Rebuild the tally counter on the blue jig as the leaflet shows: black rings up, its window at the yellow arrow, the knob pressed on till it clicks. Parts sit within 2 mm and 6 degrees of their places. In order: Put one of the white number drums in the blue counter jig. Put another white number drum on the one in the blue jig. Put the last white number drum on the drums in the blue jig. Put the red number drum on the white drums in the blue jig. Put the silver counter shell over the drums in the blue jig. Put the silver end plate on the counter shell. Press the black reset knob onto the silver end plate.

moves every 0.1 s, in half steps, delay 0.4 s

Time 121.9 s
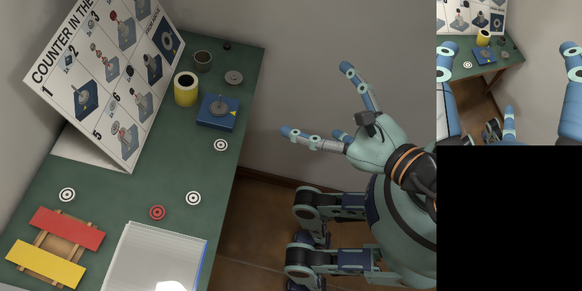C559 R556628345451536580585500552142t500418647i571541647m429541647e618546350

hold
B501502500
B503506500
B506513500
B510519500
B512524500
B514528500
B516532500
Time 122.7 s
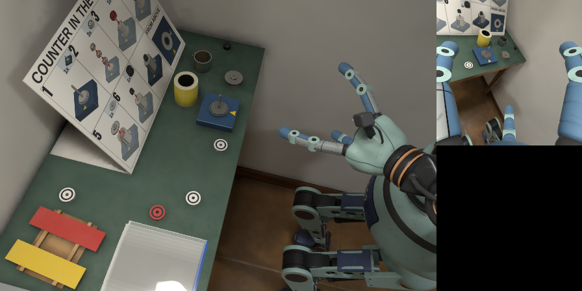C559 R555628344451536580585500552142t500418647i571541647m429541647e618546350

B517534500
B518535500
B517534500
B516532500
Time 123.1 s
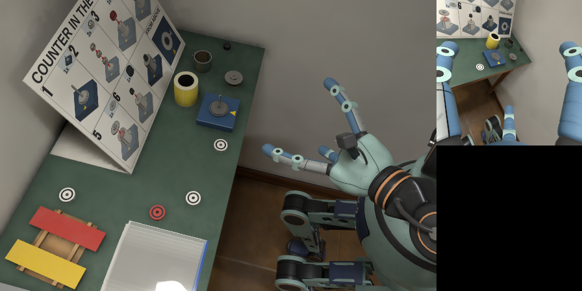C559 R547628334451536580585500552142t500418647i571541647m429541647e610546341

B515530500
B513526500
B510521500
B508515500
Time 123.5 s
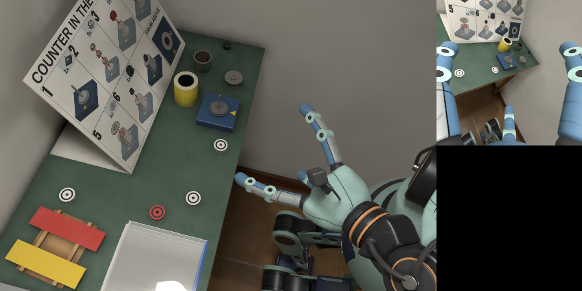C559 R537628323451536580585500552142t500418647i571541647m429541647e599546328

B505509500
hold
hold
hold
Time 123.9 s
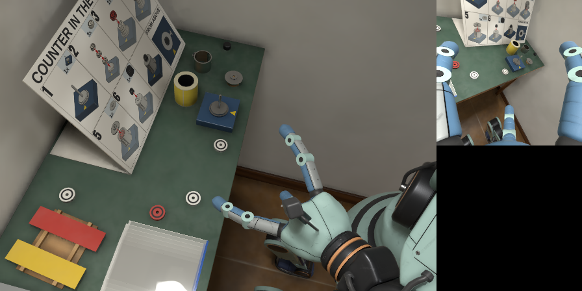C559 R528628312451536580585500552142t500418647i571541647m429541647e591546318

hold
hold
hold
hold
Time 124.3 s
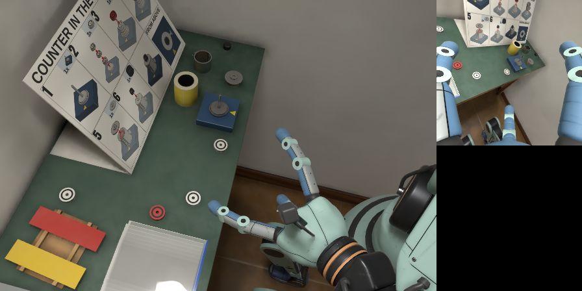C559 R527628311451536580585500552142t500418647i571541647m429541647e589546316

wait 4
R496500503497502501500t500501500i499500500m501500500
R480496512486506508500t500512500i490494500m510494500
R463494523474512518500
R451494531462518525500t500511499i491495499m509495499
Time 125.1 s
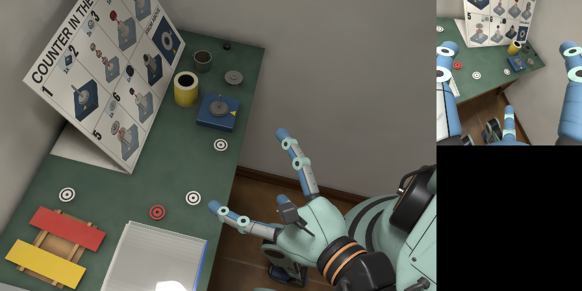C559 R527628311451536580585500552142t500418647i571541647m429541647e589546316

R447494530455524528500t500507499i491495499m509495499
R449494531452526529500t500506500i490495500m510495500
R452498529455528528500t500505500i490494500m510494500
R455500528456532526500t500506500i489494500m511494500
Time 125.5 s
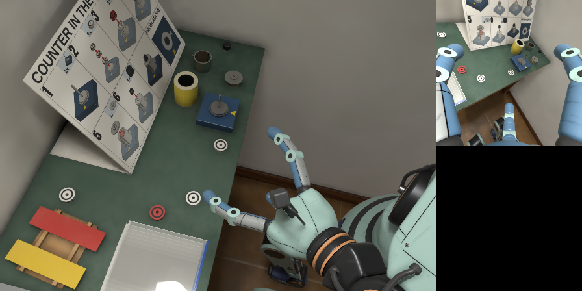C559 R524628312453540579587507549134t500425647i565538647m435538647e592546318

R456504526454534525500t500507500i490494500m510494500
R459510525455536523500t500508500i490494500m510494500
R462514525458536523500t500508500i490494496m510494496
R465518522459538521500t500508500i490494493m510494493
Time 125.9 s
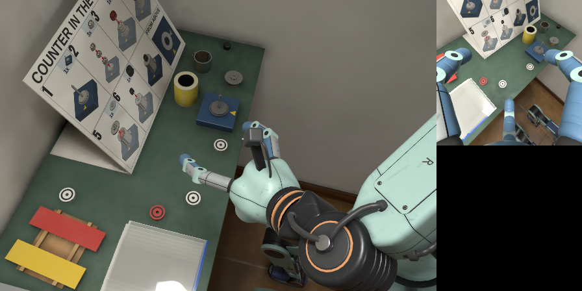C559 R512627320458557570589541520107t500436647i552530647m448530647e598546318

R468524521460542519500t500509500i489494489m511494489
R473530517462544516500t500510499i489494489m511494489
R478536515463544514500t500512494i496498494m504498494
R484538512464544512500t500512490i497498496m503498496
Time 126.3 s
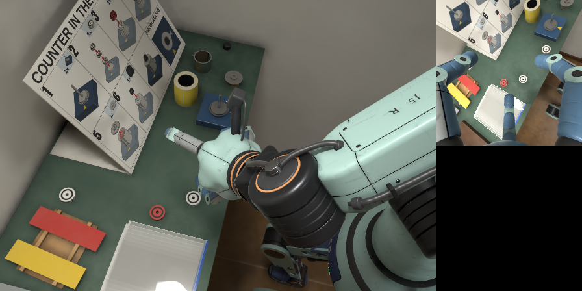C559 R504630324464571561582555484086t500444647i542524647m458524647e598545314

R488540509464548512500t500512488i498498499m502498499
R493544508466550509500t500510493i500500499m500499500
R497546505468550505500t500506499i492495496m508495496
R502546501469550503500t500496503i499499500m501500500
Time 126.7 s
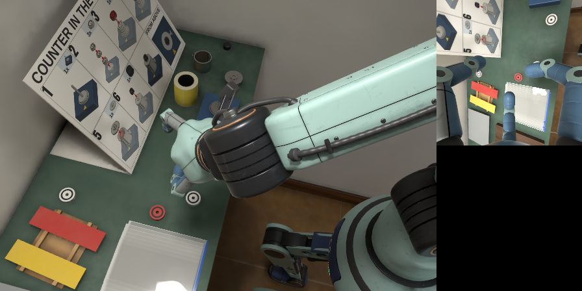C559 R497637329473584546559552439055t500457645i527516634m473516634e591546311

R504548500469552503500t500499498
R507550499470552500500t500501497
R511552497472552496500t500505496i494497497m506497497
R512556495473554495500t500511495i485492491m515491491
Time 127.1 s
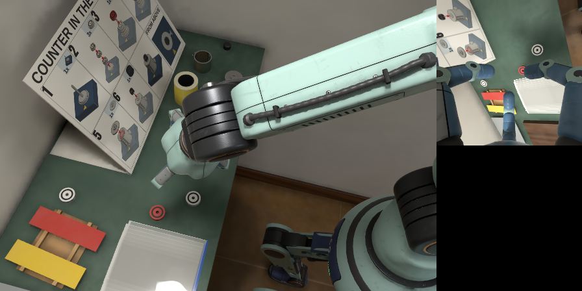C559 R495645330481592533532538413045t500470634i526515633m474515633e583547310

R515558494474552493500t500501499i501501500m499500500
R514554496479544493500m494503503
R512546495485534494500t500495502
R506526497493520496500
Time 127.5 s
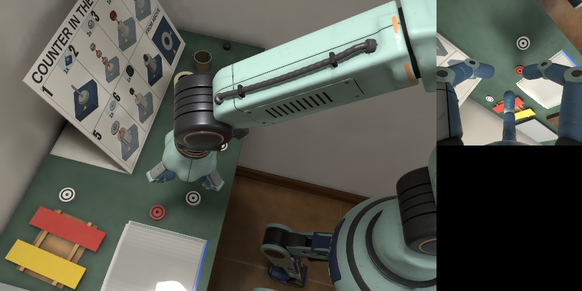C559 R497658329491598515488514402041t500470633i524513632m476514632e575549311

Ri502501501
hold
hold
hold
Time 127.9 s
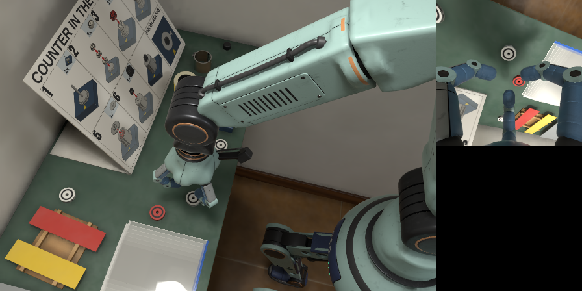C559 R500670327499600501456501410039t500472632i523513632m477513632e567552313

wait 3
R500516500
R500534500
R501548503
R501556503
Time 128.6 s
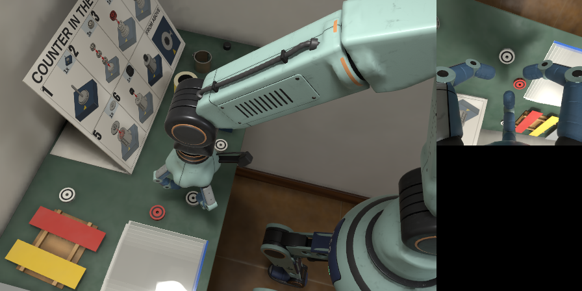C559 R500670327500600500453500412042t500471633i525514632m475514633e566552313

R501558503
R501554503
R500542500
R500528500
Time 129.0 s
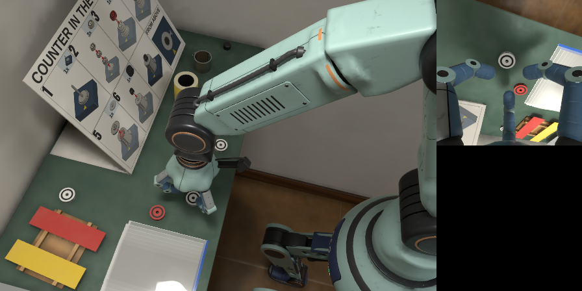C559 R500677328500600500453500411042t500471633i525514632m475514633e562554314

R500512500
R500502500
hold
hold
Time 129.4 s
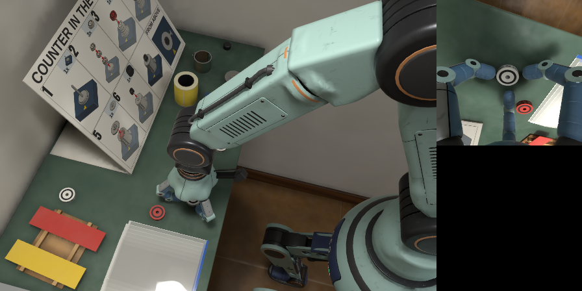C559 R500688328500600500453500412042t500471633i525514632m475514633e554558316

R502500501t500506500i496498500m504498500
hold
R501500503
Rt500503500i496498500m504498500
Rt500502500m504498500
Rt500502500i496498500m504498500
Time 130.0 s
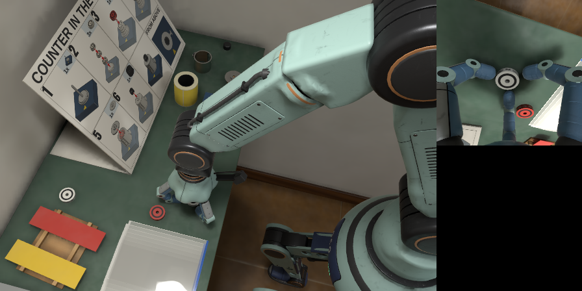C559 R500690328500600500453500411041t500471632i525514632m475514632e553559316

Rt500503500i496498500m501499500
Rt500500499i498499499m502499499
Rt500503497i495497496m506496496
Rt500505496i492495494m510494494
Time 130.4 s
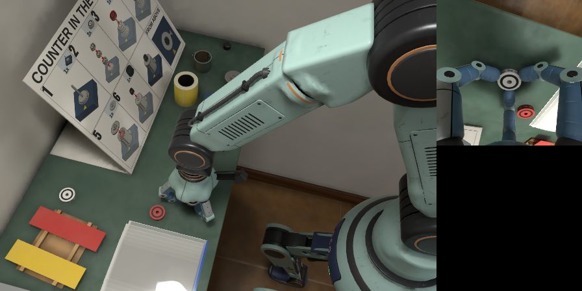C559 R501690328500600500453500412029t500477632i520512632m480511632e554559316

R500496500t500504498i494496496m507496496
R502472505
R504448514
R509436537
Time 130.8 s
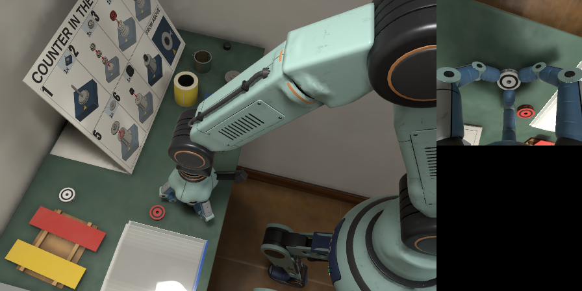C559 R501690328500600500453500412027t500478632i518511632m481511632e554559316

R515434560
R518444576t500505497i493496496m506496496
R519454586t500506497i492496496m507495496
R521462591i491495495m509495495
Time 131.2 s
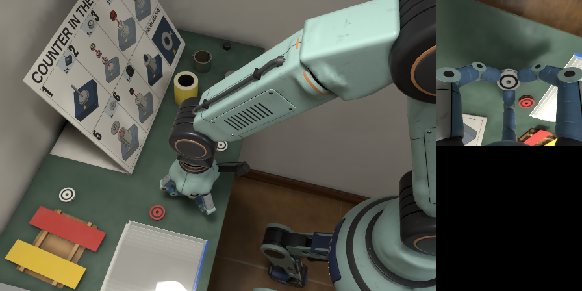C559 R501682331500600500454500411026t500478632i518510631m483510632e558556316

R522468594
R522476594501500498500t500506497
R524480595
R523486597
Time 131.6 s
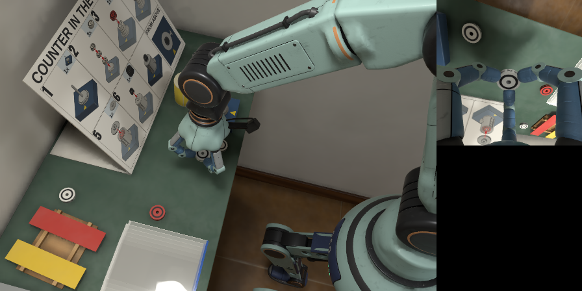C559 R505670348499600500453499411026t500478632i518510631m482510631e566553318

R522492594
R520498581
R515500560
R508500532
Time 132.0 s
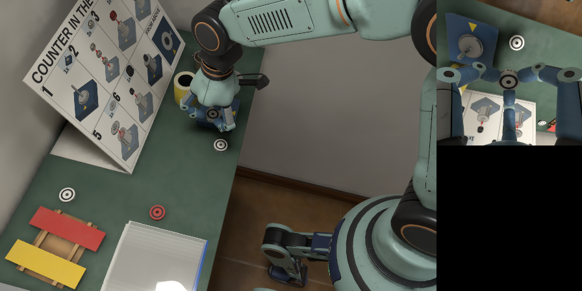C559 R510665369500600499454499411026t500478632i518510631m483510631e566554322

R501500510
hold
hold
R501510498
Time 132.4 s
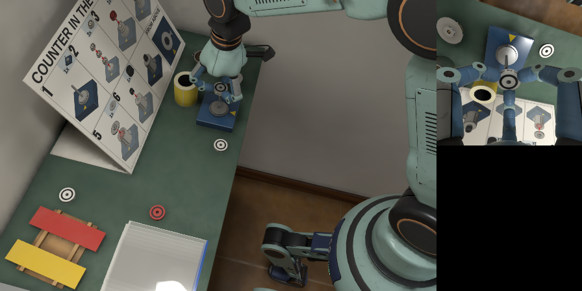C559 R514664385500600499454499411026t500478632i518510631m483510631e564556330

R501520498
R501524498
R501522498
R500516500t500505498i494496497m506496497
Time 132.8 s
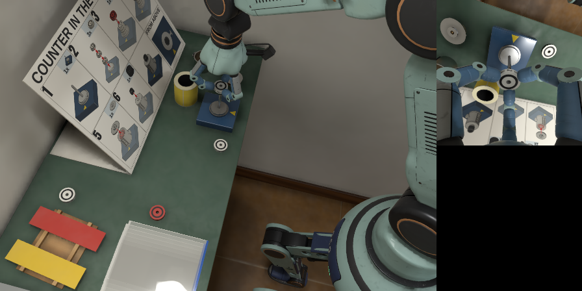C559 R514664385500600500454500411026t500478632i518510631m483510631e564556330

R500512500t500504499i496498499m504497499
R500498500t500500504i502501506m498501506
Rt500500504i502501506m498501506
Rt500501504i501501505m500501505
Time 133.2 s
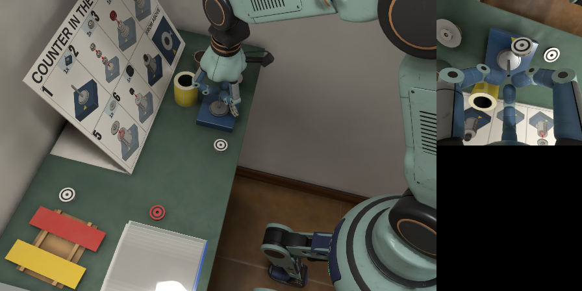C559 R514669385500600500454500411009t500484629i510506627m491506627e563557331

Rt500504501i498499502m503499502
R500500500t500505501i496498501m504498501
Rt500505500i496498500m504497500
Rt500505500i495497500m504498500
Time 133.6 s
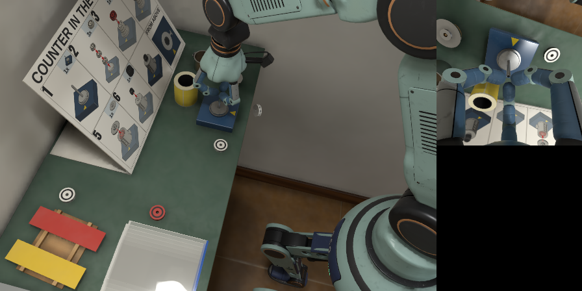C559 R514669385500600500454500411008t500486631i510505631m491505631e562558331

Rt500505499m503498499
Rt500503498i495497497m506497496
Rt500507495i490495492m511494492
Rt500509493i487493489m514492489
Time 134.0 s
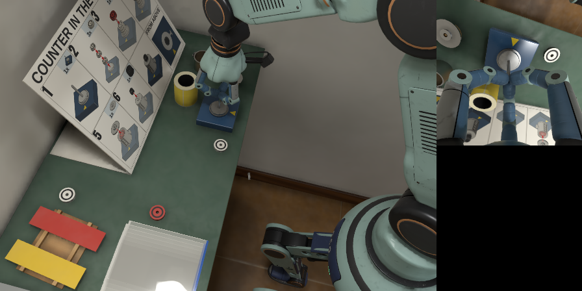C559 R514669385500600500454500411001t500491633i508504633m493504633e562558331

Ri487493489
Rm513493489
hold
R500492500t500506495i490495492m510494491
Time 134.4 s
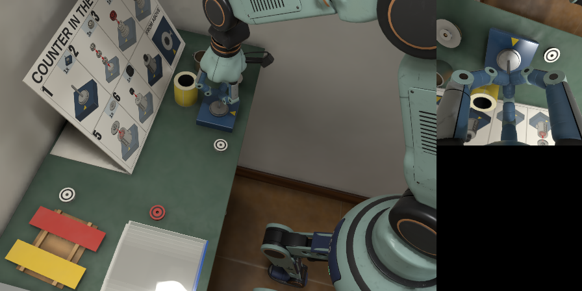C559 R514669385500600500454500411000t500493633i506503633m494503634e562558331

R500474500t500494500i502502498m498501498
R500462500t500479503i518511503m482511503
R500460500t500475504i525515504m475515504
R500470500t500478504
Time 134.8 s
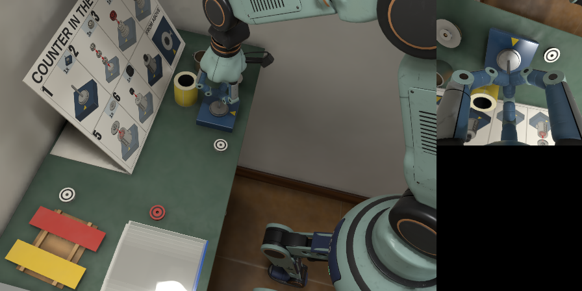C559 R514669385500600500454500411000t500493633i506503633m495503634e562558331

R500486500
Rm495503500
R500500500
hold
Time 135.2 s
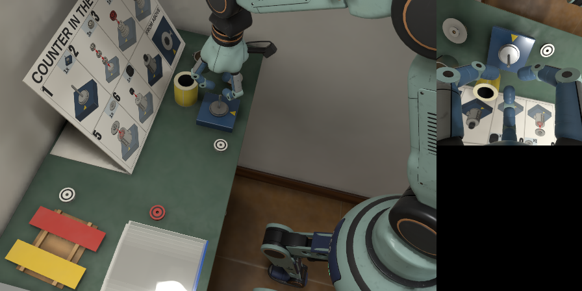C559 R514662385500600500454500411028t500476635i518511635m482510636e565556329

hold
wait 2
R502500501
hold
hold
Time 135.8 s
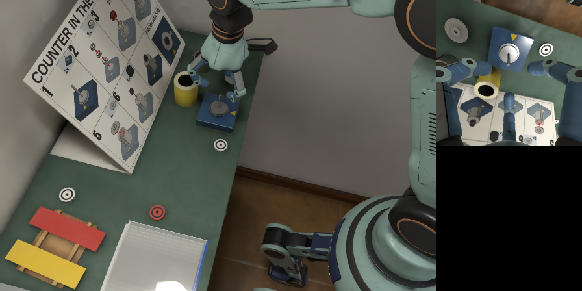C559 R514660385500600500454500411055t500465637i531518637m469518637e565555329

hold
R501520473500522500500t500506496i496497496m504498496
R503540445500546500500
R503550427500566500500i496497496
R505554421500576500500t500501498i497498498m503498498
R503550427499568502500
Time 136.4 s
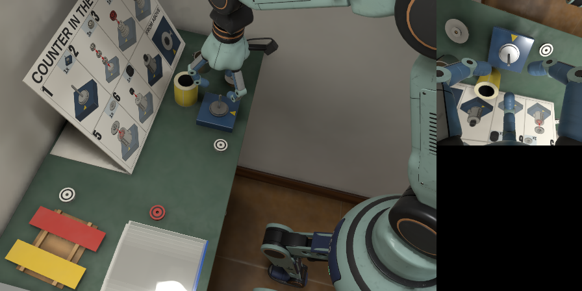C559 R514660385500600500454500411055t500465637i531518637m469518637e565555329

R504538443499550502500
R502522467498528499500t500497502i499500500
Rt500501500i495498498m505497498
Rt500499501i498500500m502499500
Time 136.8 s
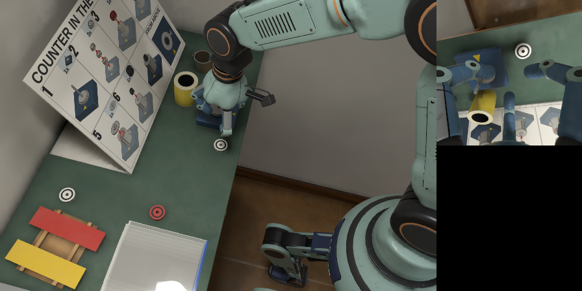C559 R515672368500600501416501446044t500470633i526515632m474515633e566554324

Rt500504498i495497498m505497498
R500502500t500502500i502501501m497501501
R500518500
R499534502
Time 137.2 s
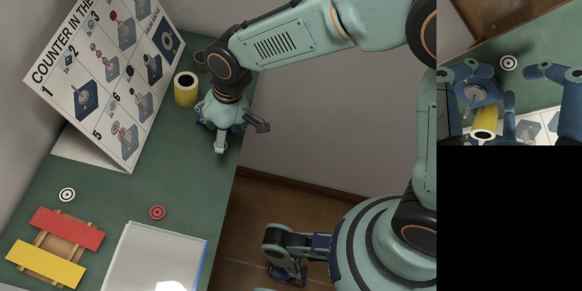C559 R515676362501600500407501462040t500469633i524514632m477513632e565554323

R499548502
R500552500
R500544500
R500530500
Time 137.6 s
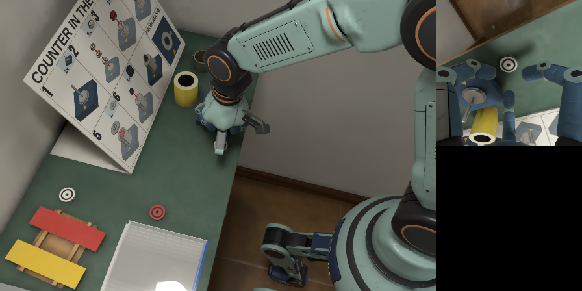C559 R515679362501600500407500462040t500472633i524514632m476513632e564555324

R500514500501500503500
hold
hold
hold
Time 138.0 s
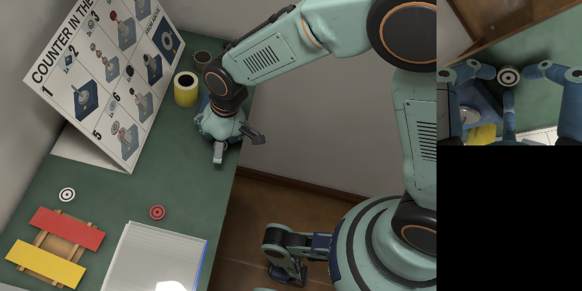C559 R515688362501600500408501462041t500472633i525514632m475514632e558558328

Rt500505500i496498500m504498500
hold
Rt500505500i496498500m504498500
Rt500503500i496498500m504498500
Rt500503500i496498500m504498500
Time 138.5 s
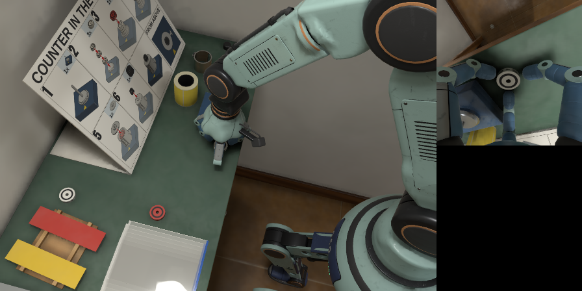C559 R515690362500600500408500462041t500472633i525514632m475514632e558559328

Ri496497500m504498500
Rt500503500i501500500m501500500
Rt500501498i497498498m504498498
Rt500504496i493496495m508496495
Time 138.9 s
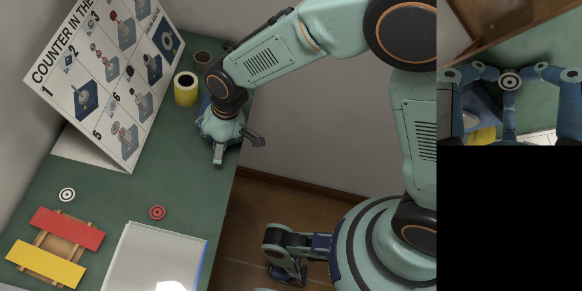C559 R515690362500600500408500462031t500477633i521512632m479512632e558559328

Rt500506495i488494493m511493493
hold
Rt500506497i490495494
Ri491495495m510495494
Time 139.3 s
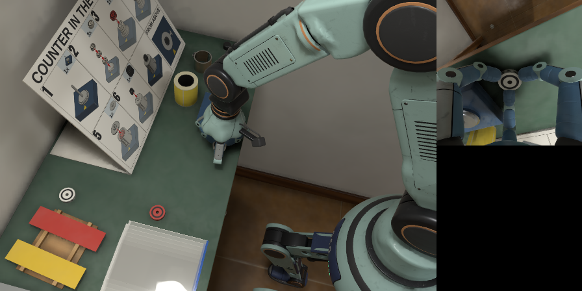C559 R515690362500600500408500462027t500479632i519511632m481511633e558559328

hold
hold
R500472504500492500500
R500442513500482500500
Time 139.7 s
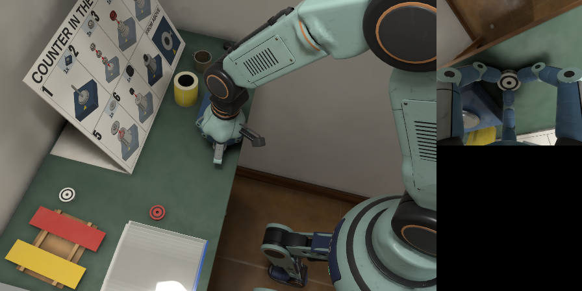C559 R515690362500600500408500462026t500479632i518510631m482510632e558559328

R499422531500470500500
R498418549501458498500
R496424562501452498500
R496434571498452499500
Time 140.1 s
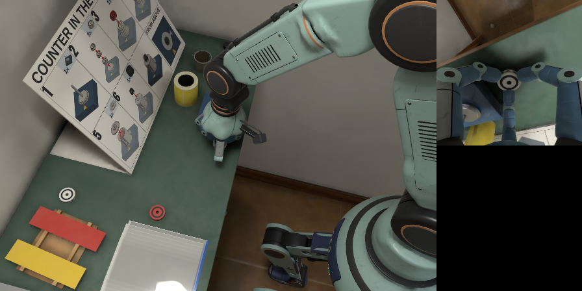C559 R515685363500600500409500458025t500479632i518510632m482510631e559558327

R497458569500464500500
R497480560501476498500
R497492535501488498500
hold
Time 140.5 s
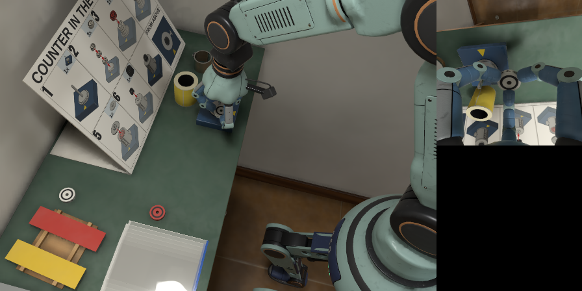C559 R515670372500600500424500435025t500479632i518510632m482510631e565555325

R500500500
hold
R500502500
R502512501
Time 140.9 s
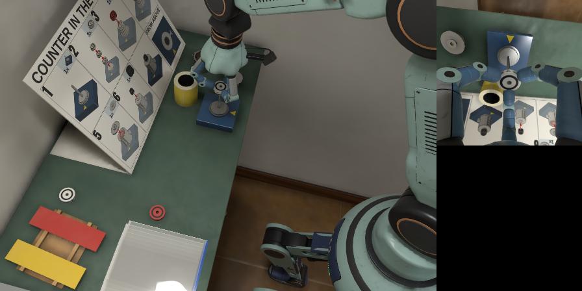C559 R514664385500600499439500421025t500479632i518510632m482510631e564556330

R502520501
R502522501
R502522501
R500518500
R500512500
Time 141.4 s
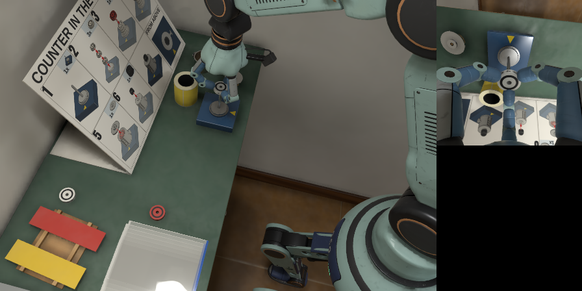C559 R514664385500600500439500421025t500479632i518510632m482510631e564557330

R500510500
R500508500
hold
hold
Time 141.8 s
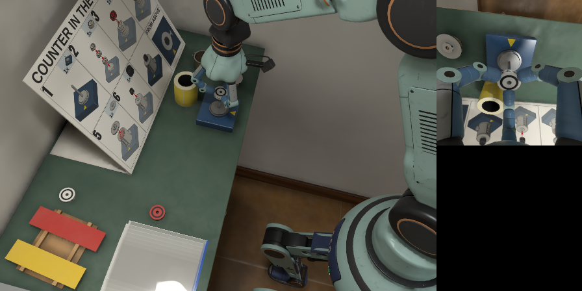C559 R514670385500600500439500421025t500479632i518510632m482510631e562558332

R500500500i490496494m509494495
hold
R500502500
R500514500
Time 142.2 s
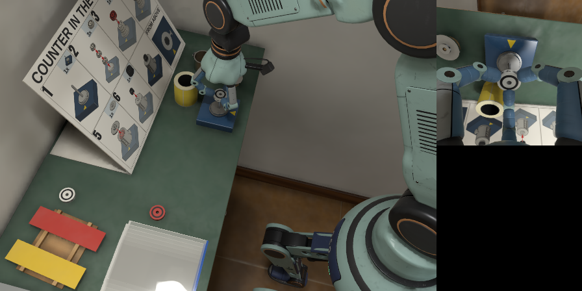C559 R514671385500600500439500421025t500479632i518510632m482510631e562558332

R500528500
R500538500
R500542500
R500536500
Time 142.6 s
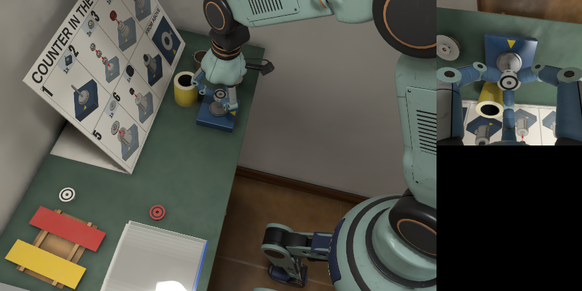C559 R514672385500600500438500421025t500479632i518510631m482509632e562558332

R500524500
R500512500
hold
hold
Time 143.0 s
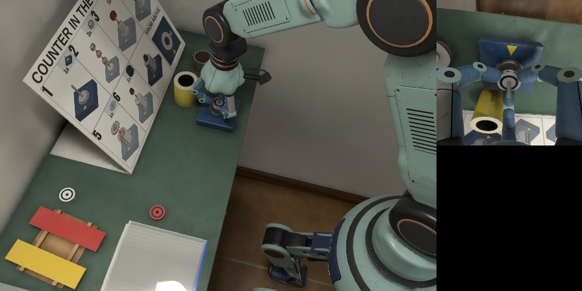C559 R514680385500600500438500421025t500479632i518510631m481509632e559561335

Rt500503499i495498498m505497498
Rt500501500i499500500m501500500
Rt500498500i502501500m498501500
Rt500496500i504502500m496502500
Rt500493501i506504500m494504500
Rt500492501i506504501m494505501
Rt500493501i505503501m494505501
Rt500497500i502501501m498502501
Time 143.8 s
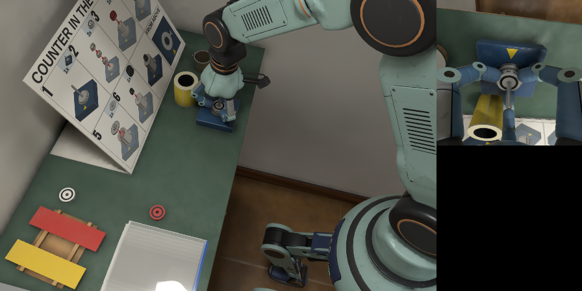C559 R514682385500600500439500421027t500478632i519511632m481510632e558562336

Rt500501500
Rm501499500
R500482500
R500450500
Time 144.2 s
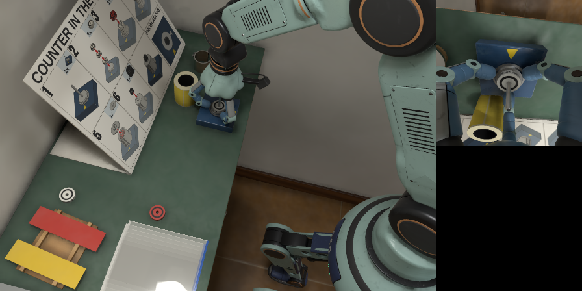C559 R514682385500600500438500421042t500470633i525514632m475514632e557562336

R499428497500498500500
R496422491
R482436470504498505500
R464458437511496508500
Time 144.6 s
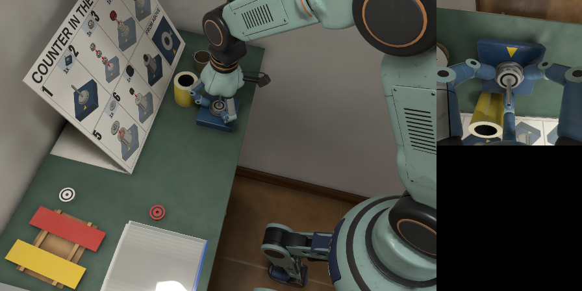C559 R514679385500600500438500421042t500471633i525515633m474514632e558561336

R453474411517494519500
R451482402522492530500
R452484401524492543500
R452486401520490552500
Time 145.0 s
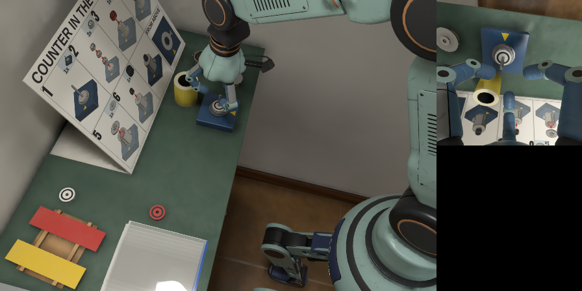C559 R513665382498600502440500420042t500471633i525515633m475514632e564556328

R449488402512490552500
R449490402505490549500
R446496402498488538500
R443502403490486522500
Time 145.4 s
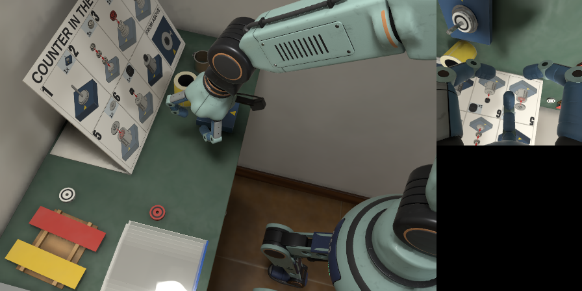C559 R500660359472594519444500417042t500471633i525514633m475514632e575549314

R433510406485488506500
R419518415485488490500
R408526434486490472500
R398534453488490455500
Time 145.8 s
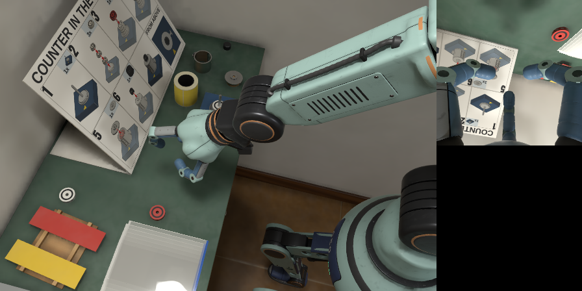C559 R488658339443581518453486413042t500471633i525514633m475514632e583547310

R394538474492490448500
R395540493497492446500
R397542510501494453500
R397540521501496464500
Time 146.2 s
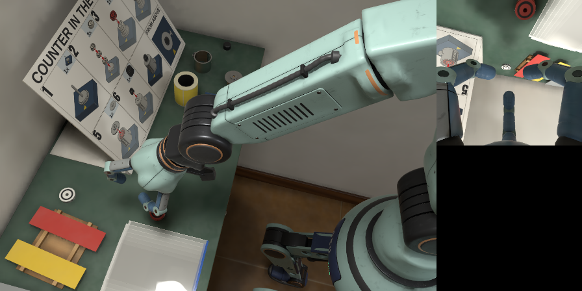C559 R471663323454589505457483411042t500471633i525514633m475514632e570551312

R407536529504496477500
R425530532
R450520525500498500500
R476506514
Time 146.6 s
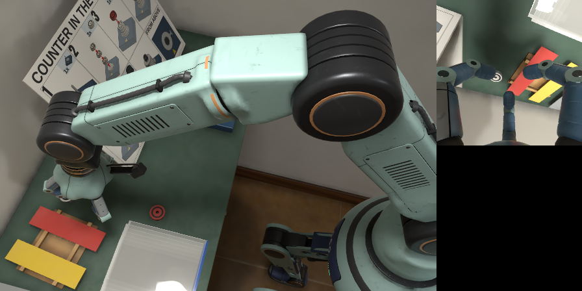C559 R451671321488599502459497409042t500471633i525514633m475514632e537571313

R493500505501500503500
hold
hold
hold
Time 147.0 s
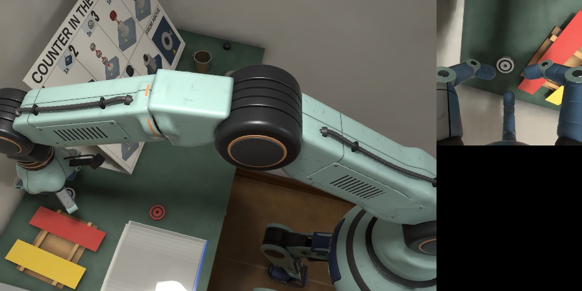C559 R435677327499600503461502408042t500471633i525514633m475514632e520593316

R499516502498496499500
R498532504496490498500
R497544505496488498500
R499548506496490498500
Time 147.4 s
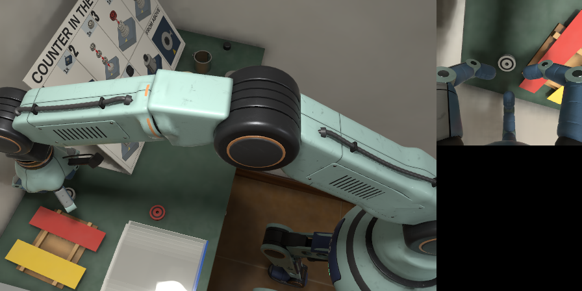C559 R434677327498600503461502408042t500471633i525514633m475514632e520594316

R498540504498494499500
R500528500
R500512500
hold
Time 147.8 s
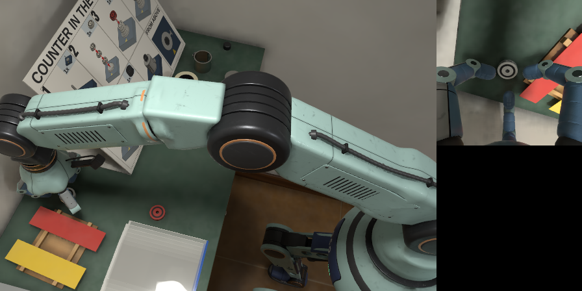C559 R434685328499600501467500406042t500471633i525514633m475514632e518598317

R500500500
hold
Rt500505500i496498500m504498500
hold
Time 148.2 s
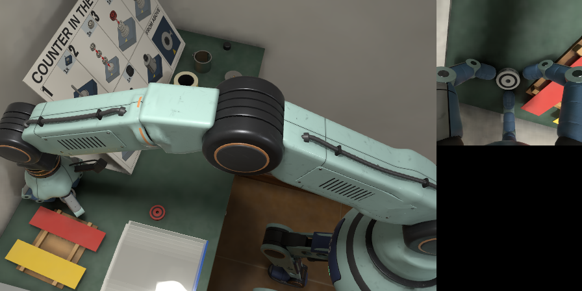C559 R434690328500600500469500405042t500471633i525514633m475514632e516601318

Rt500505500i496498500m504498500
Rt500503500i496497500m504498500
Rt500503500i496497500m504498500
Ri496498500m504498500
Rt500503500i495498500m504498500
Rt500500499i497499499m502499499
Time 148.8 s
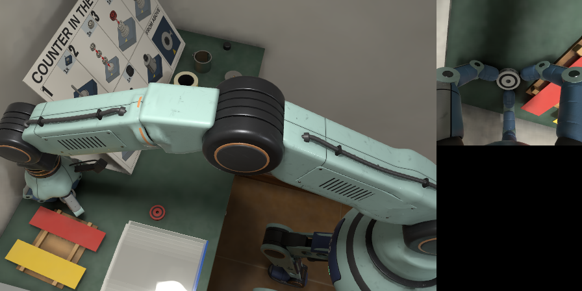C559 R434690328500600500469500405034t500476633i522513633m478512632e516601318

Rt500503497i493496496m506496496
Rt500506495i490494492m510494492
Rt500507496
Ri491495494m510495494
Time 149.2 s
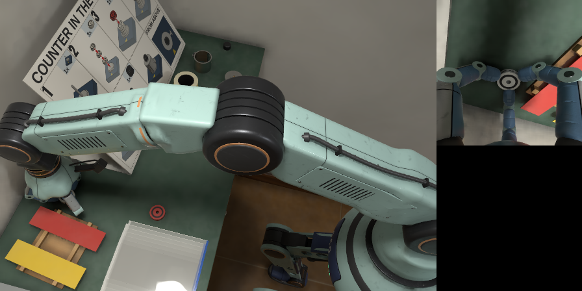C559 R434690328500600500469500405028t500478633i519511633m481511633e516601318

hold
hold
R503470499
R509440496
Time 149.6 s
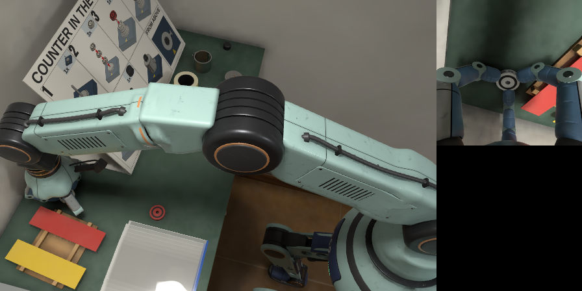C559 R434690328500600500469500405026t500478632i517510631m482510632e516601318

R537434482
R568446471
R589454471
R601464478
R605470491
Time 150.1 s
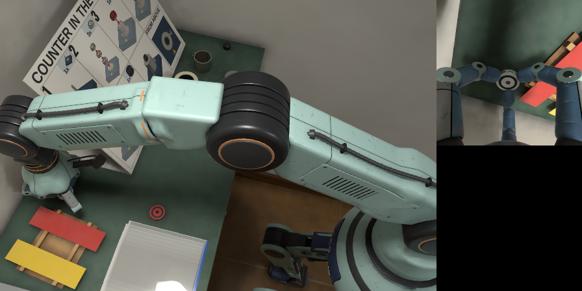C559 R434685328499600500469500405026t500478632i517510631m482510632e518597317

R606470506
R604472522
R600476538
R592482557
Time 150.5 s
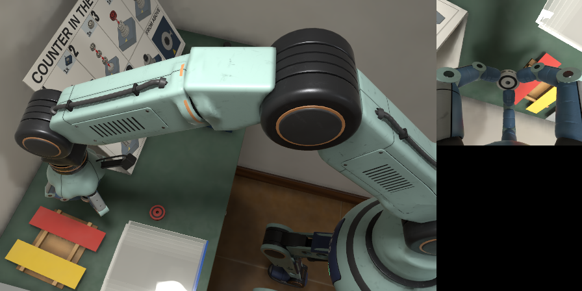C559 R450674323499600500469500405026t500478632i517510631m482510632e533575314

R581486574
R569490586
R560494594
R556498599i492494495m509494494
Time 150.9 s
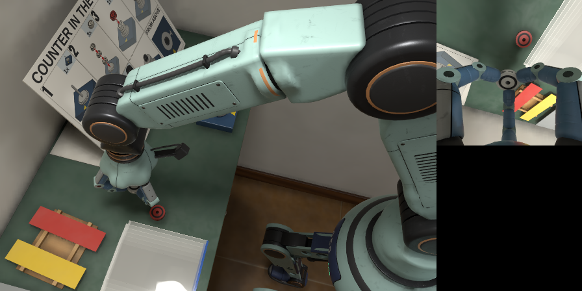C559 R475667327498600500469500405026t500478632i517510631m482510632e550561315

R555498596
R555498596
R556498599
R556498599
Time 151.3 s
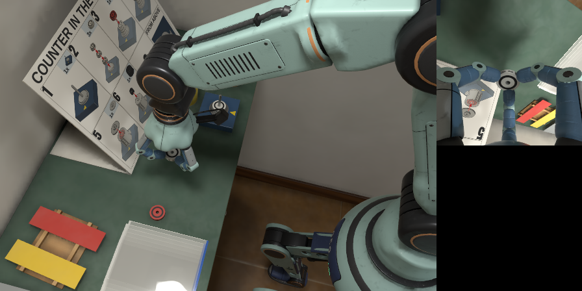C559 R491665344499600500469499405025t500478632i517510631m482510632e560555318

R554498593
R546498582502498496500
R535498562
R520500534
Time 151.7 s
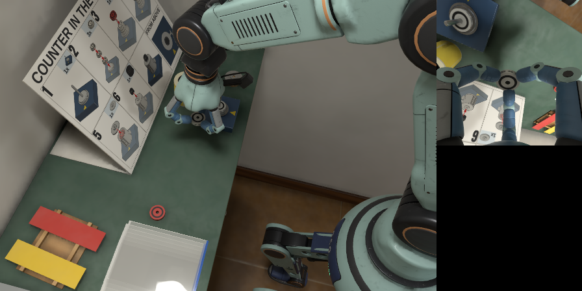C559 R503664366499600499469499405025t500478632i517509631m482510632e564555323

hold
R499500502
hold
R500502500
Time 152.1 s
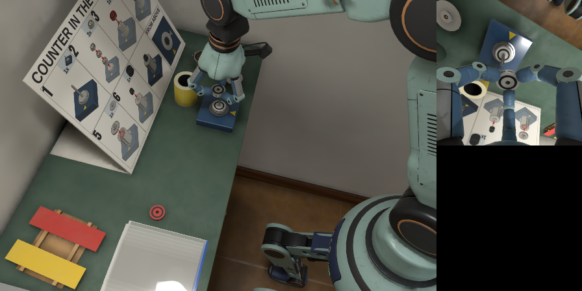C559 R513664382500600499470499405025t500478632i517509631m482510632e564556329

R500510500
R500520500
R500522500
R500520500
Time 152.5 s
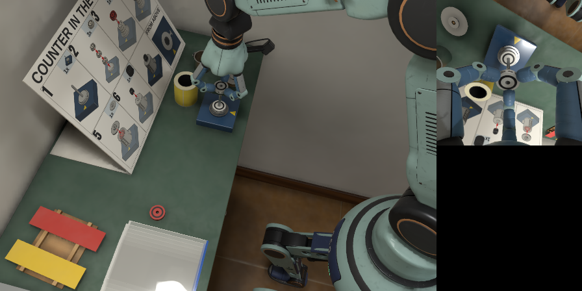C559 R514664385500600500470500405025t500478632i517509631m482510632e564556330

R500518500m509493494
R501514498
R501510498
R500508500
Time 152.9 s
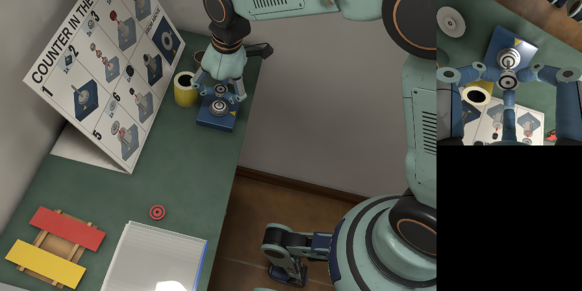C559 R514667385500600500470500405025t500478632i517509631m482510632e563557331

hold
hold
hold
R500510500
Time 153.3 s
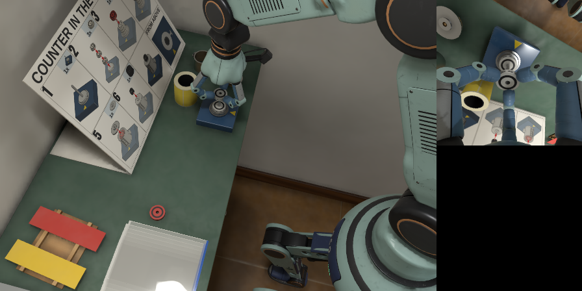C559 R514670384500600500470500405025t500478632i517509631m482510632e562558332

R500524500
R500532500i492495496m508493494
R500534500
R500530500
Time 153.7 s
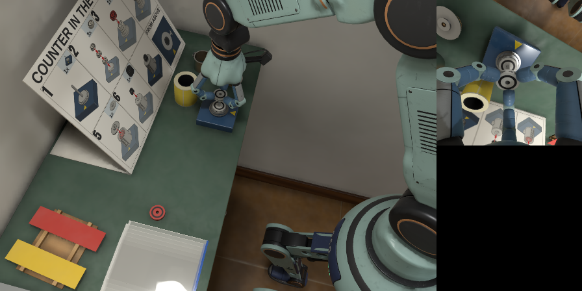C559 R514671384500600500470500405025t500478632i517509631m482510632e562558332

R500520500
R500510500
hold
hold
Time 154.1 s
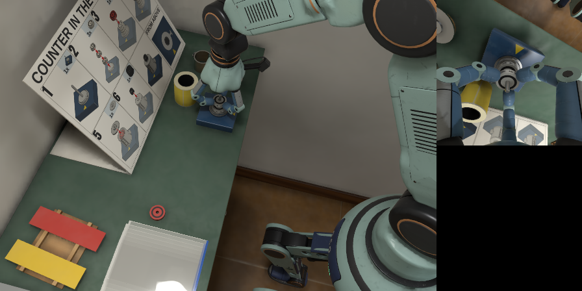C559 R514676384500600500470500405026t500478632i517509632m482510632e559560334

Rt500504498i496498498m504496497
Rt500501500i499500500m501500500
Rt500498500i502501500m498501500
Rt500495500i504502500m496502500
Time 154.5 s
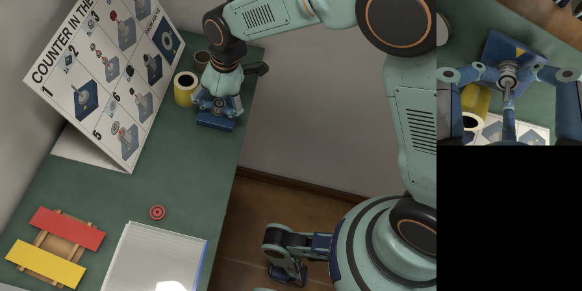C559 R514680384500600500470500405026t500478632i517509632m482510631e558561335

Rt500493501i507504500m494504500
Rt500494500i507504500
Rt500498500i504503500m497503501
hold
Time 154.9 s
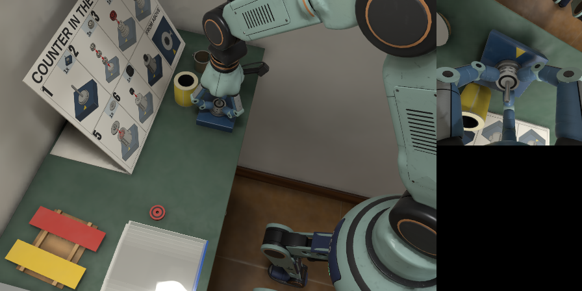C559 R514680384500600500470500405029t500476632i519510632m480510632e558561335

hold
hold
R500484500
R500456500
R504436497
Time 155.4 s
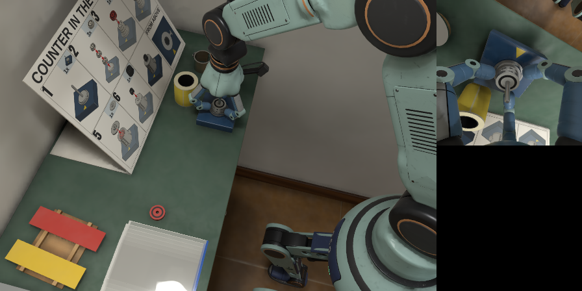C559 R514680384500600500470500405041t500471632i525514632m475514632e558561335

R508426493
R518436485
R530460473
R530482475
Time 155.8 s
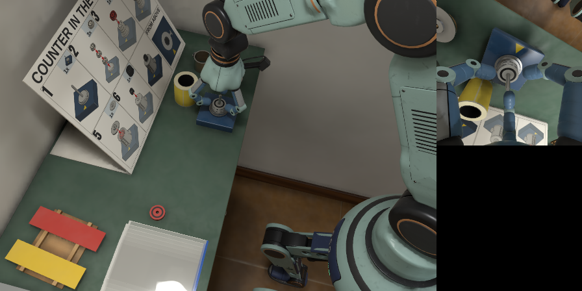C559 R514676385500600500470500405041t500471632i525514632m475514633e560559333

R516494488
hold
hold
hold
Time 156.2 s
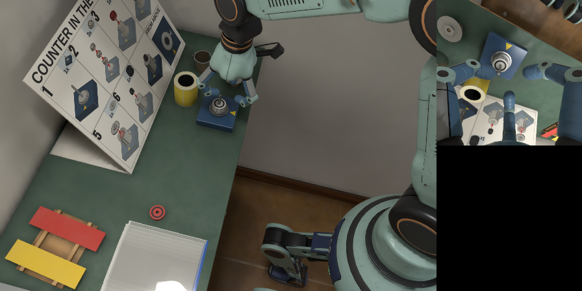C559 R519662380500600501470501405041t500471632i525514632m475514633e568554326

B496500500
B486500500
B471500500
R505496498 B457500500
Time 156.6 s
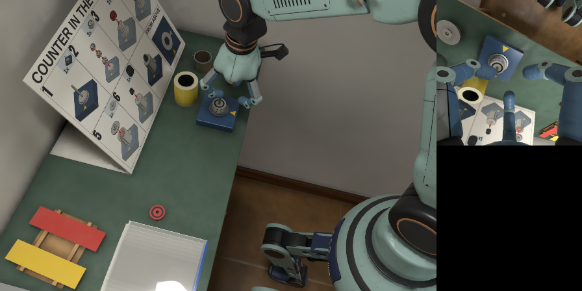C559 R520662380500600500470500405041t500471632i525514632m475514633e569553325

B447500500
B442500500
B443500500
B447500500
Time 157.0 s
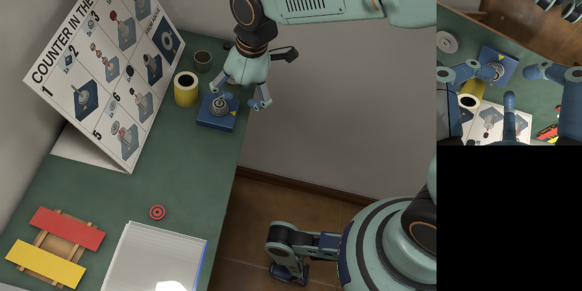C559 R528662378501600500470500405041t500471632i525514632m475514633e575553323

B455500500
B468500500
B482500500
hold
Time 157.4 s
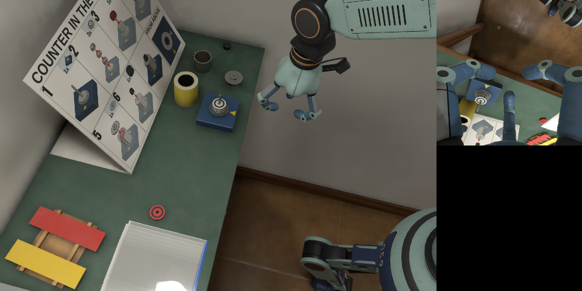C559 R553662371500600500470500405041t500471632i525514632m475514633e599553317

hold
hold
hold
hold
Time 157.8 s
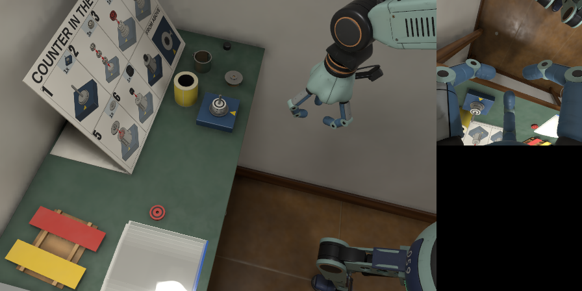C559 R565661368500600500470500405041t500471632i525514632m475514633e614553313

hold
hold
R500502500
R500512500e498512499
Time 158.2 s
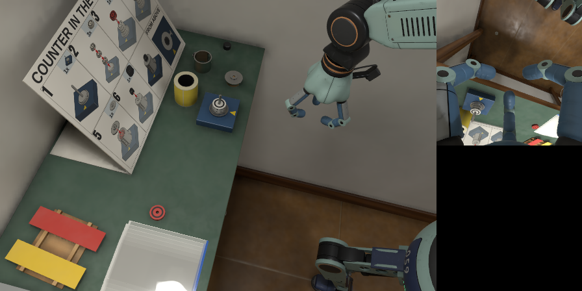C559 R564662369500600500470500405041t500471632i525514632m475514633e613553314

R500526500e498526499
R500536500e496538498
R500546500e494542499
R498554499e490544501
R497548501e493544501
R499544502e495544497
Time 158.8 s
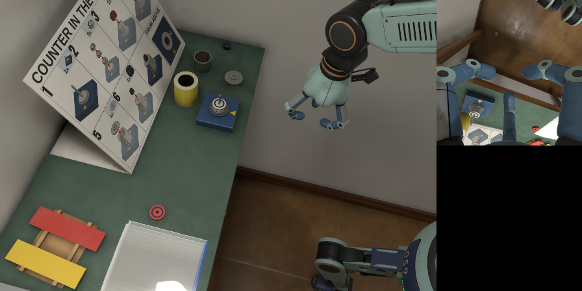C559 R564664368500600500470500405041t500471632i525514632m475514633e613556314

R500542500e496544495
R500540500e496542495
R500538500e496540495
R500538500e494540494
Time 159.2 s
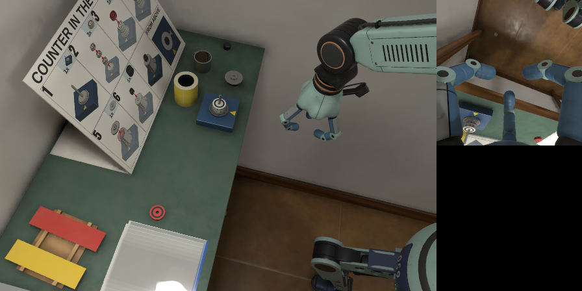C559 R564676369500600500469500405041t500471632i525514632m475514633e611565314

R500536500e496540495
R500538500e496540495
R500538500e496538495
R502538501e496536495
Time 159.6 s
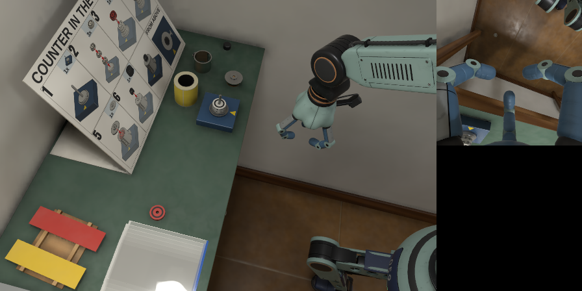C559 R564685369500600500470500405041t500471632i525514632m475514633e610574313

R503534499e497532496
R503526499e499528497
R500516500e503516499
hold
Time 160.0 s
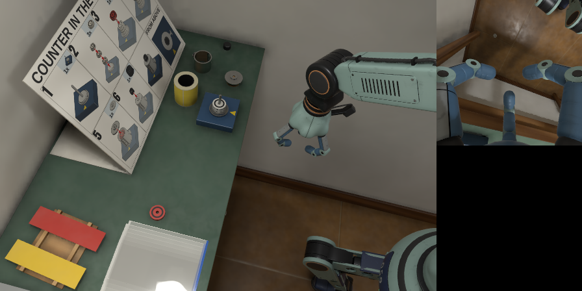C559 R564693369500600500470500405041t500471632i525514632m475514633e609583312

R500502500
hold
hold
R504532500501500498500
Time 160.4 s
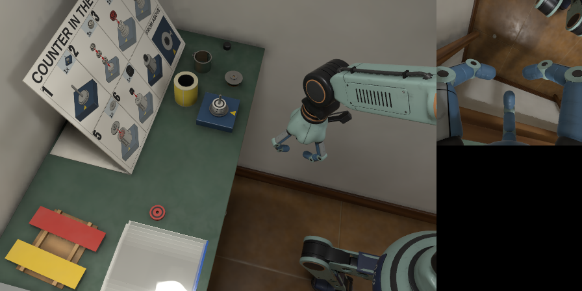C559 R564699368500600500470500405041t500471632i525514632m475514633e609589311

R507566499504500497500
R507588499505498496500
R508600498506498494500
R505608498505496496500
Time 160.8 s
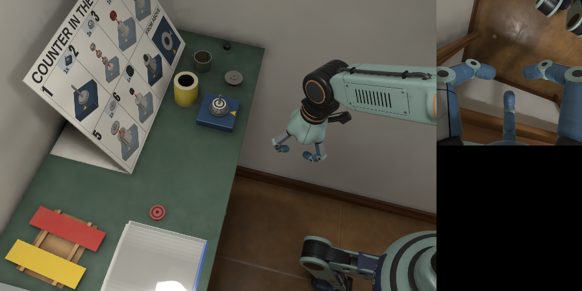C559 R564700369500600501470501405041t500471632i525514632m475514633e609589311

R504610497504496497500
R500608496504496497500
R497608496504498497500
R496608495503498499500
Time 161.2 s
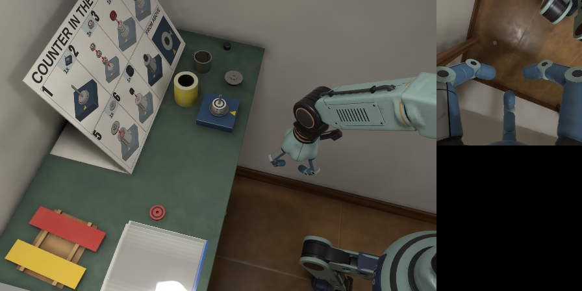C559 R566717368504600503471504405041t500471632i525514632m475514633e602593318

R494608494503498499500
R489608496502498501500
R486606497502498501500
R485604499502498501500
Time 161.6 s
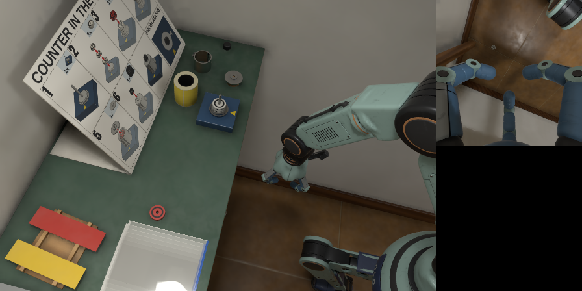C559 R566744368507600505473507404041t500471632i525514632m475514633e589604329

R482604499
R480604498
R477606496501500503500
R475604491
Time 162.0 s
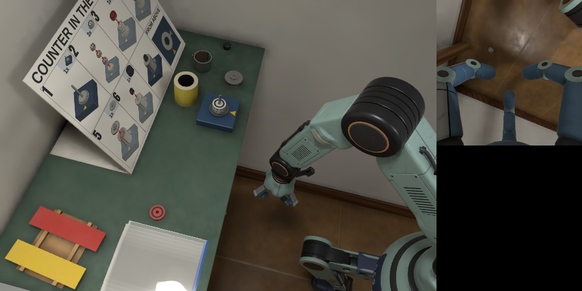C559 R564768367507600506475508404041t500471632i525514632m475514633e577621339

R477602488501500503500
R477602480500500504500
R476602478
R473600474498502504500
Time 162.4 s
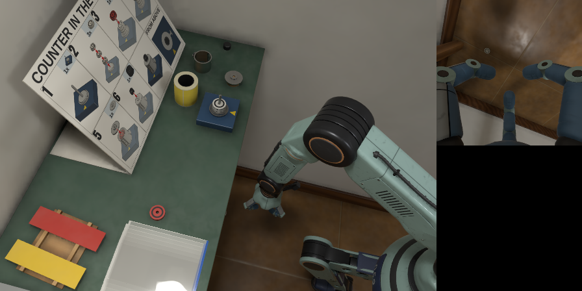C559 R559792366507600506475508403041t500471632i525514632m475514633e567642344

R472600469
R472598464500502504500
R471594461
R469592456498502504500
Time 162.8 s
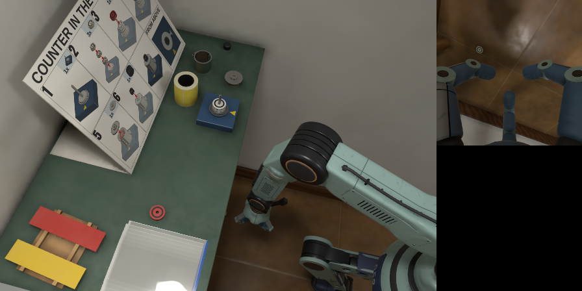C559 R555811363505600506475507403041t500471632i525514632m475514633e560664345

R470592450498502504500
R476588444498502504500
R483584436498502504500
R491580429498502504500
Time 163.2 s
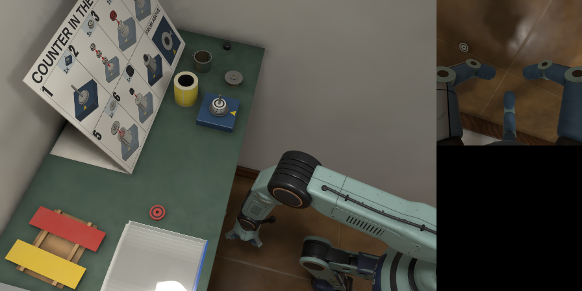C559 R548836354504600505473506404041t500471632i525514632m475514633e557685340

R499576422497502505500
R507570420497502505500
R511564422496502503500
R511554433497504501500
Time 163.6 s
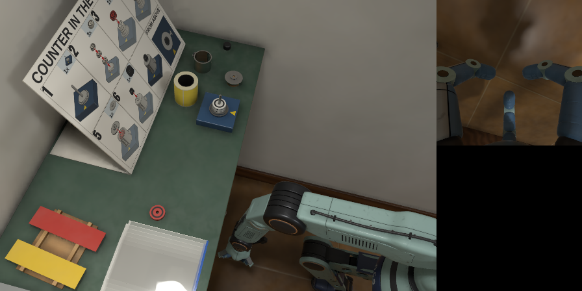C559 R543855341503600503472504404041t500471632i525514632m475514633e557705331

R512540449
R507522470499500502500
hold
hold
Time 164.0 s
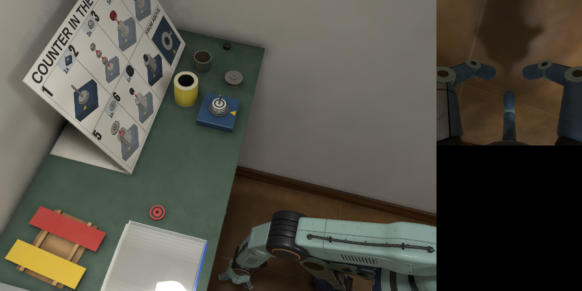C559 R545870324501600501470501405041t500471632i525514632m475514633e560721320

hold
hold
B501500499
B507497492
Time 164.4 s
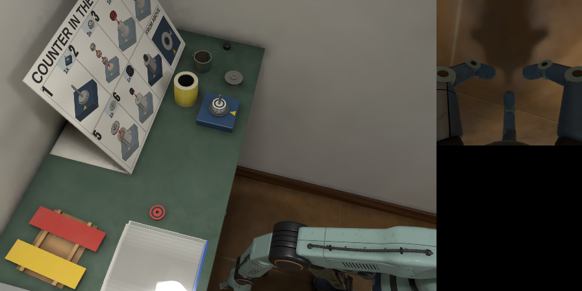C559 R546874319500600500469500405041t500471632i525514632m475514633e562726315

B518492479
B530485464
B541480451
B548476442
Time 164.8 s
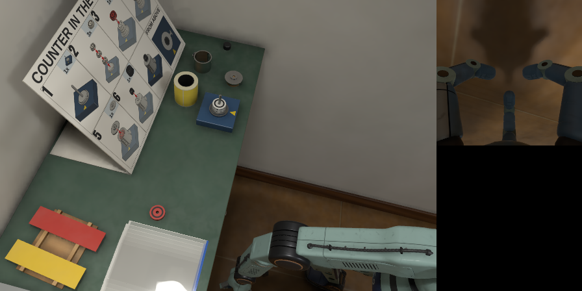C559 R546874320500600500469500405041t500471632i525514632m475514633e562726315

B552473436
B554472434
B553472434
B548475440
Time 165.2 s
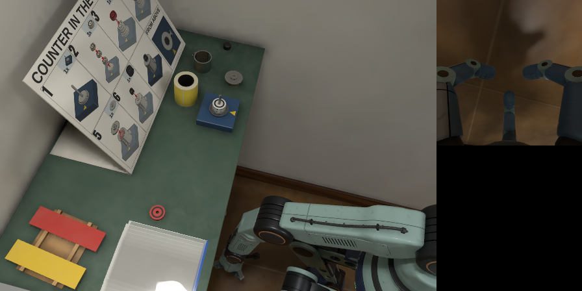C559 R537874341500600500458500409041t500471632i525514632m475514633e554726331

B541479449
B532484460
B521490474
B509496488
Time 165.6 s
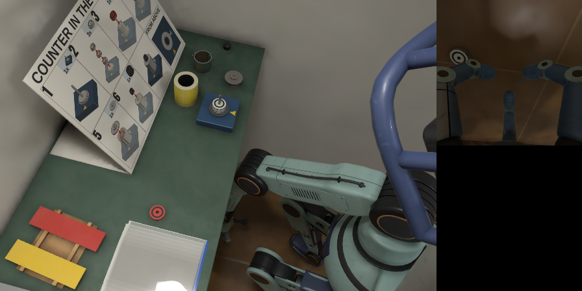C559 R529874378500600500440500420041t500471632i525514632m475514633e543726365

hold
hold
hold
hold
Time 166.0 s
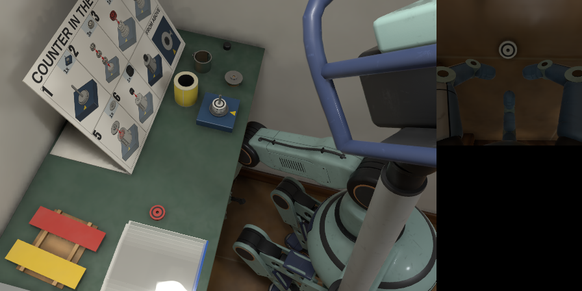C559 R528874398500600500432500427041t500471632i525514632m475514633e540726387

hold
R510518499
R519538494
R524552493
R522556494
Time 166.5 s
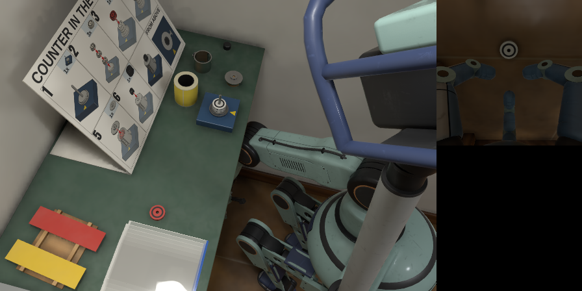C559 R528874398500600500432500426041t500471632i525514632m475514633e540726388

R514546496
R505534498
R502518501
hold
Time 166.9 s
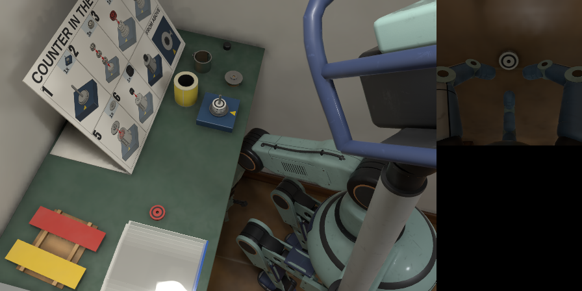C559 R531882397501600500432500426041t500471632i525514632m475514633e545734385

hold
hold
Rt500506500i496498500m504497500
R500502500
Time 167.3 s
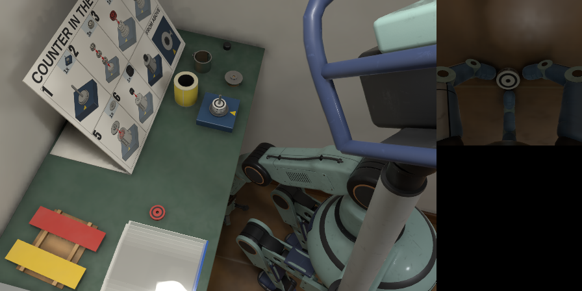C559 R533889396501600500432500426041t500471632i525514632m475514633e552743380

Rm504497500
Rt500503500i496498500m504498500
Ri496498500m504498500
Rt500502500i496498500m504498500
Rt500503500i500500501m501500500
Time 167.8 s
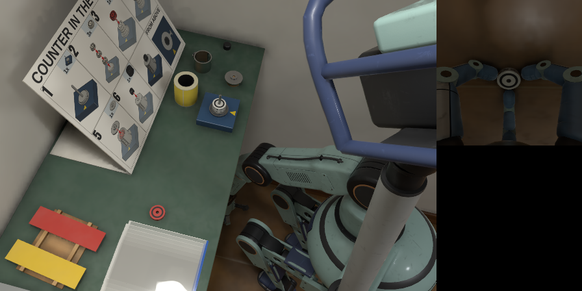C559 R533889397500600500432500426035t500475632i523513632m478513633e552743380

Rt500500499i497499498m503499498
Rt500503498i493496496m507496496
Rt500506496i489494493m511494493
hold
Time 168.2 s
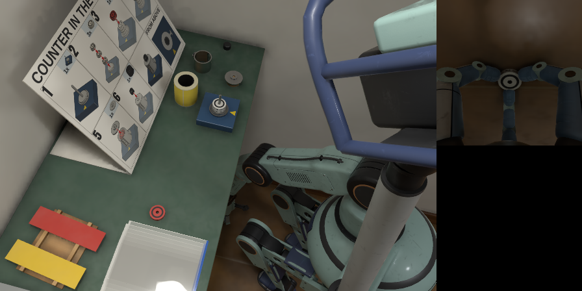C559 R533889397500600500432500426028t500478633i519511633m481511633e552743380

hold
hold
hold
hold
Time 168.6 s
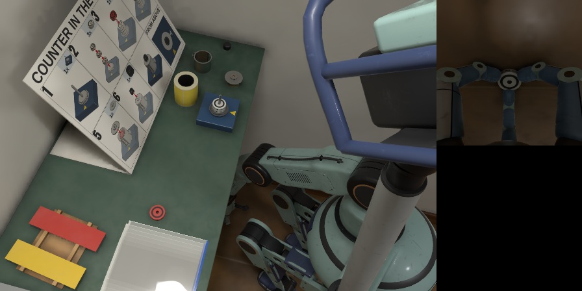C559 R533890397500600500432500426026t500479632i518510632m482509632e552744380

hold
R497490501
R497478501
R493466505
R491462509
R491466509
R493474505
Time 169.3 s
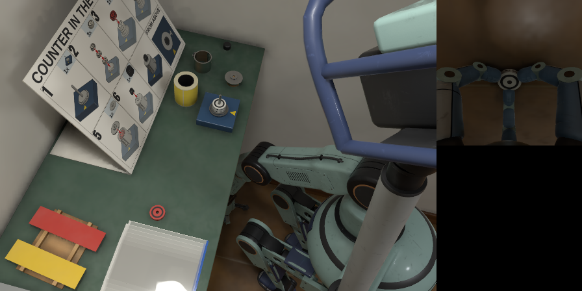C559 R533888397500600500432500426025t500479632i518510632m482510632e551742381

R495486504
hold
R500500500
hold
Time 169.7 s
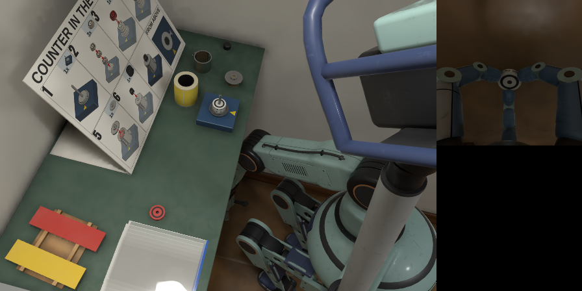C559 R532881398500600500432500427025t500479632i518510632m482510632e545733386

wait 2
B496500504
B488498515
B476496530
B465493545
B456491557
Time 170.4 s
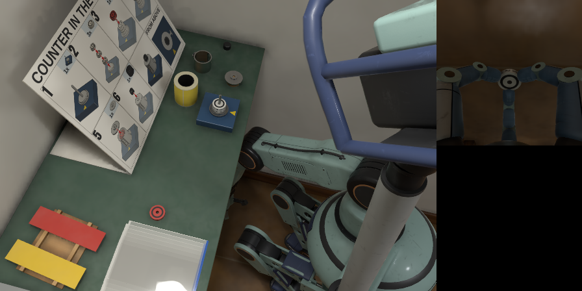C559 R531879398500600500432500427025t500479632i518510632m482510632e544732387

B450490565
B447489569
B448489568
B451489564
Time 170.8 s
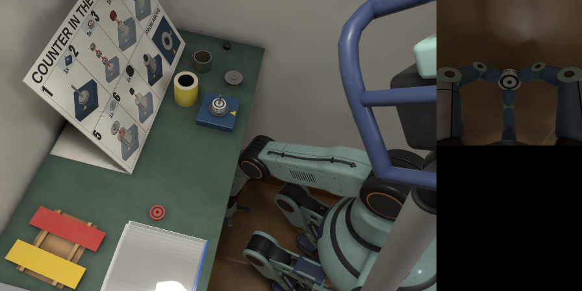C559 R535880388500600500439500421025t500479632i518510632m482510632e549732377

B457491556
B466493545
B477496531
B490498514
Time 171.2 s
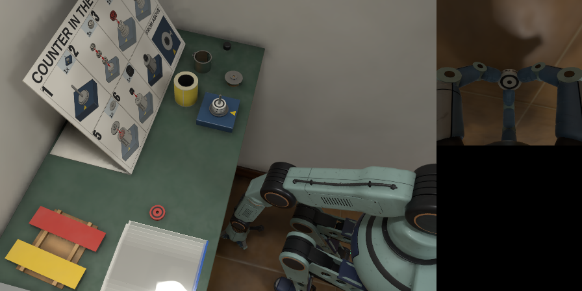C559 R547879364500600500456500410025t500479632i518510632m482510632e563732356

hold
hold
hold
hold
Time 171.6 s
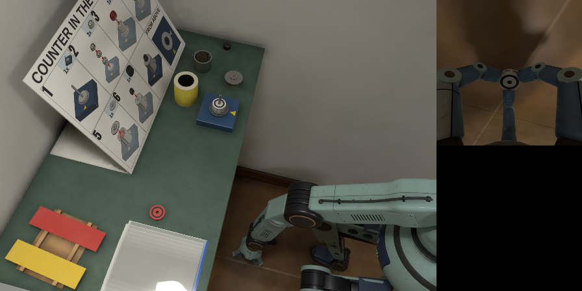C559 R559879349500600500469500405025t500479632i518510632m482510632e576732344

Ri491494495
R500496500
R500488500e500486500
R500474500e500474500
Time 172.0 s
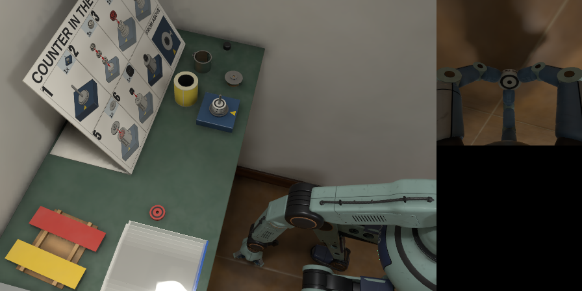C559 R559879349500600500470500405025t500479632i518510632m482510632e576732343

R500460500e500460500
R500448500e497448501
R500446500e500444500
R500452500e505454498
R500458500e511460497
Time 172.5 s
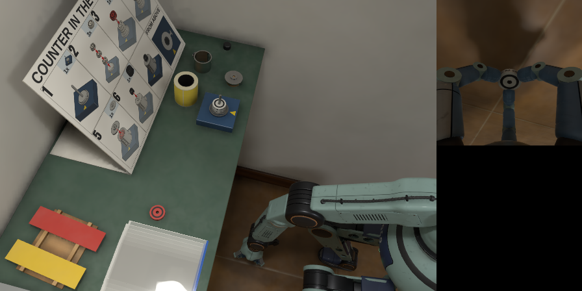C559 R559877348500600500470500405025t500479632i519510632m482510632e575728344

R497458501e513462498
R497458501e514462496
R500460500e514464496
R500462500e514464496
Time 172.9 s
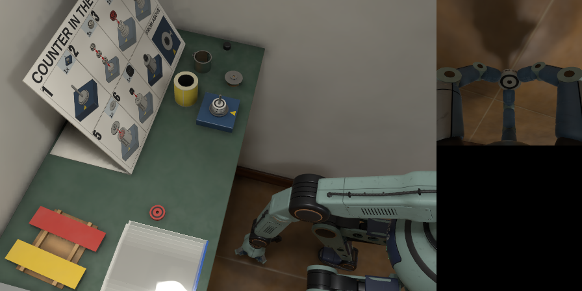C559 R559866348500600500470500405025t500479632i519510632m482510632e576717344

R500464500e514468496
R500462500e513466498
R500460500e511464497
R500464500e511466497
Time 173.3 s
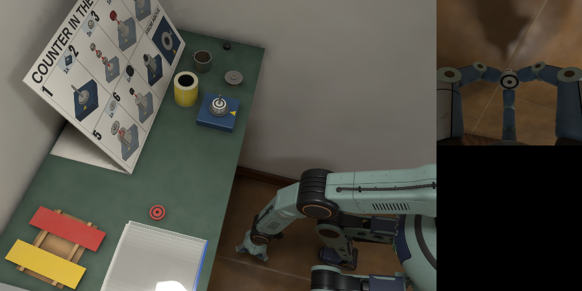C559 R559856349500600500470500405025t500479632i519510632m482510632e578709343

R502468501e511470497
R503474499e516480495
Re514490496
hold
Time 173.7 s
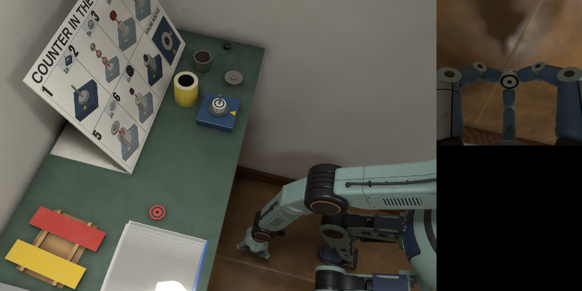C559 R559848349500600500470500405025t500479632i519510632m482510632e581701342

hold
hold
R500498500
hold
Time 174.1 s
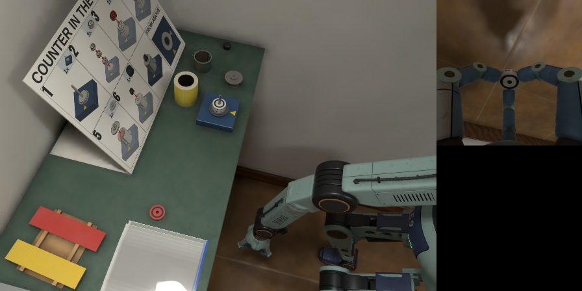C559 R559842348500600500470500405025t500479632i519510632m482510632e584696341

R494482503
R483454507
R474428511
R470412513
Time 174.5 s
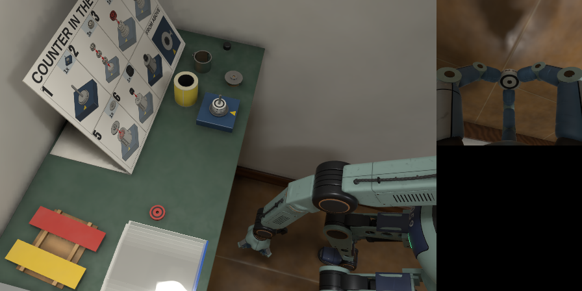C559 R559842348500600500470500405025t500479632i519510632m482510632e584696341

R472402514501502498500
R476398514
R485398515501502498500
R493394512500502500500
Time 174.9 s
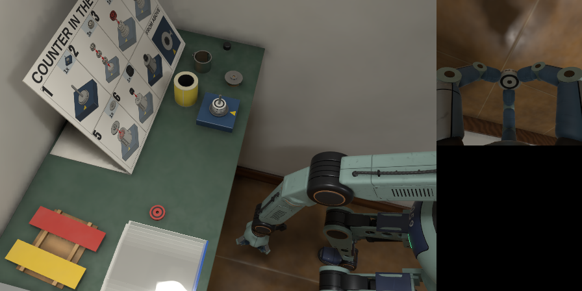C559 R556833350500600500470500405025t500479632i519510632m482510632e577686343

R500394512498504499500
R506396510499504497500
R510396510501504498500
R512396511501504498500
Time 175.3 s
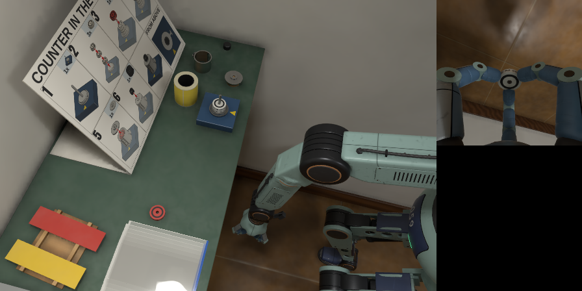C559 R551811353500600501468501405025t500479632i519510632m482510632e568663347

R514396512499504497500
R514396512499504497500
R514396512501506498500t500506496i490495494
R514396512501506498500
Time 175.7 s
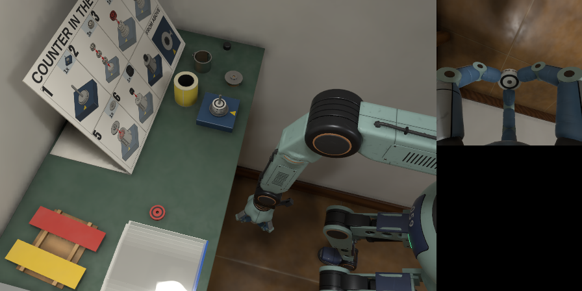C559 R552788355499600501466501406025t500479632i519510632m482510632e566639349

R514398512499504497500
R514396512499504497500
R515396510501506498500
R513396509501506498500
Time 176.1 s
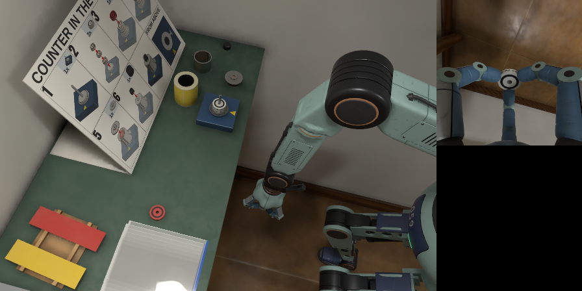C559 R555767357500600502463501407025t500479632i519510632m482510632e569616350

R513396509498506499500
R513396509498506499500
R512398511498506499500
R509396512498506499500
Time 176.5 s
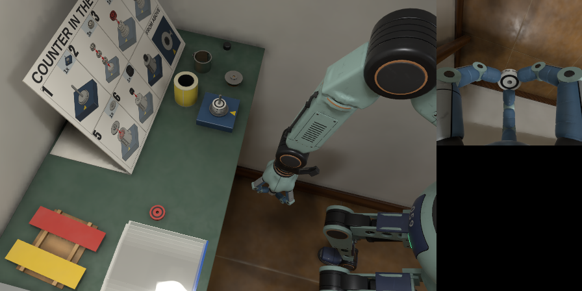C559 R558741360500600502459502409025t500479631i519510632m482510632e578594350

R507396513500506500500
R502396513501506498500
R498396517499506497500
R494396519498506499500
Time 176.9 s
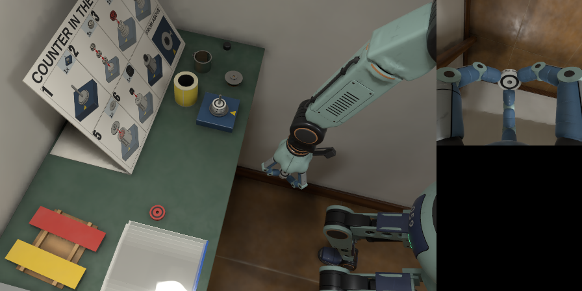C559 R561721362500600502455501411025t500479631i519510632m482510632e591575347

R489398521498506499500
R481398522498504499500
R467406527498504499500
R448420533
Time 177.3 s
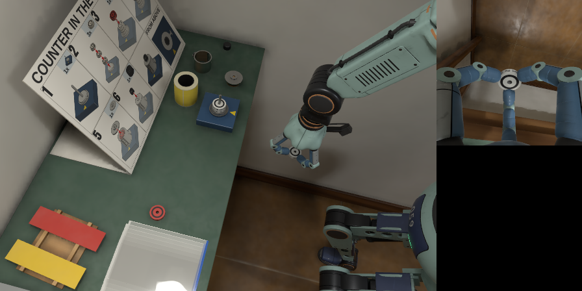C559 R562695365500600501451501413025t500479631i519510632m482510632e607561341

R438438535
R440456531
R459476521
R484492509
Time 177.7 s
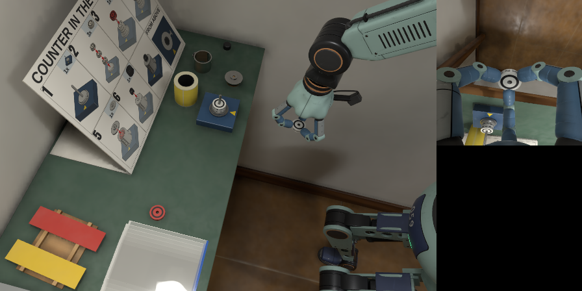C559 R558673370500600500447500415025t500479631i519510632m482510632e617555338

hold
Rt500506497i489496494m509494494
hold
hold
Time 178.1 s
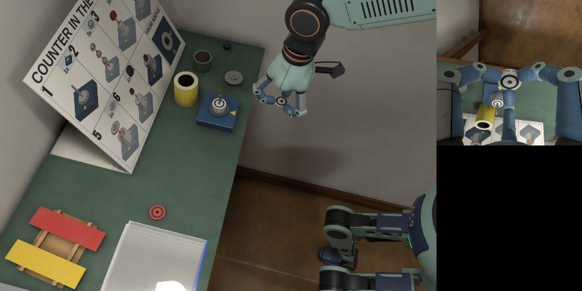C559 R547663376500600500447500415025t500479631i519510632m482510632e613557340

Rt500504497i492496495m508496495 B502500500
Rt500503498i494497496m507497496 B511500500
Ri494497497 B525500500
B539501500
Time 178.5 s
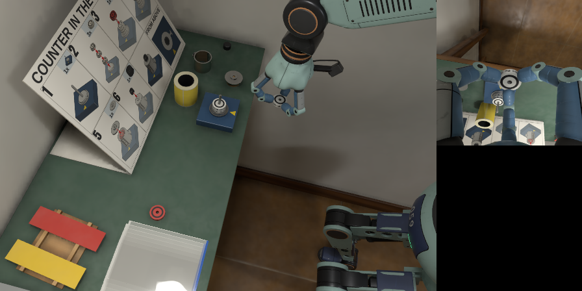C559 R546663376500600500447500415025t500479631i518510632m482509632e613558340

B550501500
B553501500
B550500500
B540500500
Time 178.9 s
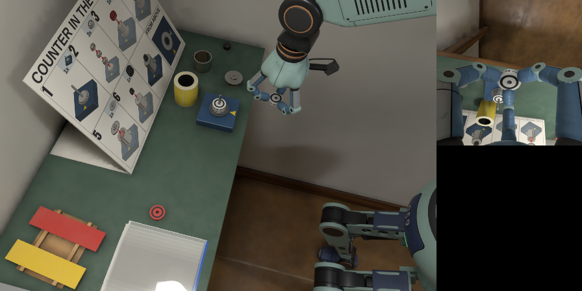C559 R542662377500600500447500415026t500479631i518510631m482509632e608558341

B526500500
B511501500
hold
hold
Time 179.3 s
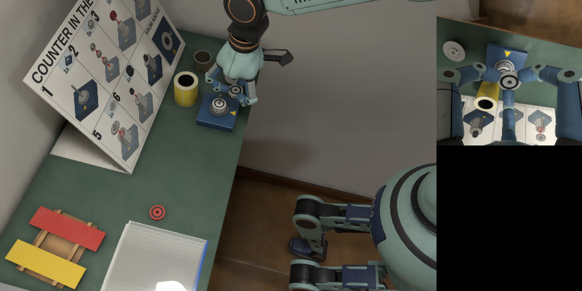C559 R522663382500600500447500415026t500479631i518510632m482509632e586558346

hold
hold
hold
R500500500
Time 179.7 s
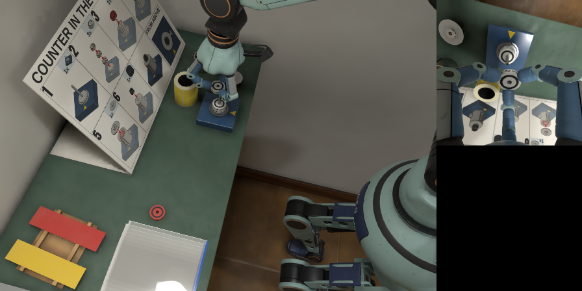C559 R512663384500600500447500415026t500479631i518510632m482509632e579558348

hold
hold
R503512504
R505524507
R506528506
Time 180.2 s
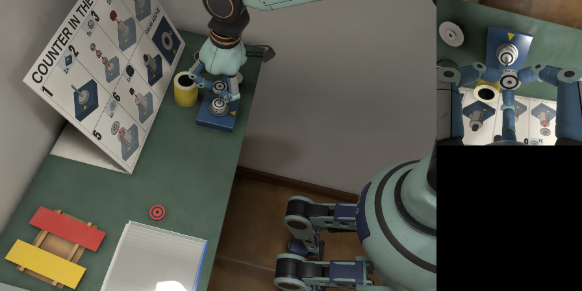C559 R513663384500600500447500415026t500479631i518510632m482509632e580558348

R504526502
R502520501
R500514500t500503499i494496497m508498496
R500510500
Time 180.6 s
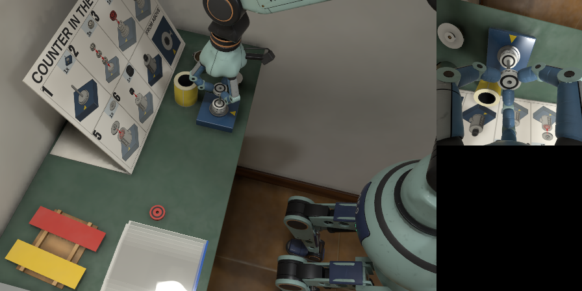C559 R514666385500600500447500415026t500479631i518510632m482509632e579558349

R500508500
hold
hold
hold
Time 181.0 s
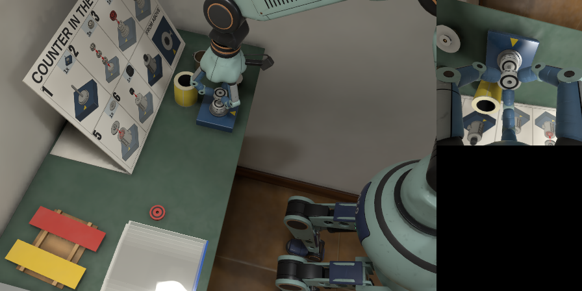C559 R514670385500600500447500415026t500478631i518510632m482509632e577559350

R500516500t500504498i492497496m507497496
R500532500
R498534499i492496495
R500526500m508496495
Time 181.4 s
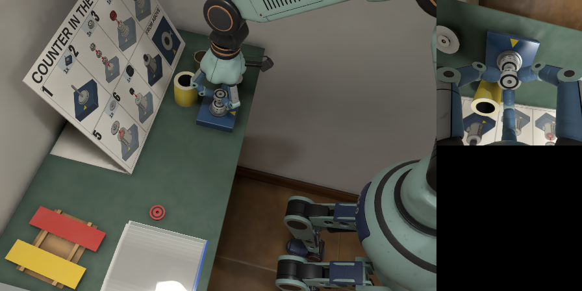C559 R514671385500600500447500415026t500478632i519509632m483510632e577560350

R500514500t500505498
hold
Ri491496495
hold
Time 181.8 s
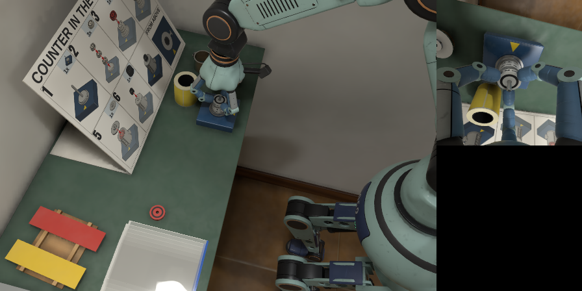C559 R514676385500600500447500415026t500478632i519510632m483509632e574561351

Rt500504498i493497496m506497496
Rt500501499i498499499m502499499
Rt500499500i501500500m499501500
Rt500497500i503502500m497502500
Rt500495500i504502500m496503500
Rt500493500i506504500m493505500
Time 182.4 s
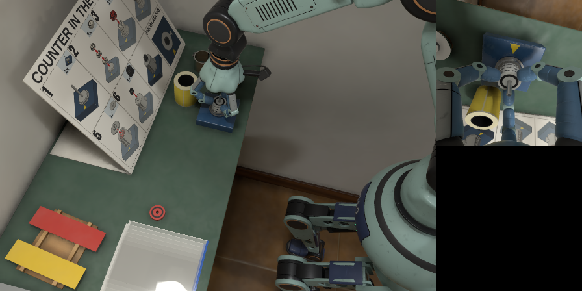C559 R514678385500600500447500415026t500478632i519509632m482509632e574562351

Rt500495501i504503501m495504501
Rt500498501
hold
Ri500501500
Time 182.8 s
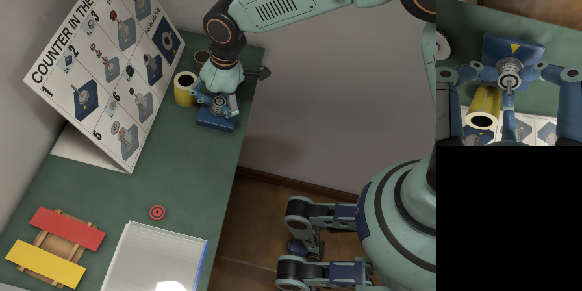C559 R514678385500600500447500415032t500475632i521511632m480511632e574562351

R500496500
R500468500
R499442497
R492440485500498500500
R481454464498496499500
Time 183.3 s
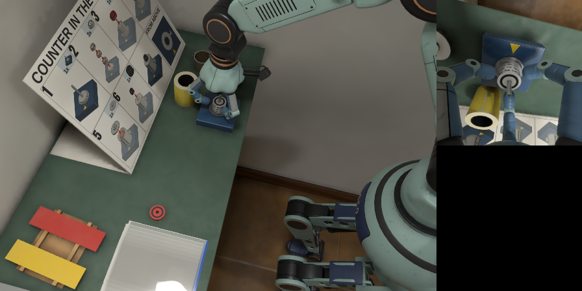C559 R514678385500600500447500415042t500471633i525514633m475514633e574562351

R466480436498494499500
R455504412498490499500
R451520402496488500500
R451524402496488500500
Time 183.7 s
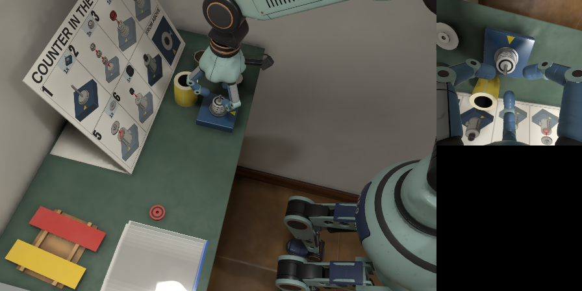C559 R513668384500600500448500415042t500471633i525514632m475514633e578559349

R452524403496488500500
R452524401496488500500
R452526401496488500500
R451526402495486502500
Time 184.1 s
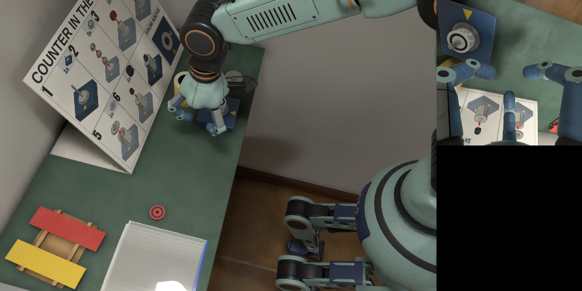C559 R504667366501600499454499411042t500471633i525514632m475514633e575560344

R451524402495488502500
R452524403496490500500
R460520419497492501500
R470516438496494503500
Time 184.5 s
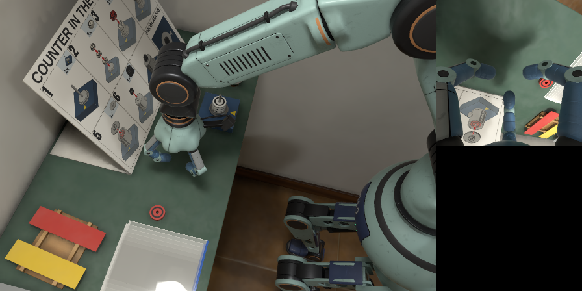C559 R493673342502600496463497407042t500471633i525514632m475514633e566565339

R484508466
R494502490
hold
hold
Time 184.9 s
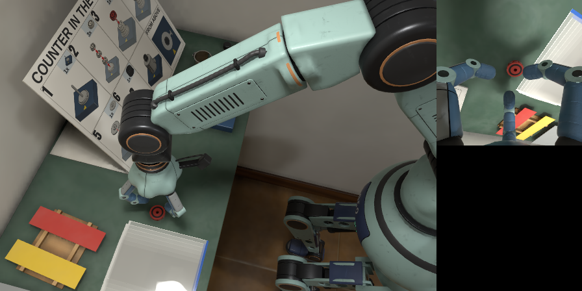C559 R483678322502600494470495405042t500471633i525514632m475514633e558572332

R500514500
R501528503
R501538503
R500542500
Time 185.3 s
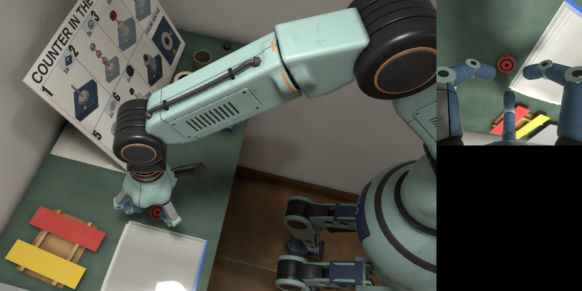C559 R482679320502600493471494405042t500471633i525514632m475514633e556573330

R500534500
R500522500
R500510500
hold
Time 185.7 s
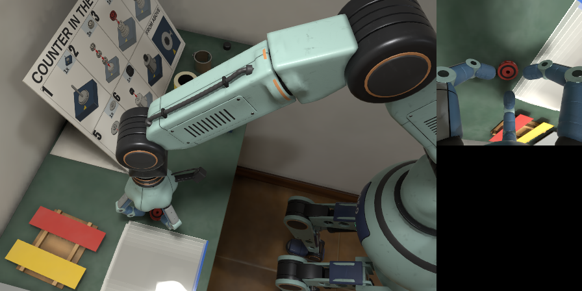C559 R482684320502600493471494405042t500471633i525514632m475514633e554575330

hold
Rt500505500i496498500m504497500
hold
Rt500505500i496498500m504497500
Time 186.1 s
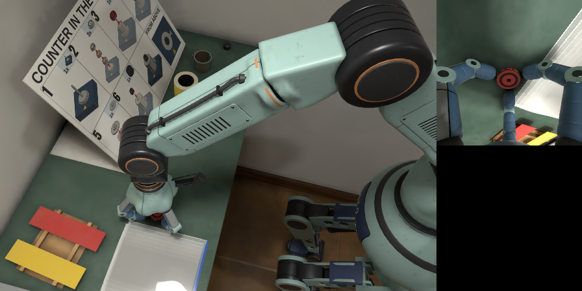C559 R482689320502600493471494405042t500471633i525514632m475514633e552577330

Rt500503500i496498500m505498500
Rt500503500i496498500m505498500
Rt500503500i496498500m505498500
Rt500503500i498499500m502499500
Rt500500499i497498498m503498498
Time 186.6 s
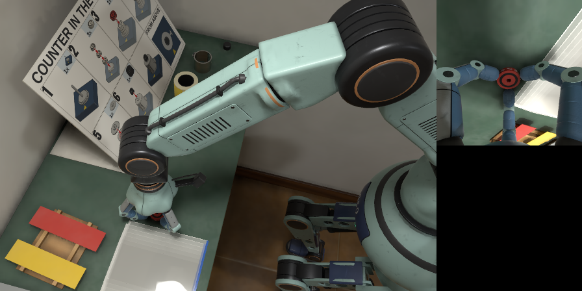C559 R482689320502600493471494405032t500476633i521512632m479512633e552577330

Rt500503497i493496495m507496495
Rt500506495i489494492m511494492
Rt500507496i490494494
Rm509494494
hold
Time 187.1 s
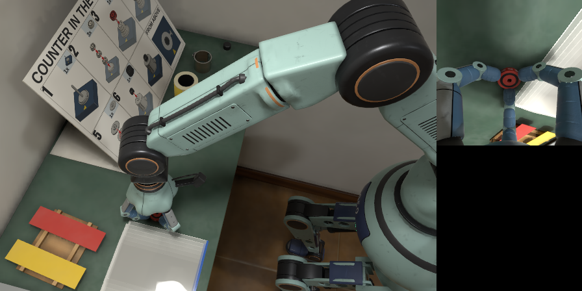C559 R482689320502600493471494405027t500478633i519511633m482511633e552577330

hold
hold
hold
R503474506
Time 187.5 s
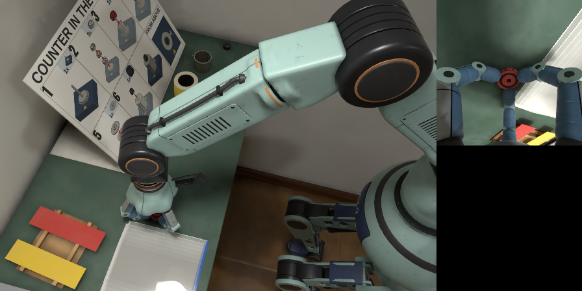C559 R482689320502600493471494405025t500478632i518511632m483510632e552577330

R508448518
R521440541
R534448564
R538460580
R542472586
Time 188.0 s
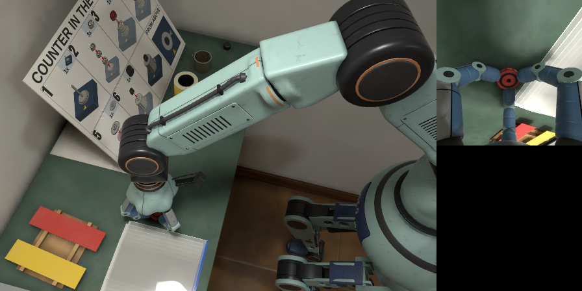C559 R482687320502600493471494405025t500478632i518511632m483510632e553576330

R543478587
R545478588
R545478588t500507496i492493494m509495495
R545480588
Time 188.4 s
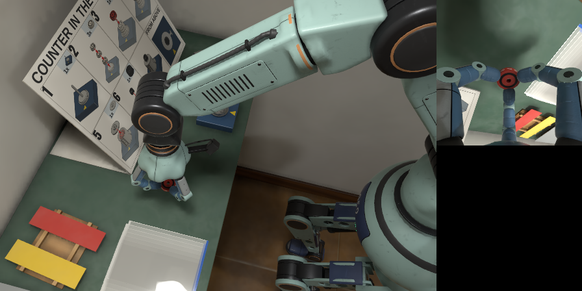C559 R488676333501600493471494405025t500478632i517511632m483509632e562568336

R543482587
R542480589
R544480590
R543478587
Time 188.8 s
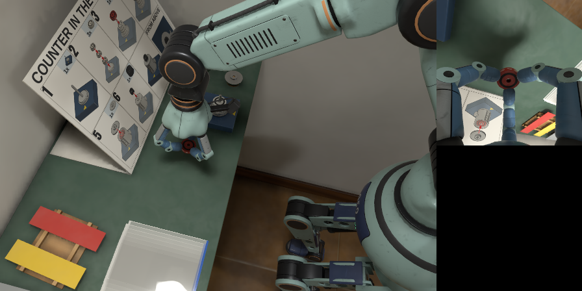C559 R497671350501600493471493405025t500478632i517511632m483509632e570562342

R538482573
R526488553
R513494530
R504498509
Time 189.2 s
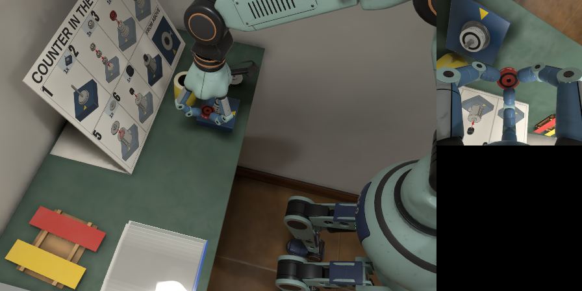C559 R508666372501600492471493405025t500478632i518510632m483510632e576560347

R500500500501500498500
hold
R500502500501500498500
R500510500500500496500
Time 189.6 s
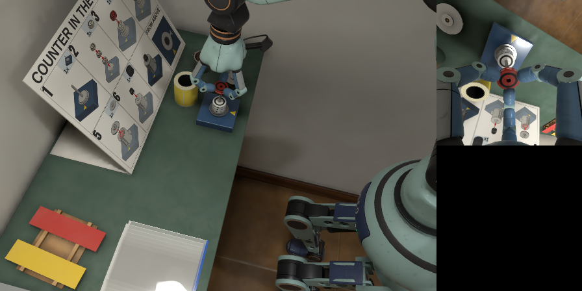C559 R514664384501600493471493405025t500478632i518510632m483510632e578559350

R498520499497500494500i492493494m508494495
R498522499
R500520500
R501516498
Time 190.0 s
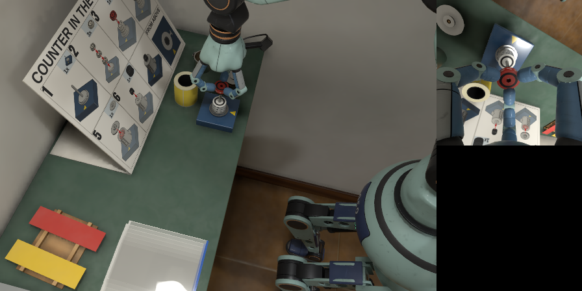C559 R514664385502600493471494405025t500478632i518510632m483510632e578559350

R500512500
R500510500
R500508500
hold
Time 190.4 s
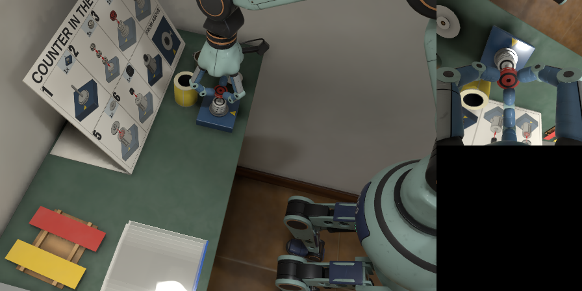C559 R514668385505600492471493405025t500478632i518510632m483509632e575561352

R500502500
hold
hold
R500510500
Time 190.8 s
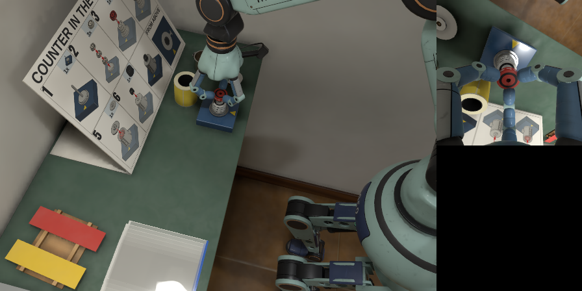C559 R514670384505600492471494405025t500478632i518510632m483509632e574562352

R500522500
R500524500
R500518500t500508495i492492494m507494495
R500510500
hold
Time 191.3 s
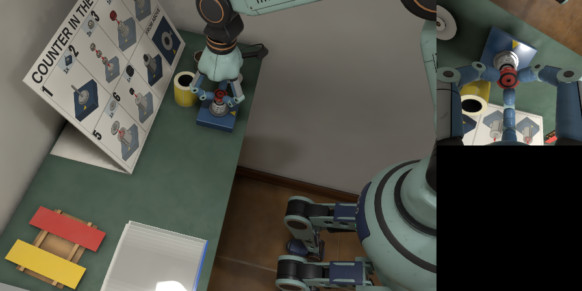C559 R514671384505600492471494405025t500478632i518510632m483509632e574562352

hold
Rt500506497i494494496m505495497
Rt500502499i498498499m502498499
Rt500499500i501501500m499501500
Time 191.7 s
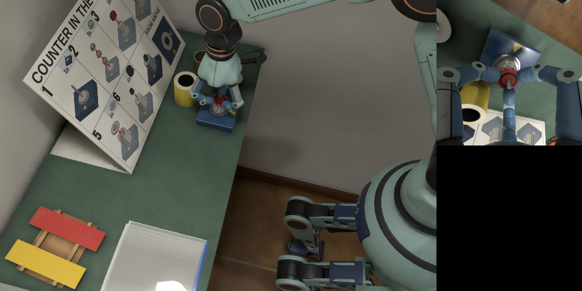C559 R514675384505600492471493405025t500477632i518510632m483509632e572564353

Rt500497500i503502500m497502500
Rt500495500i505503500m496503500
Rt500488504i513508505m486508505
Ri511506505m488507505
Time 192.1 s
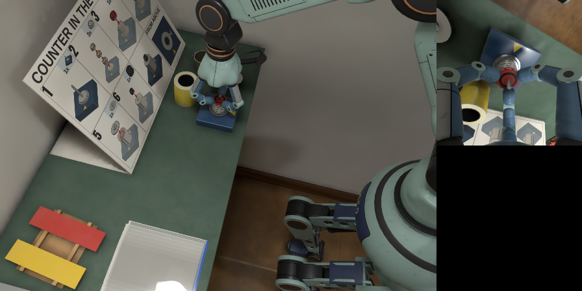C559 R514675384505600492471494405025t500477632i518510632m483509632e572563353

Rt500494503
Ri503502501m497502501
hold
R500496500
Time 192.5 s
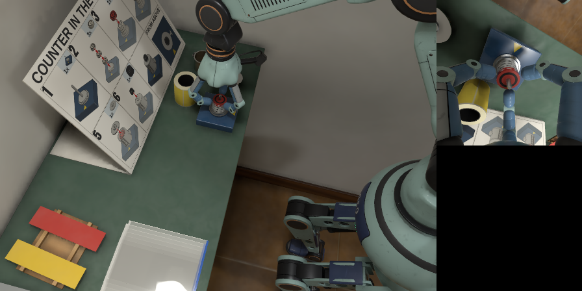C559 R514675385505600492471494405044t500469634i526515634m475514635e572563353

R500474500
R499454502
R497452514500498500500
R492464532502496501500
R484486559504492502500
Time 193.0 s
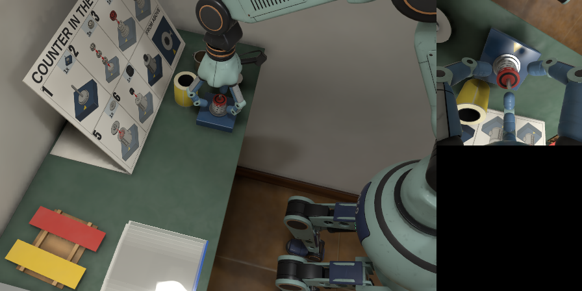C559 R514675384505600492471494405054t500465636i531518637m470517637e572563353

R479504580504488502500
R476518590505486503500
R476522590506484506500
R476524590508484507500
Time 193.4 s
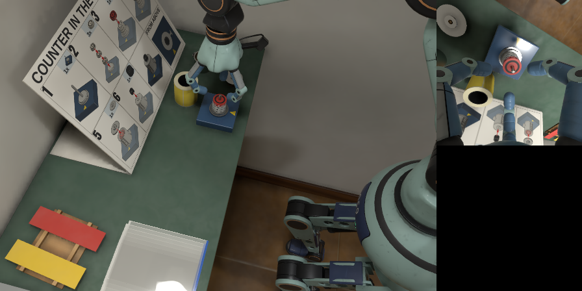C559 R513666387505600492472494404054t500465636i531518637m470518637e575562353

R477524588507486504500
R480520574505490503500
R485516553505494503500
R494508528
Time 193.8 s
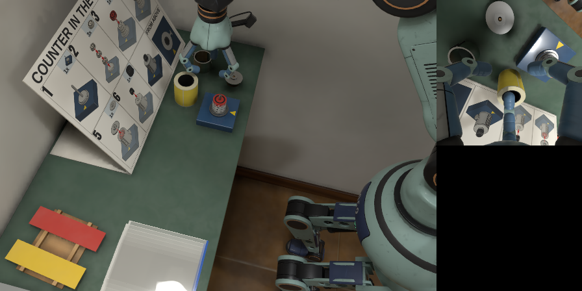C559 R508668404503600495481496402054t500465636i531518637m470518637e569569362

R497502510
hold
hold
R501512498500482500500
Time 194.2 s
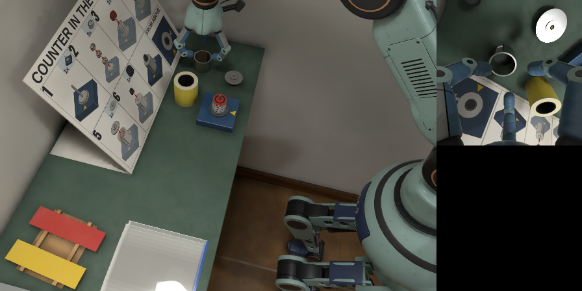C559 R504672422501600499490499400054t500465636i531518637m470518637e564578370

R503526499500464500500
R503536499500464500500
R500538500500472500500
R500532500500484500500
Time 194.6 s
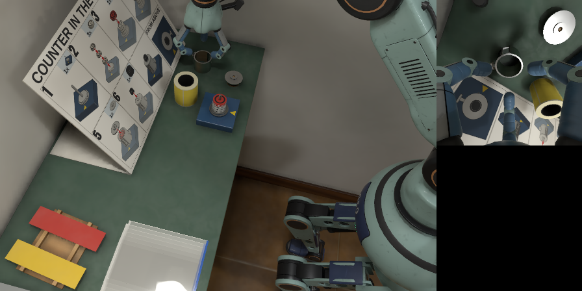C559 R503673424500600500493500400054t500465636i531518637m470518637e564579371

R500524500
R500512500
hold
hold
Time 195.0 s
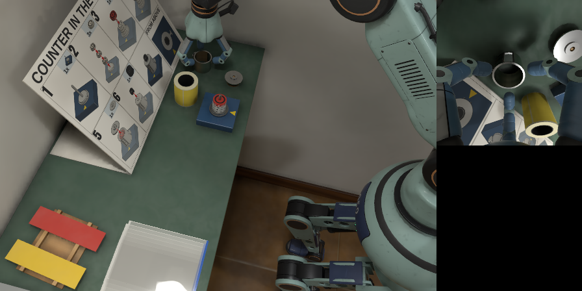C559 R503681424501600500517500401054t500465636i531518637m470518637e562581372

hold
Rt500506497i495497496m504498496
hold
Rt500505497
Rt500501499i497498499m503498499
Rt500496502i501501500m503498500
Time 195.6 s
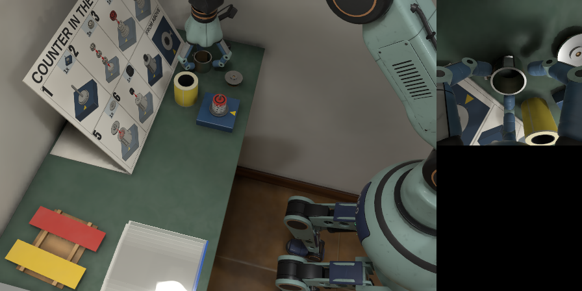C559 R503683424501600500517500402054t500465636i531518637m470518637e562582373

R500498500t500497502i497498499m503498499
Rt500502500i492496496m508496496
Rt500508497i487493493m511494493
Rt500510496i487493493m512493493
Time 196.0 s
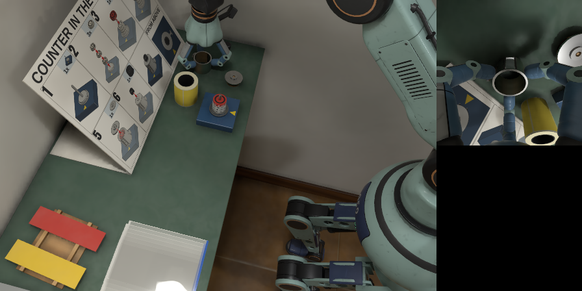C559 R503683424501600500517500402045t500471633i527515633m473516633e562582373

Ri489494494m511494494
hold
Ri490494495
hold
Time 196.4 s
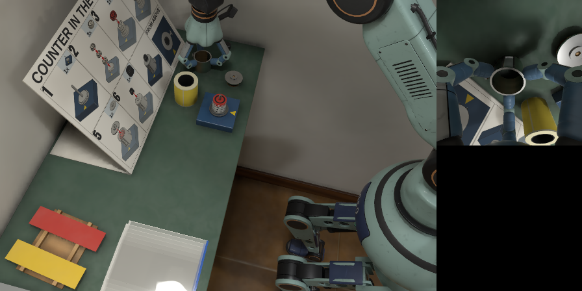C559 R503683424501600500517500402042t500468635i524514632m476513632e562582373

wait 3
R504476493500506500500
R507450483500516500500
R515434465500530500500
R523430449500544500500
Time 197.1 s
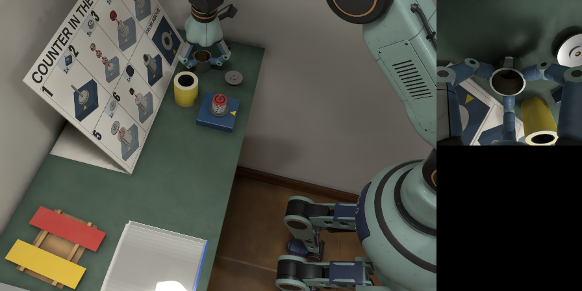C559 R503683424501600500517500402041t500469634i524514631m476513631e562582373

R526430439500552500500
R529436434500556500500
R532446429500558500500
R532458424498556499500
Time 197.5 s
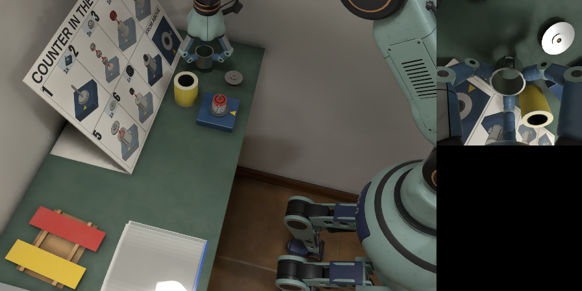C559 R505676421500600500509500400041t500469634i524514631m476513631e565576369

R524482418498552499500
R514504416498548499500
R499512427498536499500
R489512444498524499500t500509496m510494495
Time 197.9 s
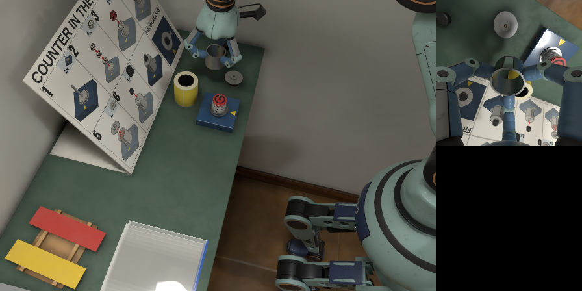C559 R511662408500600501469501405041t500469634i524514631m476513631e575563357

R490508472
R498502492
R500500500499500502500
hold
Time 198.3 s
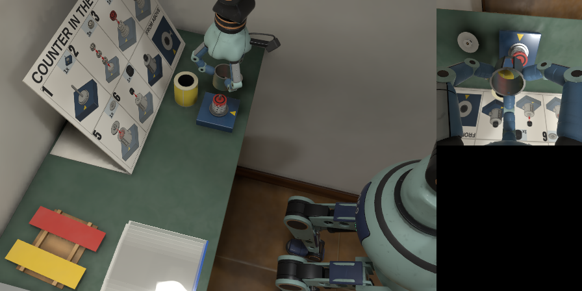C559 R515659388500600501434501425041t500469634i524513631m476513631e581557348

hold
R502506501502496496500
R501514503506494494500
R499526502506496494500
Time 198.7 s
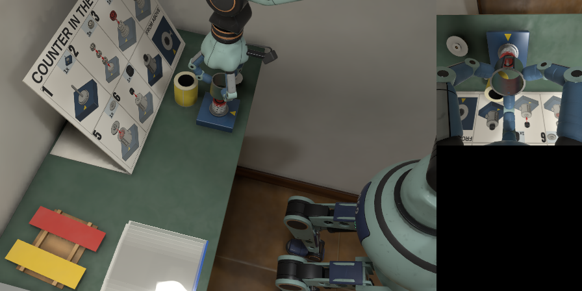C559 R514660384500600500430500428041t500469634i524513631m476513631e581557347

R498538499
R501542498
R500542500
R500536500
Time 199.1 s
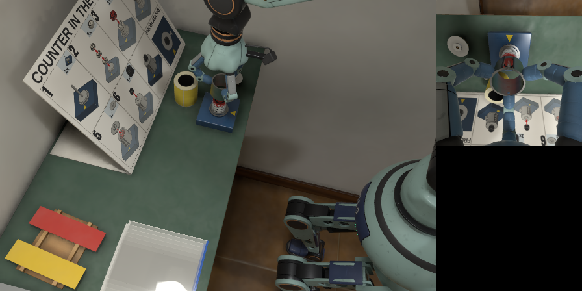C559 R514662385502600502432503427041t500469634i524513631m476513631e580557347

R500528500
R500520500
R500514500
R500510500
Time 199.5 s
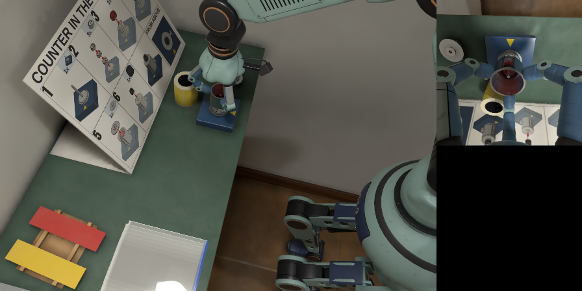C559 R514670385503600503433505426041t500469634i524513631m476513631e576560349

R500508500
hold
R500502500i491494496m509493496
hold
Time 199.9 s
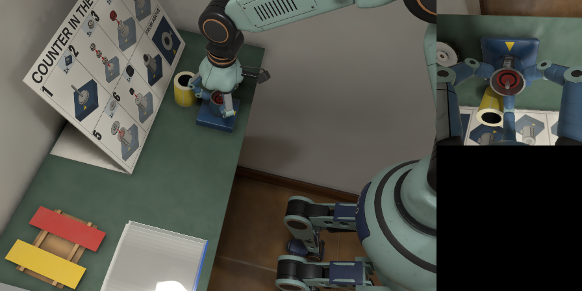C559 R514675385503600503433505426041t500469634i524513631m476513631e574561350

R500500500
Rt500507497i493495497m507495497
Rt500502499i497498499m503498499
Rt500499500i501500500m499501500
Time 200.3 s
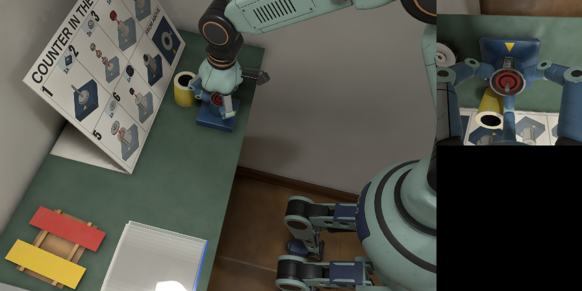C559 R514676385503600503433505426041t500469634i524514631m476513631e573562350

Rt500497500i503502500m497502500
Rt500495502i504502502m496502502
Rt500495503i506504505m494504505
Rt500497503
Rt500500501i503502503m497502503
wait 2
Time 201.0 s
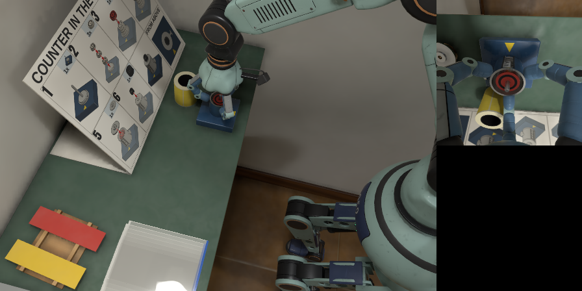C559 R514676385503600503433505426047t500466635i526515632m473515632e573562350

hold
hold
R500496500
R500472500
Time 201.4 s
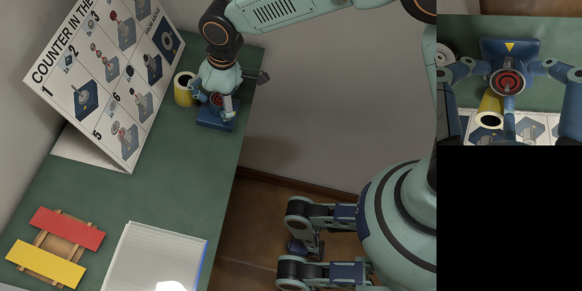C559 R514676385503600503433505426056t500464637i531518637m469518637e573562350

R501446503
R506438515
R512448532499500502500
R520480559
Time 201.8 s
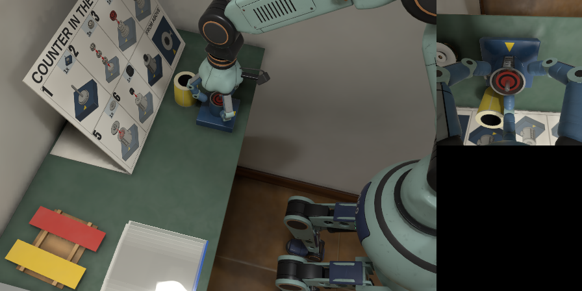C559 R514675385503600503433505426056t500464637i531518637m469518637e574562350

R528512579497500501500
R529536584496500503500
R528548582
R525546566499500502500
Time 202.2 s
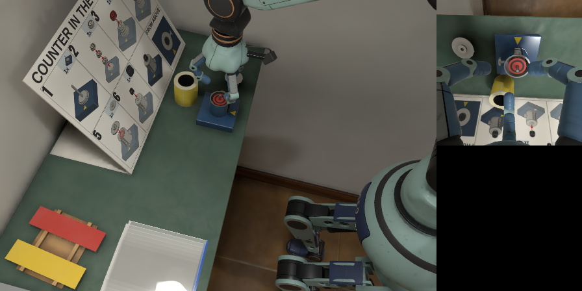C559 R516664390502600503433504426056t500464637i531518637m469518637e579558349

R519536549
R509518525
R502506508
hold
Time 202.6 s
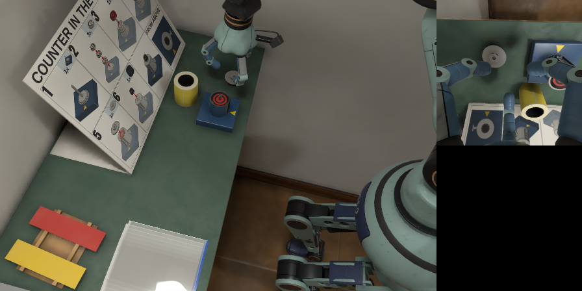C559 R522672408501600500433501426056t500464637i531518637m469518637e577562357

R500500500500500500500
hold
R500502500
R501514498
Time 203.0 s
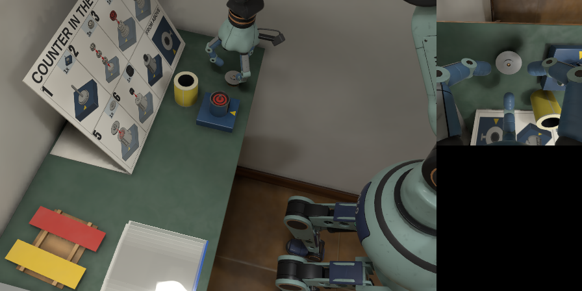C559 R524675413500600500433500426056t500464637i531518637m469518637e575565362

R501526498
R500536500
R500542500
R500536500
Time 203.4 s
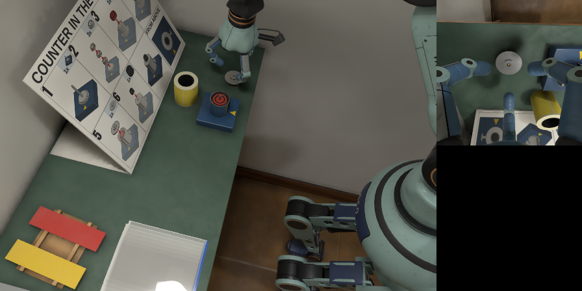C559 R524676413500600500433500426056t500464637i531518637m469518637e575565362

R500524500
hold
R500502500
hold
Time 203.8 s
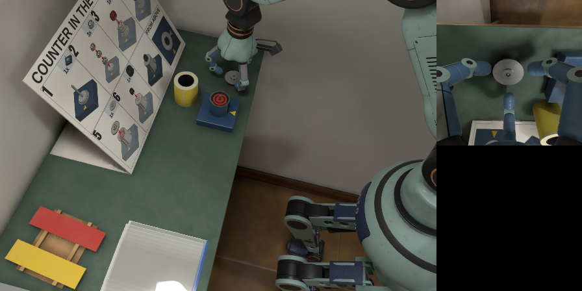C559 R524684412501600500433500426056t500464637i531518637m469518637e573567364

hold
Rt500506496i496497496m505498496
hold
Ri496498496m504498496
Ri496498499m503498499
Ri495498500m505497500
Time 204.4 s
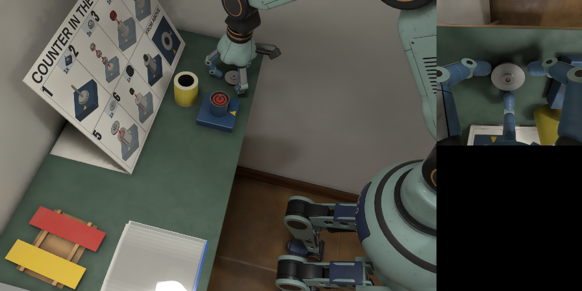C559 R524686412500600500433500426056t500464637i531518637m469518637e572569365

Ri496498500
Rt500496502i495497500m505497500
Ri500500499m502499500
Rt500501499i497498498m503498498
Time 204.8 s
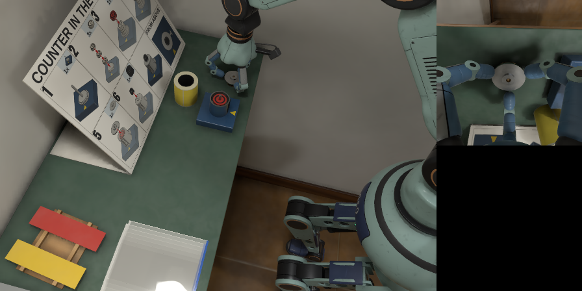C559 R524686412500600500433500426045t500470633i526515633m474515633e572569365

R502502501t500504497i496498497m504498497
hold
Rt500504498i494497497m505497497
Rm506496497
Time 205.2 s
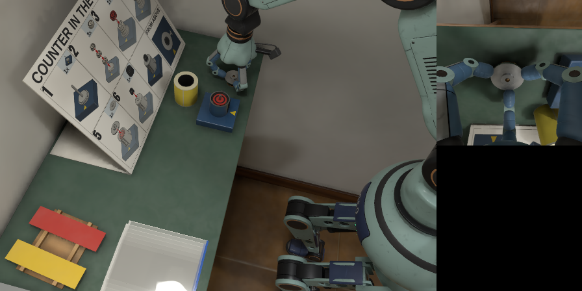C559 R524686412500600500433500426040t500467634i523513633m478513633e572568365

Ri493496497
Rt500505498i492496496m507495496
Rt500506498i491495496m508495496
hold
R498484495
R495456488
R488434471
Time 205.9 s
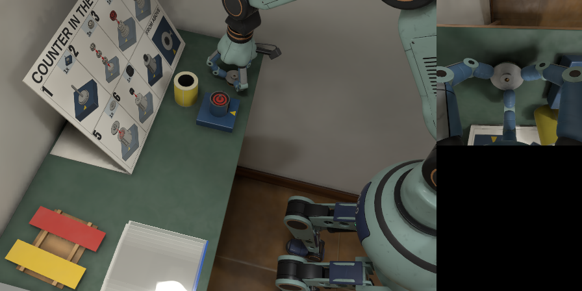C559 R524686412500600500433501426039t500469633i523513632m478513632e572568365

R481426447
R473434424i490496495
R466446411
R467464414
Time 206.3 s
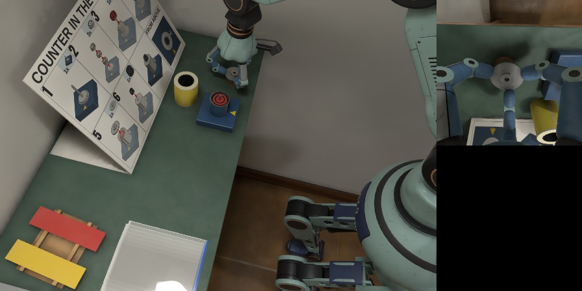C559 R523682411500600500433500426039t500469633i523513632m479513632e573566363

R472482426
R481492451
R492498477
hold
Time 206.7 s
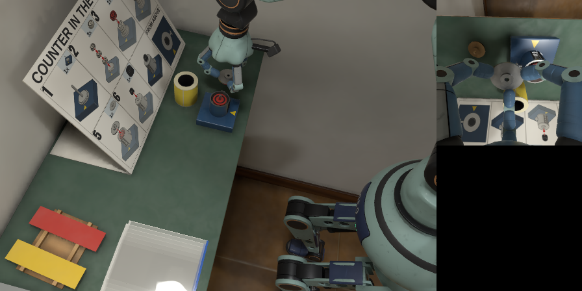C559 R518667396500600501433501426039t500469633i522513632m478513632e578559353

hold
hold
R498508499
R498516499
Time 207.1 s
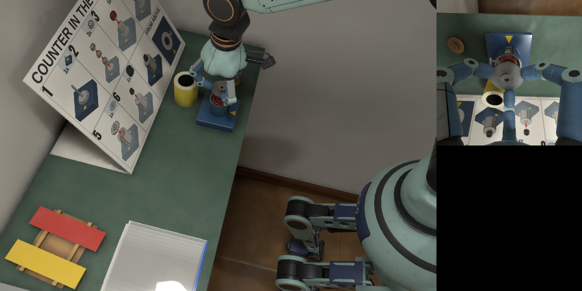C559 R514665385501600501433501426039t500469633i522513632m478513632e579558348

R498516499
R498514499
R500512500t500505498i490496494m509496495
R500510500
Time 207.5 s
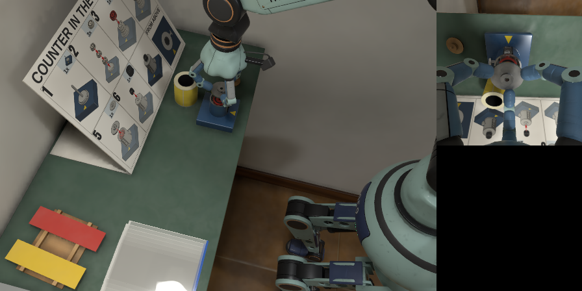C559 R514666384501600500433501426039t500469633i522513632m478513632e579558348

R500510500
R500510500
hold
hold
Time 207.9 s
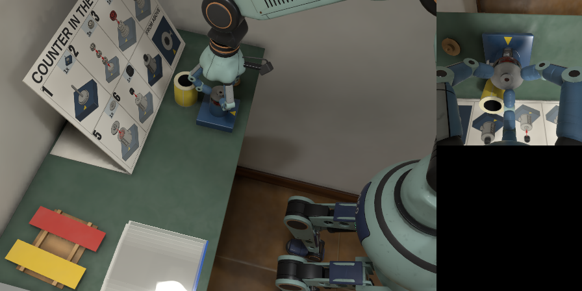C559 R513669384501600500433501426039t500469633i522513632m478513632e577559349

hold
R500510500
R500518500i489497493
R500512500
hold
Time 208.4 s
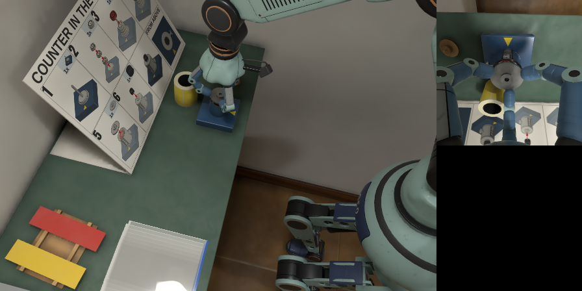C559 R513671384501600500433501426039t500469633i522513632m478513632e577560349

R500500500
hold
Rt500504499i492497496m507497497
Rt500501500i497499499m502499499
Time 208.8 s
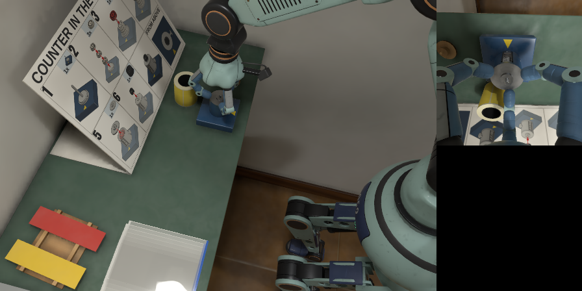C559 R513673384501600500433501426039t500469633i522513632m478513632e576560350

Rt500499501i501501500m499501500
Rt500496504i503502500m497502500
Rt500494507i505503501m495503500
Rt500494506i507504504m492505504
Rt500498501i506503504
Rt500502498i504502504
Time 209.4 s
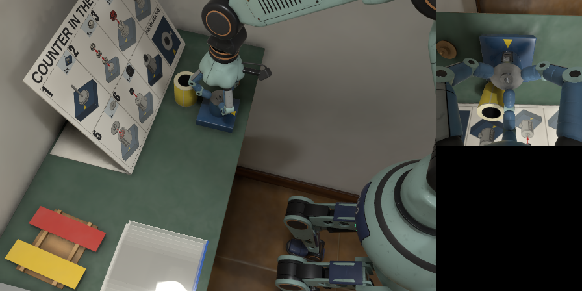C559 R514673384501600500433501426039t500468634i522513632m478513632e576560350

Rt500502497
Rm499500501
hold
hold
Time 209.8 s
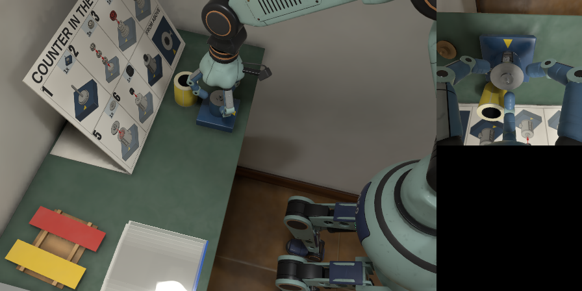C559 R513673384501600500433501426054t500463639i529517635m471517636e576560350

R500496500
R500476500
R501454507500502500500
R504452534503508499500
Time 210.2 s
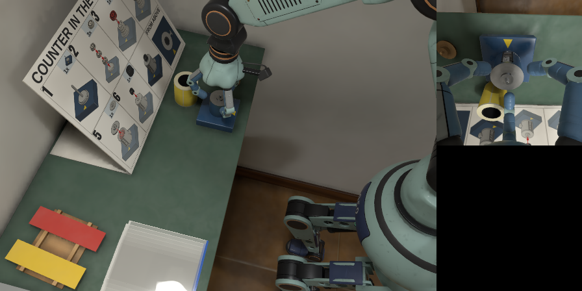C559 R513673384501600500433501426055t500464637i530518637m469518637e576560350

R507466563505516498500
R509486584507522499500
R509502596510526499500
R510514599512530500500
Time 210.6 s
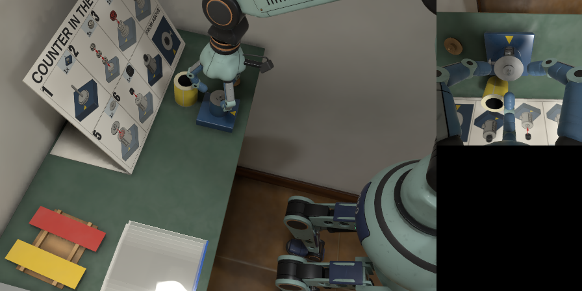C559 R513668385500600500432500426055t500464637i530518637m469518637e578559349

R511524597513530500500
R510532594513530500500
R508536593513530500500
R508538593513528500500
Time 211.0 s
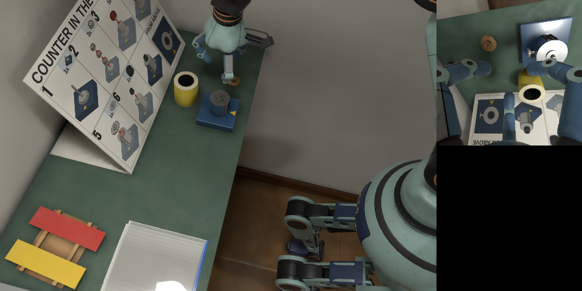C559 R515664405502600506420505440055t500464637i530518637m469518637e577561354

R509538589512524502500
R507534575510520503500
R507526554508512502500
R503514529
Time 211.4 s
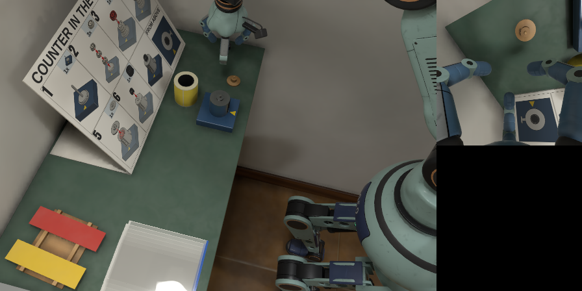C559 R517670424504599513409509459055t500464637i530518637m469518637e572568364

R500504509502502501500
R500500500
hold
hold
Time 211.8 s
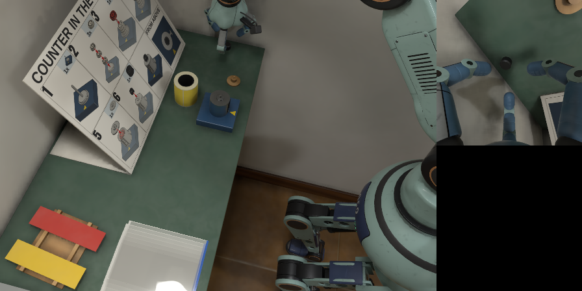C559 R519677441505598519404510473055t500464637i530518637m469518637e569575372

hold
R503514504501498498500t500505496i492495496m509495496
R504530509
R504540509500498500500i497498496m503498496
R503542506500498500500i498499498m502499498
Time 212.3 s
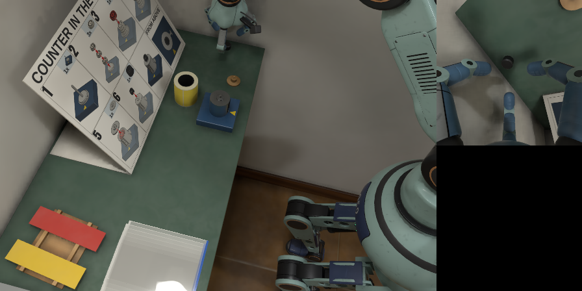C559 R519677441505598520404510474055t500464637i530518637m469518637e569575373

R502536501i498499499m501499499
R500526500t500501500
R500514500t500503500
hold
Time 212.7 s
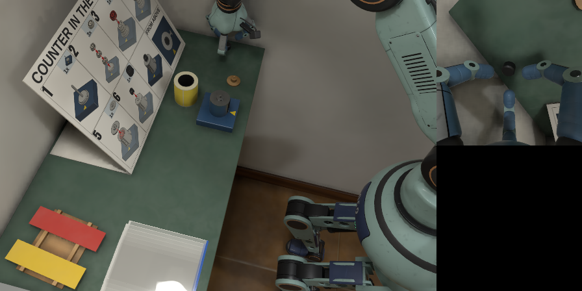C559 R520684443505598520405511472042t500469633i524514633m476514633e567578375

Rt500504500
Rt500502499i498499500m503499499
Rt500504498i495497498m506497497
Rt500507497i491495496m510494495
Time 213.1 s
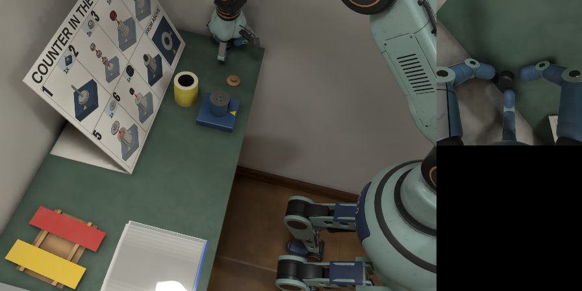C559 R520689443505598520405511472038t500470633i522513632m477513632e566580376

R500502500t500510496i488493493m513493493
R500502500t500509496i489494494m510494494
Rt500496502i501500504m495503504
R500502500t500498502i502501503m499500503
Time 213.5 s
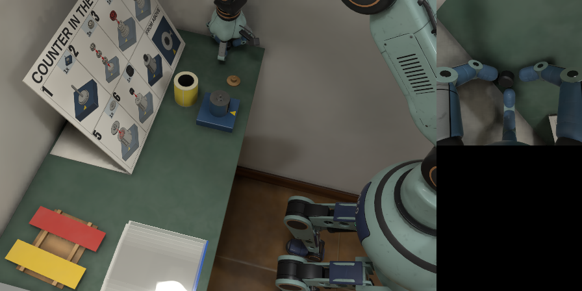C559 R520689443505598520405511472030t500475631i519511631m481511631e566580376

Rt500502500i497498500m504497499
Rt500507498i493496496m508495496
Rt500508498i492496496m509495496
Rt500507497i492496496m508495496
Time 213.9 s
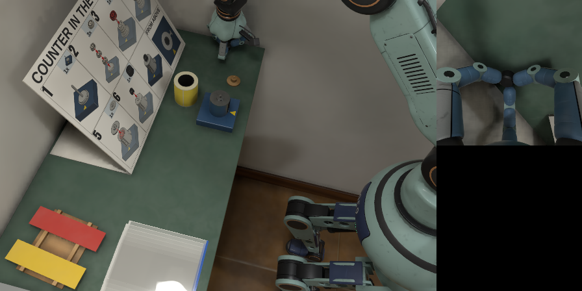C559 R520689443505598520405511472020t500479630i513507629m485509629e566580376

Rt500506498i493496496
R500496500
R498474495i492496495
R497450485
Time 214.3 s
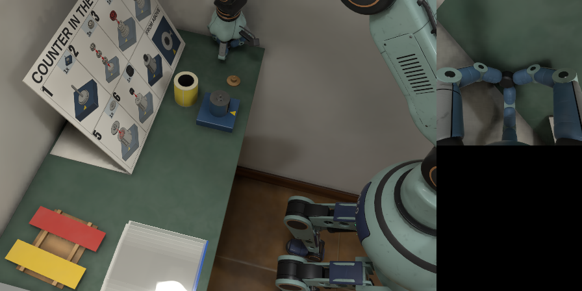C559 R520689443505598520405511472017t500480631i513507631m487509631e566581376

R495436459
R494436435
R491444420t500506497i491496494
R491456413t500507496i490495493m509493494
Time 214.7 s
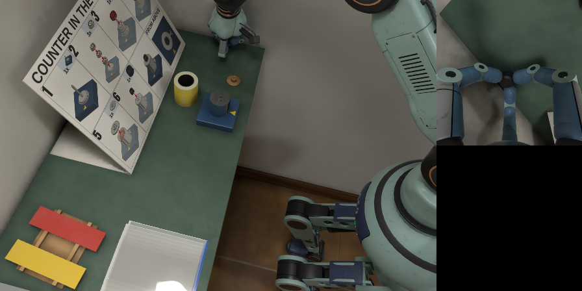C559 R520685442505598520405511472017t500481632i513507631m487509631e567579376

R488464409t500508496i489494492m510493493
R488470405t500508495i488494491m511492492
R491476404
R490480406
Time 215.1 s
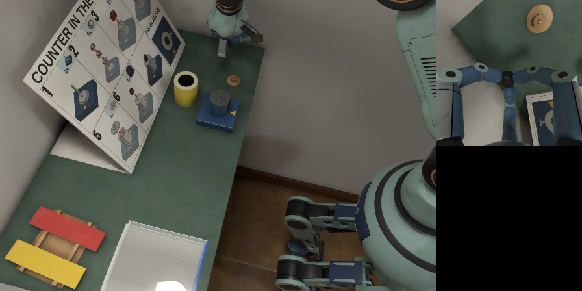C559 R519673430505598521405511472017t500481632i513507631m487509631e571569365

R489486403
R488492405
R489496419
R492500439
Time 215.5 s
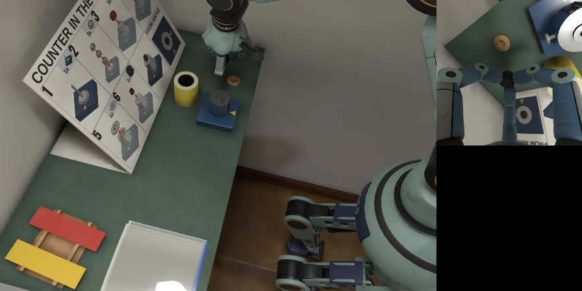C559 R516666407505598521405511472017t500481631i512507631m487508631e575562354

R498502467t500506498i490496493m510494494
Rt500504499i492497494m508495495
hold
hold
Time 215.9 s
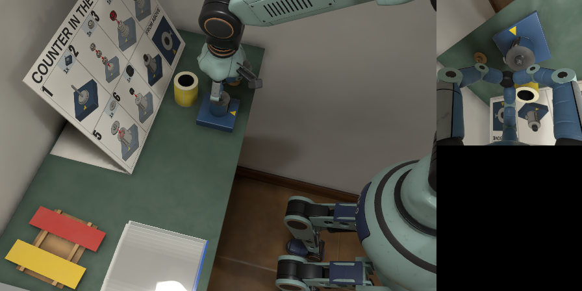C559 R514664389505598521405511472016t500481631i512507631m487508631e579558346

R498508499
R498516499
R500516500
R500514500
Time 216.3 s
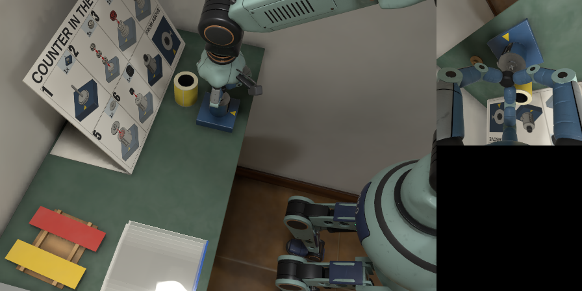C559 R514664385505598520405511472017t500481632i512507631m487509632e579557345

R500512500
R500512500
R500510500
R500508500
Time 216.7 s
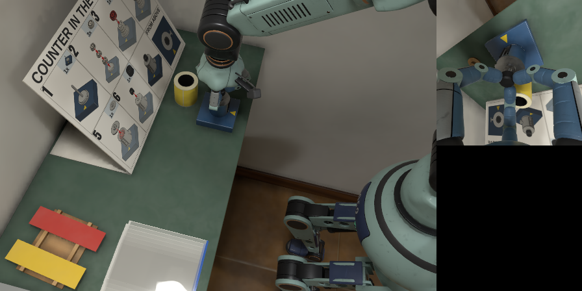C559 R514667385505598520405511472017t500481632i512507631m487509632e578558345

hold
hold
hold
R500502500
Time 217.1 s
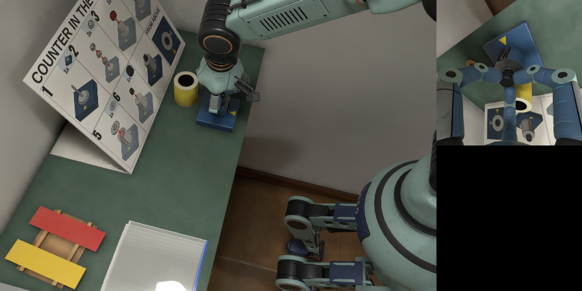C559 R514670385506598520405511472017t500481632i512507631m487509632e577559345

R500504500
R500504500
R500506500
Rt500505497i491497494m508494494
Rt500507496i490496494m509493493
Rt500508496i489496493m511492492
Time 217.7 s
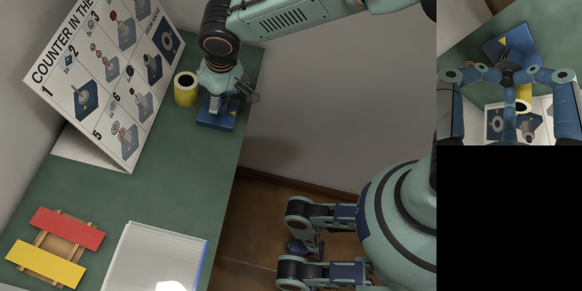C559 R514670385505598520405511472017t500481632i512507631m487509631e576559346

Rt500509495i488495492m511492491
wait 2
R499500502
R499498502
Rt500507497i490497494m509493493
R500498500t500508496i489496493m511492492
Ri488495492m511492491
Rt500506496i490496493m509493492
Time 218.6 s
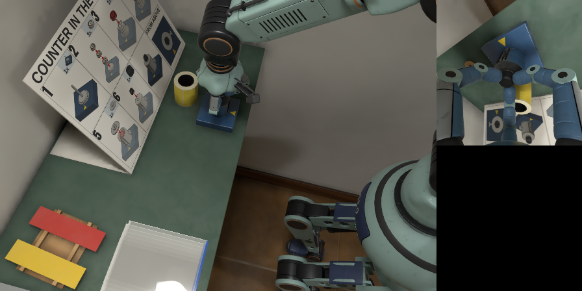C559 R514671385505598520405511472017t500481632i512507631m487508631e576559346

Rt500505497i492497495m508494494
R499498502
hold
Ri491497494
Rt500505498i492497495m507495495
Rt500502499i497499498m502498498
Rt500499500i501501500m499501500
Rt500497500i503502500m497502500
Rt500495500i505503500m495503500
Rt500487500i513507501m488506501
Rt500491500i511506501
Rt500495500
hold
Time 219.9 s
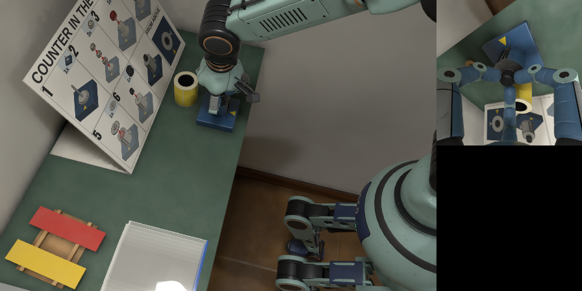C559 R514670385505598520405511472020t500479632i514508631m486509632e576559346

Rt500501500
R501496498
R503474499499500502500
R506454497498500504500
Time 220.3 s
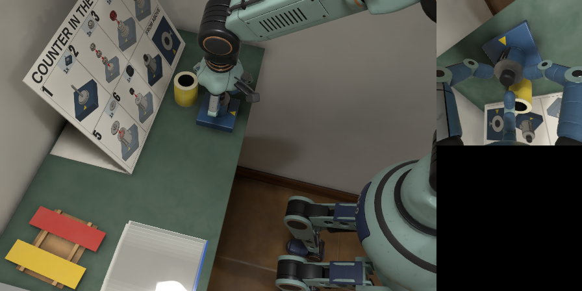C559 R514670385505598520405511472043t500469632i525514632m475515633e576559346

R520452493495498513500
R533462486493496526500
R538470484497496535500
R538478484504496539500
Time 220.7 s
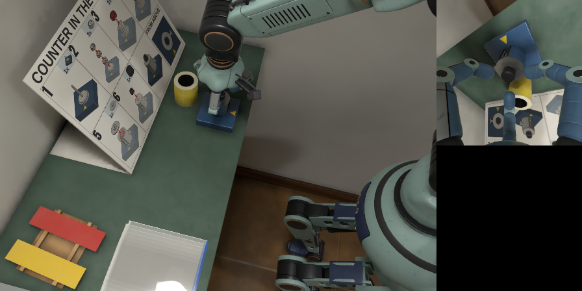C559 R514668385505598520405511472044t500470632i526515632m474515633e578558345

R535482485510496540500
R534484484513496539500
R536486483513498534500
R539486483512498527500
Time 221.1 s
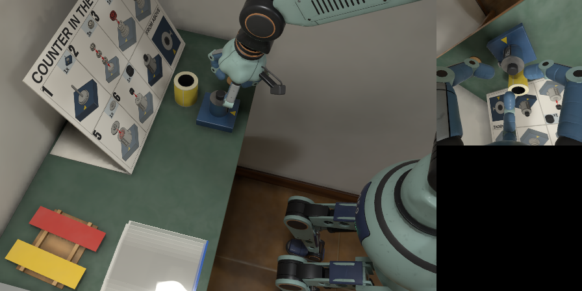C559 R520659382483597517405489469044t500470632i526515632m474515633e593551340

R540484481509498516500
R537484482
R522490489502500501500
R506498497500500500500
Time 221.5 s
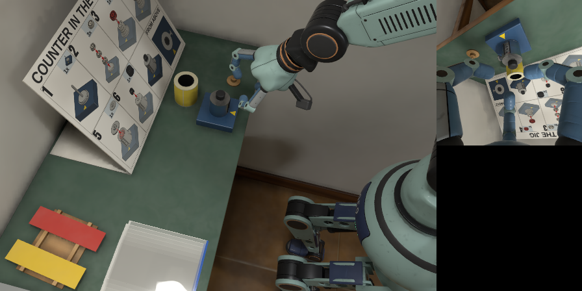C559 R526655379460588524411469466044t500470632i526515632m474515633e611546331

hold
hold
hold
hold
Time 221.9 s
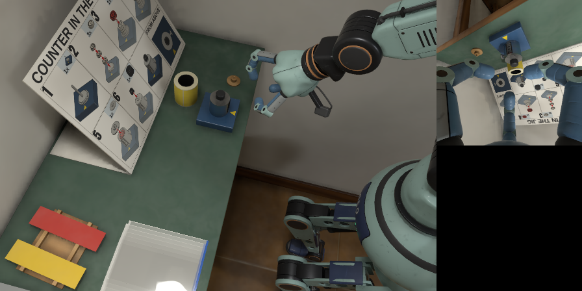C559 R534652376452583528414464463044t500470632i526515632m474515633e622545325

hold
hold
hold
hold
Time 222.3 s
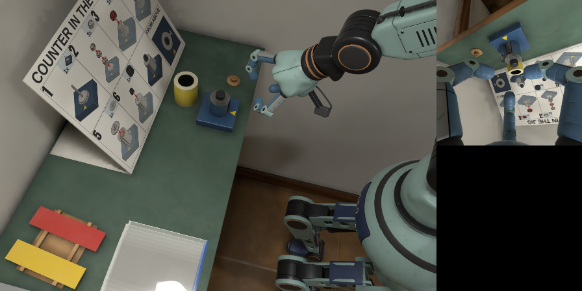C559 R534652376453584528414463464044t500470632i526515632m474515633e622545325

hold
hold
hold
hold
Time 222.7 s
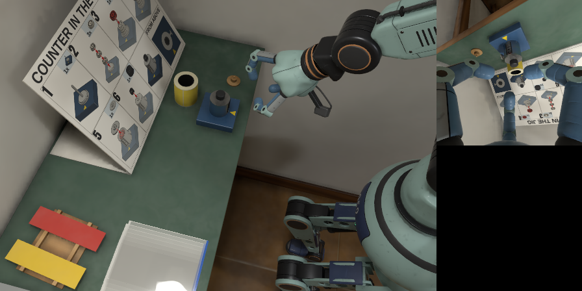C559 R534652376453584528414464464044t500470632i526515632m474515633e622545326

done
